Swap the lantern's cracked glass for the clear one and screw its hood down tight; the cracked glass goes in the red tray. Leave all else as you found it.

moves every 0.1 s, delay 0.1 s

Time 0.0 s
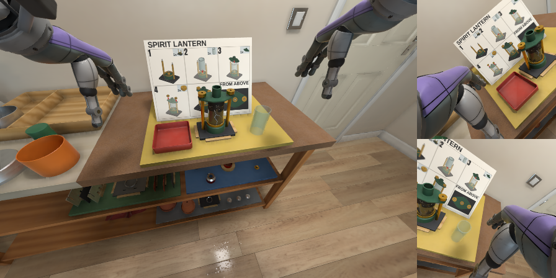C544 R559529331500600500504500600096t515488623i521606624m504606625r487607622e611518267 L449536317500600500496500400096t515512623i521394624m504394625r487393622e385519265

hold
R500498500 L500498500
R500494500e499498501 L500494500e501500503
R500488499e498494502 L500489500e502497505
R500483499e498488501 L500483499e503492505
R500478500e498484502 L500478500501500500500e504489505
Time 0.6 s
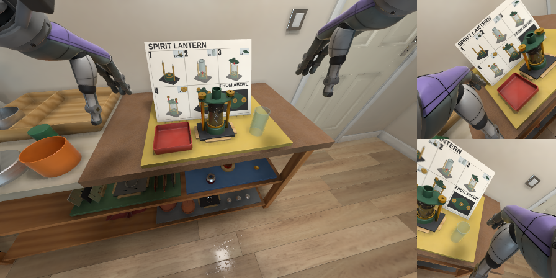C544 R559528331500600500504500600096t515488623i521606624m504606625r487607622e610519268 L449535318500600500496500400096t515512623i521394624m504394625r487393622e386521267

R500474500e496481502 L500474500e505487505
R500473500501500500500e497479501 L500474500e505484504
R500477500e498479499 L500476500e503482502
R500479500e498481499 L500479500e503483501
R500479500e498480499 L500479499e503483501
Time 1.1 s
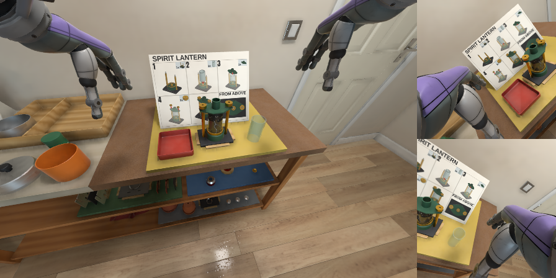C544 R559526333500600501504499600096t515488623i521606624m504606625r487607622e609520271 L449533320500600501496501400096t515512623i521394624m504394625r487393622e388524271

R500477500e498479498 L500478500e502482500
R500478499e498479498 L500479500e502482499
R500478499e499478497 L500478500e502481499
R500476500501500500500e498476497 L500476499501500500500e503480499
R500477500e498477496 L500478499e502480498
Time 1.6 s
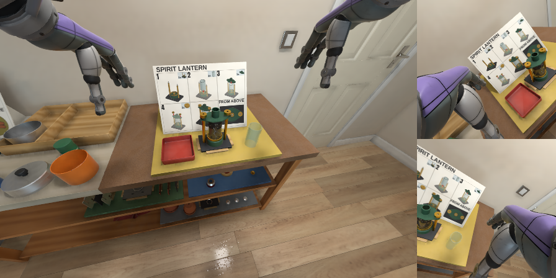C544 R559526336500600501504499600096t515488623i521606624m504606625r487607622e608521273 L449533323500600501496501400096t515512623i521394624m504394625r487393622e389527274

R499477499e498477497 L500477499e502480498
R500480499e498479497 L500480500e502481498
R500483500e498482497 L500483500e502484497
R500480500e498479495 L500480500e502481496
R500478500e498475493 L500477500e502478495
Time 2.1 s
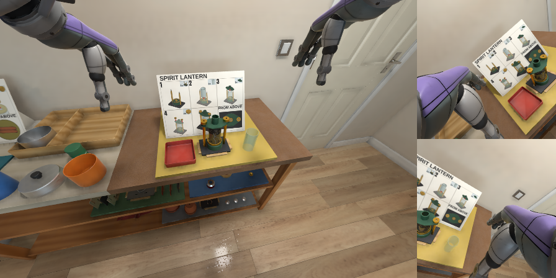C544 R559526340500600502504498600096t515488623i521606624m504606625r487607622e607521275 L450534326500600502496502400096t515512623i521394624m504394625r487393622e390528277

R500479499e498475492 L500479499e502479494
R500479499e497476492 L500479499e503480493
R500478500e496474491 L500478500e503479492
R500480501e496474490 L500480501e504479491
R500485501e495477489 L500485501e504482490
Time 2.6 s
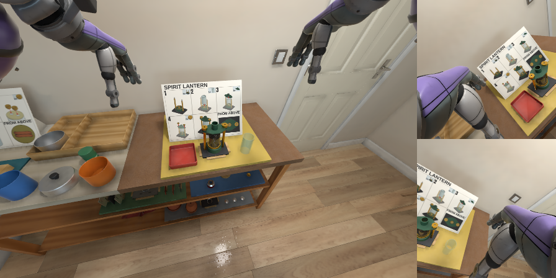C544 R560528348500600502504498600096t515488623i521606624m504606625r487607622e606521279 L450536334500600502496502400096t515512623i521394624m504394625r487393622e392531282

R500491501499500500500e495481490 L500490501499500500500e505486491
R500498502e496489494 L500497502e505495495
R500504503499500500500 L501503502499500500500e504503500
R500503502
hold
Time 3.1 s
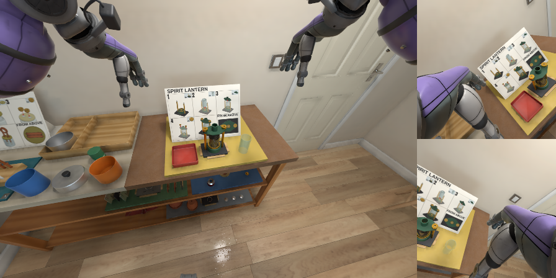C544 R560534356500600500504500600096t515488623i521606624m504606625r487607622e604521283 L450541342500600499496499400096t515512623i521394624m504394625r487393622e395533285

hold
hold
hold
B502497503
B504492507
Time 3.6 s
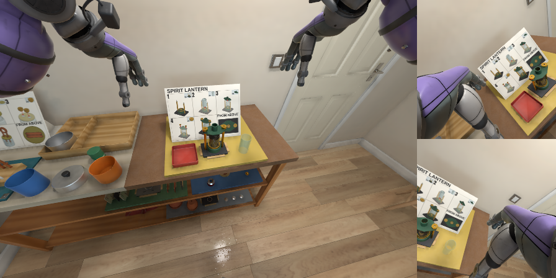C544 R560533355500600500504500600096t515488623i521606624m504606625r487607622e604521283 L450540342500600500496500400096t515512623i521394624m504394625r487393622e395534285

B507487511
L502499501 B510483515
B513478519
L500500501 B515474522
B517470526
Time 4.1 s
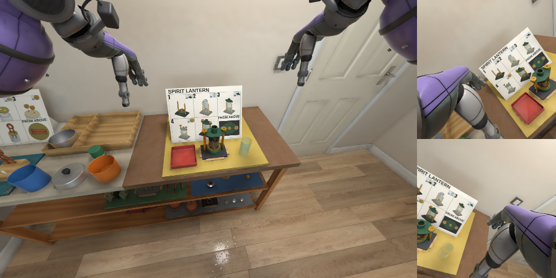C544 R560533355500600500504500600096t515488623i521606624m504606625r487607622e604521281 L450540342500600500496500400096t515512623i521394624m504394625r487393622e394533286

B518468528
B520466531
B521464532
B522463533
B523461534
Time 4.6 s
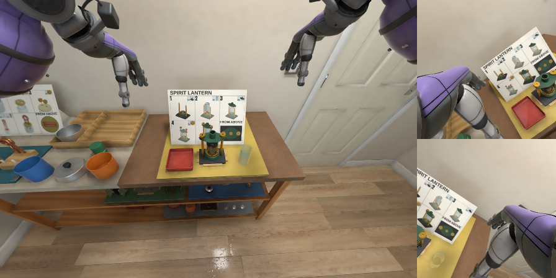C544 R560533355500600500504500600096t515488623i521606624m504606625r487607622e603521280 L450540342500600500496500400096t515512623i521394624m504394625r487393622e394534286

B522462534
B522462534
B522463533
B520465531
B519467529
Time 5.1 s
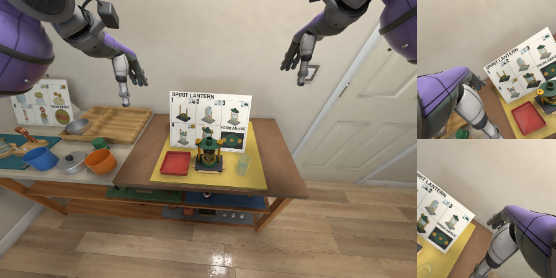C544 R560533355500600500504500600096t515488623i521606624m504606625r487607622e603521280 L450540342500600500496500400096t515512623i521394624m504394625r487393622e393534286

B517471526
B515474523
B513478520
B510482515
B507486512
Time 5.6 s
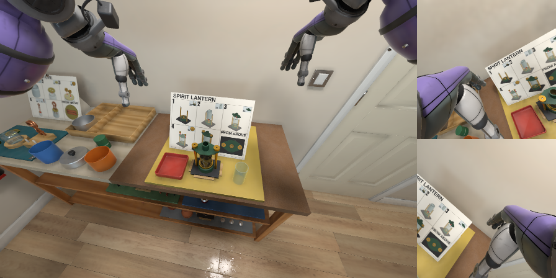C544 R560533355500600500504500600096t515488623i521606624m504606625r487607622e603521281 L450540342500600500496500400096t515512623i521394624m504394625r487393622e394533285

B504492507
hold
hold
hold
hold
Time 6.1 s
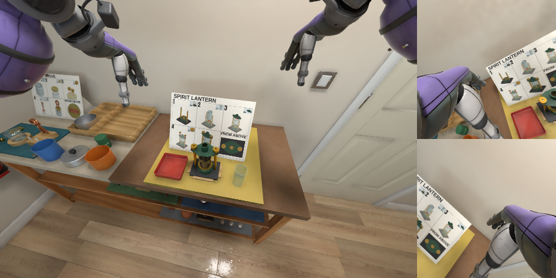C544 R560533355500600500504500600096t515488623i521606624m504606625r487607622e605521283 L450540342500600500496500400096t515512623i521394624m504394625r487393622e395533285

hold
hold
Li499500500m500507500r500502500
Li497500500m500533494r500520501
Li495500500m501555473r501552487
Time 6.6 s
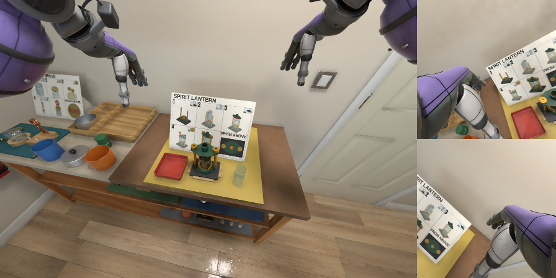C544 R560533355500600500504500600096t515488623i521606624m504606625r487607622e604521282 L450540342500600500496500400096t515512623i521394624m504398625r488395622e395533285

Li495500500m502551457r502562458
Lm502528460r502542447
Lr502515460
Lm500502492r501502486
Lm500501495r500500494
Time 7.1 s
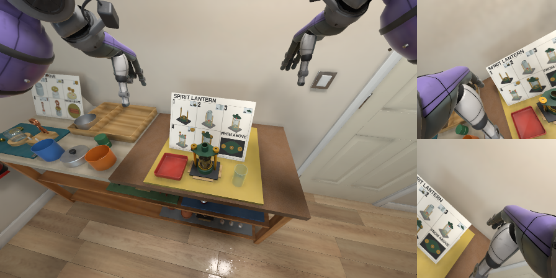C544 R560533355500600500504500600096t515488623i521606624m504606625r487607622e604521282 L450540342500600500496500400072t515512623i515395624m506456579r490460570e395533285

hold
hold
hold
Rm500499500
Ri498500500m500488501r500494501
Ri496500500m500457488r500467498
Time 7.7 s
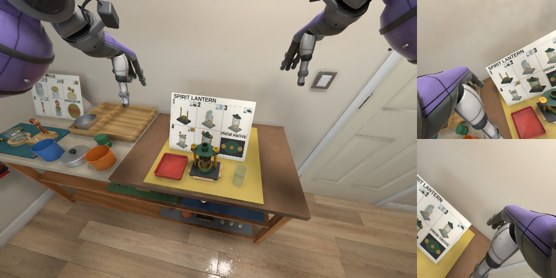C544 R560533355500600500504500600096t515488623i521606624m504606625r487607622e604521282 L450540342500600500496500400072t515512623i515395624m506457575r490460566e395533285

Ri495500500m502442464r502438474
Rm502456455r502445453
Ri498500500m502480465r504470450
Rr501493472
Rm500498493
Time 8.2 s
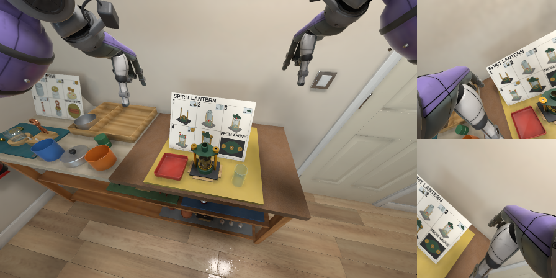C544 R560533355500600500504500600072t515488623i516604624m506544580r490541574e604521282 L450540342500600500496500400072t515512623i515395624m506457575r490460566e395533285

Rm500500495r500500495
hold
hold
hold
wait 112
R495506499500503500500t500504501i500496501 L503506502499503499500t500496501i500510502
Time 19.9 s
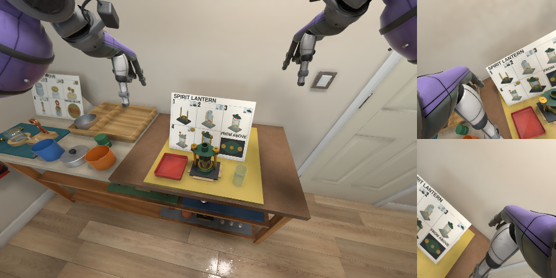C544 R560533355500600500504500600072t515488623i516605624m506544574r490540566e604521282 L450540342500600500496500400072t515512623i515395624m506457575r490460566e395533285

R489513498501507501500t500510501i500491501 L508514504498508497500t500490502i500516502
R479526495502515502500t500511501i500489501 L516527507496517495500t500489501i500516501
R471536493503522503500t500513500i500487500 L522538510494524492500t500487500i500511500
R464545492503527504500t500512500i500487500 L527548513492530490500t500490500i500511500
R460548492503528504500t500513500i500487500 L530552515492532489500t500489500i500512500
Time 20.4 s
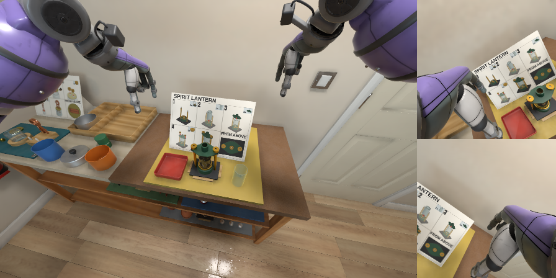C544 R552543353498600503523497597053t515500624i516593625m506544574r490540566e602525285 L456550344506600494475495403050t515500625i515412625m506457575r490460566e395540285

R459549491503529504500t500514500i500487500e470508524 L531553516492533489500t500488500i500511500
R458552490503530504500t500512500i500487500e465496525 L533555516491534489500t500489500
R460548491503529504500t500510500i500493500e460489524 L531553515492533489500t500490500i500505500
R460550490503530504500t500507500i500496500e452491525 L532553514492534489500t500491500i500504500
R462547491504529504500t500502500i500497500e448492523 L527546513493531490500t500490498i501514497m500500499r500500499
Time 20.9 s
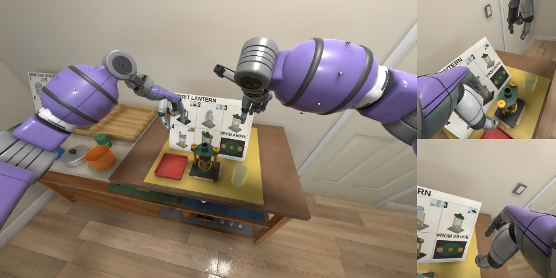C544 R531568349494599511568496573025t515519624i516573625m506544574r490540566e586527297 L473577351515595471424492435027t515484625i515426626m506457574r490460566e408554292

R463545491504529504500t500502500i499497500e445495520 L523539511493528492500t500501500i500502500m500499500r500500501
R466538492503528504500t500507499i500492499r500500499e445497515 L516527508495521494500t500498500i500502500
R468533492503528504500t500501500i499500500r500499500e446502510 L511517504497514496500t500501501i499494501r500500501
R475525494503523503500t500507499i500494499r500500499e458504506 L505509502499507498500
R483517495502516503500t500498500i500502500r500500501e471502503
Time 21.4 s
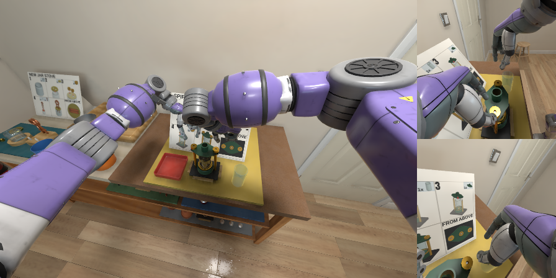C544 R513590345496598520595498530015t515526624i515568625m506544574r490540565e559525306 L483594355512588454403499474019t515477624i515431625m506456574r490460566e433555303

R492508498501508502500e486499501 Lm500501500
R498501500500503501500i500503501
hold
L500501500500500500500
hold
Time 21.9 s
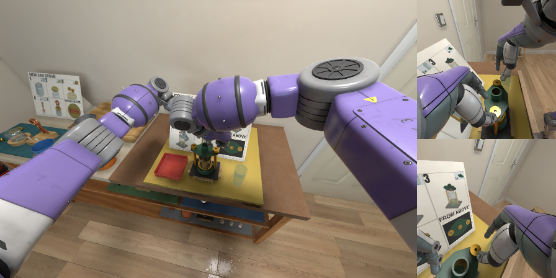C544 R508594344497597522599500515018t515524624i516570626m506544574r490540566e551526307 L484595355511588454403500476020t515477625i515429625m506457575r490460566e435554304

R499501500 L500502499
R499504501 L500505497
R499508503 L501510495500501500500
R499511505500501500500 L501515493
R498514506 L501517493
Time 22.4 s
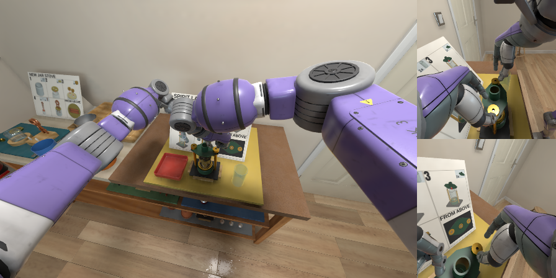C544 R508597345497598522599500515018t515524624i515570626m506544574r490540566e550527307 L484598354511588454403500477020t515477625i515429625m506457574r490460566e435556304

R498516505 L500516495
R499514503 L500512497
R500512502 L501509498
R500509501
R500506500
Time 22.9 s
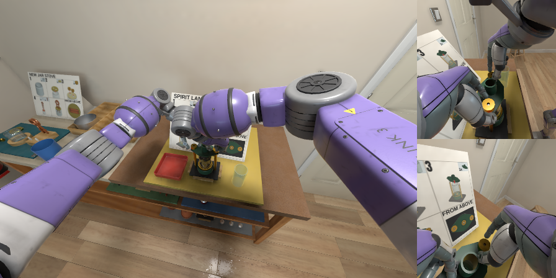C544 R507604347497598522599500514018t515524624i515570626m506544574r490540566e548531307 L484605352511588454403500477020t515477625i515429625m506457574r490460566e434560302

Rt500499501
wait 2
Rt501499500
hold
Re502508499
R499500501e505518499
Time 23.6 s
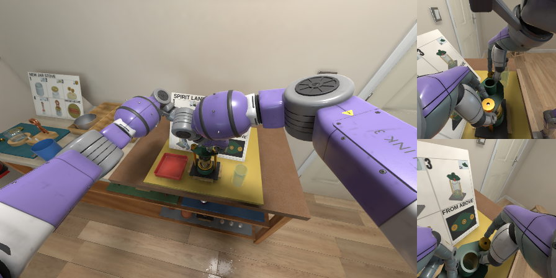C544 R507604347497597522599500514019t514523625i515570626m506544574r490540566e548532307 L484605352511588454403500477020t515477625i515429625m506457574r490460566e434560302

Re506524498
Rt501502500i499498500e506525497 Lt500497500i500501500
Rt501505500i500494500 Lt500494500i500504500
Rt501505500 Lt500494500
R500501501501499500500t501505500i500494500 L500501500500499500500t500494500i500504500
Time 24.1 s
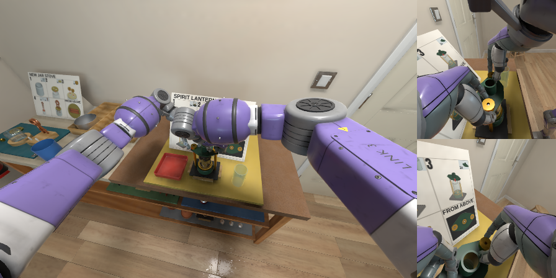C544 R507604347497598522599500514014t514526624i515567626m506544574r490540566e550542306 L484605352511588454403500477015t515474625i515431625m506457574r490460566e434560302

R500501500500498500500t501504500i500499499 Lt500495500i500505500
Rt500504500 L499500500500498500500t500500499
R500500500500499500500t501508498i502488497r500500499 Lt500496499
Rt502520493i504475492m500500497r500500497 L500500500500499500500t501483494i502515495m500500498r500500498
R500500500500499500500t503531487i506465485 L500500500500499500500t503471489i505526489m500500497r500500497
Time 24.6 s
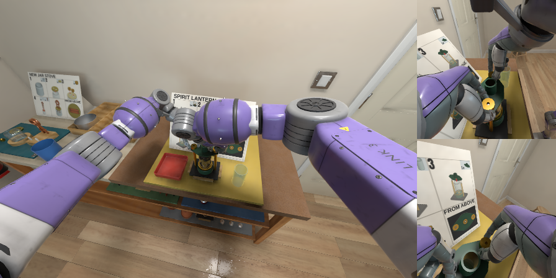C544 R507605347496597522599500516010t515530624i516566625m506544574r490540566e551541306 L484605352512588455403500475010t515471624i515434626m506457574r490460566e433561301

R499500500500498500500t503532486i505466484m500500497r500500497 Lt504466486i506531486m500500497
R499500500500497500500m500500497r500500497 L500500500500498500500m500500497r500500497
R500500500500485500500t504531486m500500497 L499500499500485500500m500500497r500500497
R501500501500469500500m500500497r500500497 L497500499500468500500m500500497
R501500501500459500500m500500497r500500497 L496500498500457500500t504467485m500500497r500500497
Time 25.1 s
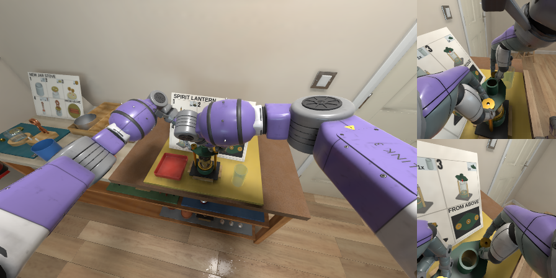C544 R507605347493597521595500531008t515531624i517564625m506544569r490540561e553540306 L484605352518588457408499461008t515469624i515436625m506457569r490460562e429563299

R502500501500454500500 L496501498500452500500
R502500502500452500500m500500497r500501497 L497501496500450499500m500500497r500499497
R502500503500452500500 L498501495500451499500e479526461
R501500503500451500500i505467485m500500497 L498501495500450499500m500500497r500499498e496533465
R501500503500449501500t505532486i505468485m500501498r500501499 L499501496500447500500e511534473
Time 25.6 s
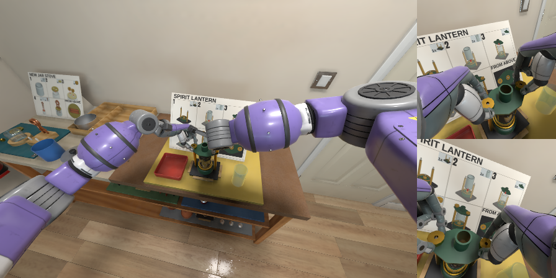C544 R508605347480598509541500591009t515530624i517563625m506544565r490541557e573533303 L484605351544588484468499405007t515468624i515435625m507457565r490459558e409574280

R501500503499446501500 L500501496501444500500t504469486m500499498r500499498e526534482
R501500503499449500500 L500500496501446500500e538533491
R500500503500462501500 L500499498500459500500
R500500502500474501500 L500499499500471500500
R499500502500479501500 L499499499500478500500
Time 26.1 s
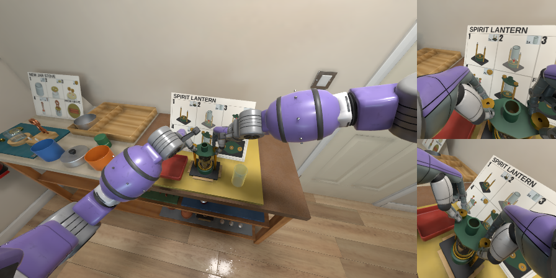C544 R507605347480598491462500592009t517530624i515563625m506545563r490542556e586525297 L484605350541588523549500413008t515468624i515435625m507456563r490458556e420590271

R499500502500481500500e489485503 L499499499500480501500
R500500503500481500500e494496502 L500500499499479501500
R500500502500484500500 L500499499499483501500
L500499499500491500500
Rt500533486r500501499
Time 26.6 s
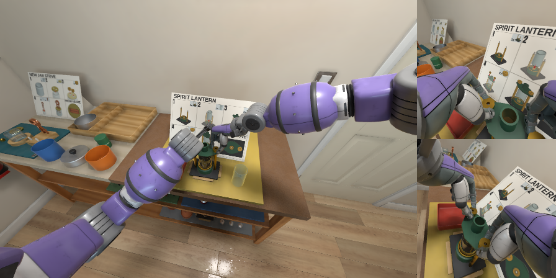C544 R507605347483597486435500576009t518530624i515563625m506545563r490542556e584521298 L484605350531588535575500434008t515468624i515435625m507456563r490458556e433594273

hold
hold
Rt499519494i503482494 L499500500t502482494i503518494
Rt500502500i500498500r500499501e503505499 L499500500499501501500t500498500i500502500
R500500500500501500500t500499500i500501500 L498500500499502501500t500501500i500499500
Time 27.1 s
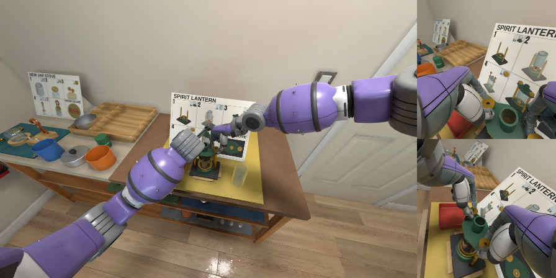C544 R507605347483597486435500576010t518529624i515563625m506545563r490543555e584522298 L484605351531588536575500434009t515469624i515435625m507456563r490458556e434594273

R500500500500503500500t500499500i500501500e504505499 L499500500500503500500t500501500i500498500
R500501500500510499500t500499499i500502499e502501499 L499500500500511500500t500501499i500498499
R500501499499518500500t500498500i500502500 L499500501500519500500t500501499i500497500
R500500498500522500500t499495500i500506500m500500502r500499503 L498500501500524500500t500506499i500495500m500501504r500501503
R500500498500523500500t498496500i500505500m500498506r500499505 L498501501500524500500t500506500i500496501m500500506r500501505
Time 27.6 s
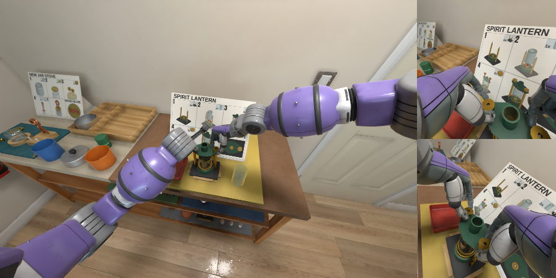C544 R508605347481597488449500586015t518526624i515566625m506545563r490542556e586523297 L484605351537588529562500422014t515473624i515432625m507456563r490458556e429593272

R500500500500526500500t498498500i500503500m500500506r500498506 L499500502500526500500i500499500m500499507r500500507e469486499
R500500500500536500500t498500500m500500506r500499506 L500500503499537500500t500501500i500501500m500500506r500501506
R499500499500548500500m500500502r500500505 L499501504499550500500t500499500m500500505r500501505
R498499498501552500500m500500502r500500503 L498500505500554499500
R498500498501551500500m500500502e463512516 L498498505500552498500
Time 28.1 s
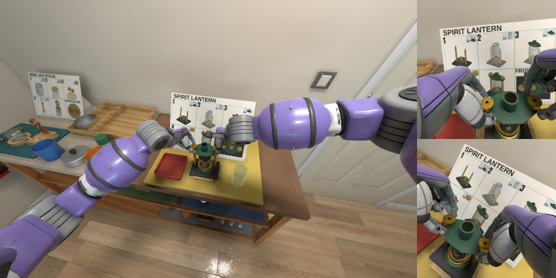C544 R508605347477597502510501599019t516523624i515571625m506544570r490540565e585532298 L484605351545589500501499400019t515477624i515429625m507456573r490460565e413584273

R499501498500549500500 L500499505500550499500m500500501r500500501
R499500498500549499500m500500502 L502499506500549499500
R498501497499549499500m500500502 L503499505500550499500
R498501498500547499500 L504499503499548499500
R498501499499543499500m500500502e458510505 L504499502500545499500
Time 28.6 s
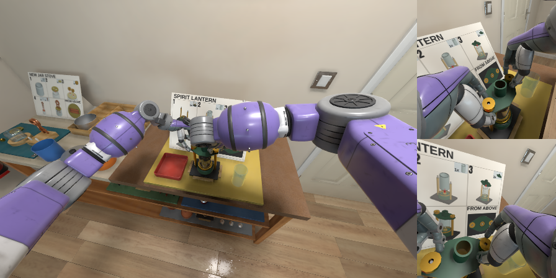C544 R508604347487597519583500556019t515523624i515571625m506544573r490540566e565539304 L484605352530588464423500436019t515477624i515430625m507456574r490460566e416571287

R498501498499539499500e460499504 L505499501500541500500
R498500499500525500500 L503499500501526500500
hold
hold
L499500500500500501500
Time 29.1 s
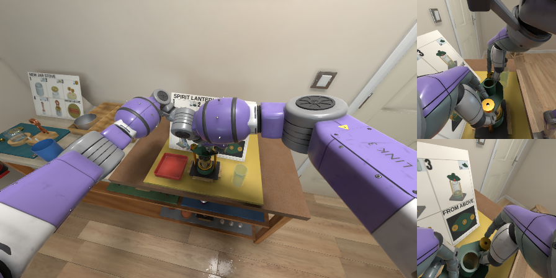C544 R507605347497597523599500514019t514523624i515571625m506544574r490540566e550540306 L484605352511588454402501478019t515477624i515430625m507456574r490460566e434561301

L499500501
hold
Rt501503500i500497500 Lt500499500i500502500
Rt501505500i500495500 L500500500500499500500t500497500i500504500
R500500501499499499500 Li500504500
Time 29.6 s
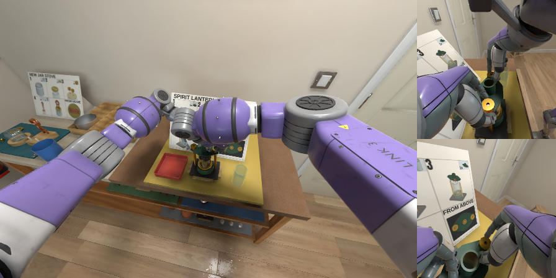C544 R507605347497597523599500514017t515525624i515570625m506544574r490540566e550540306 L484605352511588454402500478018t515476624i515430625m507456574r490460566e434561302

Rt500505500i500495500 L499500500500499500500t500497500i500504500
R500500501500499500500t500504500i500500499 L499500500500499500500t500497500i500504500
Rt499500500i500498500 L499500500500498500500i500505500
R500500500500499500500t501507498i501491498m500500499 Lt500497501i500499500
R500500500500498500500t501513496i502484496m500500497r500500497 L500500500500499500500t500501500i500502499
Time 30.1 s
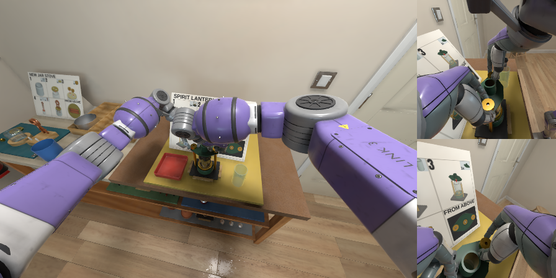C544 R507605347497597522599500515012t515528625i515568626m506544574r490540566e550540306 L484605352512588455403500475012t515472624i515434626m507456574r490460566e433561301

R500500500500495500500t501511497i501488497 L500501500500496500500t500494498i501510497m500500499r500500499
R501500500500482500500t500507498i501491498m500500497r500500497 L498501500500481500500t501487496i502517495m500500497r500500497
R501500500500467500500m500500497r500500497 L496501499500465500500t502481494i503520494
R502500500500457500500t500509498i501491498m500500497 L495500498500456500500t502481494m500500497r500500497
R502500501500450500500t500511497i502490497m500500497r500500497 L495500497500449500500m500500497r500500497e454524456
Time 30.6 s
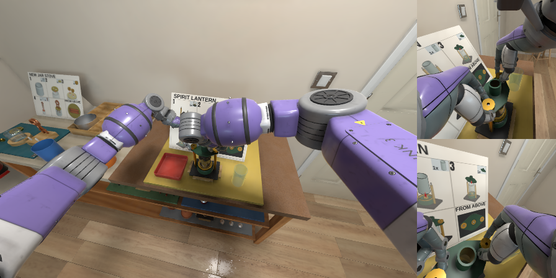C544 R507605347490597520589500546010t516529624i515565625m507544570r490540561e556538306 L484605352525588461416500445010t515471624i515436625m507456571r490460563e424567295

R502500501499448500500t500514496i502488496m500500497r500501497 L497501495500447500500t501483495m500500497e472532454
R502500501499447500500t499516495i502486496m500500497 L497500495500445499500m500500497r500500497e488536456
R502500501500448501500t500519494i502484495m500500497r500501498 L498501495500446499500m500500497r500499497e503533466
R502500502500445501500i503483494m500500497r500501498e539483483 L500501495500443500500e518533475
R502500502499443500500t500519494i503483494 L501500495500441500500m500500497r500499497
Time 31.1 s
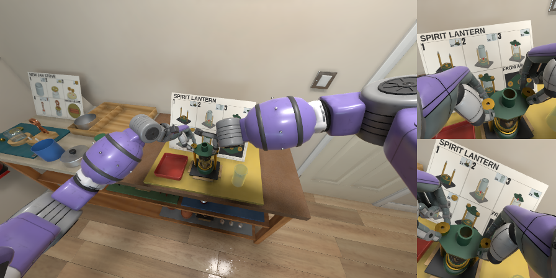C544 R507605347478598504518500598009t517530624i515564625m507544565r490541558e578530301 L484605351547588497494500400010t515470624i515435625m507456567r490459559e412582274

R502500502500453500500m500501498r500501499 L501499496501451500500
R502499502501469501500 L500499497501467500500
R501499502500479501500 L500500498500478500500i503520493m500499498r500499499
R501500502500482500500 L500500498500481500500
R501500502500483500500e488482503 L501500498500482501500
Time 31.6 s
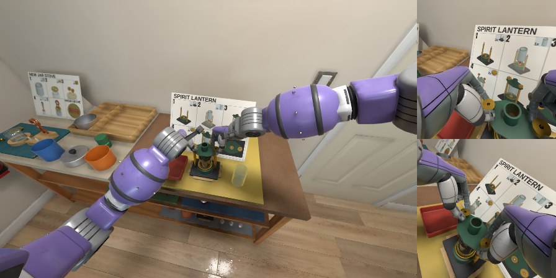C544 R507605347480597489454501589009t517530624i516564625m507545563r490542556e584521297 L484605351539588527557500418010t515471624i515436625m507455563r490458556e428594269

R501500503500483500500e493494502 L501500498499482501500t501487496i502514495r500499500
R501499503500484500500 L501499499499483500500t501486496i502515495
R501499502500490501500 L501499499500489500500t501484495i503517494
Rt497519493r500501499 Lt501482495i503518494
Lt502484495i503517494
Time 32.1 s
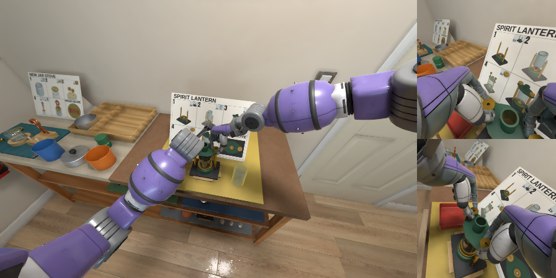C544 R507605347483597485435500576009t518530624i516563625m507545563r490542556e583520298 L484605351531588536576500435011t515471624i515436625m507455563r490457556e438596270

Lt502486496i503515495
Rt498514496i501488496 Lt501489497i502511497
R501499503t500504499i500497499 L500500500499501500500t500497499i500503499
R501499503501501500500t501499500i500501500e501503500 Lt499501500i499500500
Rt501499500e502504500 L499500500500501500500t500501500i500499500
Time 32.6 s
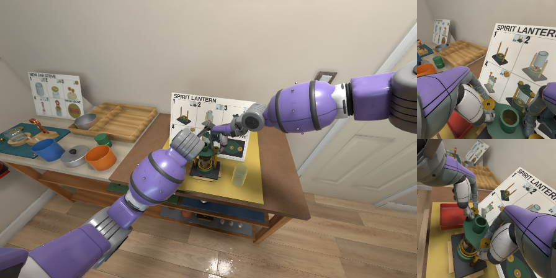C544 R507605347483597485435500576011t517528624i515564625m507545563r490543555e583521298 L484605351531588535575500434012t515472624i515435625m507455563r490457556e438596271

R501500502500504500500t500499500i500502500e502503500 L499500500500503500500t500502500i500498500
R501501501499510499500t499499500i500502500e500498500 L499500500500511500500t500502500i500498500
R500500500499517499500t498498500i500504500e504502498 L499500501500518500500t500503500i500497500
R499500499500520500500 L498500501500521500500i500497500m500501502r500501501
R500500499501522500500t499498500i500501500m500500501r500499501 L498500501500522500500m500501506r500501505e472491499
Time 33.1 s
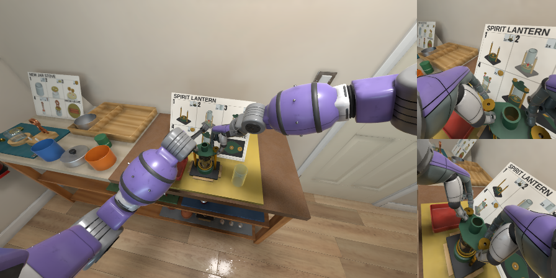C544 R508605347481597488449501586016t517525625i516568625m507545563r490543555e584521297 L484605351537588529562500422017t515475624i515432625m507455563r490457556e433595270

R501499500501522500500t499498500i500501500m500499505r500498505 L499500501500522500500m500502507r500501505
R500500500500529500500t499499500m500498507r500497506 L499500503500530500500m499501507r500501505
R500501499500542500500m500498508r500498507 L500501504500544500500m499500506r500501505
R499500498501552500500t499500500m500500506r500499506 L499500505499553500500m500500502r500501504
R498500498501554500500i499501500e465515516 L498499505499554499500m500500502r500501503
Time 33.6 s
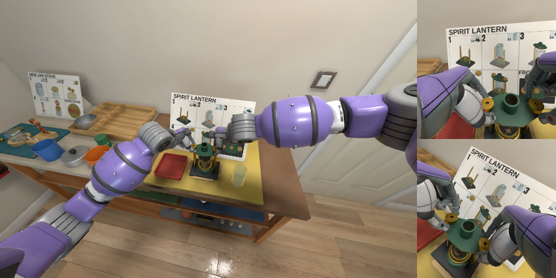C544 R508605347478598500503501600018t516524625i516570625m507543571r490540562e585530297 L484605351545589503508500400018t515476624i515430625m506457572r490459563e417588270

R498500498500552500500m500501502 L499498506500553498500m500499502r500501502
R498501498500553499500r500500501 L500499506500554499500
R498501498500553499500 L503499505500554499500
R498501498500548499500 L504499504500549499500
R498501498499545499500e456511505 L505499502500546499500
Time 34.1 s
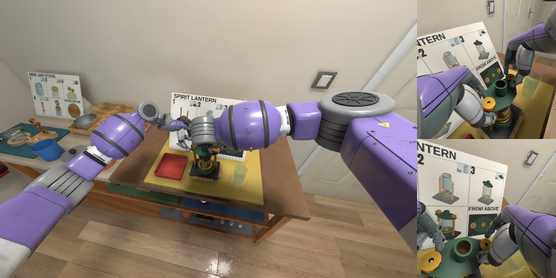C544 R508604347487597519582500557019t516523625i515571625m507544573r490540566e565538304 L484605352530588464424499435018t515476624i515430625m506456574r490460566e417573286

R498501498499540499500e459498504 L504499501500541500500
R498500498499526500500 L502498500500527500500
R499499500500510500500 L500499500500511500500
hold
hold
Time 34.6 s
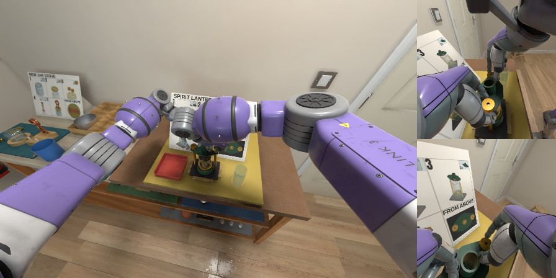C544 R507604347497597522599500514018t515524624i515571625m507544573r490540566e550539306 L484604351511588454403501478018t515476624i515430625m506456574r490460566e435562301

hold
hold
Rt501499500
R499500501
L500501501
Rt501498500
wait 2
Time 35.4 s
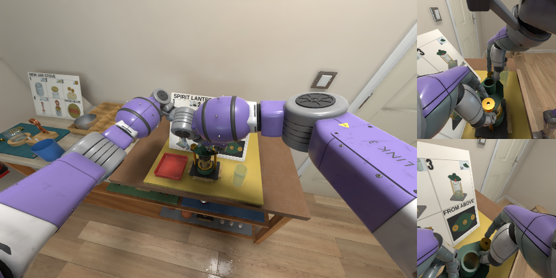C544 R507604347497597522599500514018t514524624i515571625m507544573r490540566e549539306 L484605352511588454403500477018t515476624i515430625m506456574r490460566e435562301

Rt501504500i500496500 Lt500496500i500505500
R499500500 L499499500500499500500
R499500500500499500500t501504500i500496500 Li500505500
Rt501504500i500496500m499500501 L499500500500499500500t500497501i500501500
R501500500500499500500i500501500 L500500500500499500500t500497500
R500500500500499500500t500503500i500501500 L500500500500498500500t500499500
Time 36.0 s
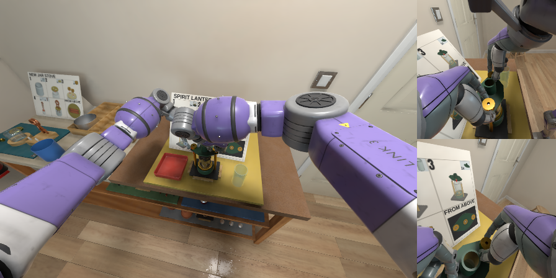C544 R507604347496597522599500515012t515529624i515568625m507544574r490540566e549539306 L484604352511588454403500476013t515473624i515432626m506456574r490460566e435562301

R500500500500498499500i501496499 Lt501494498i501510498m500500499r500500499
R500500500500496499500t501509497i502488497m500500497r500500498 L499501500500496500500t501486496i502517495m500500497r500500497
R501500500500482500500t501509497i501488497r500500497 L498501499500482501500t502481494i503522493
R502500500500467500500t501509497m500500497 L497500499500466501500t502481494m500500497r500500497
R502500500500457500500t501511497i501489497m500500497r500500497 L496500497501455500500t502480494m500500497r500500497
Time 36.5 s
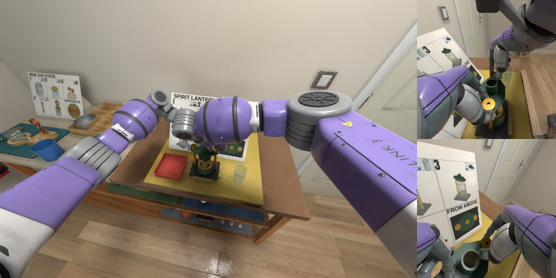C544 R507604347494597522596500527009t515530624i515566625m506544572r490540564e552538306 L484605352516588456406499465011t515471624i516435625m506456572r490460564e430565298

R502500501500451500500t501513496i502488497m500500497r500500497 L496501496501449499500m500500497e456529453
R502500501499449500500t500515496i502486497m500500497 L497501495500447499500t503481494m500500497r500500497e472530454
R502500502499447500500t501517495i503485496m500500497r500500497 L498501495500445499500e485529458
R502500502499448501500t501519494i503483495m500500497 L500501495500447499500m500500497r500499497e500528468
R502500502499446501500m500500497r500501497e539485484 L501501495501445500500e518531476
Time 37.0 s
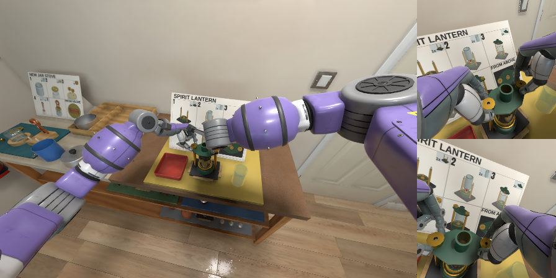C544 R507605347481598509543500590009t516530624i515564625m506544568r490540560e573530303 L483605351543589484467499406009t514470624i516435626m506456568r490460560e412580277

R501501502499444501500m500500497 L502500496501443500500m500500497r500499498
R501500502500456501500i502483494m500500497 L501499497501453499500
R501500502500471501500m500501498r500501499e502483497 L501499498501468499500t505482495m500499497r500499499
R500500502500481501500 L501499499500480500500
R500500501500484501500 L501499500500483501500
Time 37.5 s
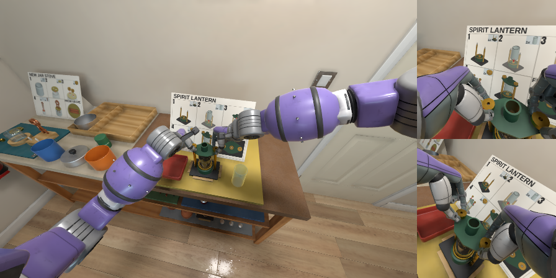C544 R507604347480598492465500594009t516531624i515565625m506544563r490541557e585522297 L484605351542588522547500412009t513470624i516435626m507456564r490458557e425593269

R500500501500484500500t500519494r500501499 L501500500500483501500t505481494r500499499
R500500501499485500500e486485504 L501500499500483500500
R500500502500485500500 L501500499500484500500
R500500502500487500500 L501500500500486500500
R500500501500493500500 L501499500
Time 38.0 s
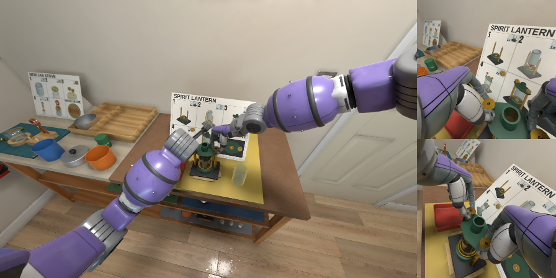C544 R508605347482597486440500580009t516530624i515564625m506545563r490543556e580515299 L484605351534588534571500430010t515471624i516436625m507455563r490457556e436596270

R500500501
hold
Rt499519494
hold
hold
R500500501 L500499501
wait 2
R500500502t498516495i502487496 Lt504484495i502515495
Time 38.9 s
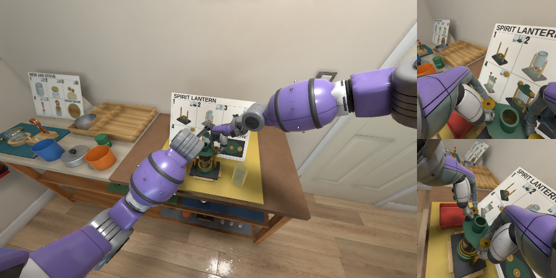C544 R507605347483597485435500576009t516530624i515564625m506545563r490543556e582518298 L484605351531588536575500434010t514471624i516436625m507455563r490457556e439597270

R499500503t499506499i501495499e502505500 L499499500t502494499i501506499
R499500503500501500500t500499500i500501500e503506500 L499499500500501500500t500501500i500499500
R500500502500503500500i500502500e502503500 L499500500499503501500t500501500i500499500e494498502
R501501501500509500500t500500499i500503500e499495500 L499500501500509500500t500501500i500498500e486496501
R500501500500515500500t500500499i500503500e501497499 L499500501500516500500t500502500i500498500
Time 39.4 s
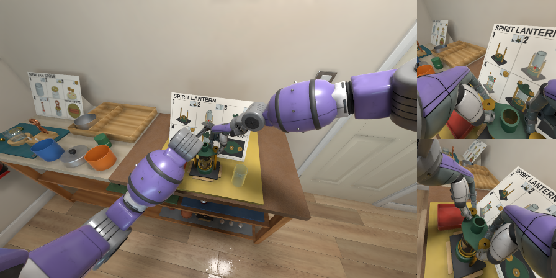C544 R507604348483597486437500578014t517526625i515565625m506545563r490543556e583520298 L484604351532588534573500432014t514473624i515434626m507455563r490457556e438596270

R499501499500519500500t499499499i500503500 L498500501500519500500t500504500i500496500m500500501r500500501
R500499500500520500500t500499500i500501500 L498500501500520500500t501504500m500501505r500501505
R500499500500521500500t500499500 L499500501500521500500m500502507
R500500500500523500500 L499501502500523500500t501501500m500502508r500501505
R500501499501534500500 L499501503499536500500m500500506r500501505
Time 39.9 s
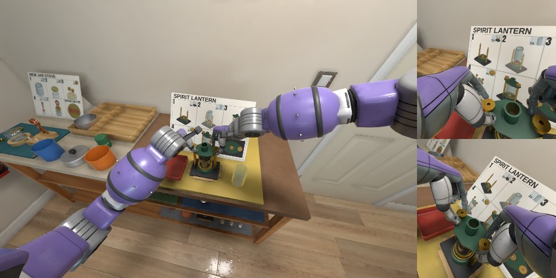C544 R507604347479597492467501594017t516524624i515568625m506545563r490543556e585523297 L484604351541588522545501411019t515477625i515429626m507457568r490458560e426593269

R500500498501548499500 L499501504499550500500m500500502r500501505
R499499498501554500500t500499500i500501500m500499505r500499504 L497499505499555500500m500500502r500501504
R497500498500554500500t499499500i500502500m500498507r500499505e459512517 L498499506500554499500m500500502
R498501498500553500500m500498508r500499505 L500499506500554499500
R498500498500554499500m500498504r500499506 L502499506500555499500
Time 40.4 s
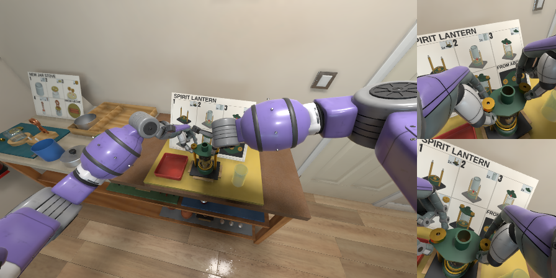C544 R507604348480597511548500588017t516524624i515569625m506543568r490542560e577532301 L484605351542589482462499407019t515477625i515429626m507457573r490460566e412580276

R499501497499552499500m500500502r500499505 L503499504500554499500
R498501498499547499500m500500502r500499504 L504499502500548499500
R498501498499543499500e458510503 L504499502500544500500
R498501498499533499500e466501502 L504499501500534500500
R499500499500516499500m500501501 L502499500500517500500
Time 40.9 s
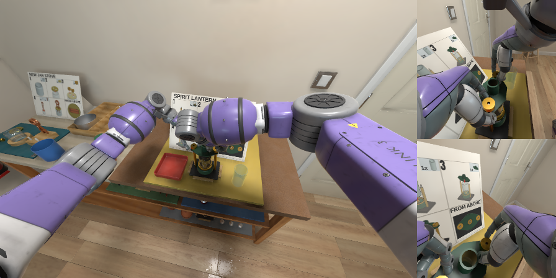C544 R507604347495597522598500522018t515523624i515570625m506542573r490540566e553539306 L484604352515588456405501469019t515477625i515429626m507457574r490460566e429566297

Rm500501501 L500501499500505501500
Ri500500501m500501501
R499500500500500500500m500501501
hold
hold
Rt501499501
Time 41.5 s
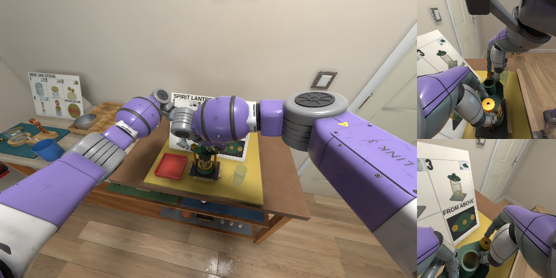C544 R507604347497597522599500514018t515524624i515570626m506544574r490540566e549539306 L484604352510588454403500478019t515477625i515429626m507457574r490460566e435562301

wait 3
Rt501504500i500496500 Lt500497500i500504500
R500500501500499500500t501507500i500494500 L499500499500499500500t500494500i500507500
Ri500494500
R500500500500499500500t500506499i500499499 L500500500500499500500t500495500i500507500
R500500500500499500500 L500500500500499500500t500495500i500502499
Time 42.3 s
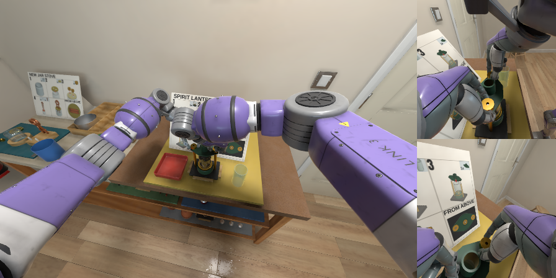C544 R507604347497597522599500515011t515529625i515567626m506544574r490540566e549539306 L484604351511588455403500477012t515472625i515433626m507457574r490460566e434563301

R500500500500498500500t500508498i501489498m500500499 L499500500500498500500t500498500
Rt501514496i502481495m500500497r500500497 L499501500t500493498i501511497m500500499r500500499
R500499500500496500500t501520493i503476492 L499500500500496500500t501487496i503520495m500500497r500500497
R501500500500482500500m500500497r500500497 L498501500500482500500t502481493i504525492
R501500499500466500500i504479493m500500497r500500497 L496501499500465500500m500500497r500500497
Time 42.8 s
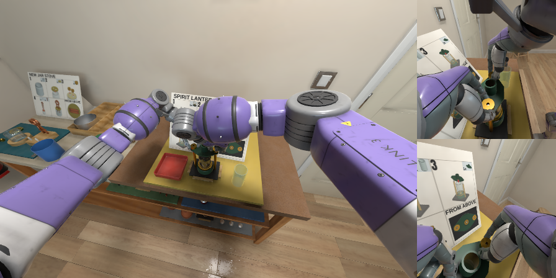C544 R507605347495597522598500521008t515531624i515565625m506544571r490540563e550538306 L484604351513588455404500471009t515471624i516436626m507457572r490459564e433564300

R502499499499456500500m500500497 L495500497500455500500t502479493m500500497r500500497
R502499500499451500500m500500497r500500497 L496500496500449500500m500500497e457529454
R503499500500448500500 L497501496500446500500m500500497r500500497e472531453
R503499500500446500500t501520493m500500497r500501497 L497501495500445499500e485530457
R503500501500446500500 L499500494501445499500m500500497r500499497e500530465
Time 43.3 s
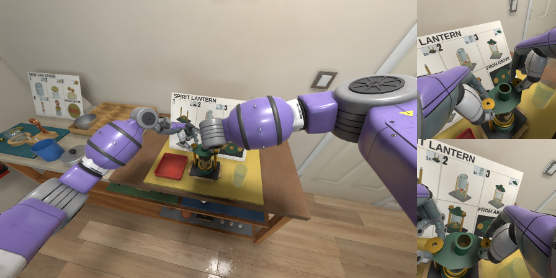C544 R507605347481598511551500586008t516531624i517563625m507544567r490540559e569531304 L484605351542589480458499409009t515470624i517436626m507457568r490459560e414578280

R502500501499444500500t500520493m500500497r500501498 L500501494501443500500e519532474
R502500501499444500500 L501500495501442500500t503481494m500500497r500499498
R502499501500457501500m500501498r500501499e513481492 L501499496501454499500
R502499502501471502500 L501499497500469499500m500499498r500499498
R502499502500481501500 L501499498500480500500
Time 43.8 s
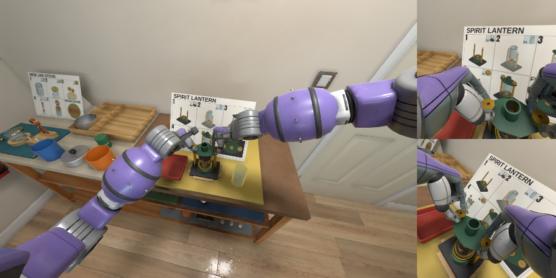C544 R507605347479598492467501594008t517531624i517564625m507544564r490542557e584523297 L484605351542588521545500411009t515470624i517436626m507456564r490458557e424593268

R502500501500484500500 L501499499500484501500
R502500501500484500500 L501499499500484501500t504480494m500499499r500499500
R502499501500484500500e488486503 L501499499500483500500
R501499503500485500500 L501500499500483500500
R501499502500488500500 L502500499500487500500
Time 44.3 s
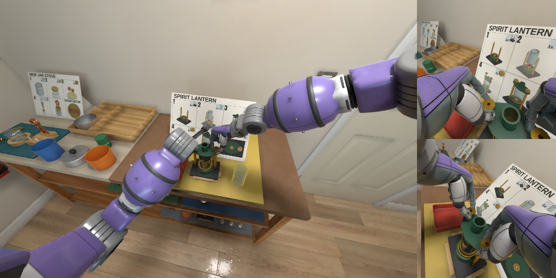C544 R507605347482597486441501581008t517531624i517564625m507545563r490542556e580514298 L484605351534588533570500428010t515471624i517437626m507455562r490457556e436596269

hold
hold
hold
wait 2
Lt505479493
hold
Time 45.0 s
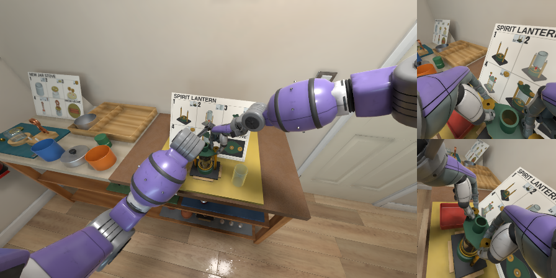C544 R507605347483597485435501576008t517531624i517563625m507545563r490542556e582518298 L484605351531588536575500434010t515471624i517437626m507455562r490457556e440597270

hold
R501499503t500511497i500490497 Lt502489497i500511497
R500499504t500499500i500499500e502506500 L500499500500501500500t499500500i500501500
R500499504500501500500i500501500e503506499 Lt500501500i501499500
R501500503500503500500t500500499i501502500e502503499 L499500500500502500500t500502500i501499500
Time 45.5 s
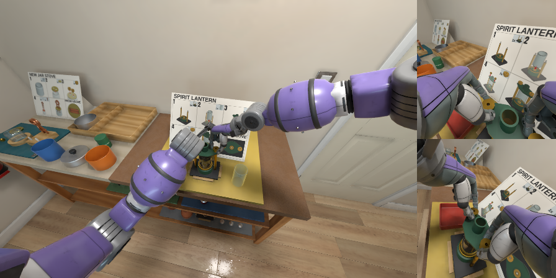C544 R507604347483597485435501576011t517528625i517563625m507545563r490542556e582519298 L484604351531588535575500434012t515472625i516435626m507455562r490457556e440597270

R501500502500509500500t499500499i500503500e499495500 L499500500500509500500t500502500i500499500
R501501500500516500500t499500499i500503500e501497499 L498501500500516500500t500502500i500498500
R500500499500519500500t498497500i499505500m500499504r500499503 L498500501500520500500t500505500i499494499m500501504r500502504
R500499500501520500500t498496500m500499507r500499505 L499499502500520500500t500503500i499495499m500502507r500501505e473492500
R500501500500520500500t498497500i499502500m500498507r500499505 L499500502500520500500i499497499m500501508r500501505
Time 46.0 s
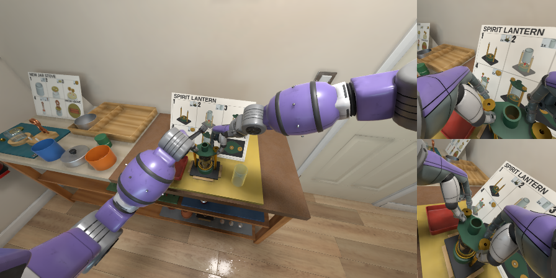C544 R508605348481597489453501588017t517525624i517569625m507544565r490542558e584519298 L484605351538588528558500419018t515476625i516431626m507456564r490458558e433596269

R500500500500523500500t499499500i499501500m500500506r500499506 L499500502500523500500m500501507r500501505
R500499499500535500500m500500504r500499505 L499500503499536500500m500500505r500501504
R500500498501548500500m500501503 L499501504499550500500r500501504
R499500498501554500500 L498500505500555500500
R498500498501554500500e460513517 L498499506500554499500
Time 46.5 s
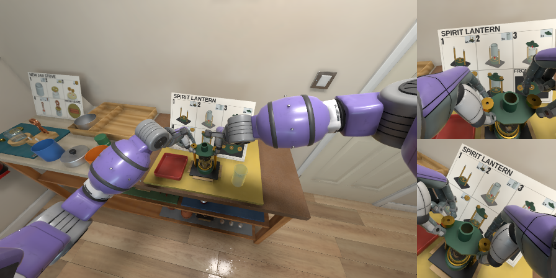C544 R508604348478597503513500599019t515523624i515570625m507544573r490540566e584529298 L484605351546589499498499400019t515477625i515429625m507457573r490459565e417587271

R498500498500552499500 L500499506499553499500
R498500498500553499500 L502498506499555499500
R498501498499552499500 L504498504500553498500m499500501
R498501498499547499500 L504499503500548499500
R498501498499543499500e458509503 L504499502501545500500
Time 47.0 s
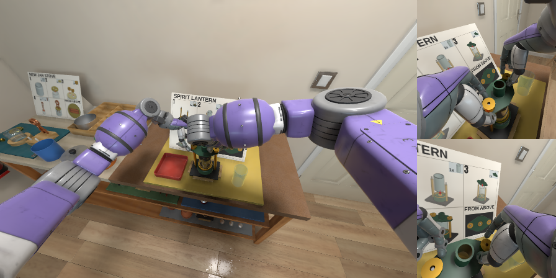C544 R507604347489597520587500549019t515523624i515570625m507544574r490540566e562537305 L484605352527588461418500443019t515477625i515429625m506457574r490459566e420573289

R498501498500532499500e467500502 L503498501501533500500
R498500499500516499500 L502499500500517500500i499501500
R499501499500505500500
L499500500
hold
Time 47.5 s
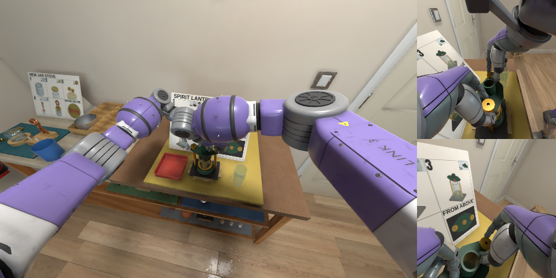C544 R507604347497597523599500513018t514524624i515570625m507544574r490540566e549538306 L484604352511588454402500478019t515477625i515429625m506457574r490459566e436562301

Rt501504500i500495500 Lt500494500i500505500
R500500500500499500500 L500500499500499500500
Rt501504500i500495500 Lt500494500i500505500
R500500501499499500500t500504500i499500500 L500500500500499500500t500495500i500505500
R500500501499498500500 L500500500500499500500t501497499i501504499
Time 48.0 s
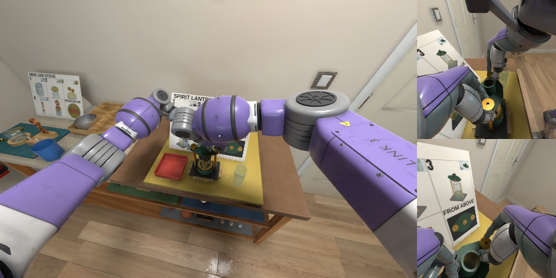C544 R507604347497597523599500514013t515528624i515567626m507544574r490540566e549538306 L484604351511588454403500477012t515472625i515433626m506457574r490459566e435563301

R500500500t500503500 L500500500500498500500t501489497i501511497m500500498r500500498
Rt501504499i501491498 Lt502482494i503517494m500500497r500500497
R500500500500499500500t502512497i503484496m500500497r500500497 L500500500500499500500t503480493i503519493
R501500500500490500500t502515495i503481494 L499500500500489500500t503480493i503519493m500500497r500500497
R501500500500473500500t502515495m500500497r500500497 L498500500500473500500i502519494m500500497r500500497
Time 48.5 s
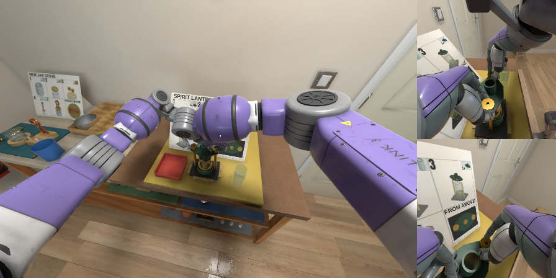C544 R507604347496598522598500518010t515530624i516566625m507544572r490540564e550538306 L484605351512588455403500474009t515470624i516436625m506457572r490459563e434563300

R502500500501460500500t501517495i502482495m500500497r500500497 L497500498501459500500m500500497
R502500501500454500500t501519494i503481494m500500497 L496500497501452500500m500500497r500499497
R502500501500450500500m500500497r500500497 L497500496500449500500e468531454
R502500502500447500500m500500497r500500497 L498500496500446499500m500500497r500499497e482532456
R502500502500446501500m500500497 L499501496500444499500e496531461
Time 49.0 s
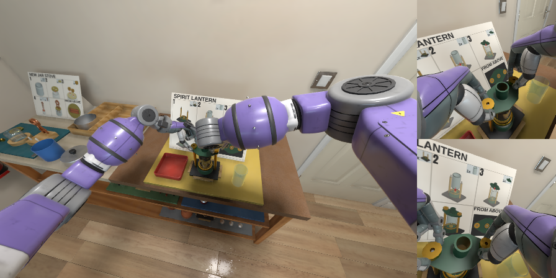C544 R507604347482598513559500581009t516530624i515564625m507544568r490540560e567531305 L484605351539589476449499414009t515470624i515435625m506456567r490458559e415577282

R502500502499445501500m500500497r500501498 L500501495500444499500t502481494m500500497r500499498e511530471
R501500502499444500500 L501500496500442500500e532533480
R501500502500449500500m500501498r500501498 L501500496500447500500e542530489
R501500502500465501500 L501499497500462500500m500499499r500499499e536519496
R501500501500478501500 L501500498500476500500
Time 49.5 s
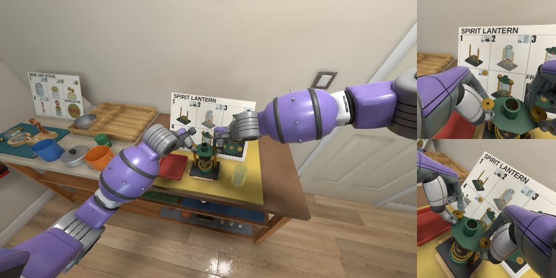C544 R507604347480598493471500596009t516530624i515564625m507545564r490541557e584523297 L484604350543588519540500408009t514470624i515435625m506456564r490457556e423592268

R500500501500484501500t499519494m500500499r500502499 L501499499500483501500
R500500501499485501500 L501499499500484501500
R500500501499486500500 L501499499500484500500
R500500501500486500500e489489503 L501500499500485500500
R500500501501485500500 L501500498499485500500
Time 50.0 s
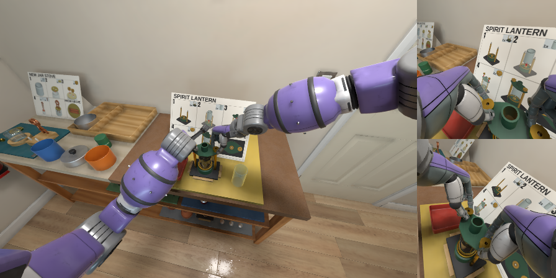C544 R508604347482597487445501583009t516530624i515564625m507545563r490543555e581515298 L484604350535588532566500425010t514470624i515435625m506456563r490457556e435596268

R500500501500489500500 L501499499499489501500
R500500501500494500500 L501499499500494501500
hold
hold
Rt499518494i503482494 Lt503482495m500499499
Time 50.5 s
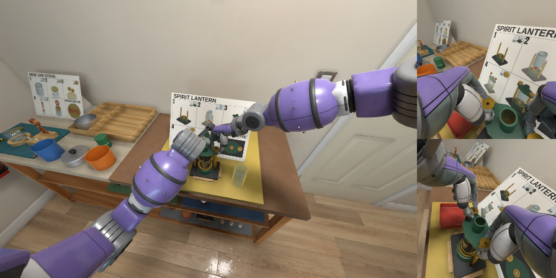C544 R508604347483597485434500575010t516530624i515564625m507545563r490543555e582518298 L484604350530588536576501435009t514470624i515435625m506456563r490457556e441597269

R500500502t499509498i501491498 L499500499499501500500t501491498i501509498
R499500503500501500500t500499500i500501500e501504500 L498500499t500501500i500499500m500501500
Re502505500 L498500499500501500500m500501501
R500500502500503500500t500500499i500503500e502503500 L499500500500503500500t499501500i500498500
R500501500500509499500t499500499i500503500e498495500 L499500500500509500500t500501500i500498500
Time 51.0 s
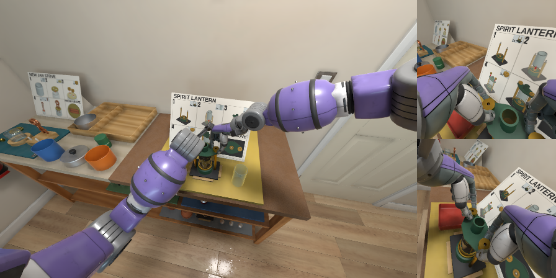C544 R507604348483597485435500576014t517526625i515565625m507545563r490543555e583519298 L484604350531588536575501433012t515472624i515433626m506456563r490457556e440597269

R500500499500515499500t499499500i500504500e500495499 L498500501500516500500t500503500i500497500
R499499499500519500500t499498500i500503500 L498500501500519500500t500504500i500497500
R500501499500521501500t500498500 L498501501499521500500i500498500m500501504r500502504
R500499500500521500500i500501500 L499499502500521500500m500500506r500503506e474491500
R501500500500522500500m500499502r500499502 L499500502500523499500m500500506r500503507
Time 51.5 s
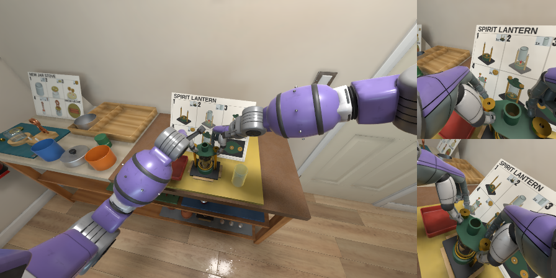C544 R508604347479597490460501592018t516524624i515569625m507545563r490543555e585521297 L484604350539589524552500414018t514475624i515429626m506456565r490458558e431596268

R500500499500534500500i500501500m500499506r500498506 L499501503500535500500t501501500m500500503r500501506
R500501498500547500500m499500507r500498507 L499501504499549500500m500500502r500500504
R498499498501555500500m499500506r500498506 L498500506499556500500i500501500m500500502r500500503
R498500499501555499500t499500500m500500506r500499505e458512518 L498499506499555499500m500500502
R498501498500555499500m500499504 L500499506500556499500m500500502
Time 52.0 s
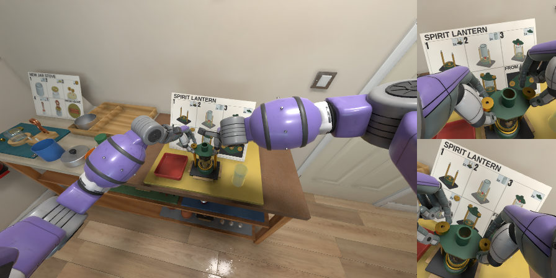C544 R508604348478597507532501595019t516523624i515571625m506544570r490541563e581531300 L484605351544589490479499402019t515476624i515429626m506457571r490460565e414585273

R498500498500554499500m500500502 L502498506500555498500m500500502
R498500497500552499500m500500501r500500501 L504498504500554498500m500500502
R498501498499547499500m500500501 L504499503500549499500m500500502
R498501498499543499500e457508503 L504499502500545500500
R498501498499531499500e468500502 L503498501500532501500
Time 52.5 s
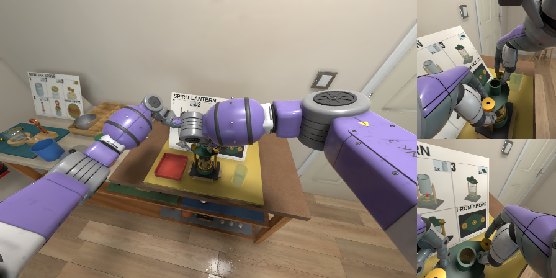C544 R507604347492597521594501534018t515523624i515571625m506543574r490540566e557538306 L484605351520588458409500458018t515476624i515429626m506457573r490460566e425570293

R499500499500515499500
L499502499500503501500
hold
Rt501499500
Rt501501500 Lt500499500i500502500
Rt501504500i500496500 Lt500495500i500506500
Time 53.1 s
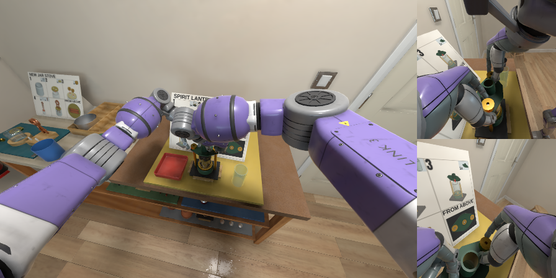C544 R507604347497597522599500514018t514524624i515571625m506543574r490540566e549538306 L484604351510588454403500478018t515476624i515429626m506457574r490460566e435563301

R500500501500499500500 L500500500500499500500i500506500
Rt501504500i500495500 Lt500495500i500507500
R500499500500499501500t500504500i500495500 L500500500500498500500t500498500i500502499
R500500500500498501500i499500500 Lt500494499i501508498
R499500500t500504500 Lt501486496i502515495m500500497r500500497
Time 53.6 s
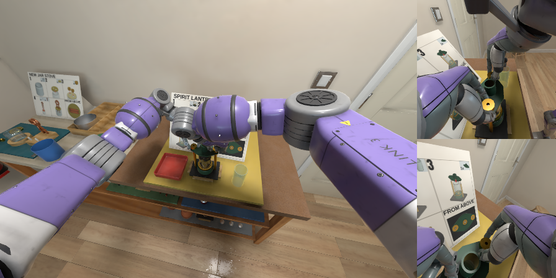C544 R507604347496597522599500515011t515529624i515567626m506543574r490540566e549538306 L484604351511588455403500476013t515473625i515434626m506457574r490460566e435563300

Rt501504499i501493498 L499500500500499500500t502480494i504521493
R500500500500498500500t501510497i502484496m500500497r500500497 L499500500500498500500i503521493m500500497r500500497
R501500500500486500500t502517494i504477493 L498500501500486500500t502481494i503521493m500500497r500500497
R501500500500470500500m500500497r500500497 L497500500500469500500m500500497
R501500500500459500500t501518494m500500497r500500497 L495500499501457500500t501480493m500500497r500500497
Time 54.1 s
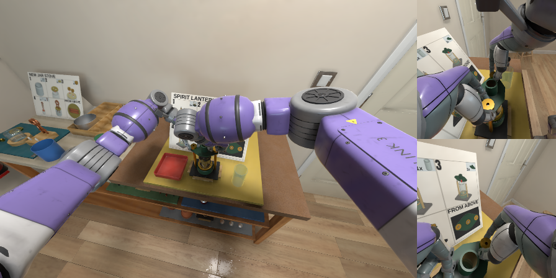C544 R507604347493597521596500529009t515530624i515565625m507543571r490540563e551537306 L484604351517588456407499463010t516472624i515436625m506457570r490460562e431565298

R501500501500453500500m500500497r500500497 L495500498501450500500
R502499501500447500500m500500497r500500497 L496500497500445499500m500500497r500499497e468532451
R502500501500444500500m500500497r500500497 L497500496500443499500e485534454
R502500502500445500500 L498500495500443499500e501533462
R501500502499445500500t502519494m500500497r500501498 L499500495501442500500m500499497r500499498e517532471
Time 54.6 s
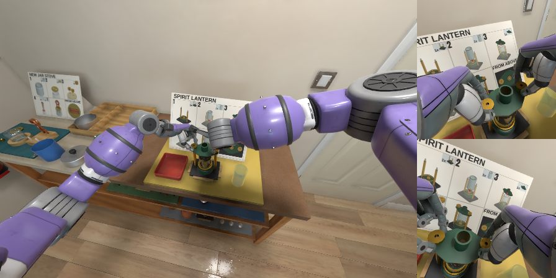C544 R507604347480598508537500593009t515530624i516564625m507543567r490540559e573529303 L484605351544589486472499404010t515471624i516436626m507457566r490459558e414581277

R501500502499442501500 L500500495501440500500
R501500501500454501500e515481491 L500499496501452499500
R501500501501471501500m500501498r500501499 L500499497501469500500m500499499r500499499
R500500501500483501500 L500499498500481501500
R500500501499486501500 L500499498499485501500t502485496i502517494
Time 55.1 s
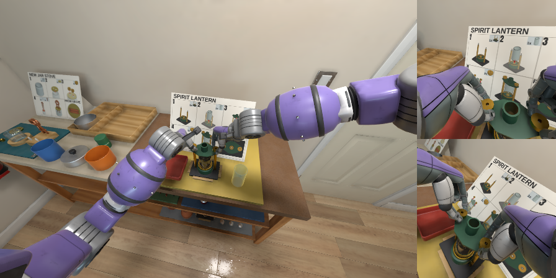C544 R507604347480598492462500592009t516530624i516565625m507544564r490542557e584521297 L484604351541588524549501413010t515471624i516435626m507455563r490458556e428595267

R500500501499486500500m500501499r499501499 L500499498499485500500t502486496i502517495
R500500500500486500500e485482504 L500499498500485500500t502484495i502519494
R500500501500486500500e491491502 L501499498500485500500t502481494i503520493
R500500501500486500500 L501500498500486501500i503521493
R500499501501489500500 L501499498500489501500
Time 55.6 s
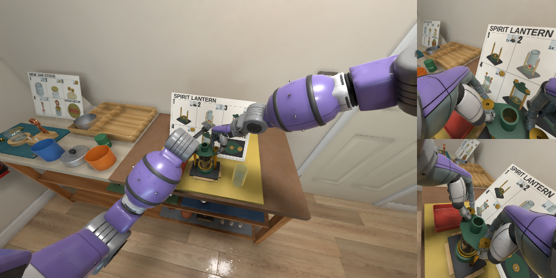C544 R508604347482597486440500580010t516530624i516564625m507545562r489543556e580514298 L484604351534588534570500429011t516471624i515436626m507455562r490457556e438597268

R500500500500494500500
R500500500 L500499499499499500500
hold
hold
R500500501t500510497i501490497 Lt501490498i502511497
R499500502500501500500t499500500i500499500e501503500 L498500498t501500500i500500501
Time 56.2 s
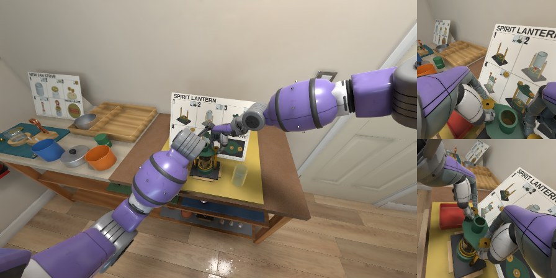C544 R508604347483597485434500575010t516530624i516564625m507545562r489543556e582519298 L484604351531588536576500435011t515471624i515436626m507455562r490457556e441598269

Rt500499500i500501500e502504500 L498500498499502500500t500501500i500499500
R500500502500503500500t500499500i500502500e502502500 L499500499499503500500t500501500i500499500
R500500501500509500500i500503500e498494500 L499500500500509500500t499501500i500499499
R500500499500515500500t499499499i500504500e499493499 L499500501500516500500t500502499i500498499
R499500498500517500500t499498499 L499500501500519500500t499504500i500495499m500501504r500501504
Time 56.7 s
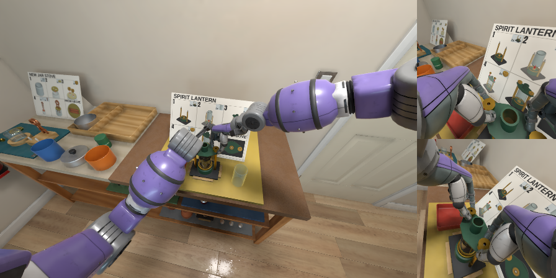C544 R508604348482597486439501580015t517526625i516566625m507545562r489543556e582519298 L484604350533588534572500430015t516473624i515433626m507455562r490457556e439597268

R500501499500519500500i500502500 L499501501500520500500i500496500m500502507r500503506
R500500500500520500500t500498500m500500501r500500501 L500500502500520500500t499502500i500498500m500501508r500502508
R500500500500521500500i500501500m500499505r500499505 L499499502500521500500m500500507e474490502
R500500499500531500500t499499501m500498507 L499500503499532500500i500501500m500500505r500500504
R500500498500545500500i499501500m500498507r500499505 L499501504499547500500m500500502
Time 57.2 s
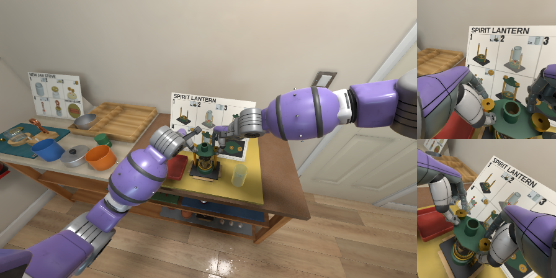C544 R507604348479597492469501595018t516524624i516569625m507545564r489543557e585524297 L484604351542588521543500410019t515477624i515429625m507456571r490460563e427594268

R499499498501554500500m500500506r501499505 L498500505499555500500m500500502r500500502
R498500498501555499500m500500505e460513517 L498499505500556499500
R498501498500555499500m500500502r500499503 L499499506500556499500
R498501498500554499500m500500502r500499502 L501499506500555498500
R498501498499553499500 L504498505500554498500
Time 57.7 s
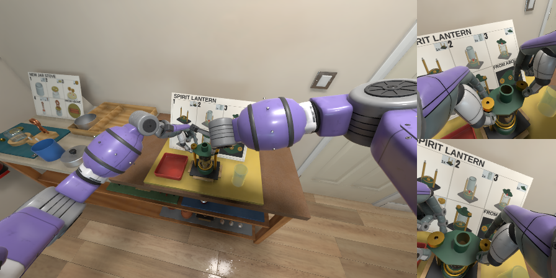C544 R508604348480597512554500584019t515523625i515570625m507543573r490541565e573532303 L484605351540589479455499410019t515477624i515429626m507457574r490460566e414579279

R498501498499549499500 L505498503500551499500
R498501498499545499500 L505499502500547500500
R498501498500534499500e467506502 L503499501500535500500
R498500498500518499500 L502499500500518500500
hold
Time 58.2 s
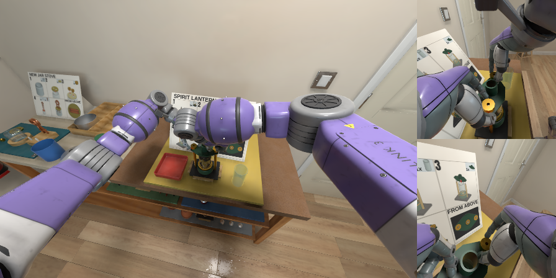C544 R507604347496597522598500518019t515523625i515570625m507543574r490540566e551539306 L484604352513588455404501473019t515477624i515429626m507457574r490460566e434564300

R499500500
hold
hold
Rt501500499 L499500501
hold
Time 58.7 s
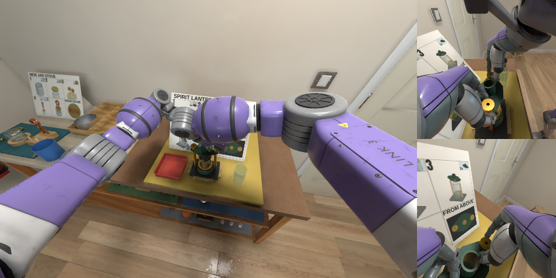C544 R507604347497597522599500514018t514523625i515570625m507543574r490540566e549539306 L484604351511588454403500477019t515477624i515429626m507457574r490460566e436563301

Rt502499500
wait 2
R500500500500499501500t501504500i500495500 Lt500496501i500506500
L499500500500499500500
R500500501500499500500t500504500i500495500 Lt500496500i500506500
Rt500503500i500500499 L500500500500499500500t500494500i500501500
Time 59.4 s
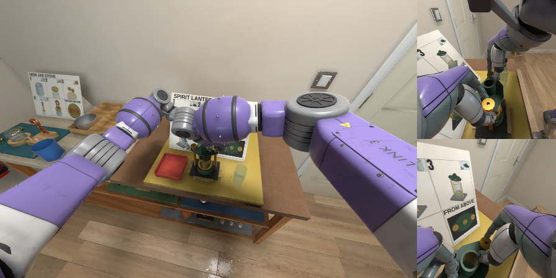C544 R507604347496597522599501515014t515526624i515568626m507543574r490540566e550539306 L484604352511588454403500477015t515474625i515433626m507457574r490460566e435563301

R500500500500499500500t500503500 L500500500500499500500t500494500
R500500500500499500500t500504500i500501500 Lt500500499i500503500
R500500500500499500500t500501500i500501500 L500501499500499500500t501494498i502511498m499500499r500500499
R500500500500496500500t500505499i501494499m499500499r500500499 L500501499500495500500t501487495i503519494m500500497r500500497
R501500500500482500500t501509497i502489497m500500497r500500497 L498501500500481501500t502480494i504523492
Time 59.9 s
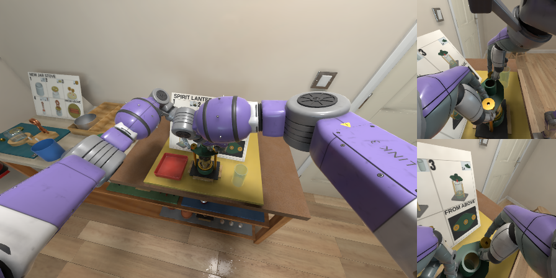C544 R507604347496597522599500517012t515530624i515569625m507543574r490540566e550539306 L484604352512588455403500475011t515472624i515434626m507456574r490460566e435564300

R502500500500466500500t500507498i501492499 L496500499500465500500m500500497r500500497
R503499500500456500500t500509498i501493499m500500497r500500497 L495500497500454500500t502480494i502520493m500500497r500500497
R503499500500450500500t500511497i501492498m500500497r500500497 L496500496500448500500m500500497e460533452
R503500501500446500500t500514496i501489497m500500497 L497501496500445500500m500500497r500500497e475535451
R503500501500444500500t500517494i501488496m500500497r500500497 L498501495501443499500e489533456
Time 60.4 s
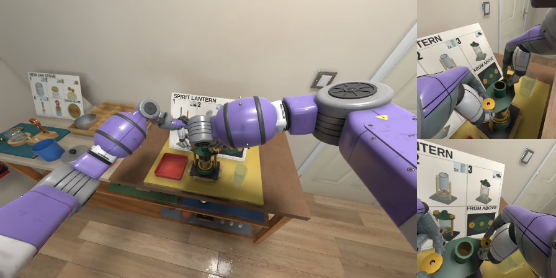C544 R507604347484597516573500568009t516530624i516565625m506544570r490540562e565533305 L484604351534589469434499425009t514470624i515436626m507456569r490460561e418576285

R503499501500444500500t500519494i502486496m500500497r500501497 L499501495501443500500t503481494m500500497r500499497e504532464
R503500502500444500500i502485495m500500497 L500501495501442500500e524532474
R502500502500443500500t499519494m500500497r500501498 L501500495500442499500m500500497r500499498
R502499502500457501500m500500497r500501498 L501499497501456499500
R502499502500472501500t499518494i503484495m500501498e501481498 L501500498501470500500m500499498r500499498
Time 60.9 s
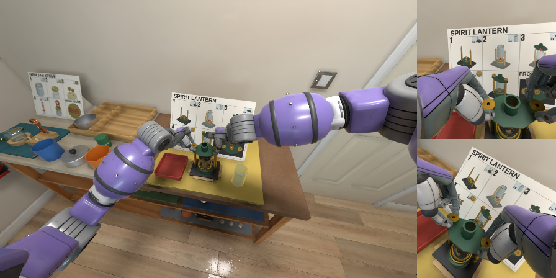C544 R507604347479598496483501599008t517531624i515565625m507544565r490541558e585525298 L484604351545588513528500404009t514470624i515436626m507456565r490459558e423593268

R502500502500481501500 L501500498500479501500
R501500502500483500500m500501499r500501499 L501500499500482500500
R502500502500483500500e488483503 L501500499500483500500
R501499503500483500500e494495502 L501500499500482500500e519502504
R501499503500485500500 L501500499499484501500e514498508
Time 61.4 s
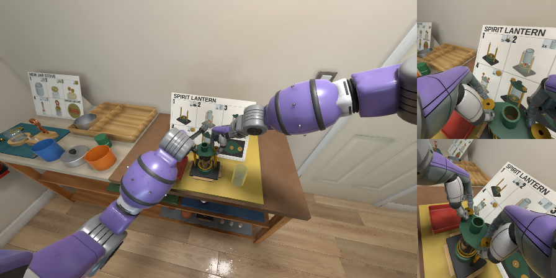C544 R507604346481597487446501584008t517532624i516565625m507545563r490543556e582516298 L484604350536588531565500424010t514470624i515436626m507455564r490458556e437597267

R501499503500491500500 L501500499499490501500
hold
hold
Rt498517494i501485495 Lt503482494i503520493m500500499r500499500
R500500503t499508497i501493498 L500500500500501500500t501491498i501510498
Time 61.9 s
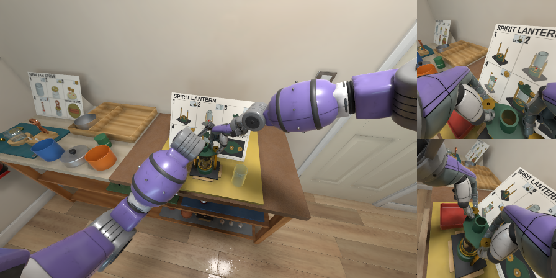C544 R508604347483597485434501576009t517531624i516565625m507545563r490543556e583519298 L484604350530588536576500435010t515470624i515436626m507455563r490458556e441597270

R500500504t501500500i501500500e502506500 L499500500t499500500i500499500m500500501r500501500
R500499504500501500500t500499500i500501500e503507499 L498500499500501500500t500501500m500500501r500501500
R500499503500503500500i500503500e503504499 L499500500500503500500t500501500i500499500
R500500502500510500500t499500499i500503500e500497500 L499500501500510500500t500502500i500498500
R500501500500517500500t499500499i500503500e503500499 L498501501500517500500t500503500i500497500
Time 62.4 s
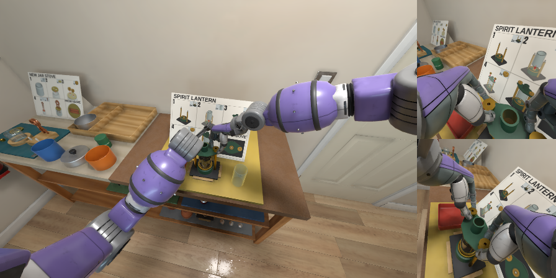C544 R507604348483597485437501578014t518527625i516566625m507545563r490543556e584521298 L484604350532588534573500431013t515473624i515434626m507455564r490458556e439597269

R500500499500520500500i500501500 L498500501500520500500t500505500i500495500m500502503r500501504
R500500500500521500500t499501500i500499500 L498499502500522500500i500497500m500502504r500502506
R500500500500522500500 L499499502500522499500t500502500m500501507r500502506
R500500500501528500500 L499500503500528499500i500500499m500500506r500501506e468486502
R500500499501541500500 L499501503499542500500m500500503
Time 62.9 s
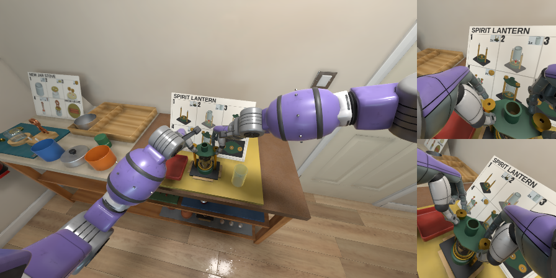C544 R507604347479597492469501595015t517526624i516567625m507545563r490543556e586525297 L484604350542588520543500410019t514477624i515429626m507457569r490460562e428595268

R499500498500552500500 L499500504499553500500t501499500m499500502r500500503
R498500498500556500500 L498499506500557499500m499500502
R498500499501555500500 L499499507500556499500
R499501499500555499500t500499500m500500502r500499502 L500499506500555499500m500499502
R499501498499554499500t500498500 L503499505500555499500
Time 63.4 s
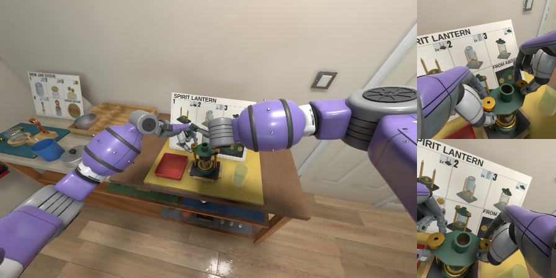C544 R508604347480597513556500583014t517526624i516567625m507545563r490543556e575534302 L484605351540589478454499411018t515477624i515429625m506457573r490460565e413580277

R498501497499550499500 L504498504500552499500
R497501498499546499500t500499500i499501500m500499502r500500501e454510505 L505498503500548499500
R498501498499539499500t499499500i499502501m500499505r500499504e459500504 L504499501500540500500
R498500498500523499500t499499500m500499505r500499505 L502499500500524500500
R499500499500509499500m500500504 L500500499500510501500
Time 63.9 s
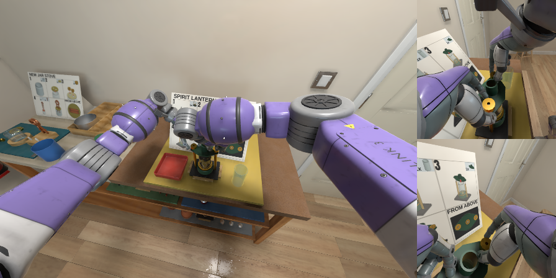C544 R507604347496597522599501517016t516525624i516569625m507544568r490541560e552540306 L484604351513588455403500474019t515477624i515429625m506457574r490460565e432565298

hold
Rt500498500 L500500500
Rt500503500i500496500m499500504r500499504 Lt500497500i500502500
Rt500504500i500494500 L500500501500499500500t500495500i500504500
R500500500500499500500i500494500m500500503 L500500500t500495500
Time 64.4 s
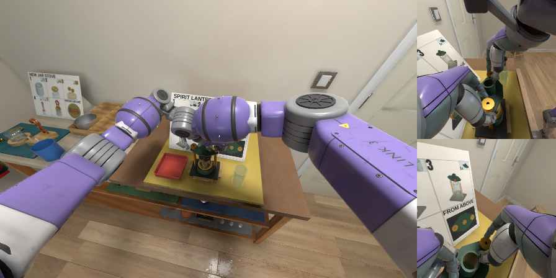C544 R507604347497597522599500514015t515526624i515568626m506543572r490540565e550539306 L484604351510588454403500478017t515475624i515430625m506457574r490460565e435563301

R500500500t500504500i500499499 L500500500500499500500t500495500i500504500
R500500500500499500500t500504500i500500499 L500500500500499500500t500496500i500504500
R500500500500498500500 L500500500500498500500t500501500i500504500
R500500500t500503499i500491499r500500499 Lt500499500i500501500
R500500500500499500500t501510497i502483496m500500497r500500497 L500500500500499500500t500491498i501508498m500500499r500499499
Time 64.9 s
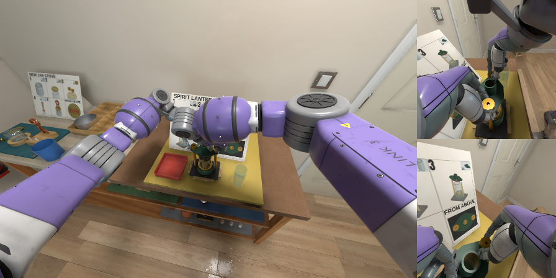C544 R507604347496597522599500517011t515530624i515568625m507544574r490540566e550539306 L484604351511588455403500475012t515472625i515434626m506456574r490460565e434563300

R500500500500495500500t501517494i503477493 L499501500500495500500t501483495i502515496m500500497r500500497
R500500500500480500500t502518494m500500497r500500497 L498501500500479500500t502479493i503519494
R501500500500465500500t502519494i504478493m500500497r500500497 L497500499500464500500m500500497r500500497
R502500501500456500500m500500497r500500497 L496500497500455500500t502478493m500500497r500500497
R502500501500449501500t501518494m500500497r500500497 L497501497500447500500t502479493i502518494m500500497e459531452
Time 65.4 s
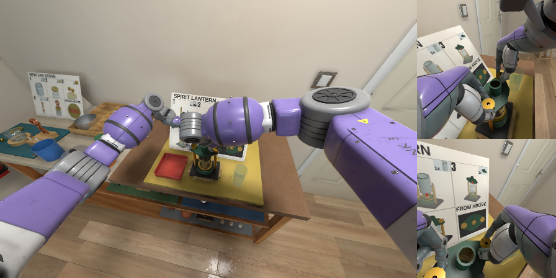C544 R507604347490597520588500548009t516530624i515564626m507544570r490540562e556537306 L484604351525589461417499444009t515470624i516435625m506456571r490460562e425570294

R502500501500446501500t501519494i503479493m500500497r500500497 L498501496501443499500m500500497r500499497e475535451
R501500502500445500500 L498501495501443499500e491534456
R501500502499446500500m500500497r500501498 L500501495501445499500m500500497r500499497e508532467
R501500502499444501500 L501501496500442500500e527533476
R501501501499446501500m500500497r500501498 L501500496500443500500m500500497r500499498e542531485
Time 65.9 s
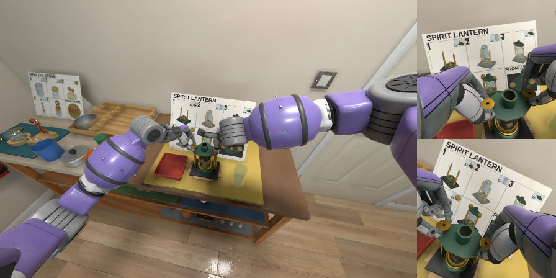C544 R508604347478598502510500599009t515530624i516564626m507544565r490540558e580528300 L484604351546589500500500400008t515469624i515435625m506456566r490459558e415586272

R501500501500459501500 L501499497501456500500e540522493
R500500501500473501500 L501500499501471500500
R500501501500481501500i503479492m500501499r500502499e492481502 L500500499500479500500t504480493m500499499r500499499
R500501501499483500500e487480504 L501500499500481501500
R500500501499483500500e489487503 L501500500500482501500
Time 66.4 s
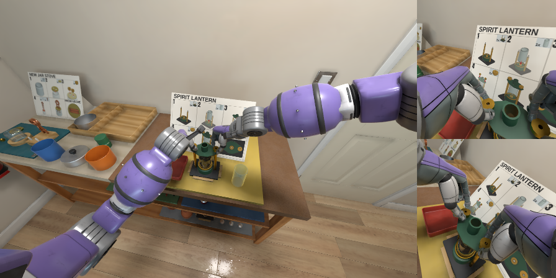C544 R508604347480597490452500588009t515530624i515564626m507544563r490542556e585520297 L484604350539588528559500419009t515469624i515435625m506456563r490457556e432596268

R500500501500483500500e499504501 L501500499500482501500
R500500501500487500500 L501500499500486500500
R500500501500493500500 L501500500500492500500
hold
R500500500
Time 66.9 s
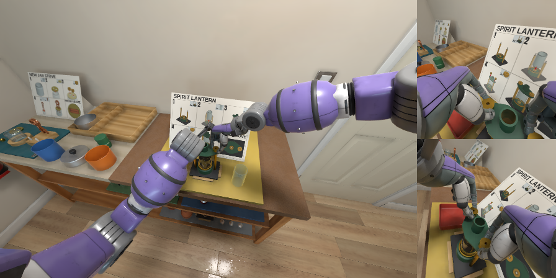C544 R507604347483597485435500576009t516530624i515564625m507545563r490543556e584520298 L484604350531588536576500435009t515469624i515435625m506455563r490457556e441598269

hold
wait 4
R500500501t500510497i502489497 L499500500t502490497i502510497
R500500502t499500500i500499500 L498500500499501500500t501500500i500501500
R500500502500501500500t500499500i500501500e502505500 L498500500t500501500i500499500
R500500501500503500500t500499500i500502500e503504499 L499500500500503500500t499501500i499498500
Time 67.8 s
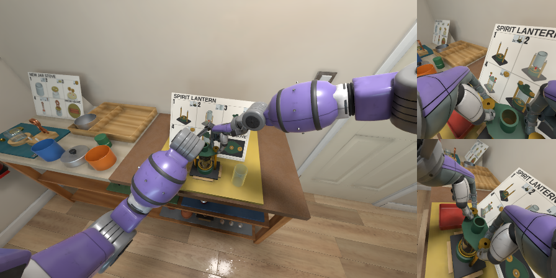C544 R507604347483597485435500576012t516528625i515564626m507545563r490543556e584521298 L484604350531588535575500434011t516471625i515435625m506455563r490457556e441598269

R501501500500510500500t500500499i500503500e502500499 L499500500500510500500t500501500i500497500
R500500499500516500500t500499500i500503500e504501498 L498500501500517500500t500502500i500497500
R499500499500520500500t499496500i500505500m500499504r500499504 L498500501500521500500t500505500i500496500m500501504r500501504
R499500499500522500500i500503500m500499506r500499505 L499500501500522500500i500498500m500500506r500501505
R500499500500522500500m500500506r500499505 L499500502500522500500m500500506r500501505
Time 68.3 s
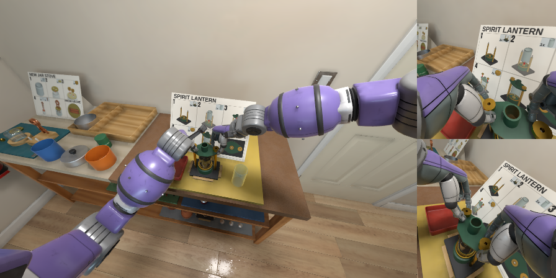C544 R508604347480597489455500589017t516525625i515569626m507544565r490542558e586523297 L484604350538588527556500417017t515475625i515430625m506456565r490458558e434596268

R501501499500530500500m499500506r500499505 L499501503500531500500m500500506r500501505
R500501498500544500500m499500506r500499505 L499501504499546500500m500501505r500501505
R499500498500554500500m500500502r500499504 L498500504499555500500r500501504
R498499498500557500500m500500502 L498499505499558499500
R498500498500556499500t500501500m500500502e452512518 L499499506499557499500m500500501
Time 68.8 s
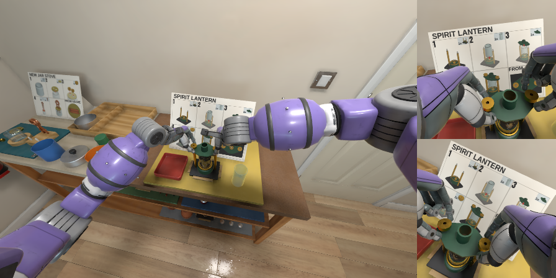C544 R508604347477597505524501597019t515523625i515570626m506544572r490541565e583532299 L484605351545589494487499401019t515477625i515429625m507457573r490459565e417587271

R498501498500556499500m500500502 L501498507500557498500r500500501
R498501498500554499500r500500501 L503498505500555498500
R498502497499550499500 L505499503500552499500
R498501497499547499500e453507506 L505499502500548500500
R498501498499536499500e462496504 L504499501500537500500
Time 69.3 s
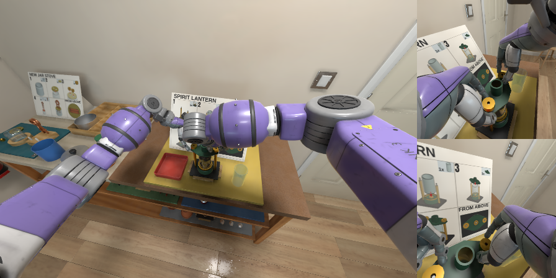C544 R508604347490597521592501538018t516524624i515570626m506544574r490541566e560540305 L484605352522588459411500454019t515477625i515429625m507457574r490459566e424571292

R498500499500519499500 L502499500500520500500
hold
Rt500499500
hold
R500500501
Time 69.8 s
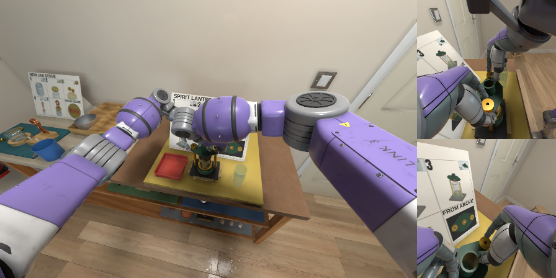C544 R507604347497597522599500514018t515524624i515570626m506544574r490541566e550539306 L484604351511588454403500478019t515477625i515429625m507457574r490459566e436563301

Rt500505500i500494500 Lt500494500i500505500
R500500501
Rt500505500i500494500 L499500501500499500500i500505500
R500500501500499500500t500505500i500499499 Lt500495500i500506500
R499500501500498500500 L499500500500498500500t500496499i500505499
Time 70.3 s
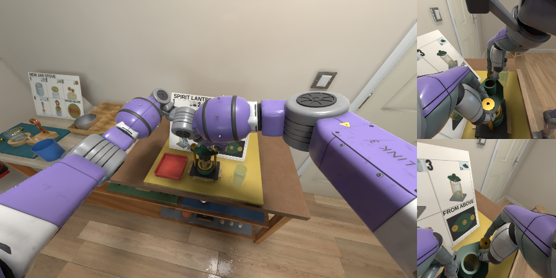C544 R507604347497597522599500514012t515528625i515567626m506544574r490541566e550539306 L484604352511588454403500477012t515472625i515433626m507457574r490459566e435563301

Rt500506499i501490498r500500499 Lt501489497i502512497m500500498r500500498
R500500500500499500500t501512496i502482495m500500497r500500497 Lt502482494i503519493m500500497r500500497
R500499500500499500500t501513496i502481495 L500500500500499500500t502481494i503521493m500500497
R500500500500491500500t501507498i502488497m500500497r500500497 L499500500500491500500t502480494i503522493m500500497r500500497
R500499500500475500500m500500497r500500497 L497500500500474500500i503521493m500500497r500500497
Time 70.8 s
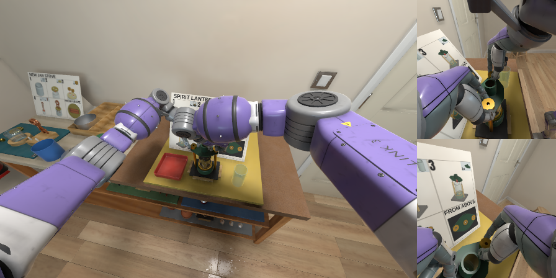C544 R507604347496597522598500518010t515530624i515565626m507544572r490541564e550539306 L484604351512588455403500474009t515470624i515435625m507457571r490459563e434564300

R501499500500462500500m500500497r500500497 L496500499501461500500i503520493m500500497
R502500500500453500500t500508497m500500497r500500497 L496500497501451500500m500500497r500500497
R502500500500447500500t499511497i501488497m500500497r500500497 L497501496500445500500e463533451
R502500500499445500500t499514496i502486496m500500497 L497501496500443499500t501479493m500500497r500499497e480535453
R502500500499445500500t499516495i502485495m500500497r500501497 L498501495500444499500e497533460
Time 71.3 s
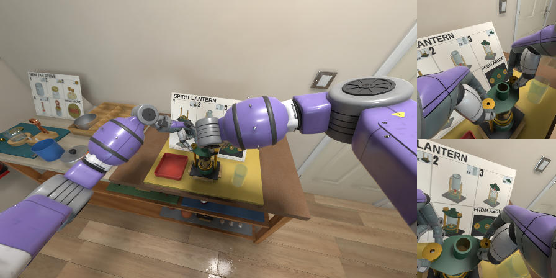C544 R507604347482597514560500580010t516529624i515564625m507544567r490541559e567532304 L484604351539589476449499414009t516470625i515436625m507457567r490459559e416577282

R502500501499444501500t500518494i503481494m500500497 L500501495501443499500e513532468
R502500501499443501500t499519494i503480493 L501500495501441500500t501480493m500499498r500499498e532533478
R503500501500449501500m500501498r500501499e520480489 L501499496501446499500e542529487
R503499501500465501500 L501499498501462499500
R502499501500478501500 L501499499500476500500
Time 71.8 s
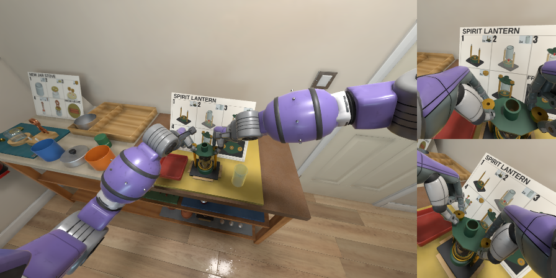C544 R507604347479598493470500595009t517530624i515564625m507545563r490542556e585524297 L484604350543588519541500409010t515471624i515436625m507456563r490458556e425594268

R502500501500483500500 L501500499500481501500
R502500501500484500500 L502500499500482501500
R502500502499484500500e489486503 L502500499500483501500
R502500503500484500500 L502500499500483500500e518501505
R502499503500487500500 L501500499500486500500e511498507
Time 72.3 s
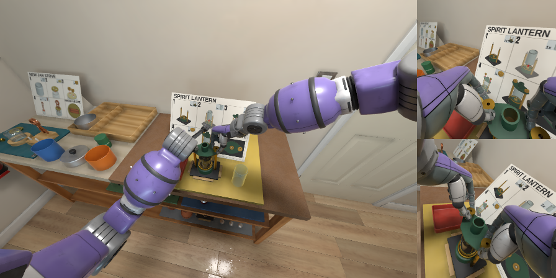C544 R507604347482597487442500581009t516530624i515564625m507545563r490542556e582515298 L484604351534588533568501427010t515471624i515436625m507456563r490458556e438597268

R502499502500493500500 L501500500500492500500
hold
hold
R501500503t499515495i503484495r500501500 L499501499t501483495i503516495r500499500
R501500504t500506499i501494499e503507500 L499501499500501500500t500494499i501506499r500499500
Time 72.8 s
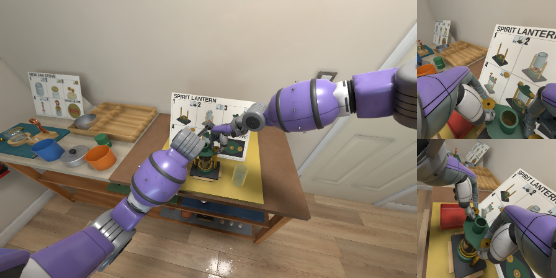C544 R507604347483597486434500575009t516530624i515564625m507545563r490542556e583519298 L484604351531588536576500434010t515471624i515436625m507456563r490458556e441597270

R501499504499502500500t500499500i500501500r500499500e504508499 Lt500501500i500499500r500501500
R501500503499504500500r500499500e503504499 L499500500499503500500t500501500r500501500
R501500502500510500500t499500500i499502500e499495500 L499500501500510501500t500502500i500499500
R501501500500517500500t499500500i500503500e501497499 L498500501500517501500t500502500i500498500
R500500500500520500500t499497500i500506500m500500501r500500501e507509497 L498500501500520500500t500505500i500495500m500500501r500500501
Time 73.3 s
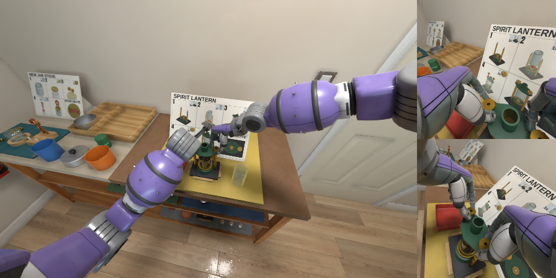C544 R507604347482597487442500581014t517526625i515566626m507545563r490542556e584520297 L484604350533588533569501427014t516473625i515434626m507456563r490458556e438597269

R500500500500521500500t498496499m500498504r500499505e511522496 L499499502500521499500t500504500i500496500m500501505r500501505
R501501501500522500500i500503500m500498507r500498506 L499501502500521500500t500502500m500502507r500501506
R501500500500531499500t499499500m500498508r500498506 L499500503500530500500m500501507r500501505
R500500499500544500500i500499500m499500506r500499505 L499500504499544500500m499500506r500501505
R498500498501553500500m499501504r500500504 L498500504499554500500r500501504
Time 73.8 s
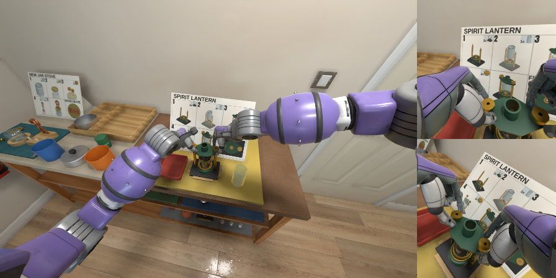C544 R508604347478597496484501599019t515523624i515571626m507543571r490540563e587528296 L484604351544589514530501404019t516477625i515430626m507457571r490459562e424593268

R498500498501556500500m500500502 L498499505499556499500
R499500498500543499500m500501502 L499498505500542498500m500499501r500500502
R500500498500522499500 L499497504501521498500
R500500499500507499500
L501500499500501500500
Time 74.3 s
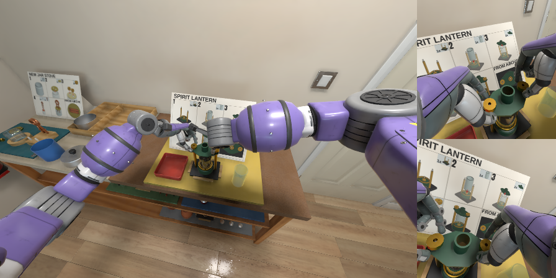C544 R508604347480597512550500586018t515523625i515570626m506544574r490540566e575535302 L483604351543589483462500407019t516477625i515429626m506456574r490460566e413580276

hold
R500501500
hold
Rt500503500i500496500 Lt500496500i500504500
R500500499t500506500i500494500 Lt500494500i500506500
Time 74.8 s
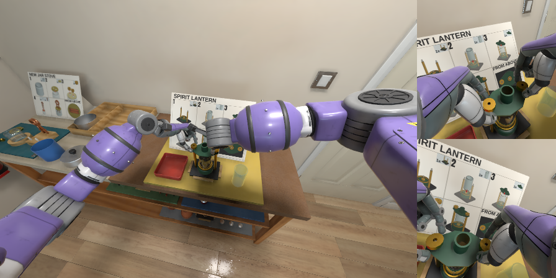C544 R508604347481597512551500586018t515524625i515570626m506544574r490540566e574535302 L483604351543589483462500407019t516477625i515429626m506456574r490460566e413580277

R500500498500499500500i500494500 L501500499500499500500i500506500
Rt500505500i500493500 Lt499494500i500506500
R500500499500498500500t500502500i500498500 L501500499500498500500t500497499i500504499
Rt500505499i501492498m500500499 Lt501492497i501510497m500500499r500500498
Rt500511496i502486495m500500497r500500497 Lt502486496i502515495m500500497r500500497
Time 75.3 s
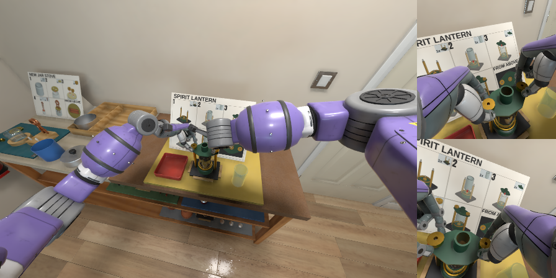C544 R508604347481597511549500587011t515529625i515566626m506544574r490540566e575535302 L484604351543589484464500407011t515472625i515434626m506456574r490460566e413580276

R500501500499499500500t501516495i503482494 L500500500500499500500t502485495i503517494
R500500500499495500500m500500497r500500497 L500500499500495500500t502485496m500500497r500500497
R500500500500478500500m500500497r500500497 L500500497499478500500i502516495m500500497r500500497
R500500501500458501500m500500497 L500500496499459500500m500500497
R501500500500447501500m500500497r500500497e535484484 L501500495500447500500m500500497r500500497
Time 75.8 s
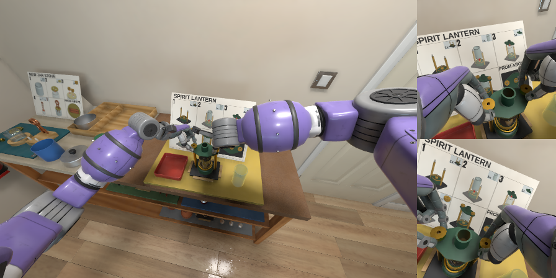C544 R508604347479598506529500596009t515530624i516564626m506544570r490540561e578535301 L484604351546589492484499401010t515470624i515436625m506456569r490460561e413582274

R500500500500446501500 L502500495501446500500
R500500500500456501500t501514496m500500497r500501497 L502499496501455500500m500500497r500499497
R500500500500468501500e498476500 L502499497501467500500
R500500500500476500500 L502499498500475500500m500500497r500499498
R499500500500478500500t502514496m500500497r500501498 L501499498500478500500
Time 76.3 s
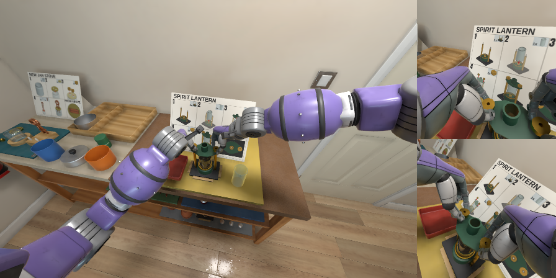C544 R508604346480597490455500589009t515530624i516565626m506544566r490541558e587525296 L484604350539588527556500417010t515470624i515436625m506456565r490459558e428594269

R500500501500479500500e494495503 L502500498500478500500
R500499501500485500500 L502499499500484501500m500499498r500499499
R500498500t503514496m500501499r499501499 L501498500
R500497500500498500500
hold
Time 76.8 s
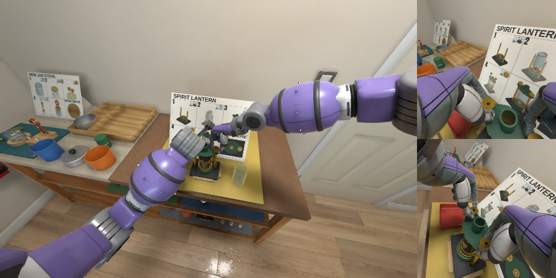C544 R507603347483597485435500576010t516530624i516564626m506545563r490543556e585521297 L484603350531588536576500434010t515470624i515436625m506455562r490458556e439596270

hold
R500499500 L500498500
R500498500 L500497500
R500495500 L500494500
R500493499 L500492499
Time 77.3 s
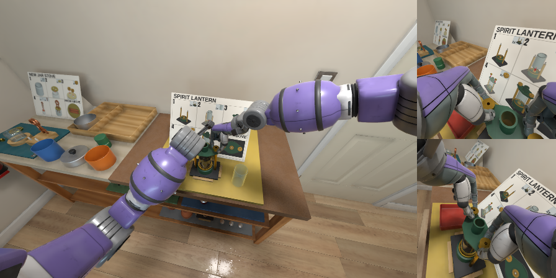C544 R508603347483597485434500575010t516530624i516564626m506545563r489543555e585521297 L484602350531588536575500434010t515470624i515436625m506455562r490458556e439596271

R500490497500501500500e505497496 L497489497500502500500
R502489494500504500500e508496494 L492488495500505500500
R510489487500508500500e515492489 L479489492500509500500
R519490480500513500500e523490484 L466492490499512500500
R531493475500516500500 L452494494500512500500
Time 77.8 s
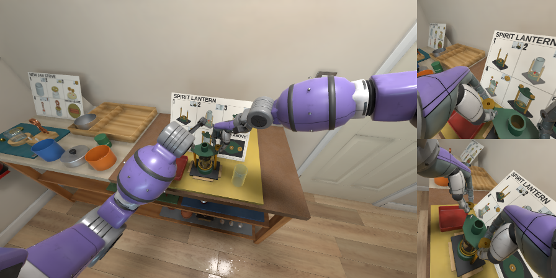C544 R510598343482597487441500580010t516530624i516564626m506545563r489543555e589519294 L479598348534588533569500428010t515470624i515436625m506455562r490458556e434595271

R541497473500518500500 L443498498500510500500
R550500475500518500500 L438500503500509500500
R552504479499516500500 L438501504500508500500e451481473
R550510488499514500500 L437502505500507500500e454478473
R545516498499511500500 L437503507500506500500e460477475
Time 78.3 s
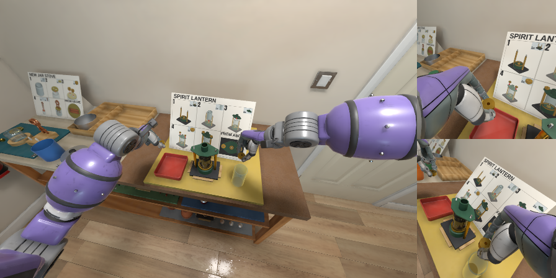C544 R533597332479597493467500594010t516530624i516564626m506545563r489543555e609521277 L449597348539588526556500417010t515470624i515436625m506455562r490458556e409589259

R537525512499507500500e511517486 L442508511500505500500
R529532523 L451514517500504500500
R522542525 L461526526500503500500
R515546521 L470533532
R508552512 L481544528
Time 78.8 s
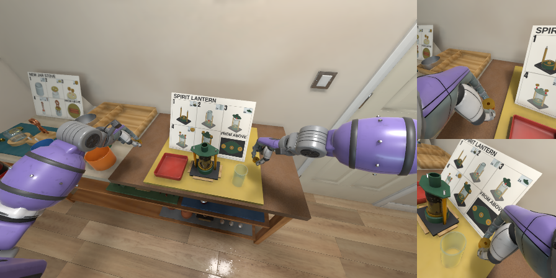C544 R549613339478597493475501597010t516530624i516564626m506545563r489543555e614529272 L423604356541588523549500413010t515470624i515436625m506455562r490458556e396580252

R504555505 L488551522
R500549501501501500500 L496558512
R499541500 L500560505
R499529499 L501558500
R500518500 L502549499
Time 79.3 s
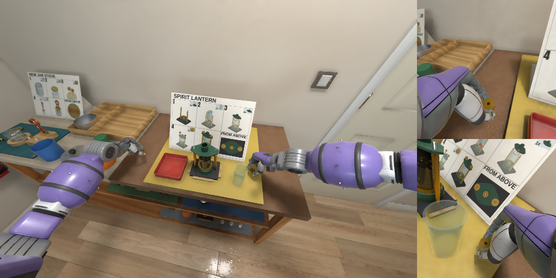C544 R551637341478597494476501597010t516530624i516564626m506545563r489543555e608544276 L418632364541588523549500413010t515470624i515436625m506455562r490458556e404586256

R500509500 L502535499
R500505500 L502524500
L501511500
L501506500
L500503500
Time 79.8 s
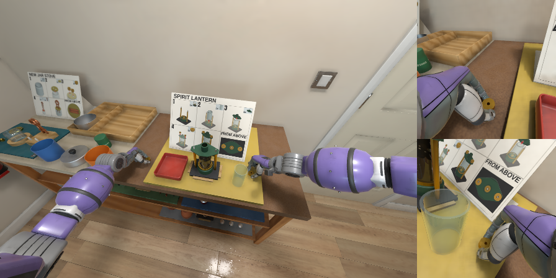C544 R551641341478597494476500597010t516530624i516564626m506545563r489543555e607549277 L419645364541588523549500413010t515470624i515436625m506455562r490458556e409590257

hold
hold
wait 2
L501500499
hold
hold
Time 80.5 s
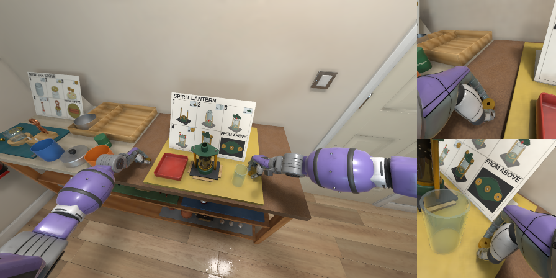C544 R551641341478597494476500597010t516530624i516564626m506545563r489543555e607549276 L419646364541588523549500413010t515470624i515436625m506455562r490458556e410590257

hold
R500501500t500507498i501491498 Lt501492498i501508498
R500501500500499500500t500501500i500499500 Lt501500500i500501500
Rt500499500i500501500 Lt500501500i500499500
R500500500500500500500t500499500i500502500 Lt500502500i500499500
R500497500t500498500i500502500 L500497500t500502500i500498500
R500491500t500497500i500502500 L500493500500501500500t500503500i500497500
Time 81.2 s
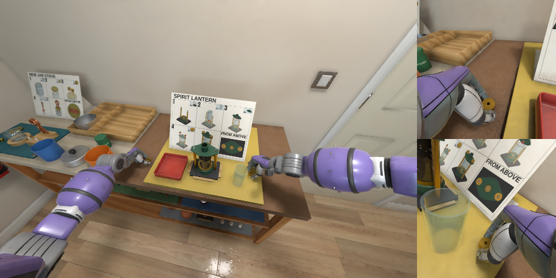C544 R551641341478597494475500597013t516528624i516567626m506545563r489543555e607548277 L419646364541588523549500413013t515473624i515434626m506455562r490458556e410590257

R499479500t500492500i500508500m500499504r500499504 L500483500500503500500t500508500i500492500m500501504r500501504
R498466498500501499500t499492500m500499506r500499505e508476497 L499474500500506501500m500502507r500502506
R495454494500503498500m500500506r501499505e511472492 L499465501501514503500m500502508r500502506
R493448489500505498500m500500506r501499506e513473488 L500462502501524504500m500500507r500501506
R490443485500506497500i499500499m500500505 L500460502500533506500m500499505
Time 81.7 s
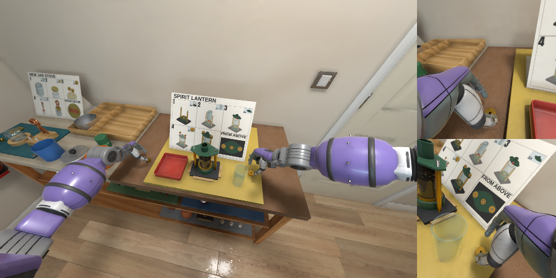C544 R549625340479598496478500598025t516519624i516575626m506544569r490542561e610541275 L419634364541589518536502407024t515480624i515425626m506457570r490460562e404586257

R488442481500507496500m500499504r500499504 L500461502500539507500r500500503
R487443481500508496500 L501459503501543508500m500500502
R489450483500507497500m500500501 L502461502501543507500
R492463488500505497500m500500501r500500501 L503461502501543507500
R495476492499503498500 L507461502501543507500
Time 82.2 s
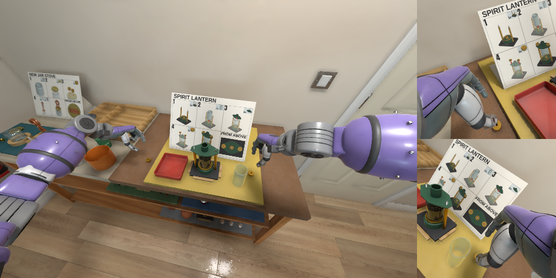C544 R544597331485599499491499600025t515519624i515575625m506544574r490540565e616530268 L419614364532594492467503406025t515481624i515425626m507457574r490460566e398571270

R497489496499502499500 L517467499502539507500
L529472496503535506500
R500500500500500500500 L543480492505531505500
L553485490506527504500
L558489488506525504500
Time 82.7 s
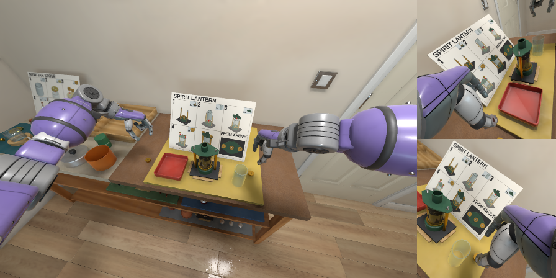C544 R543593330486599499493500600025t515519624i515575625m506543574r490540566e616527268 L432600361513598484417502444025t515481624i515425626m507457574r490460566e405562286

L561489487506524503500
L562490487506524502500
L562490487506524502500
L560493487506522502500
L562496487505521501500
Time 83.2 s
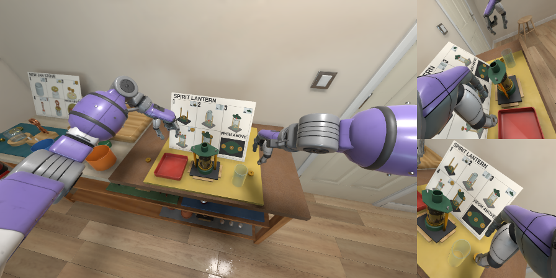C544 R543593330486599499493500600025t515519624i515575625m506543574r490540566e616527268 L463594355502600493401501484025t515481624i515425626m507457574r490460566e414565291

L561499488504519500500
L558502489503517500500
L549508490503514500500e527501510
L538511492502511500500
L522514495501506499500
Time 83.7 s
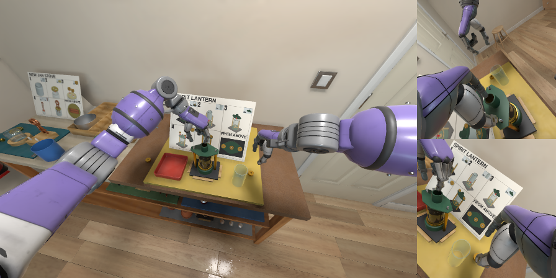C544 R543593330486599499493500600025t515519624i515575625m506543574r490540566e615527268 L491596350499600499401499515025t515481624i515425626m507457574r490460566e430566297

R499500500 L511516498501503499500
L503514500
L500508500
L499504500
L500502500
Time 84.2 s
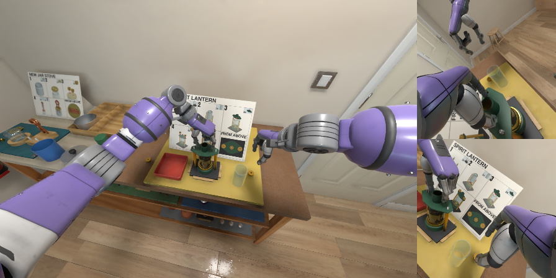C544 R543593330486599499493500600025t515519624i515575625m506543574r490540566e615527268 L496602349500600500402500519025t515481624i515425626m507457574r490460566e434568297

hold
hold
Lt500497500i500504500
Lt500495500i500506500
Li500506500
Lt500496500i500506500
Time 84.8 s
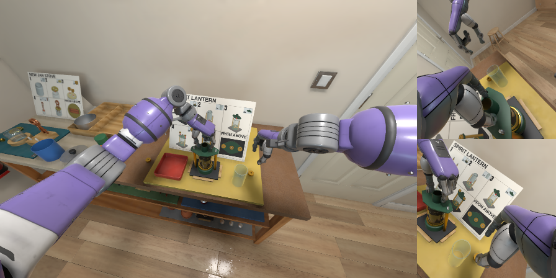C544 R543593330486599499493500600025t515519624i515575625m506543574r490540566e616527269 L496602349500600500402500519020t515478624i515429626m507457574r490460566e434568297

Lt500496500i500506500
Li500506500
Lt499500500i500503499
Lt500494499i501509498m500500499r500500499
Lt501487497i502515496m500500497r500500497
Lt502482495i503519494
Lm500500497r500500497
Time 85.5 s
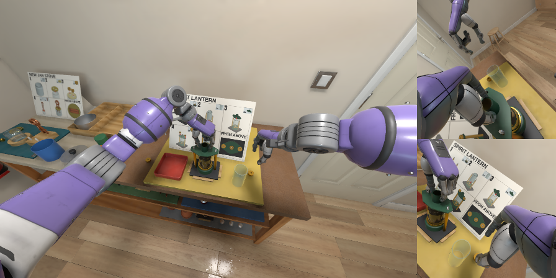C544 R543593330486599499493500600025t515519624i515575625m506543574r490540566e615527269 L496602349500600500402500519014t515474624i515434626m507457573r490460565e434568297

L499499500t501485496i503517495m500500497r500500497
L499497500t501491498i502512497m500500497
L499494500t500492499i501510498m500500497r500500497
L499492500t500490498i501512497m500500497r500499497
L499491500t501488497i502514496m500500497
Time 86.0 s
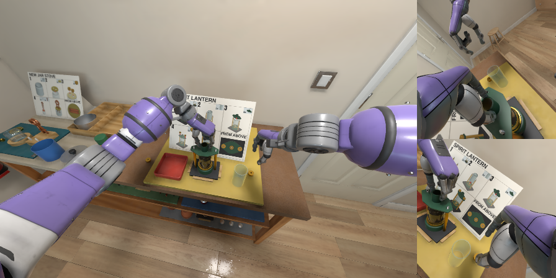C544 R543593330486599499493500600025t515519624i515575625m506543574r490540566e615527268 L496601349500600500402500519014t515474624i515434626m507456568r490460560e434568297

L499491500t501487496i503516495m500500497r500499498
L500492500t501485496i503518495m500500497r500499498
L500495500t501483495i503519494m500499498
R500500500 L500497500t502482495m500499498r500499499
L500499500t501487497i502513496r500499499
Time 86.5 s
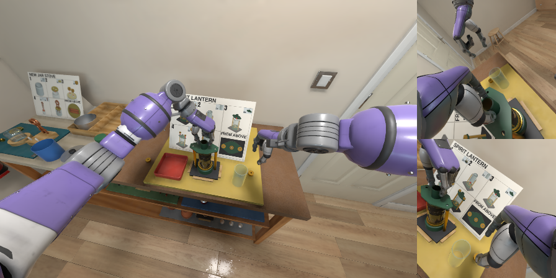C544 R543593330486599499493500600025t515519624i515575625m506543574r490540566e615527269 L496598349500600500402500519013t515474624i515435626m507456564r490458557e433567298

Lt500492498i501509498
hold
Rt500497500i500503500 L499499500t501491498m500500501
Rt500491500i500509500 L495497501500499500500r500500501
R500500500500499500500t500486500i500514500 L487495502500497500500
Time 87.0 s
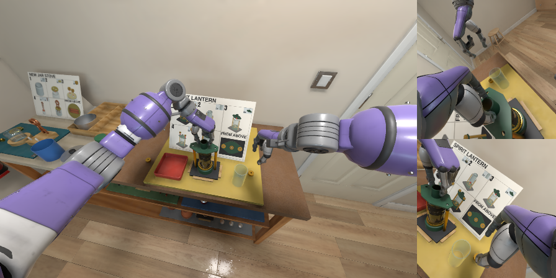C544 R543593330486599499493500600026t515518624i515575625m506543574r490540566e616527268 L496597349500600500402500519015t515475624i515435626m507455563r490457556e433567298

R499500500t500487500i500513500 L473493503500493500500
R496500501500501500500 L459492504499489500500t501490498i502510497
R487501505500502499500e491496515 L449494506499486500500t501488498i502512497
R478502510500501498500 L442497508500484500500t501486497i502514496r500500499
R464503516500502496500 L438498509500482500500t501485496i502515495m500500499
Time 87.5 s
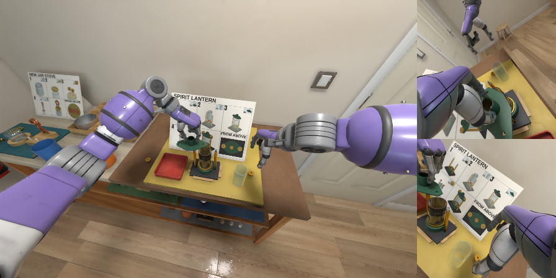C544 R541594330486599499494500600049t515503625i515591625m506543574r490540566e614527271 L480594351500600500400500505015t515475624i515435626m507455563r490457557e422566295

R454504520500503495500 L438498508500481500500t501483496i502517495
R447504522500503495500 L438498508500481500500t502481495i503518494
R446504523501503495500 L439498508500482500500
R445506522501503495500e439501539 L438497508500482500500
R446508521501503495500 L439498508499481501500
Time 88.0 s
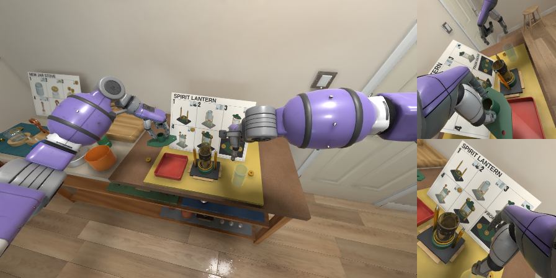C544 R519595340494600499498501600049t515503624i515591625m506543574r490540566e592527293 L449593355500600500404500472014t515474625i515435626m507455563r490457556e405565284

R453512519 L442497507500482501500
R462518514500502498500 L450499506500485500500
R476522508 L465498504500489500500
R487523504 L478498503500493501500
R496522502 L490499501
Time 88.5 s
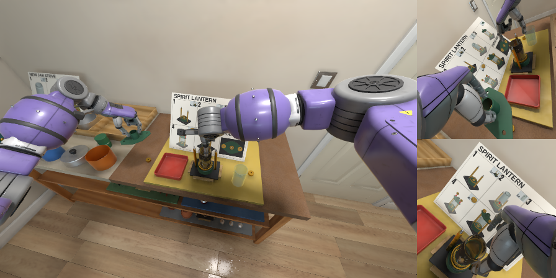C544 R497603349500600499502501600049t515503624i515591625m506543574r490540566e567532304 L422592359501600500416500446014t516474625i515435626m507455563r490457556e397561278

R499519501
R500513500 L500500500
R500509499
hold
hold
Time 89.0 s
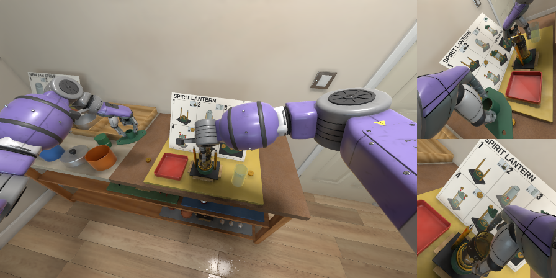C544 R496612349500600500502500600049t515503624i515591625m506543574r490540566e564537305 L419592359500600500417499444014t516474625i515435626m507455563r490457556e396560277

hold
Rt499505500i500494500
hold
Rt500504500i500494500
Rt500504500i500494500
Rt500504500i500494500
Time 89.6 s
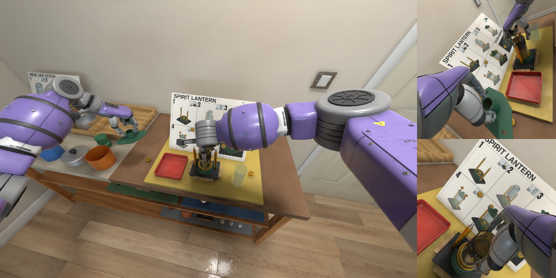C544 R496612349499600500502500600042t515507625i515585625m506543574r490540566e564537305 L419592359500600500417499444014t516474625i515435626m507455563r490457556e396560277

Ri500494500
Rt500503500i500495500
Rt500503500i500495500
Rt501500500i500499500
Rt501505500i501495500m500500499r500500499
Rt501510499i501490499m500500497r500500497
Rt500513499i501487499
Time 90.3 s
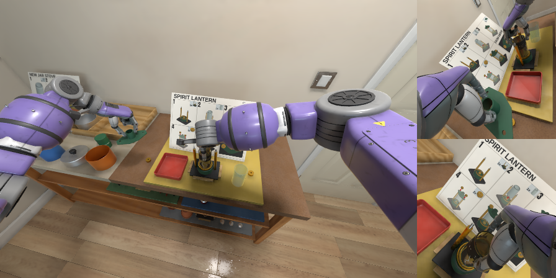C544 R496612349500600500502500600035t515511625i515578625m506544574r490540566e564537305 L419592359500600500417499444014t516474625i515435626m507455563r490457556e396560277

R500499500i501488498m500500497r500500497
R500496500t500514499i501486498m500500497r500500497
R500491500m500500497
R500485500m500500497r500500497
R500477500
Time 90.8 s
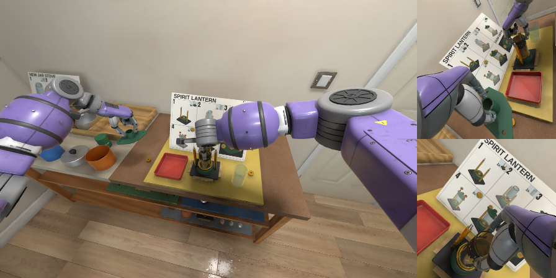C544 R496610349500600500502500600033t515512625i515577625m506544569r490541561e565536305 L419592359500600500417499444014t516474625i515435626m507455563r490457556e396560277

R500469500m500500497r500501497
R500462500
R499454500m500500497r500501498
R493450500500499499500
R484452500500498499500i502486498m500501498r500501498
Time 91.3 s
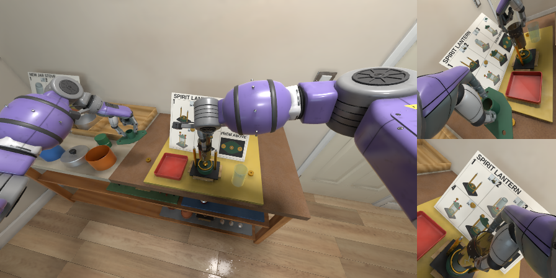C544 R496593349499600500502500600033t515512625i515577625m506544565r490542557e567527304 L419592359500600500417499444014t516474625i515435626m507455563r490457556e396560277

R472462501500494500500
R459474502500488500500
R451491503500482500500
R448504503500479500500
R450518502500482500500
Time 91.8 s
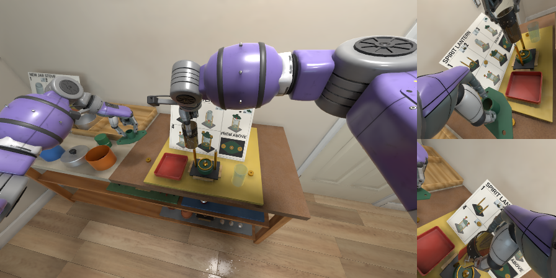C544 R480577350500600500486500599034t515512625i515577625m506545563r490543556e556519306 L419592359499600500417499444014t516474625i515435626m507455563r490457556e396560277

R454529502500488500500
R462540502501494500500e466537501
R470548502501498501500e473552498
R481551501e481557494
R491548501e489550491
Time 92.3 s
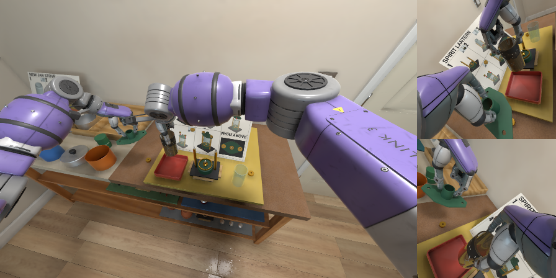C544 R458593351501600499467501594034t515512625i515577625m506545563r490543556e538534306 L419592358499600499417499444014t516474625i515435626m507455563r490457556e396561277

R497542499e494541491
R500530499
R500516500
hold
hold
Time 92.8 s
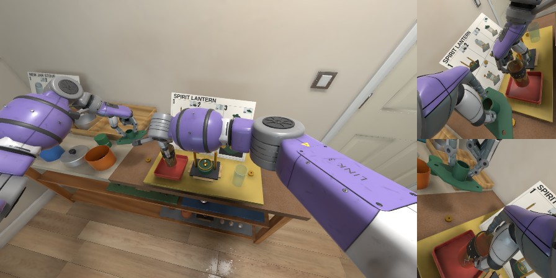C544 R455610351500600500467500595034t515512625i515577625m506545563r490543556e534550302 L419592359500600500417499444014t516474625i515435626m507455563r490457556e396560277

hold
R501504500
R501509500
R500515500
R500518500
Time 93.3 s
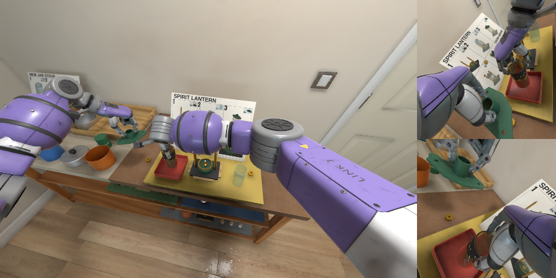C544 R456612351500600500468500595034t515512625i515577625m506545563r490543556e534551302 L419592359500600500417499444014t516474625i515435626m507455563r490457556e396560277

R500519500
R500516499
R500509500
R500505500
Rt502515498r500501500
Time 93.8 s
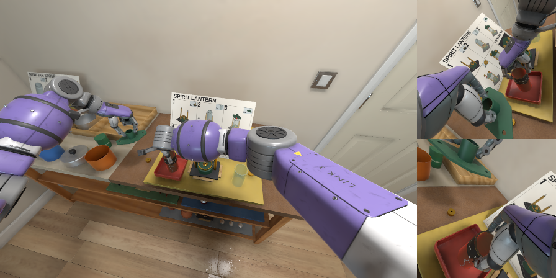C544 R456620351500600500467500595034t515512625i515577625m506545563r490543556e533555301 L419592359500600500417499444014t516474625i515435626m507455563r490457556e396560277

hold
Lt501481495
hold
Rt501510499i501489498
Rt500503500i500496500
Rt500499500i500501500
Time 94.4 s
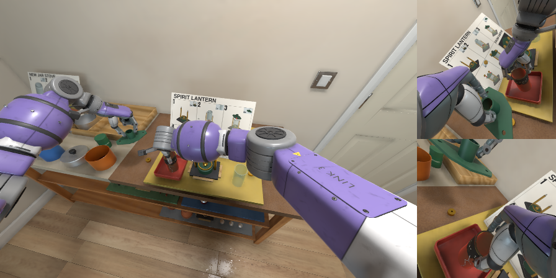C544 R455621351500600500467500595034t515512624i515577625m506545563r490543556e533555301 L419592359500600500417499444014t515474625i515435626m507455563r490457556e396560277

Rt500499500i500501500
Rt500498500i500502500
R500496500t500498500i500502500
R501489500t500495500i500507500m500500502r500499502
R502478500t500491500i500512500m500499505r500499505
R504468499t500493500m500498507r500499505
R511459498t500497500m500499507r500499505
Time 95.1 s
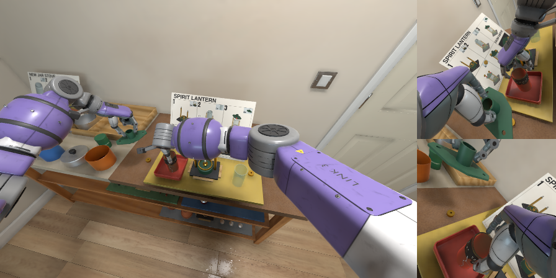C544 R456616351500600500468500595044t515505624i515586626m506544565r490543558e534553302 L419592359500600500417499444014t515474625i515435626m507455563r490457556e396560277

R520456496m500500506r500499505
R532460493500501500500r500499504e537482507
R541470490499503500500r500499503e543488503
R550481488499505500500r500499502e549493500
R555491486499506499500
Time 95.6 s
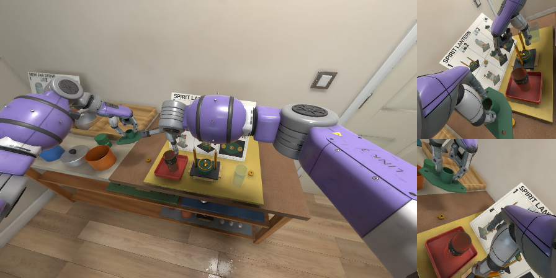C544 R468597348500600501469499595050t515502624i515591626m506543574r490541565e550544305 L419592359500600500417500444014t515474625i515435626m507455563r490457556e396560277

R559498485499507499500
R560499485499507500500
R560500485499507500500
R560501484499507499500
R559502484499508499500
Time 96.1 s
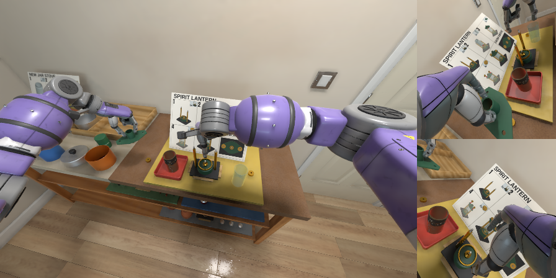C544 R498594341499600501481499598050t515502624i515591626m506543574r490540566e577542300 L419592359500600500417500444014t515474625i515435626m507455563r490457556e396560277

R559504484499507499500
R553512486499506500500
R546521489500505500500
R536532492
R527537494
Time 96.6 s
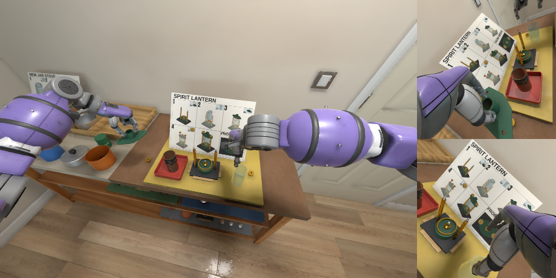C544 R525598334499600500492500600050t515502624i515591626m506543574r490540566e600543286 L419592359500600500417500444014t515474625i515435626m507455563r490457556e396560277

R516531497
R509521498
R504509499
hold
R500500500
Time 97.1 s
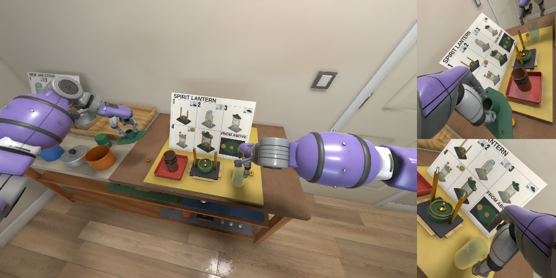C544 R534612332500600500493500600050t515502624i515591626m506543574r490540566e605548279 L419592359500600500417499444014t515474625i515435626m507455563r490457556e396560277

hold
hold
R500503500
R499506501
R499511501
R499516501
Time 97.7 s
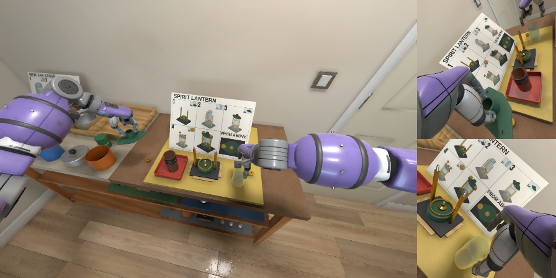C544 R533613332500600500493500600050t515502624i515591626m506543574r490540566e605548279 L419592359500600500417499444014t515474625i515435626m507455563r490457556e396560277

R499518500
R499517500500501500500
R500513500
R500508500
hold
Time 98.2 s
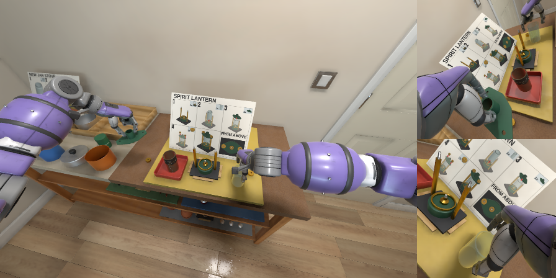C544 R533621332500600500493500600050t515502624i515591626m506543574r490540566e603553279 L419592359500600500417499444014t515474625i515435626m507455563r490457556e396560277

hold
R500501500
hold
Rt500503500i500498500
Rt500505500i500496500
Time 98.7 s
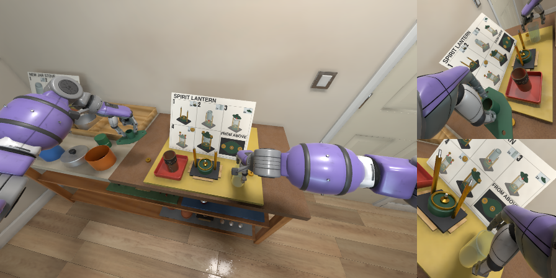C544 R533622332500600500494500600050t515502624i515591626m506543574r490540566e603553279 L419592359500600500417499444014t515474625i515435626m507455563r490457556e396560277

Ri500496500
Rt500504500i500496500 Lt501481494i503517495
Rt500504500i500496500
Rt500504500i500496500
Rt500504500i500496500
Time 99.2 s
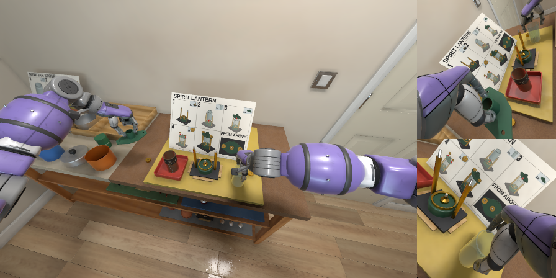C544 R533622332500600500493500600040t515509624i515585626m506543574r490540566e603553279 L419592359500600500417499444013t515473624i515435626m507455563r490457556e396560277

Rt500504500i500495500
Ri500495500
Rt500503500i500495500
Rt500499500i500499500
Rt500505500i500495500m500500499r500500499
Rt501510499i501490499m500500497r500500497
Rt501513498i501487498
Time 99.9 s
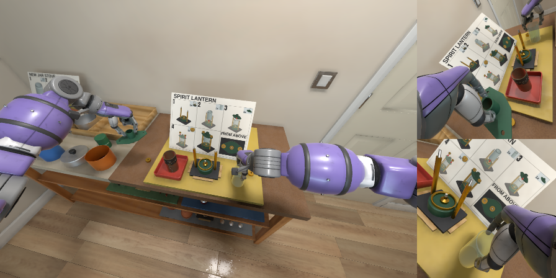C544 R533622332500600500493500600034t515513625i515580626m506543573r490540566e603553279 L419592359500600500417499444013t515473624i515434626m507455563r490457556e396560277

R500499500m500500497r500500497
R500496500t501514498i501486498m500500497r500500497
R500492500m500500497
R500484500m500500497r500500497
R500476500
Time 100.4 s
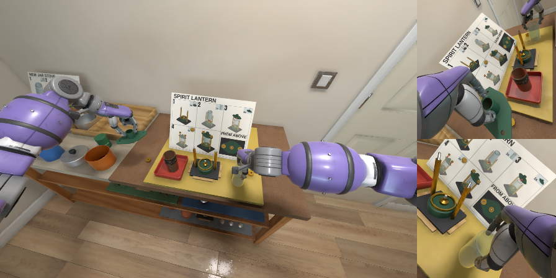C544 R533620332500600500494500600032t515513624i515578625m506544568r490540561e603552279 L419592359500600500417499444013t515473624i515434626m507455563r490457556e396560277

R500462500m500500497r500501497
R500453500
R498446501m500500497r500501498 Lt503482495
R495443502
R487444506499502500500m500501498r500501499e490472516
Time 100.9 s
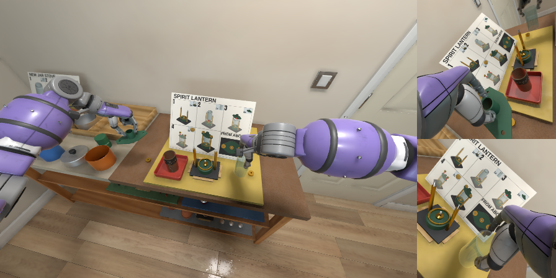C544 R533598332500600500494500600032t515513624i515578625m506544564r490541557e605544280 L419592359500600500417499444013t516473624i515434626m507455563r490457556e396560277

R478451511499504500500e479475524
R466459517500505499500e466480532
R457468521500505499500r500501499e456484535
R451481523500504500500
R449489524
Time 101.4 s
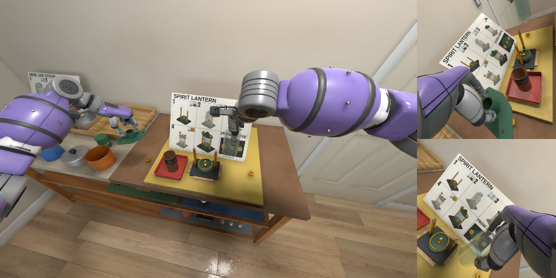C544 R517577340500600500501500600033t515514624i515578625m506545563r490543556e593532293 L419592359500600500417499444013t516473624i515435626m507455563r490457556e396560277

R452500521
R459509518
R472520512
R483529506
R493535502
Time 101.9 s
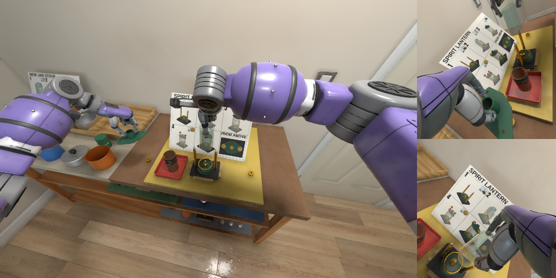C544 R497580349500600499502501600033t515514624i515578625m506545563r490543556e571533303 L419592359499600500417499444013t516473624i515435626m507455563r490457556e396560277

R498537500
R500536500
R501531500
R501521500
R500514499t500514498
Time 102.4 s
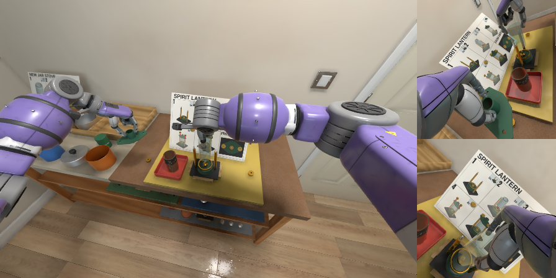C544 R496598349500600500502500600033t515514624i515578625m506545563r490543556e568542303 L419592359500600500417499444013t516473624i515435626m507455563r490457556e396560277

hold
R500502500
hold
hold
R500502500
R500505500
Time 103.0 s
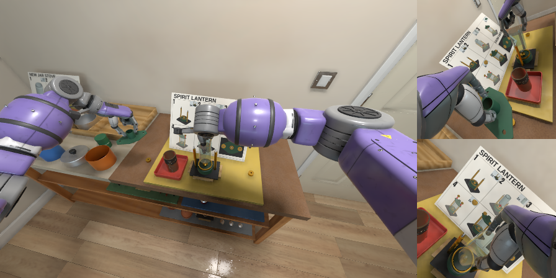C544 R496600349500600500502500600033t515514624i515579625m506545563r490543556e568544303 L419592359500600500417499444013t516473624i515435626m507455563r490457556e396560277

R500510499
R501513499 Lt500482494
R501515499
R500515499
R499513499
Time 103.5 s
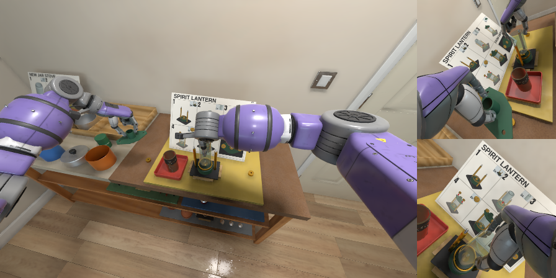C544 R496606349500600500502500600033t515514624i515579625m506545563r490543556e568546302 L419592359500600500417499444013t515473624i515434626m507455563r490457556e396560277

R500511500
R501509500
R501507500
R500504500
R499502500
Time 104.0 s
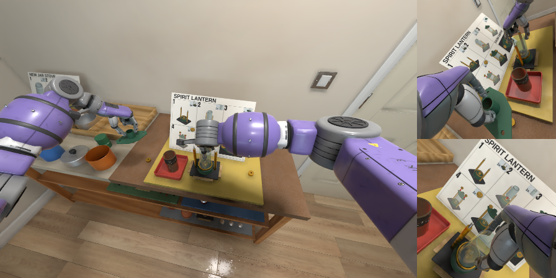C544 R496611349500600500502500600033t515514624i515579625m506545563r490543556e567549302 L419592359500600500417499444013t515473624i515434626m507455563r490457556e396560277

R499501499
Lt502482495
hold
R501500500
Rt499510499i501490499
Rt500503500i501496500
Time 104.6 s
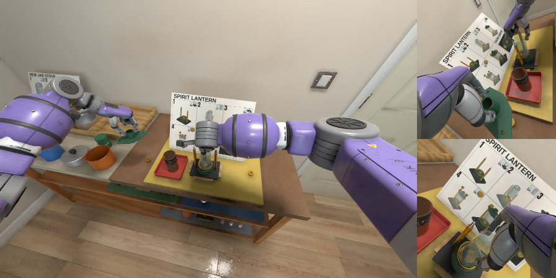C544 R496612349500600500502500600033t515514624i515579625m506545563r490543556e567550302 L419592359500600500417499444013t515473624i515434626m507455563r490457556e396560277

Rt500499500i500501500 L500499500500499500500
Rt500499500i500501500
Rt500498500i500502500 L502500500500501500500
R500496500t500498500i500502500 L509500500500503500500
R500491500t500495500i500506500m500500502r500499502 L519500499500506500500
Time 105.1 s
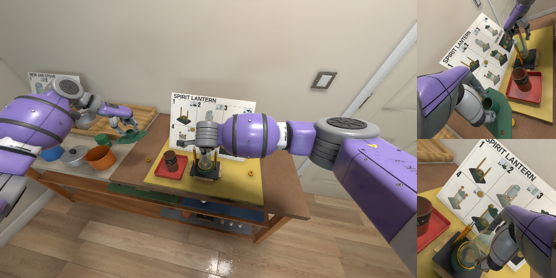C544 R496612349500600500502500600036t515512624i515582625m506545563r490543556e567550302 L419592359500600500417499445013t515473624i515434626m507455563r490457556e396560277

R501481500t500491500i500510500m500499506r500499505 L533500498500509500500
R504474498i500508500m500498507r500497506 L546502498500513499500
R513471494500499501500i500504500m500499507r500498506 L555502498500516499500e518505516
R524475489499498503500m500500505r500499505 L559502498500517500500
R537482484499498505500m500501504r500500504 L561501497500517500500
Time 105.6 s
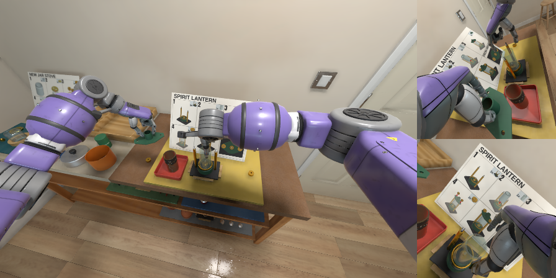C544 R500601347499600500501500600049t515503624i515591625m506543571r490540563e571544302 L441593358500600500407500463013t515473624i515434626m507455563r490457556e402563282

R547489479500497506500 L561501497500517500500
R553493476500497506500 L561501497500517500500t503482495
R554495475499497507500 L560501497500517500500
R551496477499497506500 L560501497500517499500
R545497480499497506500 L560501498500518499500
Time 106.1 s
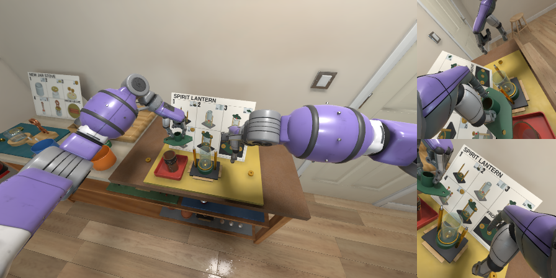C544 R524596336488599500496500600050t515502624i515591625m506544574r490540566e599541287 L471594357500600500400500493013t516473624i515435626m507455563r490457556e418565293

R532498485499498504500 L556502498500516500500
R520499491 L549501498500514500500
R509499496500500501500 L534501498501510500500
L522500499501507500500
R500500500 L509500500
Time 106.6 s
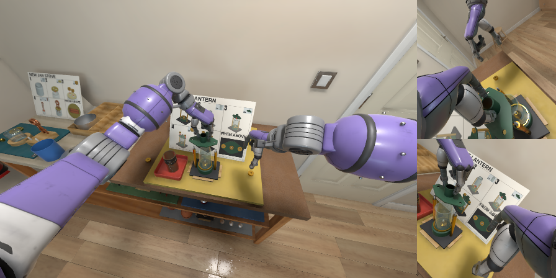C544 R536594330483598499493500600050t515502624i515591625m506544574r490540566e613539271 L496594356500600500402500517013t517473624i515435626m507455563r490457556e437562301

hold
hold
hold
hold
L500501498
L500502495
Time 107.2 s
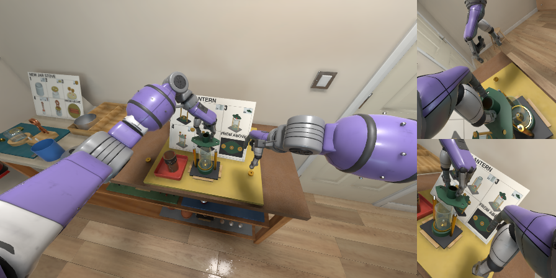C544 R536595330483599499494500600050t515502624i515591625m506544574r490540566e613539271 L497594356500600500402500519013t517473624i515435626m507455563r490457556e439562302

L499503490
L498504487500501500500
L498505488
L499506490t500483495i502519494
L499506495
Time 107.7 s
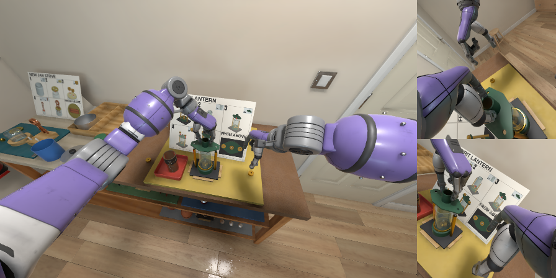C544 R536594330483598499494500600050t515502624i515591625m506544574r490540566e613539271 L497597350500600500402500520013t517473624i515435626m507455563r490457556e436565300

L500506498
L500507500
L501508500
L501508500
L500507500
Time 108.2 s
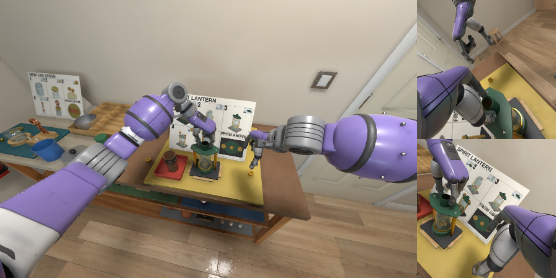C544 R536595330483599499494500600050t515502624i515591625m506544574r490540566e613539271 L497600350500600500402500520013t516473624i515435626m507455562r490457556e435568298

L500506500
L500504500
hold
hold
R504504503500498500500t500504500i500498500 Lt500487497i502514496
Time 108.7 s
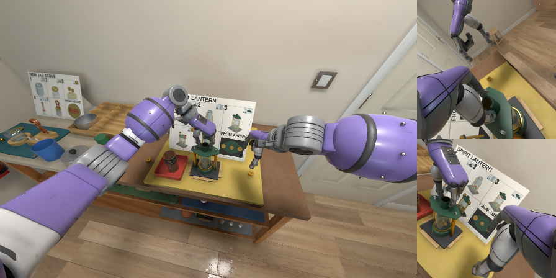C544 R536594330483599499494500600050t515502624i515591625m506544574r490540566e613539271 L497602350500600500402500520013t516473624i515435626m507455562r490457556e435568298

R509509506499497501500t500510500i500492500 Lt500495499i501505499
R517517511499495502500t500513500i500488500 Lt500501500i500499500
R523524516500493502500t500512500i500489500 L500500500t500501500
R529532520500492502500t500501500i500499500 L500496500t500501500i500498500
R530537521500491503500t501505500i501496500m500500499r500500499 L499490500500499500500t500502500i500498500
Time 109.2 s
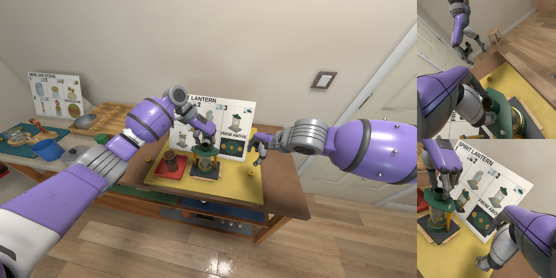C544 R543603335481598497485501599031t515516624i515579625m506544574r490540566e615540268 L497602350500600500402500520016t516476624i515433626m507455562r490457556e435569298

R526542517500493503500t500499500i500497500m500500501r500500501 L492483502499496499500t500505500i500493500m500500502r500501502
R518545512500495502500t500503500i500495500 L483481504497491499500t500506500i500493500m500501506r500501505
R510546506i500498500m500500501r500500501 L467483507494483499500t499504500i500495499m499500507r500501505e475494495
R503541503t500507499i500494499m500500498r500500499 L454489509492476498500m499500506r500501505e466497490
R501531500t500499500i500499500m500500499r500500499 L445495511491471498500m500500506r500501505
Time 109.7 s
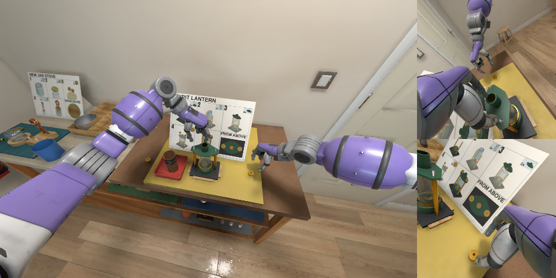C544 R553625342478597494475501597027t515517624i515575626m506544575r490540566e613546268 L487594351501600495400502502025t515481624i515426625m506456569r490458560e430566297

R500519500t500504500i500494500 L441499511491468498500r500501505
R500508500501500500500t500499500i500502500m500500501 L439499512490467497500m500500502
L439501511490467497500i500501500m500500501
R500500500t500499500i500503500 L444505510492466496500t500499500
L448509508494463496500m500500501
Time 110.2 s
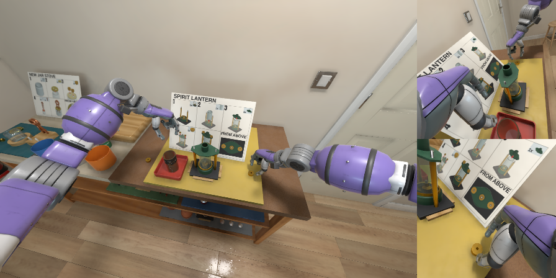C544 R553632342478597494475500597024t515519624i515574625m507544574r490540566e612551269 L457594356514597482415502447026t515481624i515425625m506456573r490460566e412566288

L452514505495460494500
L457517503497459493500
L461520502498459493500
L463520502499459493500
L462520502499457493500
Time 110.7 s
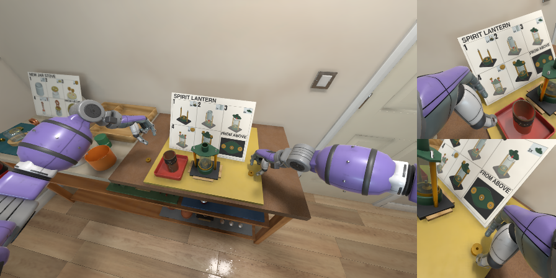C544 R553632342478597494475500597025t515519624i515575625m507544574r490540566e612551269 L435601359535593493472503404024t515481624i515426625m506456574r490460566e398571270

L464520501499458493500
L466523501499461494500
L471528501499465494500
L479537501499474496500
L487546501499483497500
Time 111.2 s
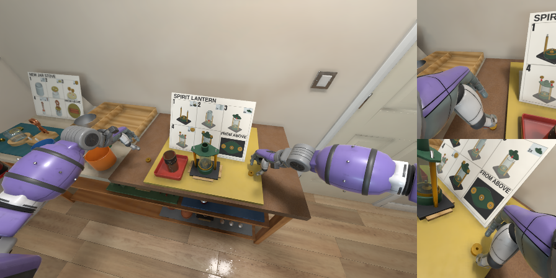C544 R553632342478597494475500597025t515519624i515575625m507544574r490540566e612551269 L418613361542589519539501408024t515481624i515426625m506456574r490460566e395577256

L494551500499491499500
L499550500
L501539500
L501524500
L500511500
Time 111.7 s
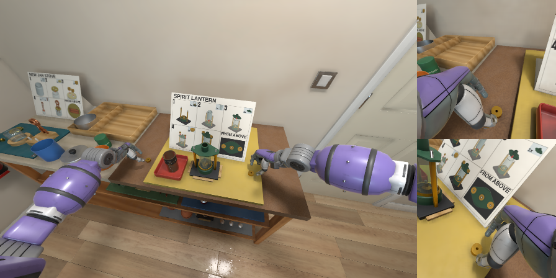C544 R553632342478597494475500597025t515519624i515575625m507544574r490540566e612551269 L415635361541588523549499413024t515481624i515426625m506456574r490460566e402586254

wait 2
L500500500
hold
R499503500 L502502501
R498506500 L503505502
R497511499 L506510503
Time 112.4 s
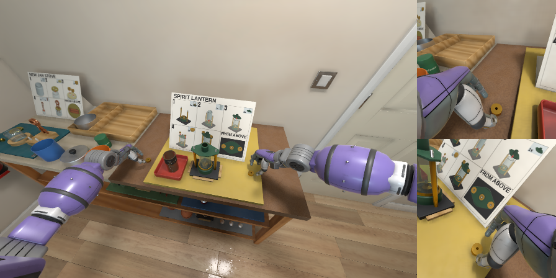C544 R553632342478597494475500597025t515519624i515575625m507544574r490540566e611551269 L416638361541588523549499413024t515481624i515426625m506456574r490460566e403587254

R497515498 L507514504
R497517498 L508516504
R497516499 L507514504
R497511499 L505509503501500500500
R498506499 L502506502
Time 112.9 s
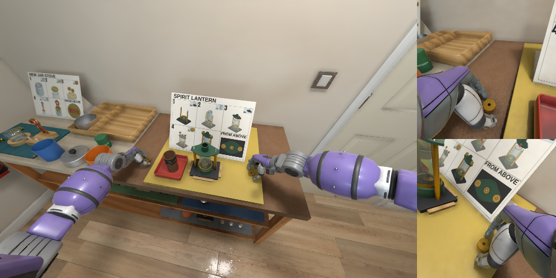C544 R551640341478597494475500597025t515519624i515575625m507544574r490540566e609555270 L419645363541588523549499413024t515481624i515426625m506456574r490460566e408589257

L501503500
R500501500 L501501500
hold
hold
Rt500505500i500495500 Lt500495500i500504500
hold
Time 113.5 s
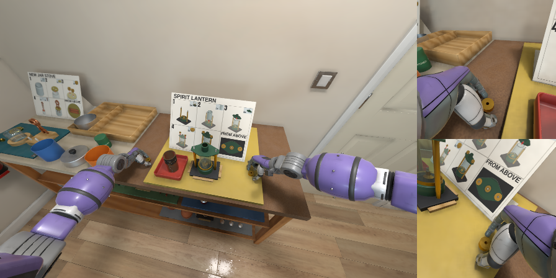C544 R551641341478597494475500597025t515519624i515574625m507544574r490540566e609556270 L420646364541588523549500413024t515480624i515426625m506456574r490460566e409590257

Ri500495500 Li500504500
Rt500504500i500495500 Lt500496500i500504500
Ri500495500 Lt500496500i500504500
Rt500503500i500495500 Lt500496500i500504500
Rt500503500i500495500 Lt500496500i500504500
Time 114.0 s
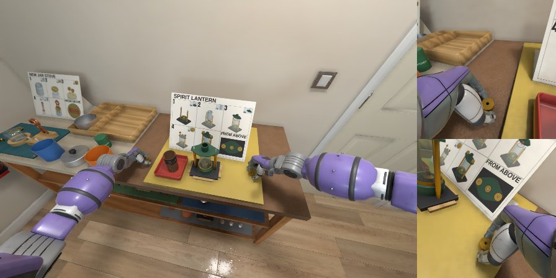C544 R551641341478597494475500597014t515526624i515567626m507544574r490540566e609556270 L420646364541588523549500413014t515473624i515432625m506456574r490460566e409590257

Rt500503500i500495500 Lt500496500i500504500
Rt500501500i500499499 Lt500496500i500499500
Rt500504499i500495498 Lt500497499i500504499
Rt500509498i501490497m500500497r500500498 Lt500492498i501509498m500500497r500500498
Rt501513497i502487497r500500497 Lt501489496i502514496r500500497
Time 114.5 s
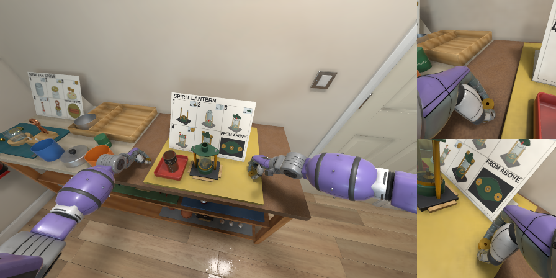C544 R551641341478597494475500597012t515527624i515564625m507544574r490540566e609556270 L420646364541588523549500413011t515471624i515433625m506456574r490460566e409590257

R500498500t501512497m500500497r500500497 L500498500m500500497
R500496500t501513497i502488497m500500497r500500497 L500495500t501488496i502513496m500500497r500500497
R500488500i502488496m500500497r500500497 L500487500t501487497i502512497m500500497r500500497
R500477500m500500497 L500475500m500500497
R500463500m500500497r500500497e509478498 L500461500m500500497r500500497
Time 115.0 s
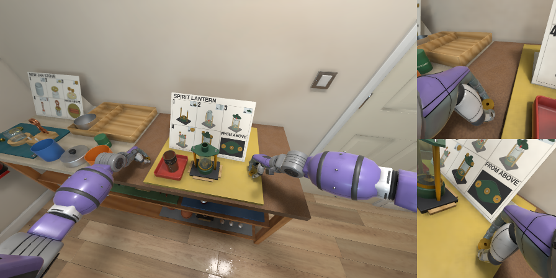C544 R551638341478597495475500597010t515528624i516562625m507544569r490540561e609555270 L420642363541588523549500413010t515470624i516435625m507456569r490459561e408589257

R500452500 L499448500
R497446497m500500497r500501497 L501442498m500500497r500499497e480482500
R494447491 L503442494e480482499
R487448484m500500497 L507443486m500500497r500499498
R481455476499499500500m500501498r500501499 L512450475
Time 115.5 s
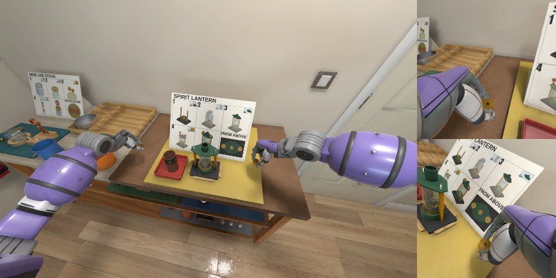C544 R549613339478597495476500597011t515528624i516562625m507544565r490541557e615544267 L420615362541588524549500413009t515470624i516435625m507456565r490459557e400583255

R472462476499497500500 L521458469
R464472484500494500500 L531469470499499500500t502488496m500499499r500499499
R455481498500490500500t502513496m500500499r500501499 L543479477499497500500
R449489511499486500500 L553488486499495499500
R447494520499484500500e467498545 L560494492499494499500
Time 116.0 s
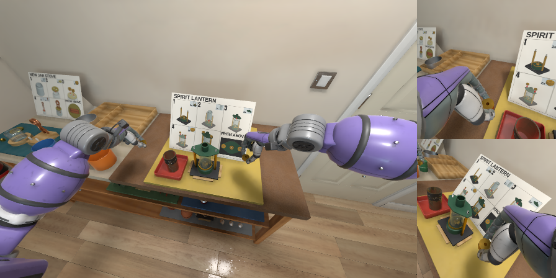C544 R532597332479597492466500594011t515528624i516563625m507545563r490543556e614539270 L435598349540588525552500415010t515470624i516435625m507455563r490457556e396581251

R448496525500483500500 L564496494500493500500
R457497527500483500500 L565498494500493500500
R469497527500483500500 L564497495500493500500
R483498524501486501500 L558498497500492500500e549512527
R493499519501490501500 L552499500500489500500e549508525
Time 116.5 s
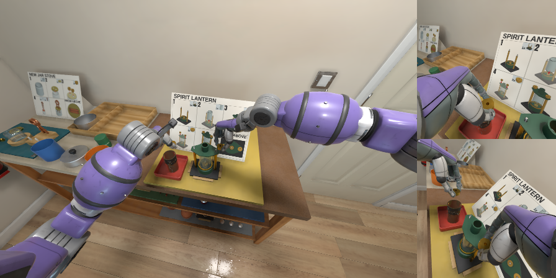C544 R510595344483597485439501579011t516528624i516563625m507545562r490543555e596538289 L468596346536588530563500422010t515470624i516435625m507455563r490457556e417592264

R499500511 L537500502500488500500e541504519
R500499504500498500500 L523500503500489500500
L510501503500492500500
R500500500
L500500500
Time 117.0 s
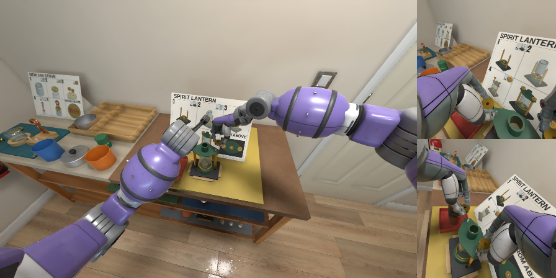C544 R509595348484597485434501575011t516528624i516563625m507545562r490543555e592539293 L481596347530588536576500435010t515470624i516435625m507455563r490457556e436594273

hold
Lt502488497i501513496
R500501500 L500501500
R499503499 L501502501
R498507498 L503504503
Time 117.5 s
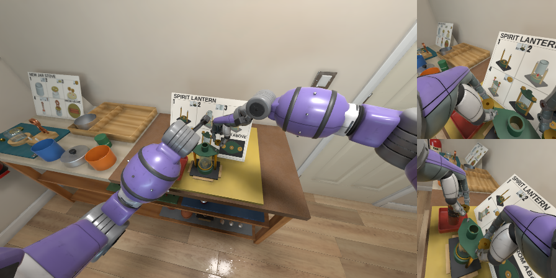C544 R509596348483597485434501575011t516528624i516563625m507545562r490543555e592539293 L481596347531588536576500435010t516470624i515435625m507455563r490457556e436594273

R497510498 L505506505
R497512498 L507508506
R497512499 L507509506
R498510499 L505509504
R499508499 L503507502
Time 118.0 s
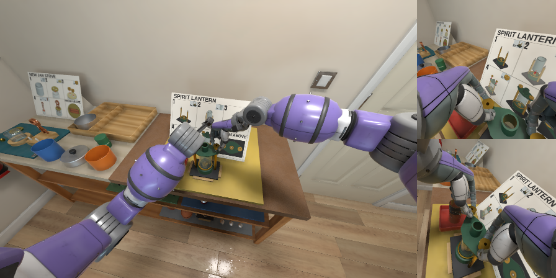C544 R508601347484597485434501575011t516528624i516563625m507545562r490543555e591541293 L484600350530588535576500435010t516470624i515435625m507455563r490457556e438594273

R500506500501500500500 L501506501
R500506500 L500506501
R500505500 L500506500
R500504500 L500506499
L500504500
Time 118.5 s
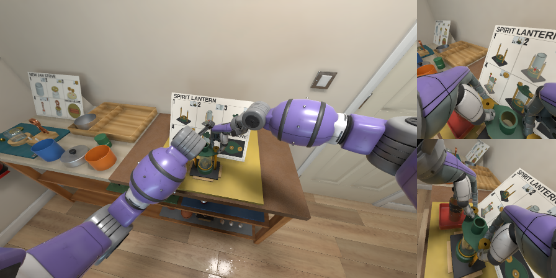C544 R508604347483598485434500575011t516528624i516563625m507545562r490543555e591543293 L485603350531588536576500435010t516470624i515435625m507455563r490457556e438595272

L500503500
hold
hold
R501501499499515500500e503503497 L500500501499515500500
R502502498499530500500 L499501502499530500500
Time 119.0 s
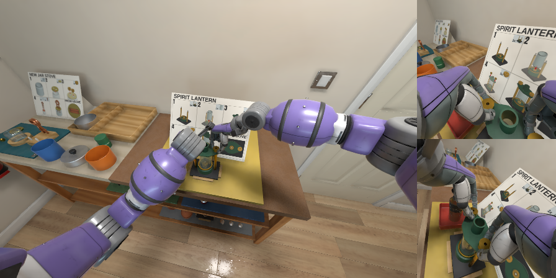C544 R508604348483598485435500576011t516528624i516562625m507545562r490543555e591543293 L485604350531588535575500433010t516469624i515434625m507455563r490457556e438596271

R501502498500538500500 L498500502500539499500e453487496
R502501498501544500500 L499501503500545499500
R502501499501550500500 L500501504500551500500
R502501499501554500500 L500501504499554499500
R501501498500554500500 L500501504499555499500
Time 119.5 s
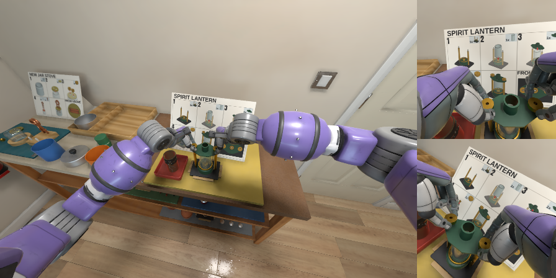C544 R508604347477597501505500600010t516529623i516563625m507545562r490543555e589549292 L484604351546589503506500400010t516469624i515435625m507455563r490457556e417587271

R501501498500553500500e455511518 L501501504500554499500
R500501497500554499500e449493522 L502501505500554499500
R500501497500553499500e447478524 L503501504500553499500t500489497
R500501498500550499500e448473520 L504501503500550499500
R500501498499545499500e452476514 L505501502500546500500
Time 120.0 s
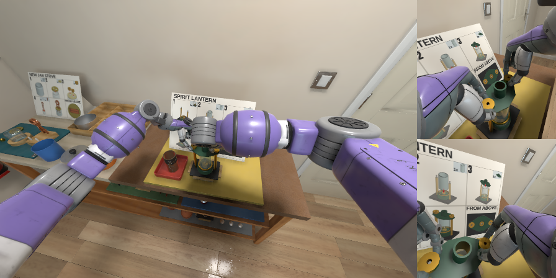C544 R508604347486597519583501555010t516528624i516563625m507545562r490543555e567549302 L484604351530588464423500437010t517470624i515436625m507455562r490457556e417573287

R500500498499539499500t499512497e459479509 L504500501500540501500
R501500498500523499500 L503500500500524501500t498487497
hold
hold
hold
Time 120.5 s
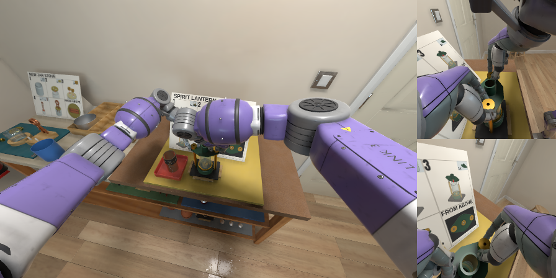C544 R509604346497597523599500514011t516527624i516562625m507545562r490543555e552542306 L485604351511588454403501477010t516471625i515436625m507455562r490457556e434562301

R499500499499499500500t500509498i501493498e498495500 L501500500t499491497i501507498
R498499499t500502500i500498500e497492501 L500499500500499500500t500498500i500502500
R498499499500498500500t500499500i500501500e498492501 Lt500501500i500499500
R499500499500495500500t500498500i500501500e502493501 L500500500499496500500t500501500i500498500
R500500499500481500500t500497500i500501500e514489500 L499500500500482501500t500502500i500498500
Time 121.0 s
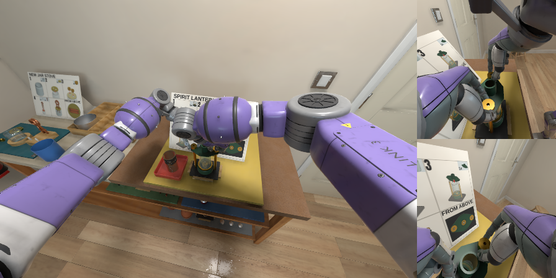C544 R508604346497597523599500515013t516527624i516564626m507545562r490543555e551539306 L485604351512588454403500476013t516473625i515435625m507455562r490457556e434562301

R501500500500467500500t500497500i500501500 L497501499500466501500t500502500i500497500
R501499500500457500500i500502499 L496501497500456500500t500502500
R501499501499452500500t500499500 L496500496500451499500i500499500e457530455
R502500502499448500500 L497500495500447499500t500502499i500499500m500501504r500501504e470532454
R502501502499448501500 L499500495500446499500i500499500m500501506r500502506e483530459
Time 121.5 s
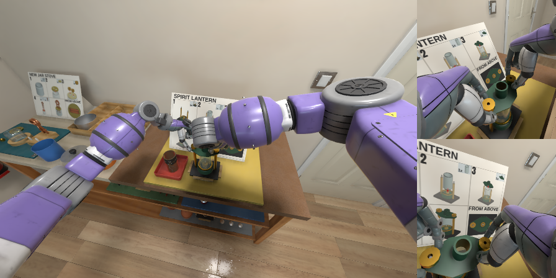C544 R508604346484598515569500573018t516524624i516568625m507545562r490543555e564532305 L484604351536589471439499421017t516476625i515432625m507455563r490457556e416573286

R502500502500447501500i500499500e548492482 L501499495500446499500t499501499i500498500m500500506r500503507e497527467
R501500502500446501500 L501500495500445500500t499500500m500500506r500501506e516529476
R500500502499444501500 L501500496501442500500m500500502r500500504
R500500502500453501500 L501500496501451500500m500500502
R500498502501467501500i501497500 L502499497500465500500m499500502r500500501
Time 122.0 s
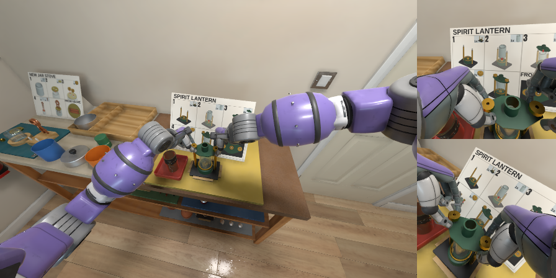C544 R508605346479598495479501598018t516523624i516568625m507545562r490543555e585526298 L484604351545588515532500405019t515477624i515430625m507456570r490460565e418589270

R500499502500478501500 L501500499499476501500r500500501
R499500501499481501500 L501501499499480501500m500500502
R500500501499482500500i500496500e490485503 L502502498499481501500m500500502
R500499502500482500500e497499502 L503501498500481501500
R500500501501485500500i500497499 L502500499500484501500
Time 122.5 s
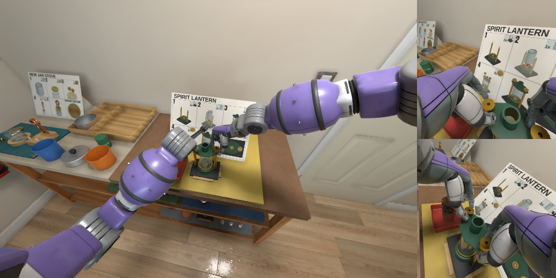C544 R508604347482597487443501582018t516523624i516567626m507545562r490543555e583518297 L484604350535588532568499426019t515477624i515430625m506456573r490460566e433595270

R501501500500491500500i500497499
L500500500500497500500
hold
hold
Rt499504500i499500500m499499512r500497511 Lt500495500i500504500
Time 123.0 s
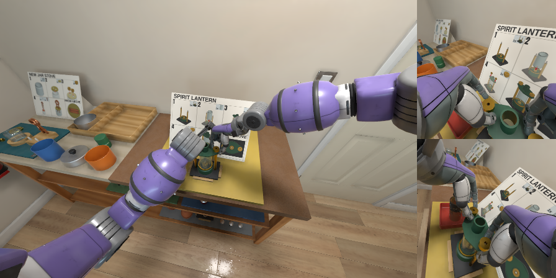C544 R508604347484597485434501575017t516523624i516566625m507545562r490543555e585521297 L484604350531588536576500435019t515477624i515430625m506457574r490460566e439596271

R500500499500501501500i499501500e502502499 L501501500499501500500
Rt499504500e503504498 L500501500499502500500
R500499500500501500500t500504500 L500500500t500496500i500499500
R500500500500501500500t500504500e501502499 L500500500500501500500t500496500
R500500500500502500500e501501500 L500501500500501500500t500498499i500503499
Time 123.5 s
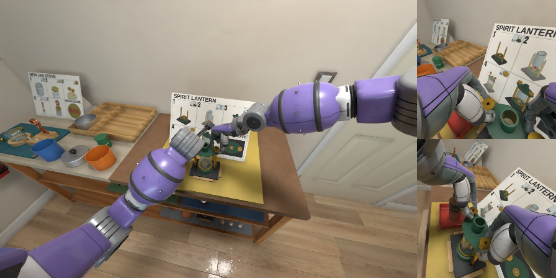C544 R508604347483597485435500576013t515528624i515568625m506544574r490540566e585522297 L484604350532588534575499433013t515472624i515431625m506456574r490460566e438596271

R500500500i501496499 Lt500492498i501511498m500500498r500500498
R500500500500503500500t501509497i502489497m500500498r500500498 L500500500500503500500t501489497i502514497m500500497r500500497
R500500500500509500500t501516495i502482495m500500497r500500497e499495500 L499499501500510500500t501489497m500500497
R500500499500516500500t501517494i502482495m500500497 L499500501500518500500t501488497m500500497r500500497e476495498
R500500499500521500500m500500497r500500497 L498500501500522500500i501513497m500500497r500500497
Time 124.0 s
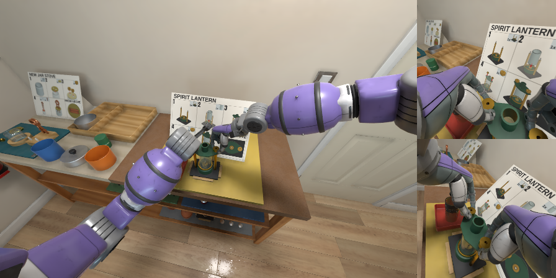C544 R508604347481597487443500582009t515530624i515566625m506544572r490540564e585521297 L484604350535588531568499426010t516470624i516434625m506456571r490460563e436596270

R500500499500523500500t502516495m500500497r500500497 L498500501500523500500m500500497
R501500500500523500500m500500497 L499500501500523500500t500485495i501514496m500500497r500500497
R501501499500531500500t503516495m500500497r500500497 L499501502500532500500t500483495i502516495m500500497
R500501499500546500500 L499502504500547500500t501483494i503517494m500500497r500499497
R499500499500554500500m500500497r500501497e473517514 L499502504499555499500m500500497
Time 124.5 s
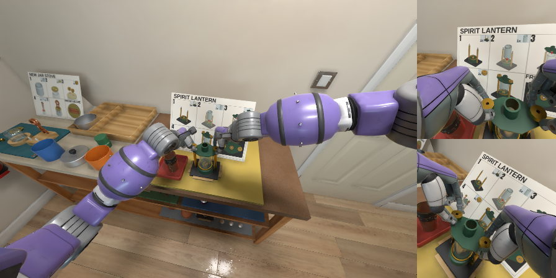C544 R508604347478597497488500599009t516531624i516566625m506544567r490540560e587527296 L484604350545589511524500403009t515469624i515434625m506456566r490460559e422591270

R499500499500554500500 L499501505499554499500i503517495m500499498r500499498
R499500499500553499500m500500497r500501498 L499500505500554499500t500485495m500499498r500499498
R499500499500554499500 L500500505500555499500
R498500499500553499500 L501500505500554499500
R498500500500549499500i502485495m500501499r500501499 L502500504500550499500
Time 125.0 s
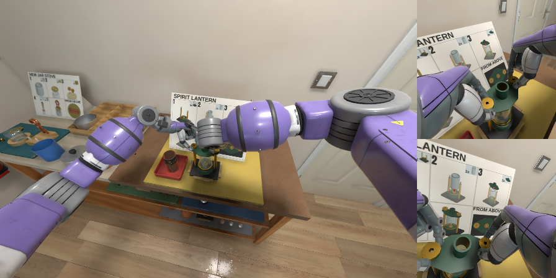C544 R508604347484597517573500568010t516530624i515565625m506544564r490541557e569536304 L484604351534588469434499425010t517469624i516434625m506455563r490458556e414575283

R498501500499545500500e456511504 L503500503500547499500
R498500500499536500500e465500503 L503500502500537500500
R499500500500521500500 L502499501500522500500
L501500500500508501500
hold
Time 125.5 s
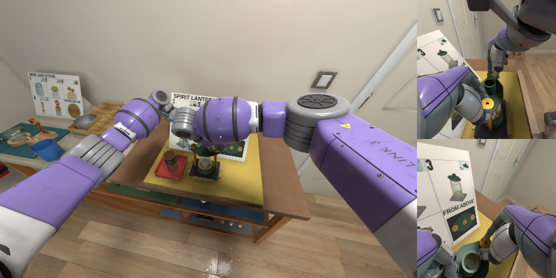C544 R507604347496597523599500514010t515530624i515565625m506545563r490542556e550540306 L484604351512588454403501477010t517470624i516435625m506455563r490458556e434563300

Lt499485496i502514496r500499500
R500500499t501511497i501491497r500501500 Lt499491498i501508498
R501500498t500502500i500498500r500501500e500495500 L501499501t500499500i500501500r500501500
R501500498499499500500t500499500i500501500r500499500e500492501 L502499501499499500500t500501500i500499500r500501500
Rt499499500i500501500r500499500e499491501 Lt500501500i500499500
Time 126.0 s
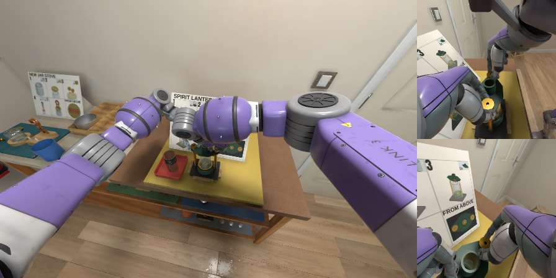C544 R508604347496597523599500515012t516529624i515566625m506545563r490543556e551539306 L484604351511588454403500477012t517472624i516434625m506455563r490458556e435563301

R501500499500493500500t499498500i500502500 L501501500500492500500t500501500i500498500
R501499500500477500500t500498500i500502500 L499500500501477500500t500501499i500497500
R502500500500464500500i500502500 L496501498500463500500i500499500
R502500500500456500500t500497500i500501500m500499503r500499502 L495501497500454500500
R502499501500451500500i500501500m500500506r500499505 L497500496500449500500e461529455
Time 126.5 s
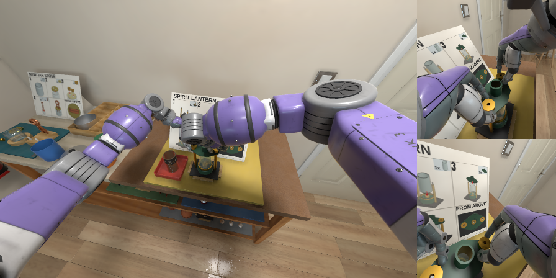C544 R508604346489597520587500549016t515526624i515569625m506545563r490542556e557534306 L484604351526588461418499443016t516474624i516431625m506455563r490458556e425569293

R502500502500447500500m500500506r500498506 L498500495500446500500t499502501i499499500m500501505r500501504e474530454
R502500501500448500500m500501505r500499506e548491485 L500499494500447499500m500502507r500501507e488528461
R502500502500448500500t500499500m500501504r500500505 L500500495500447499500m500502507r500501508e502528469
R501500502499445501500m500500502 L501501495500445500500t499501500i500499500m500500506
R500499503499445501500m500500502r500500502 L502499496501443500500m500499504r500500503
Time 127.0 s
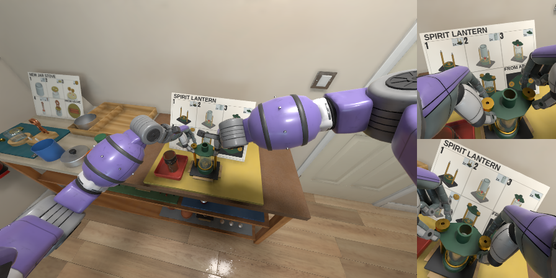C544 R508604346479598503513500599019t515524624i515570625m506545571r490540564e579527300 L484605350547588498497499400017t516476624i515430625m506458570r490459563e413584273

R501499503500458501500m500500502e511481493 L502498497501455500500m500499503r500500502
R500498503501475501500m500500502 L501499498500473500500
R499499502500484501500 L500501499499483501500m500500501
R499500501500486501500m500499501 L501501499499485501500m500500501
R500501501499486501500m500499501 L502501499500486501500
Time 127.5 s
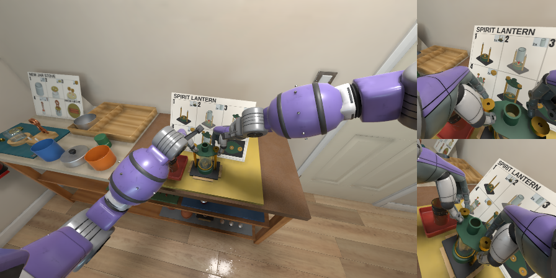C544 R508604346480598490456500590019t515523624i515570625m506544573r490540566e585519297 L484604350540588526555500417018t515476624i515430625m506457573r490459566e428594269

R501499501500486500500e485482503 L502501499500486501500
R500498502500486500500m500500501e491492502 L501501499500485500500
R499500502500487500500 L501500499500486500500
R499501501500490500500 L501501499499490500500
R501500500
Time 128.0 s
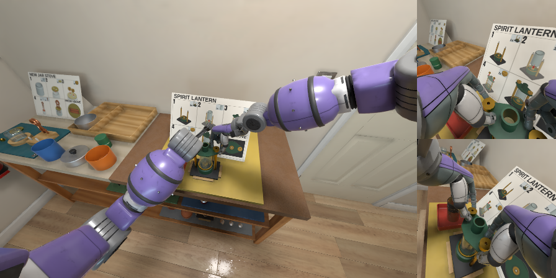C544 R508604347483597485436500577018t515523624i515570625m506543574r490540566e581515298 L484604350532588535574500433018t515476624i515430625m506457574r490459566e438596270

L500500500500499500500
hold
L500500500
hold
hold
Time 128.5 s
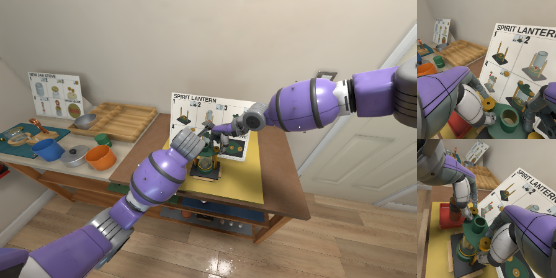C544 R508604347483597485434500575018t515523624i515570625m506543574r490540566e583518298 L484604350531588535576499434018t515476624i515430625m506457574r490459566e439596270

L500500501
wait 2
Rt500501500 Lt500499500
Rt500505500i500496500 L500500500500501501500t500495500i500504500
R500500500500501500500e503503499
Rt500504500i500496500e504504499 L500500500500501500500t500496500i500504500
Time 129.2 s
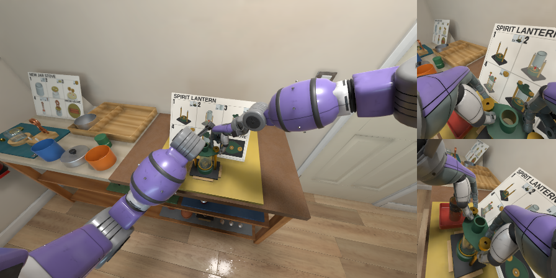C544 R508604347483597485434500576015t515526624i515569625m506543574r490540566e583518298 L484604350531588535575500434015t515474624i515431625m506457574r490459566e439596271

R500500499500501500500t500504500i500501500 L500500500500501500500t500496500i500505500
R500500499500501500500t500499500i500499500e503503499 L500500500500501500500t500496500i499500500
R500500500500502500500t501506498i501492498m500500499r500500499e504505498 L500500500500501500500t500498499i500503499
R500500500500503500500t501512496i502485496m500500497r500500497e503505499 L500500500500503500500t501491497i501510497m500500498r500500499
R500500499500509500500t501515496i502484496e502500499 L499500501500509500500t501485495i502517495m500500497r500500497
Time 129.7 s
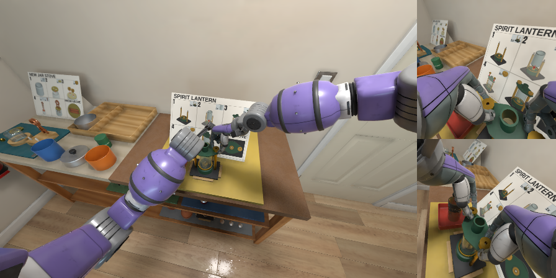C544 R508604347483597486437500577011t515529624i515567625m506543574r490540565e584520297 L484604350532588534574500432011t515471624i515433625m506457574r490459566e438596271

R500501498500516500500m500500497r500500497e506505498 L499500501500516500500t502483495i503518495m500500497
R501500499500519500500i502484495m500500497r500500497 L498499501500520500500t501483495i503518495m500500497r500500497
R501500499500521500500t503515495i503482494m500500497 L499500501500522499500m500500497r500500497
R501500500500521500500m500500497r500500497 L499499502500522499500m500500497e473490499
R500501499500527500500m500500497r500501497 L499500502500528500500m500500497r500500497
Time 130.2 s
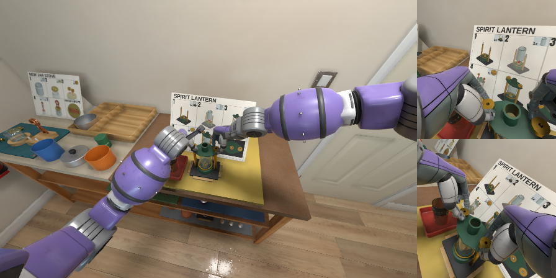C544 R508604346479597491462500592009t514531623i516566625m507544569r490540561e587524296 L484604350541588523549500413009t515470624i515436625m507456569r490459561e429594269

R500500499500541500500t503513496i501485495m500500497 L499501503499541500500
R500500498500553500500t503511497i501488496m500500497r500501498 L499501504499553500500m500500497r500499497
R499500498500557500500t503513497i501486496m500500497r500501498 L499501505499558499500
R499500499500555500500t503515496i502485496 L500501505499556499500i503517494m500500497r500499498
R499500499500554500500t503516495i502484495m500501498r500501499 L501501505500555499500
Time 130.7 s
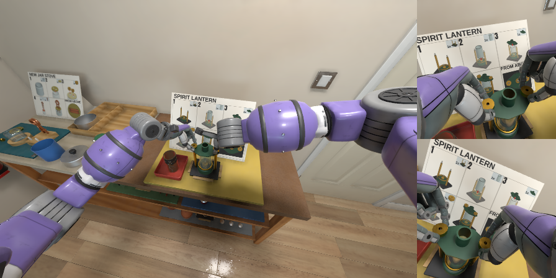C544 R508604347479597509540500592010t514530624i515565625m507544564r490542557e580534300 L484604351544589485470499405009t516470624i515436625m507456565r490458557e413582275

R498500499500553499500t504518494i503483495r499501499 L502501504500554499500
R498500499500550499500i502484495 L503500503500551499500t500482494m500499499r500499499
R497501499499545499500e455507506 L503500502499546499500
R498501499499539499500e459495505 L503500501499541500500
R498500500500524499500 L502500500500526501500
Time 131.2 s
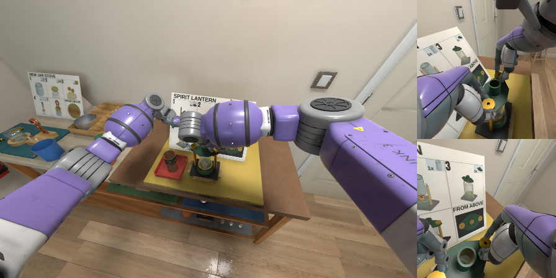C544 R508604347493597522596500528010t515530624i515565625m507545563r489543556e557541305 L484604352518588456407501463010t517470624i516436625m507455563r490457556e426568295

R499500500500509500500 L501500500500510501500
Rt504512497i502489497
Rt503510498i501491498
Rt502505499i501495499 Lt499488497i501512497
R500500499500499500500t500502500i500498500e500494500 L501500500t499496499i500503499
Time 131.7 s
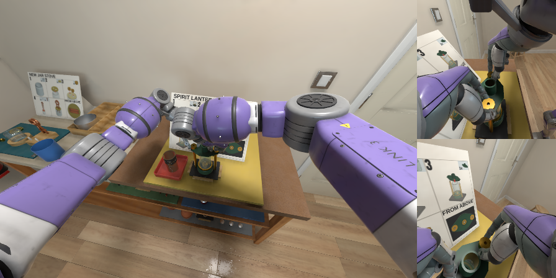C544 R507604347497597522599500514010t515530624i515566625m507545563r489543556e550539306 L484604352511588454403500477010t517470624i516436625m507455563r490457556e435562301

R501500498t500500499i500500499e501491500 L502499500500499500500t500501500i500499500
R501500498500498500500t500499500i500501500e501491501 Lt500501500
R501500499499495500500t500499500i500501500e503492501 L501500500500495500500t500501500i500498500
R502500500500481500500t499498500i500502500 L499501500500480501500t500501500i500497500
R502499501500466500500t499497500i500502500 L497501499500465501500t500502499
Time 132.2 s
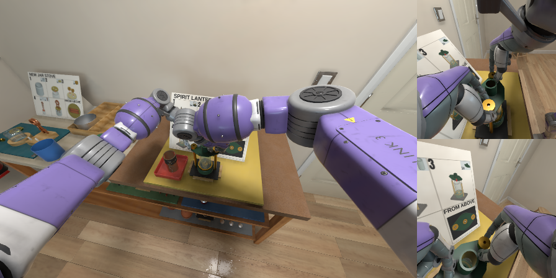C544 R508604346495597522598500520014t515527624i515568625m507545563r489543556e551536306 L485604352513588455404500472015t516474625i515434625m507455563r490457556e434563300

R502500500500457500500i500501500e539490496 L496501496500455500500
R502499501500452500500t500498500m500500501r500500501 L497500495500451499500e459530455
R502500501500447500500i500501500m500499505r500499505 L498500495500446499500t500501500m500500502r500501502e472533453
R502499502500447500500m500498507r501497506 L499499495500446499500i500499500m500501506r500501505e487530459
R502500502500445501500t500499500m500498508r501498507 L500499495500444500500t499501500r500501505e501529466
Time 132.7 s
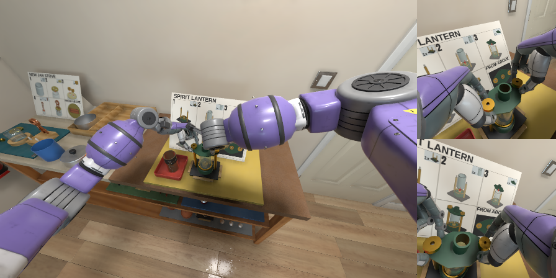C544 R508604346481598511551500586017t515524624i515569625m507544566r489542558e569530304 L484605351542589480458499409017t516476624i515431625m507455564r490458557e415578281

R501500502500444501500m500500506r500499505 L501499495500443500500i500499500m499500506r500501506e520531476
R500500502499443501500m500500502r500500504 L502500496501441500500t499500500m499500506r500501505
R500499503500457501500m500501502 L501500497501454500500r500501504
R500497504501474501500 L501499498501472500500m500500502r500501503
R500499502500485501500 L500501499499484501500m500500501
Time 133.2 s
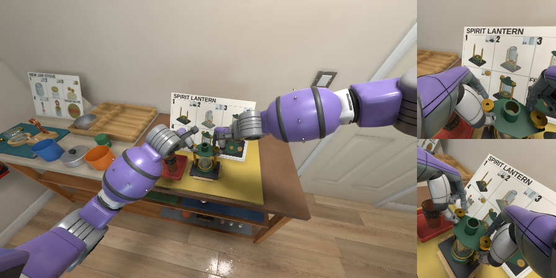C544 R508604346479598493467500595018t515524624i515571625m507543573r490540565e585522297 L484604351543588521544500410018t515476624i516430625m506457573r490460565e424593269

R499500501500487501500m499500501e491484502 L501501499499486501500
R500500501500487500500 L502501499500486501500m500500501
R500500501500487500500e484480504 L502501499500487500500
R500500501500487500500e489488503 L501501499499487500500
R500500501500488500500e500503501 L501500499499487500500
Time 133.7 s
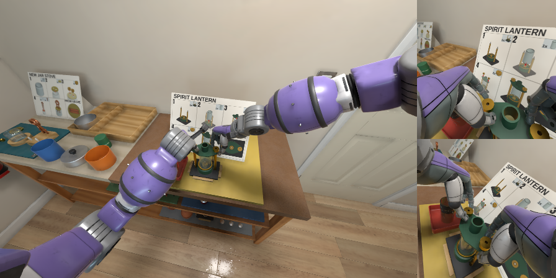C544 R508604346481597488446500584018t515524624i515570625m506543574r490540566e580513298 L484604350536588530565500424018t515476624i516430625m506457574r490460566e434596269

R500499502500488500500 L502500499500487501500
R500500500500491500500 L501500499500491501500
R501500500500495500500 L501500500
hold
hold
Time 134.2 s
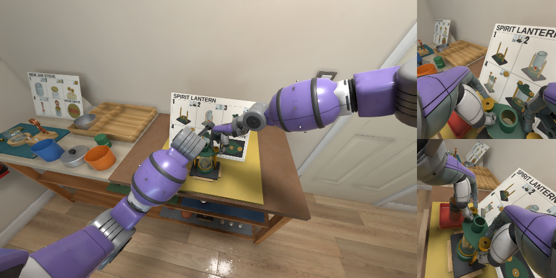C544 R508604347483597485434500575018t515524624i515570625m506543574r490540566e583518298 L484604350531588535576500435018t515476624i516430625m506457574r490460566e440597270

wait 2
R500500499t501504500i500496500 Lt500497500i500503500
R499500499500501500500i500495500e501501499 L500500500500501500500i500504500
Rt500504500i500495500e501503499 Lt500497500
R500500500500502500500t500503500i500495500 L499500500500501500500t500497500i500504500
Rt500503501i500499500e502503500 L500501500500501500500i500499500
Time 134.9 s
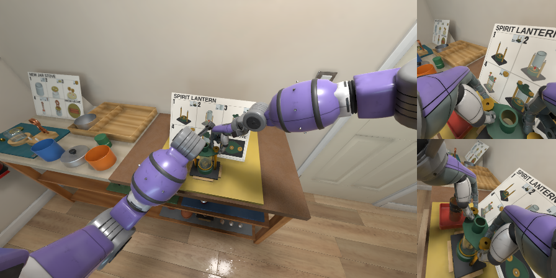C544 R508604347483597486435500576013t515527624i515567626m506543574r490540566e583519298 L485604351531588535575500434014t515474624i516432625m506457574r490460566e440597270

R500500500500501500500t500503500i500500499 L500501500500502500500t499497501i499499500
R501501500499501500500t500502500i500495499e504506499
R500500500500503500500t500508497i501487497m500500499r500500499e503504499 L500499500500502500500t500496500
R500501499500509500500t501514495i502481495m500500497r500500497e503502498 L499500501500509500500t500494500
R501501498500516500500t502517494i503480493e506506497 L498500501500517500500t501495499i501505499
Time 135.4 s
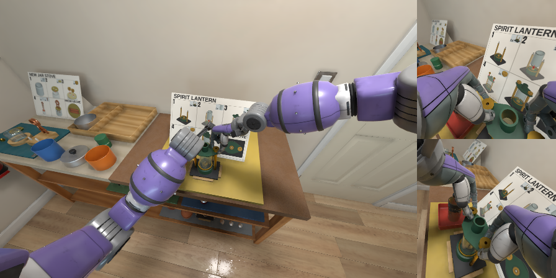C544 R508604347482597486437500578010t515530624i515566626m506543574r490540565e584521297 L485604350532588534573500432012t515471625i515432626m506457574r490460566e439597270

R501500499500521500500i503481494m500500497r500500497 L498499501500521500500t501488496i502512497m500500497r500500498
R501500499500522500500m500500497r500500497 L498500501500522500500t502481493i503518494r500500497
R501500499500522500500m500500497 L498500502500522500500t500481493i502518495m500500497e472491500
R501500499500528500500m500500497r500500497 L498500502500529500500m500500497r500500497
R500500498500542499500 L498501503499544500500m500500497r500500497
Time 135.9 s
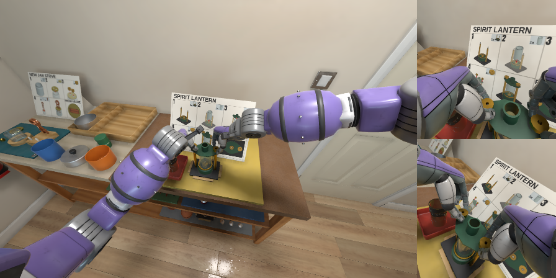C544 R508604347479597492466500594008t515531624i515565625m506543569r490540561e588526296 L484605351541589521546500411009t516469624i516434625m506456571r490460564e427594269

R500500498500554500500m500500497r500501497 L498501504499555499500m500500497
R499500498500557500500e463515517 L497500505500557499500m500500497r500500497
R499500498500555500500t501516495m500500497 L497500506500556499500
R498500498500555499500m500501498r500501499 L499500507500556499500m500500497r500499497
R498500499499554499500 L500499506500555499500
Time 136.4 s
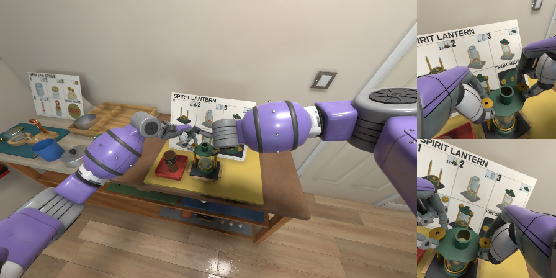C544 R508604347479597511549500587009t515530624i515564625m506543565r490541557e575535302 L485605351542589481461499408008t517468624i515435625m506456567r490460559e413579278

R498500499499550499500 L501499505500552499500t497482494m500500497r500499498
R498500499499545499500m500501499r500501499e456508506 L502499504500546499500
R498500498500539499500e460497504 L502499503500540499500
R498500499500522499500 L501499502500523500500m500499499r500499499
hold
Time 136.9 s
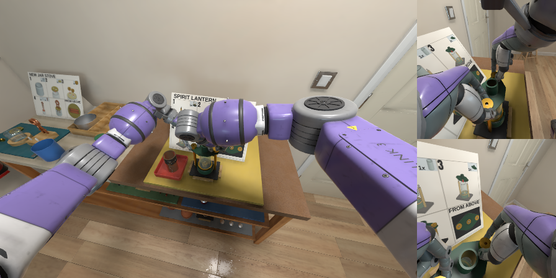C544 R508604347495597522598500521010t515530624i515564625m506545563r490543556e552540306 L484605351515588455405500469008t518469624i515435625m506456563r490459557e432565299

hold
hold
R500500499t501512497i502488497e502495501 L501499502t499488497i502511497r500499500
R501499498500498501500t500503499i500497499e503492501 L502499502t500497499i501503499r500499500
R501499498t500499500i500501500e502491501 L502499502500499500500t500501500i500499500r500501500
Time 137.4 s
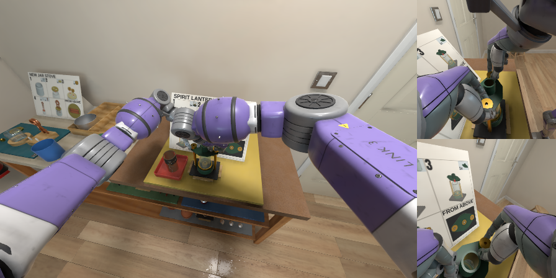C544 R507604347497597523599500514010t515529624i515564625m506545563r490543556e550539306 L484605351511588454403500477009t517469624i515435625m506455563r490458556e435563301

R501499498500496500500t499499500i500501500e503491501 L501499501501496500500t500501500i500498500r500501500
R501500499499482500500t499498500i500502500e513489501 L499500500501482500500t499500499i499498500
R502500500499467500500t499498500i500502500 L498500499500466500500t499500499i499497500
R502500501500457500500t500496500i500504500e538489496 L497499498500456500500t499502499i500497500
R502500501500452500500 L497500496500451500500i500498500e460530456
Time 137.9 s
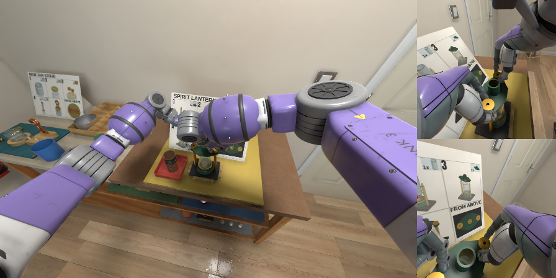C544 R508604346491597521592500538014t515526624i515567626m506545563r490543556e556533306 L484604352521588458412499453014t517473624i515433625m506455563r490458556e426569294

R503500501500449500500m500499503r500499502 L498500495500448500500e474533454
R502499502500446501500m500499506r500499505 L499501494500445499500t500502500m500501505r500501504e486533456
R501499502500445501500r500499506 L500499495501444499500t499502500i500499500m500502507r500501505e501530464
R501500502500443501500m500500506r500499506 L501500495500442499500m500502507r500501506
R501500502500443500500m500500505r500499505 L502500496500441500500m500500505r500501506
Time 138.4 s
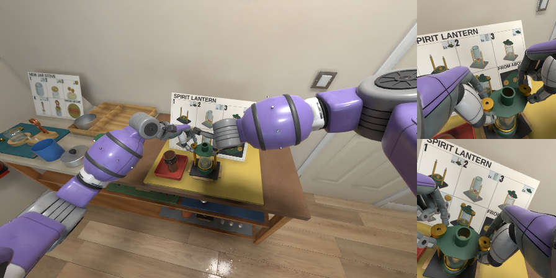C544 R508604346479598506527500596018t515524624i515570626m506544568r490542560e578527301 L484605351545589492484499401017t516476624i515430625m506457567r490459559e414584273

R501500503500455501500m500500505r500499504 L501499497501453500500m500499504
R500498503500474502500m500500502 L501499498501472500500m500499503r500500503
R499499502500484501500m500500502 L500501499499483501500
R499500501500487500500e492484502 L501501499499486501500m500500502
R500500501500487500500 L502500499500487501500
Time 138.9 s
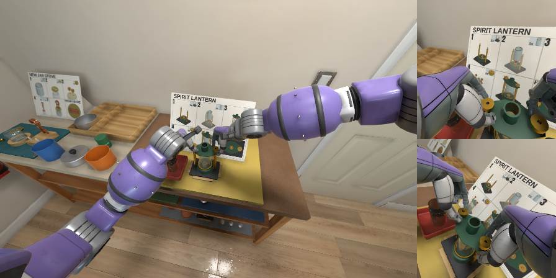C544 R508604346480597491461500592019t515523624i515571626m506544573r490540566e585520297 L484604351541588524551500414019t515477624i515429625m506457573r490460565e429595268

R501500501500487500500 L502501499500487500500
R500499501500488500500e487485503 L501501499500487500500
R500499502500488500500e495496502 L501501499499487500500
R499500501500487500500 L501500499499487501500
R500500500500490500500 L501499500500490501500
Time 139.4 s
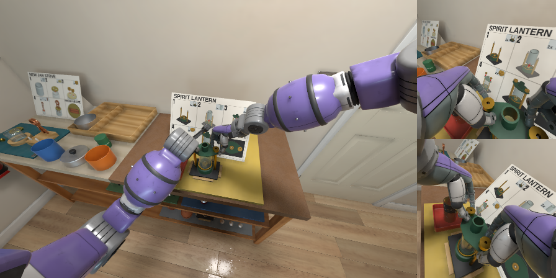C544 R508604347482598487441500581019t515523624i515571626m506544574r490540566e579513298 L484604350534588533569499428018t515477624i515429625m506457574r490460566e438597269

hold
L500500500500499500500
R499500500
L500501500
hold
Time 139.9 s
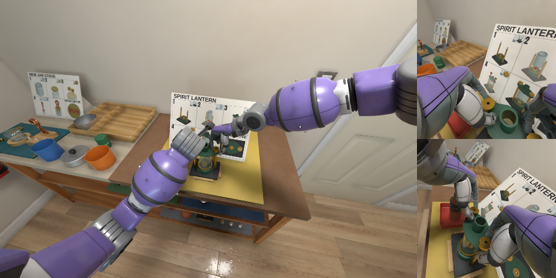C544 R508604346483598485434500575019t515523624i515571626m506544574r490540566e582517298 L484604350531588535576500435018t515477624i515429625m506457574r490460566e441597270

hold
L500501499
L500502499
L500501500
hold
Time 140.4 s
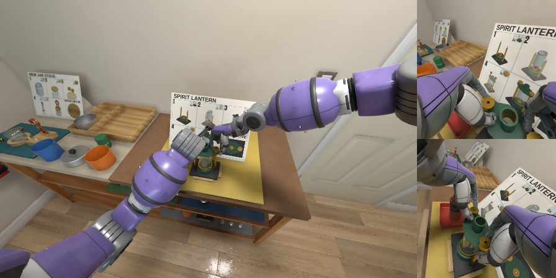C544 R508604346483598485434500575019t515523624i515571626m506544574r490540566e582517298 L484604350531588535575500434018t515477624i515429625m506457574r490460566e441597269

hold
Rt500503500i500496500 L500500501t500498500i500503500
Rt500504500i500494500e502504499 L499500502t500497500i500504500
R499500500500501501500t500504500i500494500 L499500502500501500500i500504500
Rt500504500i500499499e503504499 Lt500497500i500504500
R500501499500501500500t500504500i500500499e503504499 L500501500500501500500i500504500
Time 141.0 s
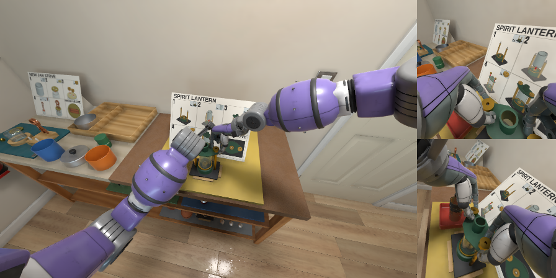C544 R508604347483597486435500576014t515527624i515567626m506544574r490540566e583518298 L484604351531588535575500434014t515474624i515432625m507457574r490460566e441597270

R501500500500502500500t500499500i500497499e503504499 L500500500500501500500t499497500i500505500
R500499500t500504499i501489498m500500499r500500499e503503499 L500499500500502500500i500499500
R500501500500502500500t500508497i501486497m500500497r500500497e502503500 L500500500500503500500t500501500i500502499
R501501499500509499500t500507498i501490498e502500499 L500499500500508500500t501495499i502509498m500500499r500500499
R501500498499516499500t501509498i502489498m500500497r500500497e505504497 L499499500500515500500t501488497i502516496m500500497r500500497
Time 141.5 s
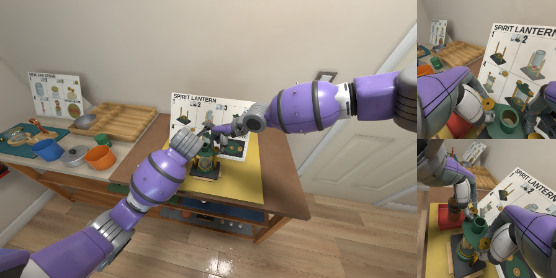C544 R508604347482597486437500578011t515528624i515565625m506544573r490540565e584520297 L484605351532588534573500432012t515472624i515433626m507457574r490460566e440597269

R501500498499520500500t501510498i502487497m500500497r500500497 L499500501500519500500t502483495i503520494
R501501499500521500500t502512497i502485495m500500497 L499500501500520499500t501484495i503518494m500500497r500500497
R501501499501520500500t502513496i502483494m500500497r500500497 L499500501500520499500t501483495i503518494m500500497r500500497e475493500
R501501499500525500500t503516495i503481493m500500497r500501497 L499500501500524500500m500500497
R501501498500539500500m500500497 L500501503500538500500m500500497r500500497
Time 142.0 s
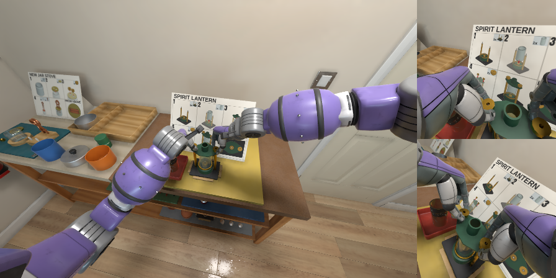C544 R508604347479597492464500593010t515529624i516565625m506544568r490540560e587525296 L484605351541588523549500413009t516471624i516436625m507457570r490460562e429595268

R501500498500553500500t502516495i502481494m500500497r500501498 L500501504499550500500m500500497r500499497
R499500498500557500500m500500497r500501498e464516517 L499501504499554499500
R499500498500558500500 L499501504500554499500m500500497r500499498
R499500498500557499500 L500501504500553499500
R498500498500557499500i503482494m500501499r500501499 L501501505500554500500
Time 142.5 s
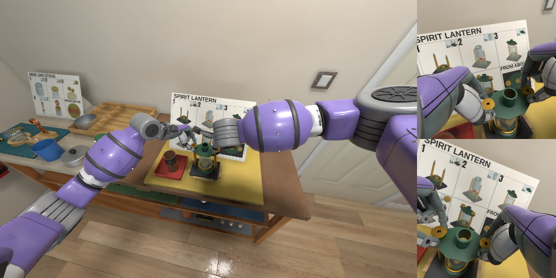C544 R508604347479597510547501588010t516529624i515564625m507544564r490542556e576534302 L484605352544589485470499405009t516471624i515436625m507457566r490459558e414581276

R497500498500555499500 L502501504500554500500t499483495m500499498r500499499
R497501498499553499500e448506506 L503501503500551500500
R497500498499538499500e461496504 L502500501500536500500
R498500498500517499500 L500500500499517500500
hold
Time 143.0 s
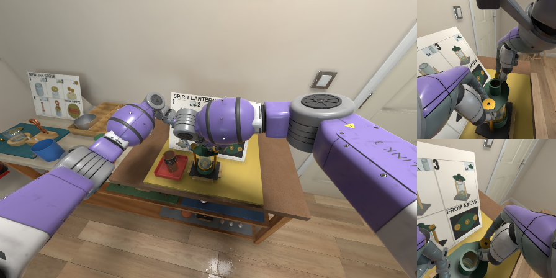C544 R507604347496597522598500518011t516529624i515564625m507545563r490543555e551539306 L484605352519588457408501460010t517471624i515437625m507456563r490458556e429567296

hold
R499500498t500516496i502484495 L500500500500499501500t498485495i503517494m500499500
R500500498499499500500t500507498i501493498 Lt499493498i501508498
R500500498499498501500t500499500i500501500 L500500500500499501500t501500500i500499500m500501500
R500500498500495501500 L500500500500496501500t500501500m500501500
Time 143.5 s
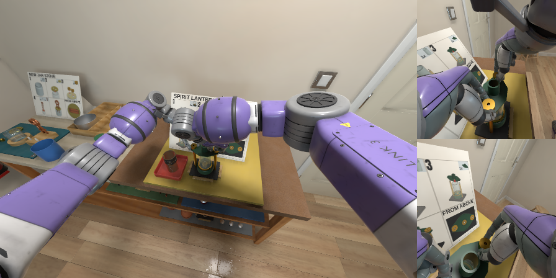C544 R508604346497597523599500514011t516528624i515564625m507545563r490543555e550539306 L484605352518588456407501463011t517472624i515437625m507455563r490457556e430567297

R501500499500478500500t499498500i500501500 L499501499500479501500t500501500i500498500
R502500500500460500500t499498500i500501500 L497501498500462501500t500501500i500498500
R502500500500449500500t500497500i500503500 L496501495500451500500t500502500i500496500
R502499501500445500500t500498500 L498500494500447499500t500503500i500496500e470530453
R502500501499443500500 L499500494500446499500m500500501e488533456
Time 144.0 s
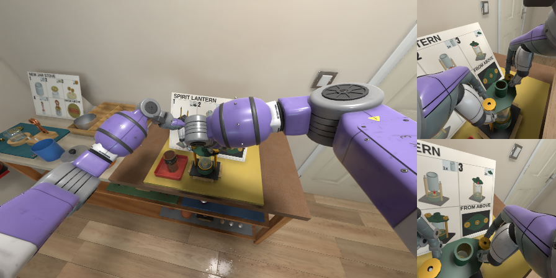C544 R508604346487597519581500559016t516525624i515567625m507545563r490543555e562534305 L484605352533589468433499426015t517475624i515433625m507456563r490457556e418575286

R502500502499443500500m500500502r500499502 L500500495500446500500t500501500m500500503r500501502e504532465
R501501502500442501500t499499500i500501500m500499506r500499505 L501501495500444500500t499500500m500500506r500501505e519532473
R500500502500441501500m500498507r500497506 L502499496501444500500m500500506r500502506
R501499502500449501500m500499507r500498506 L501499497501450500500m499500506r500501506
R501498503500467501500r500499504e504481496 L501500498500467500500t499500500m499500505r500501505
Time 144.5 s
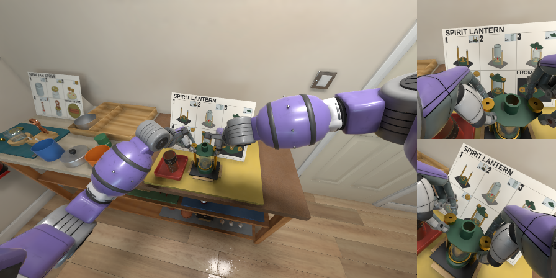C544 R508605346479598498492501600018t516524624i515570626m507544568r490541560e584526298 L484605351546588511523500403019t516477624i515430625m507456568r490459561e421591269

R499498503500480501500 L501501499499480500500m500501503
R498499502500485501500m500500502r500500502 L501501499499485501500m500500502
R500501500500485501500 L501501499500486501500m500500502r500500501
R501500501500486500500m500500502r500500502 L501500499500486501500
R500499502500486500500e488487504 L501501499500486500500
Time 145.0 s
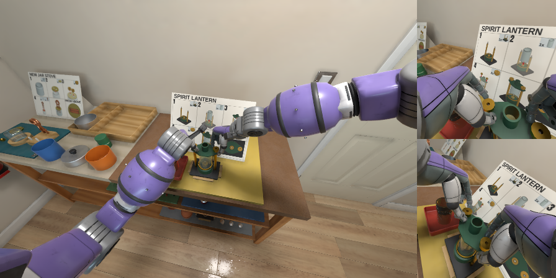C544 R508605346480597489451500587018t515523624i515571625m507543573r490540565e583518298 L484605351538588529561500421019t515477624i515430626m506457573r490460566e434596268

R499499502500486500500 L502501499499486500500e514500507
R500500501500488500500 L501501499499489501500
L501498500500494501500
hold
hold
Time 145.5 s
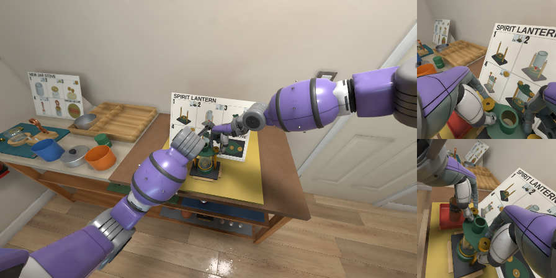C544 R508604347483597485434500575018t515523624i515571625m507543574r490540566e583518298 L484605351530588535576500435019t515477624i515430626m506457574r490460566e440597270

hold
hold
hold
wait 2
Rt500504500i500495500 L500500501500501500500t500495500i500505500
R501501499500501500500e502502499
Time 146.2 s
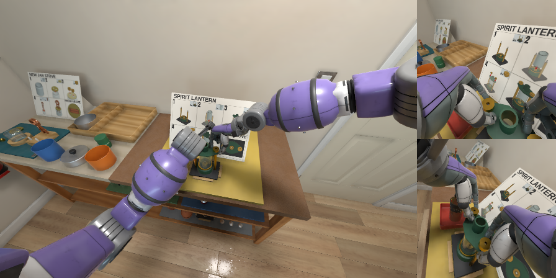C544 R508604347483597485434500575018t515524624i515570625m507543574r490540566e583518298 L484604351530588535576500435018t515477624i515430626m506457574r490460566e440597270

Rt500504500i500495500e503504499 L499500500500501500500t500495500i500506500
R500500499500501500500t500503500i500499499 L500500499500501500500t500496500i500501500
R500500500500501500500t500503500i500499499e503504500 L500500500500501500500t500499499i500503499
R500500500500501500500t500503500e504505499 L500500500500501500500t500493498i501509497m500500499r500500499e495499501
R501501500500502500500t500499500e504505499 L500500500500502500500t500487496i502517495m500500497r500500497
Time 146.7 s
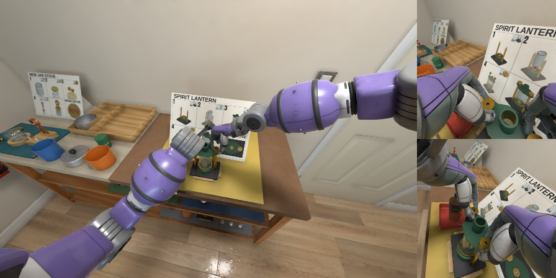C544 R508604346483597486435500576012t515529624i515568625m507543574r490540566e584519297 L484604351531588535575500433012t516472624i515433626m506457574r490460566e440596270

R500499500500503500500t500505499i501492499m500500499r500500499e502502498 L500499500500503500500t501482495i503519494
R500501499500509500500t501513496i502486496m500500497r500500497e501499499 L499500500500509500500m500500497r500500497
R500500498500516500500t501518495i502482495 L499499500500517500500m500500497r500500497
R500501498500520500500m500500497r500500497 L498500500500521500500m500500497
R500500499500521500500i503482495m500500497r500500497 L498499501500521499500m500500497r500500497
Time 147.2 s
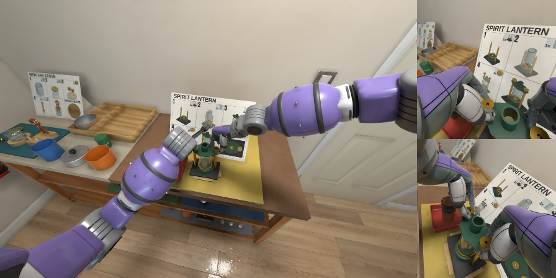C544 R508604346481597489449500586008t514531624i515566625m507543571r490540563e585520297 L484605351536589529562500422010t516470624i516435625m506456570r490460561e434595270

R501500500500521500500t503515495m500500497 L498499501500521499500m500500497r500500497
R501500499500529500500m500500497r500500497 L498500502500530500500
R500500498500542500500m500500497r500501497 L499501503500544500500m500500497r500499498
R499500498500553500500e475517513 L498501504500554500500
R499500499500556500500t503515495m500500497r500501498 L498501504499557499500
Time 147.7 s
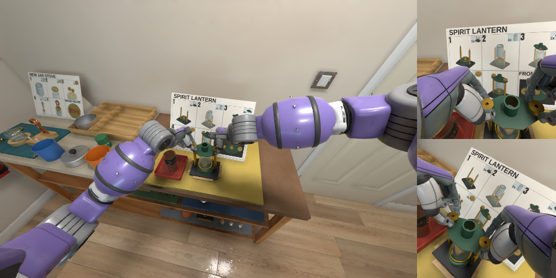C544 R508604347477597500503500600008t514531624i517566625m507543566r490541559e586530297 L484605351546589504509500400009t517470624i516436625m506456566r490459558e420590270

R498500499500555500500 L498500505499556499500t499484495m500499498r500499499
R498500499500555500500t504517495i501484495m500501498r500501498 L499500505500556499500
R498500499500552499500 L501500505501554499500
R498500499499549499500 L501500504500550499500r499499499
R498500499499545499500 L502500504500546500500
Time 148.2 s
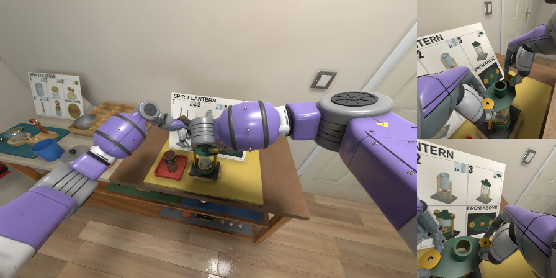C544 R507604347487597519584500555009t515530624i516565625m507544564r490542556e565538305 L484605352529588463422500437010t517470624i516436625m506455563r490458557e418574287

R498500499499537499500e463501503 L502500503500539500500
R498500500500523500500 L501499502500524500500
R499500500500508500500 L500499501500509500500
Rt505517495m500501499r500501500
hold
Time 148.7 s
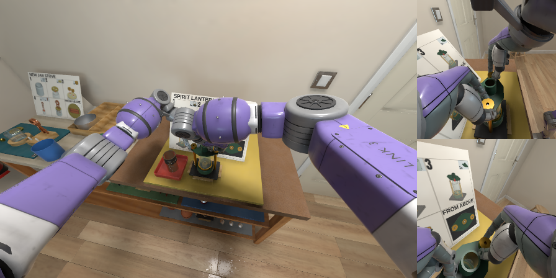C544 R507604347496597522599500514009t515530624i516565625m507544564r490542556e550540306 L484605352512588454403501477010t517470624i516436625m506455563r489457556e436563301

Rt503512497i501489497 Lt498488496i501512496
R500500499t500504499i500497499m500499501r500499500e500494501 L500499502t499497499i500504499
R501500499500499500500t499499500i500501500e501491501 L501499502t500501500i500499500
R501500499t499499500i500501500e501492501 L500499502500499500500t500501500i500499500
R501500499500495500500t499498500i500501500e504492501 L500499501500495501500t500501500i501498500
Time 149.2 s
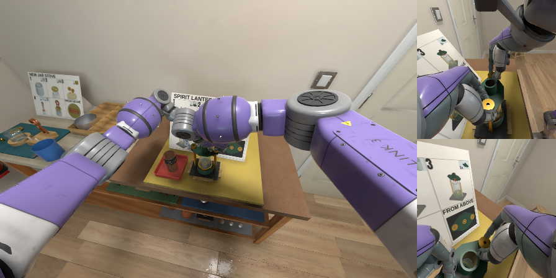C544 R508604346496597522599500515012t516529624i516567625m507544564r490542556e550538306 L485605352511588454403500477013t518473624i516435625m506455563r489457556e436562301

R501500500500481500500t499498500i500502500 L498501500500481501500t499501500i500498500
R502499501500467500500t499497500i500503500 L497501499500466500500t499502500i500497500
R502499500500459500500 L496500497500457500500i500498500
R502500501500454500500i500501500 L497500496500452500500t500502500m500500502r500501502
R502500501500449500500t500498500m500499505r500499505 L498501495500447500500t499501500i500499500m500501506r500501505e471532453
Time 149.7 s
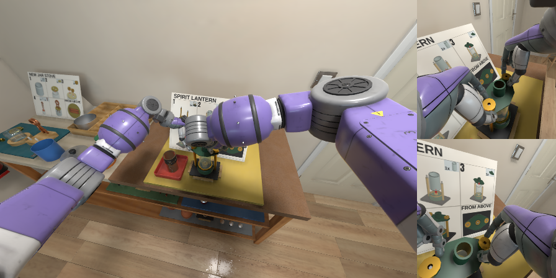C544 R508604346487597518580500560017t515525624i516570625m507544564r490542556e560532306 L484605352530589465426499433017t517475625i516431625m506455563r489457556e422572290

R502500501500447500500m500500506r500498506e550491485 L500500494501446499500i499499500m500502507e487533457
R502500502500445501500m500500506r500498506 L501499494501445499500t498501500m500501507r501501506e501531464
R502500503500444501500m499500506r500499505 L501499495500444500500m500500505r501501505e519531474
R501499503500443501500r500500504 L501500496500442500500m500500502r501501504e538532483
R500499502500456501500i499500500 L501499497501453499500m500500502r500501503e539525491
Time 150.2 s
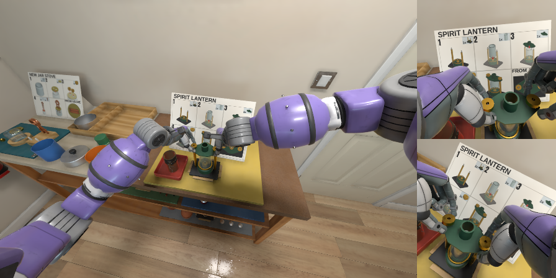C544 R508605346478598499496500600018t515524624i516570625m506543572r490540564e582526299 L484605351546589506514499401018t515477625i515430625m507457572r490459564e417587271

R500498503500473501500 L501499498501470500500m500499502
R499500502500484501500 L501501499499483501500
R499500501500487500500 L501501499499486501500
R500500501500487500500 L501501499500486500500
R500500501500487500500 L502501499500486500500
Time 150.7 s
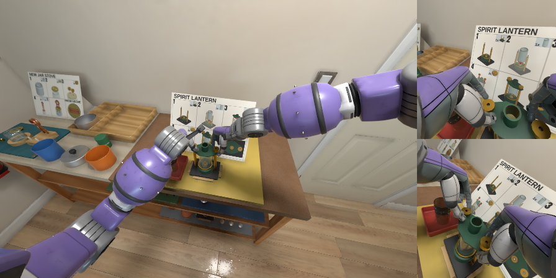C544 R508605346480597490454500589018t515524624i515571626m506543573r490540565e584518297 L484604351539588527557500418019t515477625i515430625m507456574r490460566e431595269

R500500501500487500500m500500501e486484503 L501501499499487501500
R500499501500487500500 L501500499499487501500
R500499502500488500500 L501500499500487500500
R500500500500491500500 L501500500500491500500
hold
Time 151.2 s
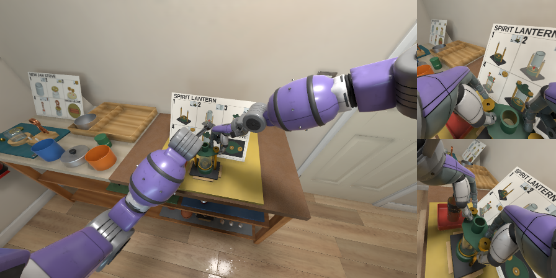C544 R508604347483597486436500577018t515524624i515571626m506543574r490540565e580515298 L484604351532588535574500433019t515477625i515430625m507456574r490460566e439597269

hold
hold
L500500499500500500500
hold
Rt500504500i500495500 Lt500495500i500504500
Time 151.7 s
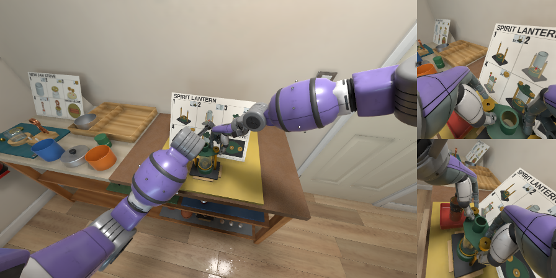C544 R508604347483597485434500575018t515524624i515571626m506543574r490540565e582518298 L484604351531588535576500435019t515477625i515430625m507456574r490460566e441597270

Rt500505500i500494500 L500501500t500494500
R500500500500501500500t500505500i500494500e502503500 L500501500500501500500i500504500
Rt500504500i500499500e503504499 Lt500495500i500505500
R500501500500502500500t500504500 L500500500500501500500t500499500i500502500
Rt500504500e502503499 L500500500500502500500t500492498i501508498m500500498r500500498
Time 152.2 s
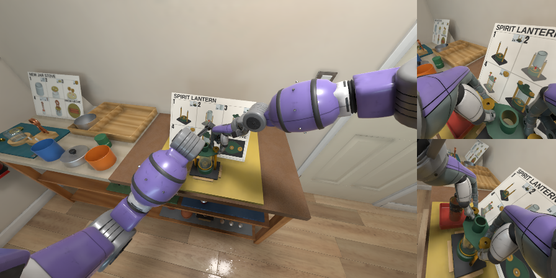C544 R508604347483597485435500576011t515529624i515568626m506543574r490540565e583519298 L484604351531588535575500434012t515472625i515434626m507456574r490460566e440597270

R500500500500501500500t500501500i500495499 Lt501485495i502515495m500500497r500500497
Rt501508497i502488497m500500498r500500499e504506499 L500500500500501500500t502482494i503518494m500500497
R500500500500504500500t502515495i503481494m500500497r500500497e502501500 L500499501500504500500m500500497r500500497
R500501499499511500500t502518494i503480494m500500497e502500499 L500499501500511500500t502482494i503518494m500500497r500500497
R500500498499517500500m500500497r500500497e506507497 L499499501500517500500m500500497
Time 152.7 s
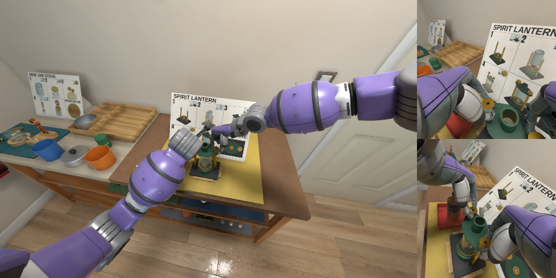C544 R508604347482597486439500579009t515531624i516565625m506543572r490540564e584520297 L484605351533588533571500430009t515470624i516435625m507456571r490460562e439597269

R500500499500520500500m500500497r500500497 L499499502500520500500m500500497r500500497
R501500499500521500500m500500497 L499500502500521500500e473493499
R501500499500520500500m500500497r500500497 L499499502501521499500m500500497r500499497
R500501499500527500500 L499500502500528499500
R500501498500542500500m500500497r500501497 L499501504499543500500m500500497r500499498
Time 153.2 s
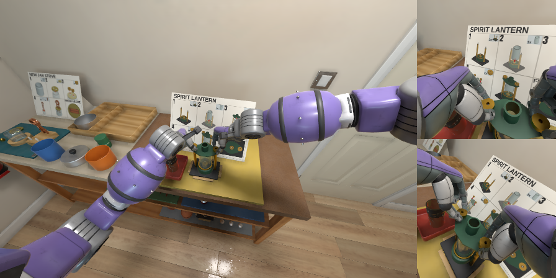C544 R508604347479597493470501596008t515531624i516565626m506543568r490540559e587525296 L484605351543588519541500409009t515470624i516435625m507456566r490459558e427594269

R500500498500553500500 L500501504499554500500
R499500499500556500500m500500497r500501498e462515517 L499501505500557499500m500499498r500499499
R498500499500554499500 L500501505500555499500
R498500499500554499500 L501500505500554499500
R498501499500554499500t504518494m500501499r500502499 L503500504499555499500m500500499r500499499
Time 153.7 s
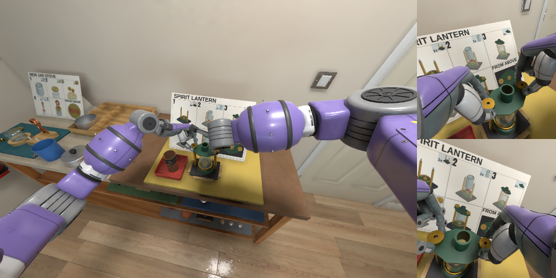C544 R508605347481597513557501582009t514530624i516564626m506543564r490542556e575534302 L484605352540589477452499412010t517470624i516435625m507455563r490458556e413580278

R498500499500550499500 L503500503500551499500
R498501499499545499500e456509506 L504500502500547500500
R498501499499538499500e461498504 L504500501500540500500
R498500499499524500500 L502500500499525501500
L501499499
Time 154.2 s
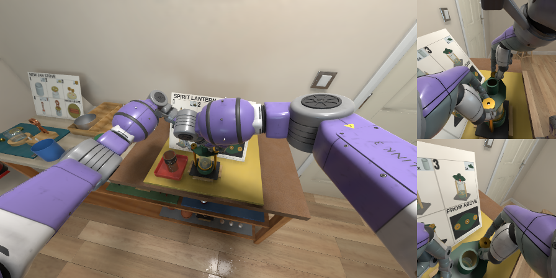C544 R507605347496597522598500517009t515530624i515564626m506544563r490543555e552540306 L484605352513588455403501474010t517470624i516436625m507455562r490457556e432565299

hold
L500500499
Rt502513496i501488496 Lt499487496i501513496
R500500499500499500500t500504499i500496499 L501500500500500500500t500496499i500504499
R501500498t500499500i500501500 L502499500500499500500t500501500i500499500
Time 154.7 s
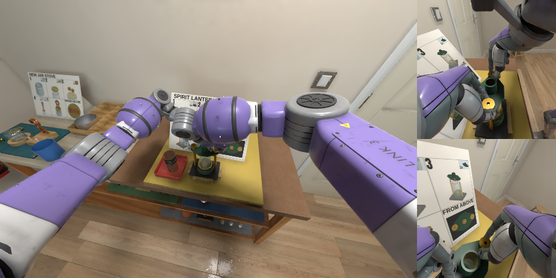C544 R507605347496597522599501514009t516530624i515565626m506544563r490543555e550539306 L484605352511588454403500477010t516470624i515435625m507455562r490457556e436562301

R501500498500499500500t500498500 Lt501501500i501498500
R501500499500495500500t500498500i501501500 L500500500500495500500t501501500i501498500
R502500500500481500500t499498500i500502500 L499501500500481500500t500501500i500497500
R502499500500468500500t500496500i500505500m500500502r500499502 L497501499500467500500t500502499
R502499500500459500500t500496500i500504500m500500506r500498506 L496500497500458500500i500499500
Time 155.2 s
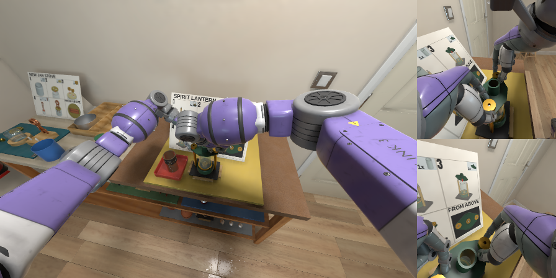C544 R508605346492597521595500532014t515527624i515568626m506544563r490543556e553538306 L484605352519588457409500459016t517475625i516432625m507455562r490457556e432566298

R502500501500453500500t500497500i500502500m500498507r500497506 L497500496500452500500e459530456
R502500502500448500500m500499507r500498507 L498500495500447500500t500501500m500501502r500501502e472534453
R502500502500447500500m500500505r500499505 L499500494500446499500i499499500m500501506r500501505e486532457
R502499502500446501500 L500499495500444499500t499501500r500503506e501530464
R501499502500444501500m500500502e539483483 L502499495500442499500i499498500m500500506r500502506e519531473
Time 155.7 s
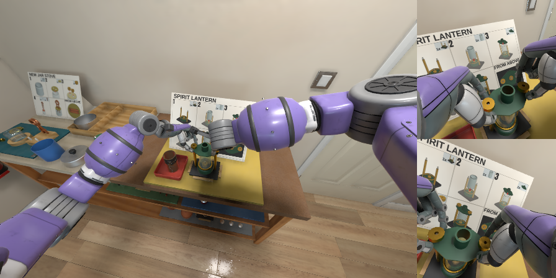C544 R508605346480598508536500593018t515523624i515571626m506543572r490540565e574530302 L484605351545589487474499403017t516476624i516431625m507456566r490458559e415582277

R500500502500443501500r500500501 L502499495501441500500t499501500m499500506r500501505e539533482
R501500503500455501500m500500501 L501499496501453500500m499500502r500500504e540526490
R501498503500472501500 L501499498501471500500t499500501m500500502e530514498
R499499502500483501500 L501501500499481500500m500500502
R498500502500486501500 L501501500499485501500
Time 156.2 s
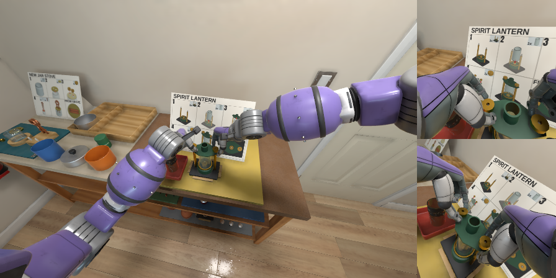C544 R508605346480598491462500592019t515523624i515571626m506543574r490540566e585521297 L484604351541588524549500413019t515477624i515429625m506456572r490460565e428595268

R500500501500486500500 L502500499499486501500m500500502
R501499501500486500500e485480503 L502501498500486501500
R500499501500487500500e488487503 L501501499500486500500
R499500502500487500500 L501501499500486500500e514500505
R500501501500488500500 L501501499499488500500
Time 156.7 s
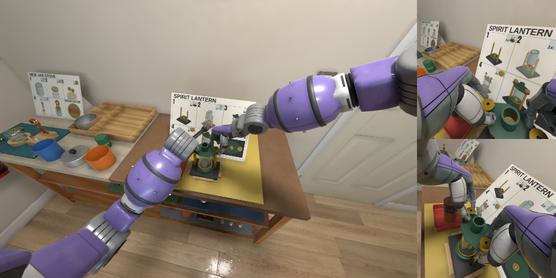C544 R508604347482597487441500581019t515523624i515571626m506543574r490540566e580513298 L484605351534588533570500428018t515476625i515429625m506457574r490460566e437597268

L502499500500493501500e505497506
hold
L499500500500499500500
hold
hold
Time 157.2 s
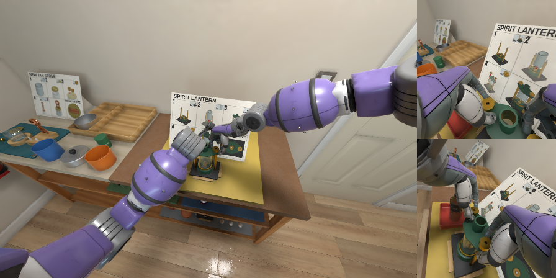C544 R508605347483597485434500575019t515523624i515571626m506543574r490540566e582518298 L484605351531588536576500435018t515476625i515429625m506457574r490460566e440596270

Rt500504500i500494499 L501500500500501500500t500495500i500503501
Re503504499 Lt500494500
R500499500500501500500t500504500i500494500 L499500500500501500500t500494500i500505500
R500500500t500504500i500501500e503504499 L499500500500502500500t500495500i500507500
R500500500500501500500e503504499 Lt500495500i500507500
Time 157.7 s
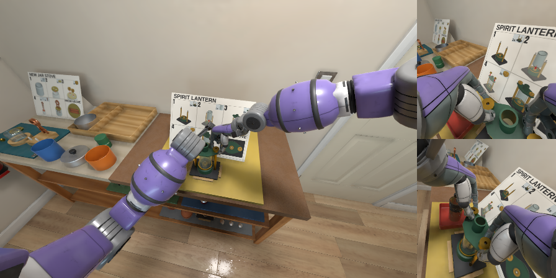C544 R508604347483597485435500576013t516527624i515567626m506543574r490540566e583519298 L484605351531588535575500434011t515471625i515433626m506457574r490460566e439596270

Rt500499500i500497499e504505499 L500500500500501500500t500496499i500505499
R500500500500501500500t500506498i501490498m500500499r500500499e503504499 L500500500500501500500t501489496i502511496m500500498r500499498
R500500500500503500500t501513496i502483496m500500497r500500497e503503499 L500500501500503500500t501482493i503518493m500500497r500500497
R500500499500509500500t501515496i502483495e502500499 L500500501500509500500t501481493i503519493
R500500498500516500500m500500497r500500497e506505498 L499499501500516500500t501480494m500500497r500500497
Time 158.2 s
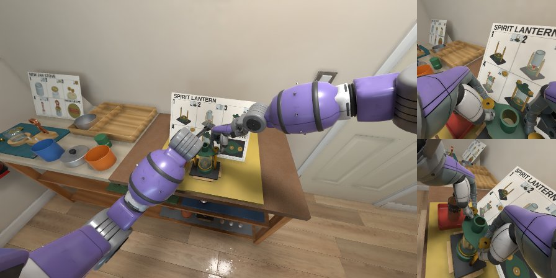C544 R508605347482597486438500578010t515529624i516565625m506543572r490540564e584521297 L484605351533588534572500431009t515470624i515435625m507456572r490460563e438596270

R501500498500520500500m500500497r500500497 L498499501500521500500i503518494m500500497r500500497
R501500499500522500500t502515495i502482494m500500497 L499499501500522500500t502481494m500500497
R501500499500521500500t503516495i503481494m500500497r500500497 L499499501500521500500m500500497r500500497
R501501499500526500500t502516495m500500497r500501497 L499500502500527500500
R500501498500539500500m500500497 L499501503500541500500m500500497r500499497
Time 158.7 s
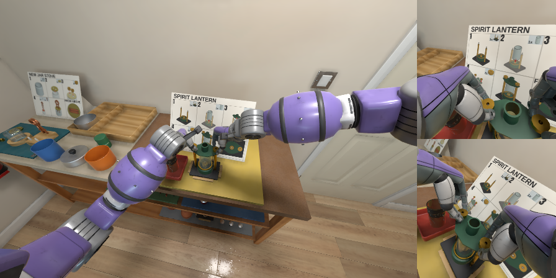C544 R508604346478597493469500595009t515530624i515565625m507543568r490540560e588526296 L484605351542589520543500410009t515470624i515435625m507456568r490460559e427594269

R500500498500551500500 L499501504500552500500
R499500498500555500500m500500497r500501498e464515516 L499501504499556499500m500500497
R499500499500555500500 L500501505499556499500r500499499
R499500499500554499500 L501501505499555499500
R498501498499555499500i502483495m500502499r500501499 L502500504500555499500t500481494m500499499r500499499
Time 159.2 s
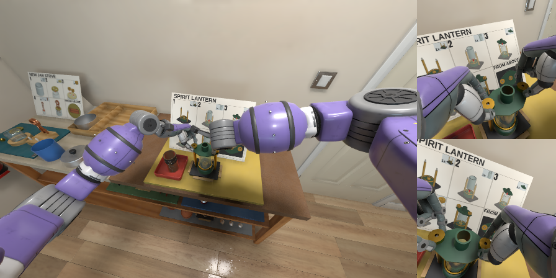C544 R508605347480597513554500584010t515529624i516564625m507543563r490542557e576535301 L484605352541589478455499411009t516470624i515435625m507456564r490458557e413580278

R498500498499550499500 L503500503500552499500
R497500499499546499500e455511506 L503500503500547499500
R498501499499540499500e459499505 L503500502500542500500
R498500499500526500500 L502500500500528500500
R498500499500511500500t504517495 L501499500500512501500
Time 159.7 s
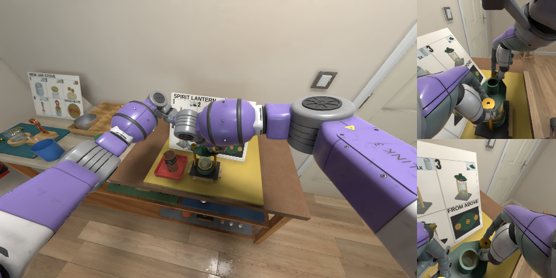C544 R507604347496597522598500519011t515529624i516565626m507545563r490543556e553540306 L484605352514588455404501472009t516470624i515435625m507455563r490458556e431565298

hold
hold
R500500499t502513496i501486495 L501500500t500485495i503515495r500499500
R501500498500498500500t500505499i500494499 L502500500t500494499i501506499
Rt499500500i500501500 L502499500500499500500t500501500i500499500r500501500
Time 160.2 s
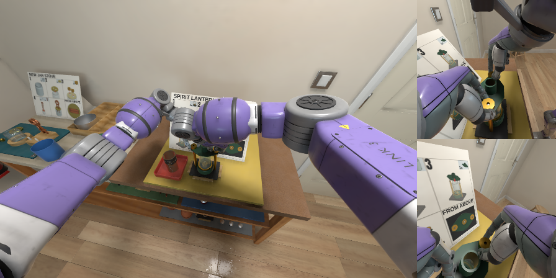C544 R507604346497597522599500514011t516529624i516565625m507545563r490543556e550540306 L484605352511588454403500477010t516470624i516435625m507455563r490457556e435562301

R501500498499496500500t499499500 L501499500500496500500i499498500r500501500
R501500499499483500500t499498500i501502500 L499501500500482500500t501501500i500498500
R502500500500468500500t499498500i500502500 L497501499500468500500t501501500i500497500
R502500501500459500500t500496500i501503500 L496501497500458500500t500503499i500496500m500500501r500500501
R502499501500454500500t500497500i500503500m500499504r500499503 L497500496500452500500t500504499m500501505r500501505
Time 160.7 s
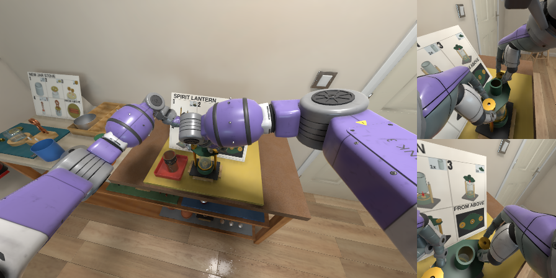C544 R508605346490597520590500544015t515526624i516568626m507545563r490543556e556537306 L484605352524588460414499448015t516474625i515432625m507455563r490458556e427569295

R502500502500448501500i499502500m500499506r500499505 L498501495500447500500m500500506r500501506e470532453
R502500501500446501500m500500506r500499505e548481486 L499500495500445499500t499501500m500500506r500501505e485532456
R502500501500446501500m500500506r500499506 L500499495500445499500m499500506r500501505e499531464
R501499502500444500500m500499505r500499505 L501499495501443499500m499501504r500501504e516531472
R500500502499443500500r500499504 L501500495501442500500m500501503
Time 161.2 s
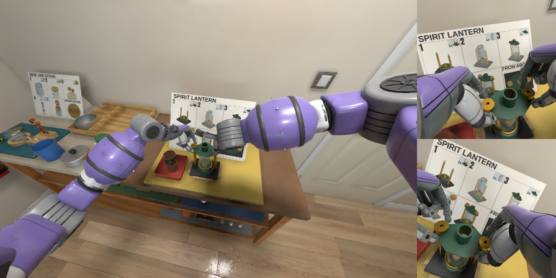C544 R508605346478598504518500598018t515524624i516571626m507544571r490541563e578529301 L484605351546589496492499400019t515477624i515429625m506456572r490460564e414584274

R501498503500454501500 L501498497501452500500m500500502
R501499503500470502500m500500501 L501500498500468500500r500500501
R500499503500481501500 L501501499499479500500
R499499502500484501500m500500501e490481503 L501501499499483501500
R499500501500484501500 L502501499499484501500
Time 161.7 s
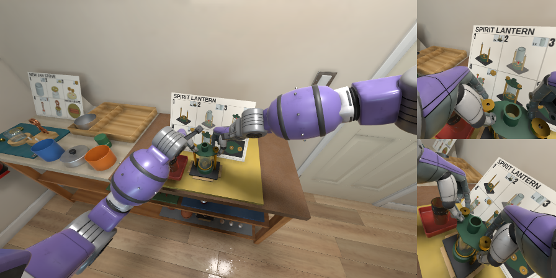C544 R508605346480597490457501590018t515524624i515571626m507543573r490540566e585521297 L484604351540588526555500416019t515477624i515429625m506457574r490460566e429595268

R500500501500485500500e487484503 L502501499500484501500
R500499502500485500500e496499501 L502500499500484500500
R500499502500486500500 L501500498500485500500
R500501500500491500500
hold
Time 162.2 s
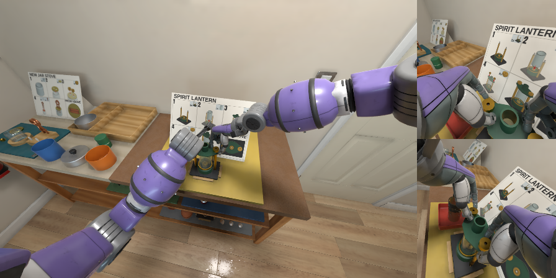C544 R508605347483597485435500576018t515524624i515571626m507543574r490540566e582518298 L484605351531588536575500434019t515477624i515429625m506457574r490460566e440597269

hold
hold
hold
R501500500i500498499
R501500500500501500500t500504500i500493499 Lt500495500i500505500
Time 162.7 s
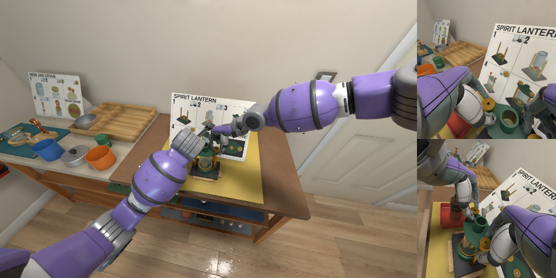C544 R508605347483597485434500575018t515524624i516571626m507543574r490540566e583519298 L484605351531588536575500434019t515477624i515429625m506457574r490460566e440597269

Re502501500 L501500501
R500500500500501500500t500504500i500501500 L501500501500501500500i500505500
R500501500500501500500t500504500i500502500e503505499 L500501500t500496500i500501500
R500499500500501500500e503504498 L500500500500501500500t500496500
R500500500500501500500t499504500e503505499 L500500500500501500500t500499500i500503500
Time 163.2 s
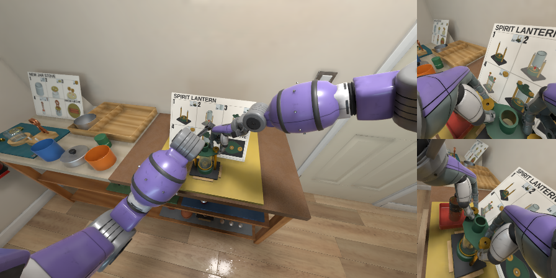C544 R508605347483597485435500576013t516529624i515569625m507543574r490540566e584520298 L484605351531588535575500433012t515472624i515432626m506457574r490460566e440597270

R500500500500502500500t500503499i500496499e503504499 Lt501494498i501510498m500500499r500500499
R501500500500503500500t500509497i501489497m500500498r500500498e503503499 L500500500500503500500t501490497i502515496m500500497r500500497
R501500500500509500500t501513496i502485496m500500497r500500497e502499499 L500500500500510500500t501488496i502515495
R500501499500516500500t500510497i501489498m500500497 L499500500500517500500t501487496i502515495m500500497r500500497
R500500499500521500500t500508498i501492499m500500497r500500497 L498500501500521500500t500486496i502516495m500500497r500500497
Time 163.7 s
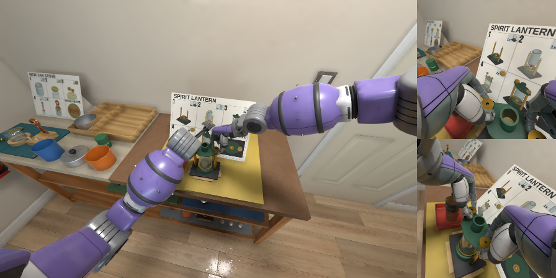C544 R508605346482597487443500582009t515531624i516567625m507543572r490540563e585521297 L484605351534588532568500426010t516470624i515435625m506456571r490460563e438597269

R500500499500522500500t501506499i500494499m500500497r500500497 L498499501500522500500t500485496i503517495m500500497e472492499
R501500500500522500500m500500497 L498499501500522500500t500483495i503519494m500500497r500500497
R500500499500530500500t503507498i501493498m500500497r500500497 L498500502499531500500m500500497r500500497
R499500499500544500500t502506498i500494498m500500497 L499501503499546500500m500500497
R498500499500553500500t502509498i501492498m500500497r500501497e474518513 L498501504499555500500m500500497r500499498
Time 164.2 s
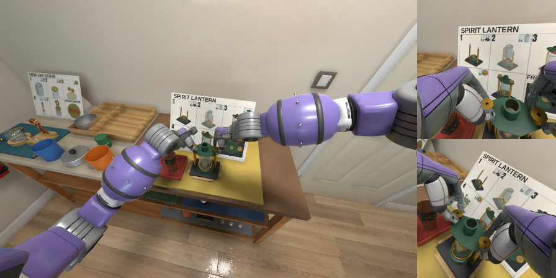C544 R508605346478597496486501599009t515531624i516567625m507544567r490540559e587528296 L484605351544589512527500404009t516470624i515435625m506456567r490460559e424593269

R498500499501555500500t502511498i501490498m500500497 L498501504499557499500
R498500499501555500500t503514496i502488497m500501498 L498501505499555499500t499484495m500499498r500499498
R498500499500554499500t504517495i502487496m500501498r500501499 L499500505500554498500
R497500500499554499500t504519494i502486496 L500500505500555498500
R497500500499548499500i502485496r500501499 L501500505500550499500m500499499r500498499
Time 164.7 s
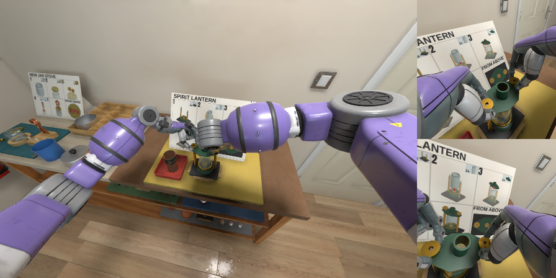C544 R508605347484597517573500568009t514530624i516565625m507545563r490542557e569537304 L484605352535588469434499425009t517470624i515436625m506455564r490459556e416577283

R498501500500544499500e457509505 L502500504500546500500
R498501500500537499500t505519494i501485495e463500504 L502500503500538500500
R499500501499521500500 L501499502500522500500
R499500501499508500500t505518494 Lt497482494
Rt505513496i502490497r500501500
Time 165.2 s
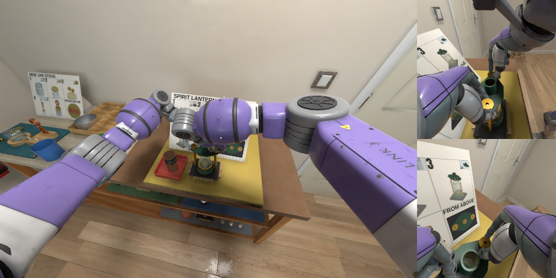C544 R507604346496597522599501515009t514531624i515565625m507545563r490543556e551540306 L484605351511588454403500477010t517470624i515436625m506455563r490457555e435563301

Rt505514496i502489497
Rt503508498i501494499
Rt502507498i500495499 Lt498484495i503516495
R501500500t501503499i500497499 L500500502t499493498i501507498
R502500499500499500500t500500499i500499500e501493500 L501499502t500501500i499500500
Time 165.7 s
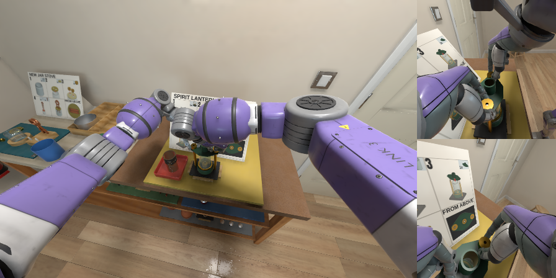C544 R507604346497597522599500514010t515531624i515566625m507545563r490544556e550540306 L484605351511588454403500477010t516470624i516436625m506455563r490457555e436563301

Rt500499500i500501500e501490501 L501499502501499500500i499499500
R501500500500498500500t500499500i500502500 L501499502501498500500t500501500i500498500
R501501500500487500500t500499500i500503500 L499501501500487500500t499500500i500498500
R502500501500471500500t500498500i500503500 L498500500500471500500t499502500i500496500
R502500500500461500500i500501500 L496501498500460500500t499501499i500497500
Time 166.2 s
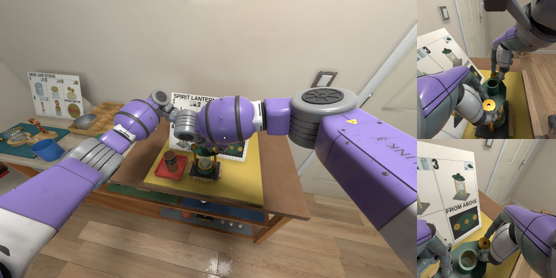C544 R508605346494597522596500527015t515527624i515568625m507545563r490544556e552537306 L485605352516588456407500464016t517475625i515433625m506455563r490457555e433565299

R501499500500455500500 L496500496500454500500t499501499
R502499501500450500500e544480491 L497500496500450500500m500500501
R502500501499447500500t500498500m500499505r500498504e549486487 L498500495500448499500m500501504r500501503e473523459
R502500501499446500500i500501500m500498507r500497506 L500500494500447499500m500501505r500502504e489524464
R501501502500444501500t500498500m500498507r500497507 L502501494500445499500i500499500m500501507r500501505e507529471
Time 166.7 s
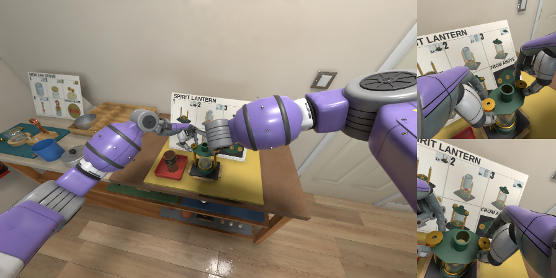C544 R508605346480598509542500591016t515525624i515569625m507544565r490542558e572529303 L484605352543589484466499406018t516476624i515431625m506455565r490457557e413578279

R500499503500442501500m499500506r500499505 L502499496501443500500m500500506r500501505
R501500502500451501500m500500502r500500504 L501500497501450499500t499501500m500501505r500501505
R500498503500468502500m500500502 L501498498501466499500m500501503r500501505
R499499502500482501500m500501502 L500500499499481500500m500500502
R499500501500487500500r500500501 L500501499499487501500
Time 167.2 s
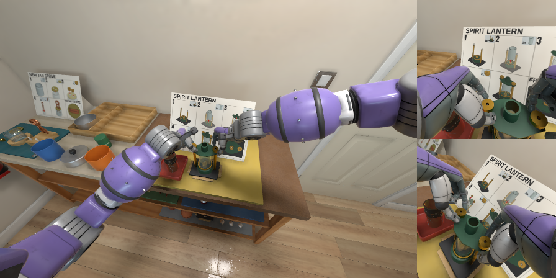C544 R508605346479597492466500594018t515524624i515570625m507542572r490540565e585522297 L484604351543588520542500409018t515477624i515430625m507457573r490460565e422592269

R500500501500488500500 L501501499499488501500m500500501
R500500500500487501500e488482503 L502501499500487501500
R500500500500488501500m500500501 L502500499500487501500
R500500500499488500500e481479504 L501500499500488501500
R499500502500488500500 L501501499499488500500
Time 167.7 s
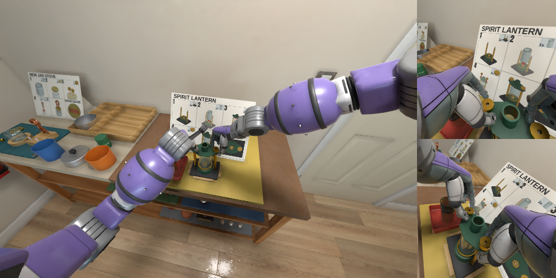C544 R508605346481597488446500584018t515524624i515570625m506543574r490540566e581515298 L484605351537588529562500421018t515477624i515430625m507457574r490459566e431594270

R500499503501489500500 L500500500500489500500
R501500500500493500500 L501500500500493500500
hold
hold
hold
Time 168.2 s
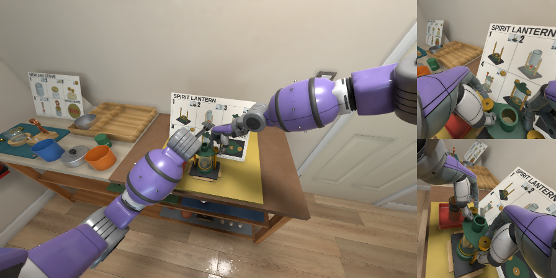C544 R508605347482597485435500576018t515524624i515571625m506543574r490540566e581517298 L484605351533588533571500430018t515477624i515430625m507457574r490459566e436596271

hold
Lt500501500
Rt500504500i500495500 Lt500497500i500504500
R500501500500501500500 L500500500500501500500
Rt500504500i500495500 Lt500497501i500504500
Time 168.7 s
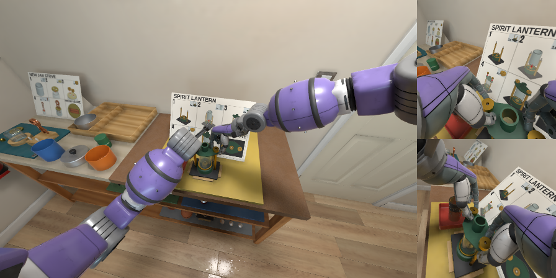C544 R508605347482597485436500577015t515525624i515569625m506543574r490540566e582517298 L484605351533588533571500430017t515476624i515431625m507457574r490459566e436596271

R500500500500501500500t500504500i500501500e501501500 L499500500500501500500t500497501i500504500
R500500500i500501500e503504500 L500500500500501500500t500497500i500505500
R500500500500501500500t500504500e503504500 L500500500500502500500t500495500i499500500
R500500500500502500500t500506498i501492498e502503499 Lt500495500
Rt502520493i503478493m500500497r500500498e503503499 L500500500500501500500t500494499i501509498
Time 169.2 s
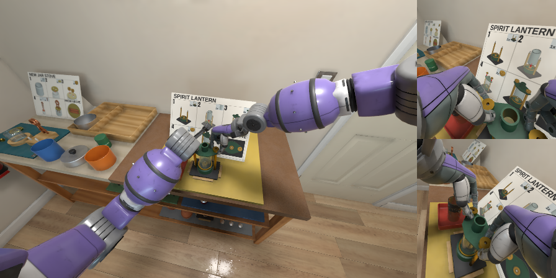C544 R508605347482597486437500578012t515529624i515568626m506543574r490540566e582517298 L484605351534588532569500428011t515471625i515433626m507457574r490459566e435595270

R500500500500501500500t503528489i505470489r500500497e503504499 L500500500500501500500t502480493i504525492m500500498r500500498
R500500500500501500500t503524491i504475491m500500497e503505499 L500501500t504466484i507537482m500500497r500500497
Rt502519494i503481494m500500497r500500497e503504499 L500500500500501500500t505461480i508540478m500500497
R500500500500503500500t502517495i503483495m500500497r500500497e503504499 L500500500500503500500i508540478m500500497r500500497
R501500499500510500500t502517494m500500497e505505499 L500500500500509500500m500500497r500500497
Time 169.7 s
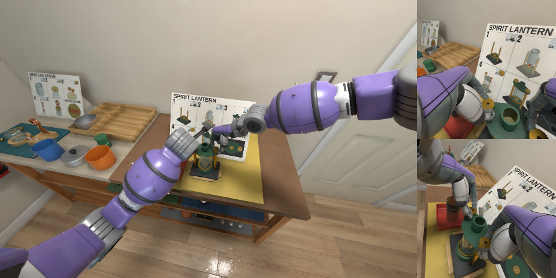C544 R508605347482597486439500579009t515531624i515565625m507544570r490540562e584519297 L484605351535588532568500426008t515469624i516436625m507457571r490459563e435595270

R501500499500517500500m500500497r500500497 L499500501500515500500m500500497
R500501499500520500500t502519493i503480493m500500497 L499500501500519500500m500500497r500500497e475492499
R500500499500524500500i503479493m500500497r500501497 L499500502500522500500
R500500499500531500500t504523491i504475490m500500497 L499500502499528500500m500500497r500499497
R500500499500538500500t504527489i504471488r500501498 L499500503499535500500
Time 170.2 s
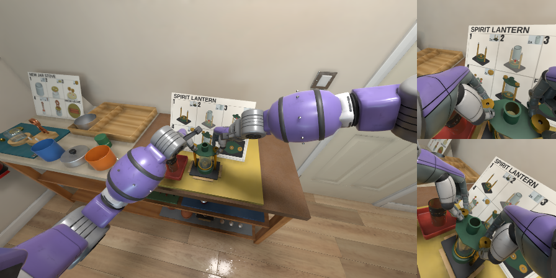C544 R508605347479597493468500595008t515531624i516566625m507544565r490541558e587525296 L484605351542589520542500409008t515469624i516436625m507457567r490459559e425592270

R500500499500541500500t505531486i505468485m500501498r500501499e484514509 L499501503500538499500m500500497r500499498
R499500499500541500500t506535483i503465482r500501499 L499501503500538499500
R498500500500541500500t508536482i501463480m500501499r500501499 L499501503500537499500
R499500500500541500500i505464481 L500501504499537500500m500499499r499499499
R500500499500542499500t508535483i505466483 L500501504499538500500
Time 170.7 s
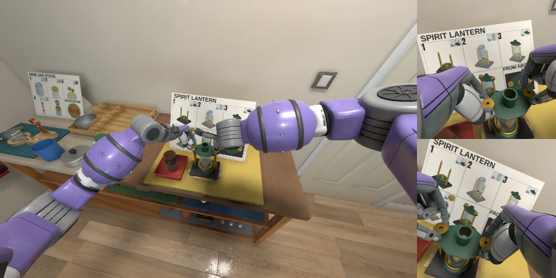C544 R508605347478597508538500592008t513531624i517565625m507545563r490543556e579533300 L484605351545588490478500402008t516469624i516436625m507457563r490458556e412582274

R499500500500542499500t509537482i506465482 L501500504500538500500
R499500500500542499500t508530487i504471487 L502500503500538499500
R499500499500540499500t510532486i505470486 L502500503499538500500
R499500499499540499500t512535483i505466483e462509504 L502500502499538500500
R499500500499536500500t513537481i504463481e464500503 L503500501500534500500
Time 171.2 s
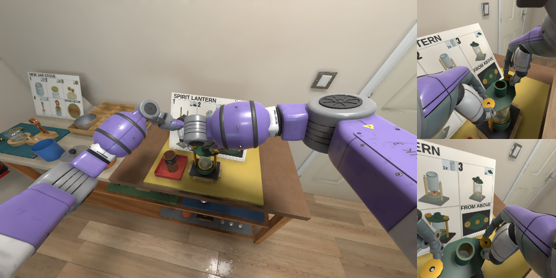C544 R507605347490597520590500544008t510532623i518565625m507545563r490543556e560539305 L484605352530588463422500437008t518469624i515437625m507456563r489457556e419573288

R500500499500523499500t514537481i505464481 L502500500500521500500
Rt516537481 Lt500461480i508539479m500499500
Rt518537481 L500499499
R501500499500500500500
Rt512526490i502475490 Lt498473490i505527489
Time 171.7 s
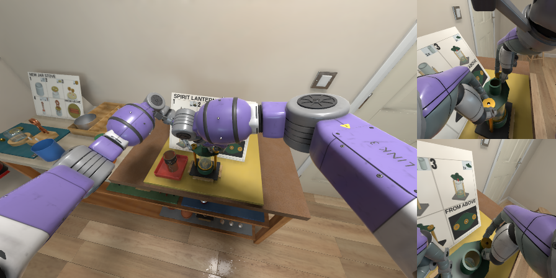C544 R507605347496597522598500518007t514532623i517564625m507545563r490543556e550540306 L484605352520588457409501458009t520469624i515437625m507455563r489457556e428567296

R502499496t494506498i500495499 L501499499500500501500t499493498i501507498
R502499495500499500500t491499500i501502501 L501499499500499501500t500501500i500499500
Rt491499499i501502500 Li500498500
R502500497499493500500t493499499i501503500 L500499499500493500500t500501499i500498500
R502500499500477500500t496499499i500502500 L499500499500476500500t500501500i500498500
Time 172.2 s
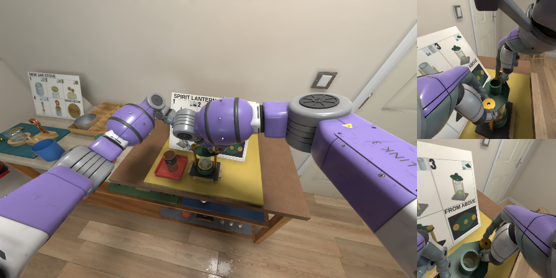C544 R508605346496597522598500519013t509528624i517567625m507545563r490543556e551540306 L484605352521588458410500456013t520472625i515434625m507455563r489457556e427568296

R502500501500462500500t501494500i500505500m500499503r500499502 L497501498500459501500t499506499i500495500m500501503r500501502
R502500500500455500500t505494501i499504500m500499506r500499505 L497501496500451500500t497505500m500502507r500501505
R501499500500459500500t506496501i498501500r500499505 L498499495500456499500t496504500i500497500m500502507
R500499500500476500500t505499501m500500506r500499506 L500499497500474499500t497500500m499501507r501501505
Rm500500506r500499505 Lm499500505r501501505
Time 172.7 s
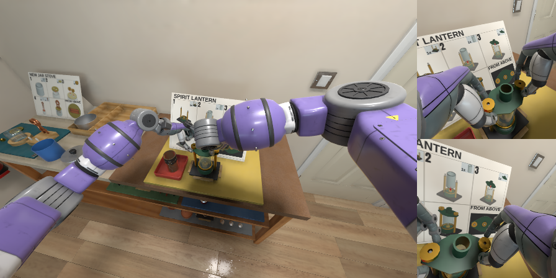C544 R508605347484597516568499573019t513523624i516571625m507544568r490542561e566534305 L484605352542589480458500409020t516478624i515430625m507457570r489458560e412576281

Ri499500500r500499504 Lm500500502r501501505
R500500500500500501500 Lm500499502
Rt501500500r500500501
R501500500500500500500r500500501
hold
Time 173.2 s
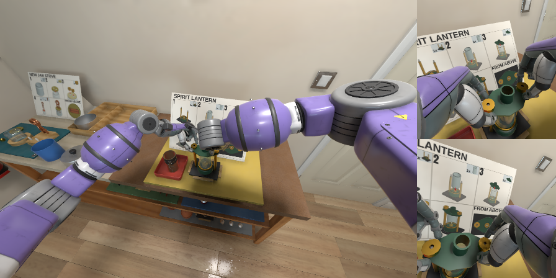C544 R508605346483597515566500575019t515523624i515570625m507544574r490540565e568533304 L484605352543588481460500408019t516477624i515429625m506456574r490460566e411577279

Rt500501500i500499500
R499500500t500505500i500495500 Lt500496500i500504500
R499500500500501500500 L500500499
R499500500t500505500i500494500 L499500499500501499500i500504500
R499500500500501500500t500504500i500494500 Lt499497500i500504500
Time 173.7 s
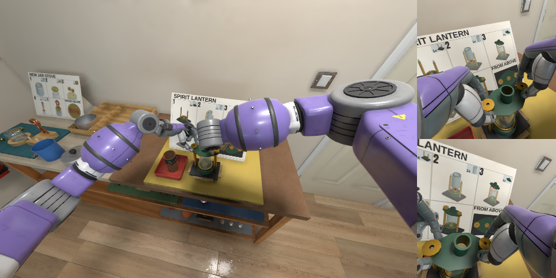C544 R508605346483597515566500575013t515527624i515567626m507544574r490540566e568533304 L484605352543588481460500408014t516474624i515432625m506456574r490460566e411577279

R499500500500501500500t500504500i500499500 L500500500500501500500t499497500i500502500
R499501499500501500500t501509498i502489497r500500499 L500500500500501500500i500499500
R500501499500501500500t503524491i505474489m500500497r500500497 L500500500500502500500t500499500i500503499
R500500500500501500500t505537482i508461480 Lt502484495i503519494m500500498r500500499
R499500500500502500500t505538481i507460478m500500497r500500497 L500500500500501500500t503470488i505533486m500500497r500500497
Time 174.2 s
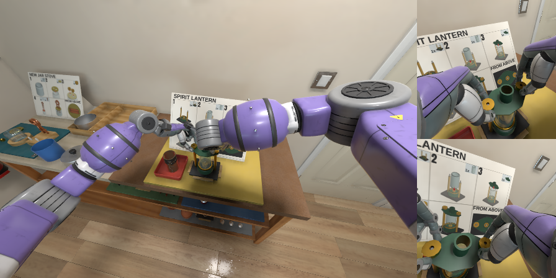C544 R508605346484597515568500573008t515530624i517564626m507544572r490540564e567533304 L484605352543588480458500409012t515472624i515433625m506456574r490460566e411577279

Rm500500497r500500497 L500500500500501500500t504462482i507539480m500500497
R500500500500501500500m500500497 Lm500500497r500500497
R500500500500501500500m500500497r500500497 L500499500500502500500t504463482m500500497r500500497
R499500500500510500500m500500497r500500497 L500500501500514501500m500500497
R499500500500522500500 L501500502500529501500m500500497r500500497
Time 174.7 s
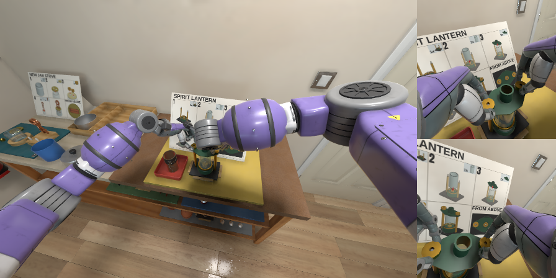C544 R508605346484597516570500571008t515531624i516564625m507544568r490540560e566533304 L484605352542588479455500411009t517469624i515435625m506456569r490459561e411576279

R499500500500530500500m500500497r500501498 L502500502500539500500
R499500499500532500500 L502500502500542500500t501463482m500500497r500499497
R499500499500532500500t511537482m500501497r500501498 L501499504500543500500
R499500499499530500500 L501499504500541500500m500500497
R500500498499523499500t517536483i506461479r499501499e479502501 L500498502500531500500t496464482i507535482m500499498r499499499
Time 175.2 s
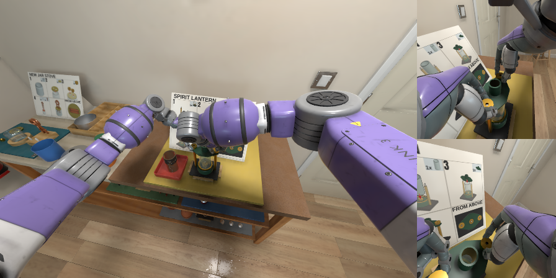C544 R507605347493597522596501527006t505533622i518564625m507544563r490542557e554538306 L485606351520588457409501459007t523469623i516438624m507456565r490459557e425569294

R500500497500512499500 L499497501500516501500
Rt522536482r500501500 Lt492464482m500499499r499499499
Lt497465482r500499499
R500500500500500500500t523536481 L500500500500500500500
L500500501
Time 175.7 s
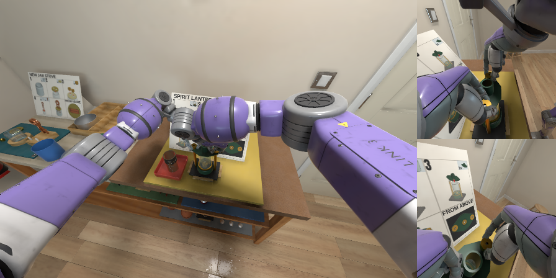C544 R507605347497597523599500512005t504533622i518563625m507545563r490543556e549539306 L485605350510588454402501480004t522466623i516440624m507455563r490457556e436562301

R500500500t525537481 Lt497469484i507532482
Lt496482491i506529483
hold
R499500500500500500500 L499500500500500500500t495482490i506530482
Lt496481489i507531481
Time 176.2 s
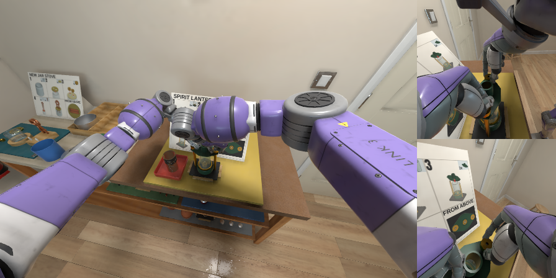C544 R507605347496597523599501513006t505532622i518563625m507545563r490543556e549539306 L486605350511588453402502481000t525449617i517447623m507455563r490457556e436563301

Li506530482
L497500501t496481488
R499500500500500500500 L499500500500500500500t496481487
hold
Lt497482486
Li505527483
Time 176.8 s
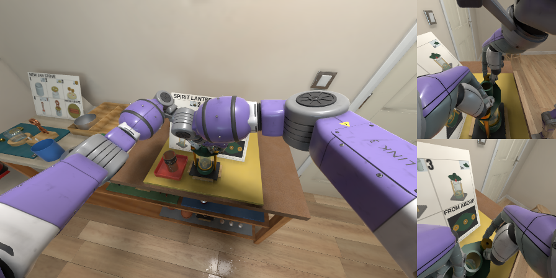C544 R507605347496597523599501515006t505533622i517563625m507545563r490543556e549538306 L487605349511588453402503482000t526449617i517449622m507455563r490457556e436563301

Lt497483486
R499500499t515522493i502477491 L496499502500499501500t499487489i504523486m500500501
R499500497499502499500t502502500i500498500 L491498506500498502500t495504499i499505498m500501504r500502504
Rt500499500i500501500 L489498507500497503500t492528505i496480505m500503506r500501505
R500500497499502499500t500499500i499501500 L490498506t491535506i495471505m500501509r500503507
R500498497t500498499i499501499 L492498506501499502500t491534506i496471503r500502507
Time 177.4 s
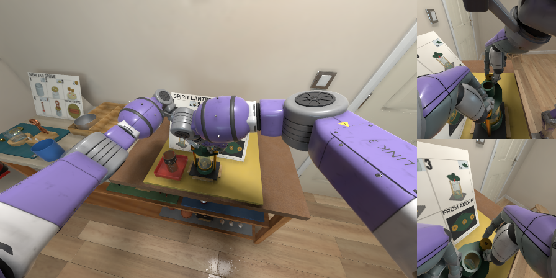C544 R507605347497597523599500513009t505531623i518566626m507545563r490543556e549539306 L485604351511588453402501480000t526457616i515439626m507457568r490458560e436562302

R500492497t500497500i500500499 L495496505t489531505i498484501r500501505
R503483496500497500500t504491501i500506499m500499504r500499503e507481502 L494485505500497500500t495511502i499496500m499500502
R510473492500490500500t507487502i499512499m500498507r500498506e519469501 L487474503500490500500t499500502i500502500
R520468487500481500500t507489502i498511500m500498507r500497507e538465497 L476469498500482500500t501495501
R530465483500472500500t505494501i498504500m499500506r500499506e554456490 L464466492500474500500t501495501m500500501
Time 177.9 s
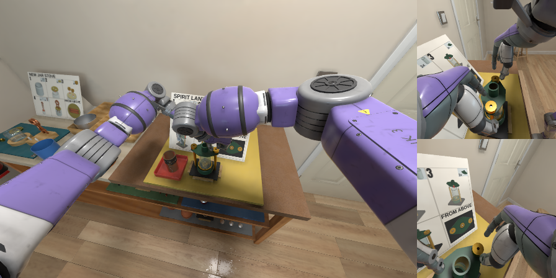C544 R510596344495597522598500522024t510520624i517576625m507543568r490541560e553532306 L481597353514588455404500471035t515488623i513418628m506457574r490460566e433560301

R539467478500467500500t504498500m499501505r500500504e566455480 L455467486500469500500
R544470473499465500500 L449469483500468500500
R546474469499466500500 L446473484499470500500
R542480470499471500500r500500501e572492454 L450479487499475499500
R536484475499477499500 L456484490499479499500
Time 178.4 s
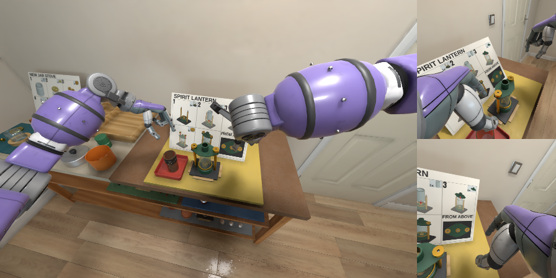C544 R530581331483597516570500572029t515517624i515577625m506544574r490541565e587513295 L457582347534589468432500427031t516484624i513419628m506457574r490460566e402562282

R524490482499484499500 L469489493500486500500
R513494490500491500500 L482493496500492500500
R506498497 L492498499
Lt499499500
R500500500
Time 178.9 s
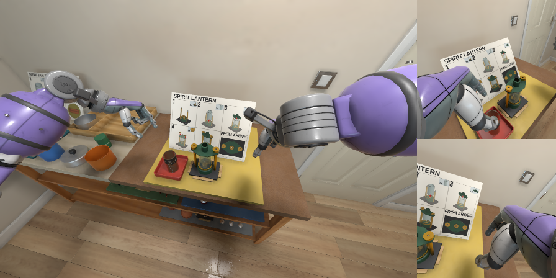C544 R539577324481597512553500585029t515517624i515577625m506544574r490540566e606513279 L446577344540588475447500415031t516484624i513419628m506457574r490460566e390559270

hold
hold
hold
hold
hold
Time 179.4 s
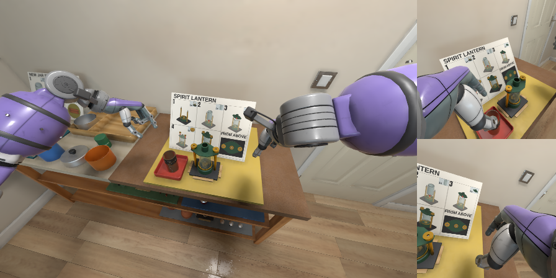C544 R539577324481597512553500584029t515517624i515577625m506544574r490540566e606513279 L446577344540588475447500415031t515483624i513419628m506457574r490460566e391559270

hold
hold
hold
hold
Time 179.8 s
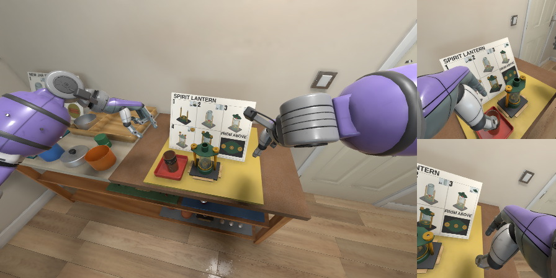C544 R539577324481597512554500584029t515517624i515577625m506544574r490540566e606513279 L446577344540588475447500416031t515483624i513419628m506457574r490460566e391559270

hold
hold
hold
hold
hold
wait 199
done
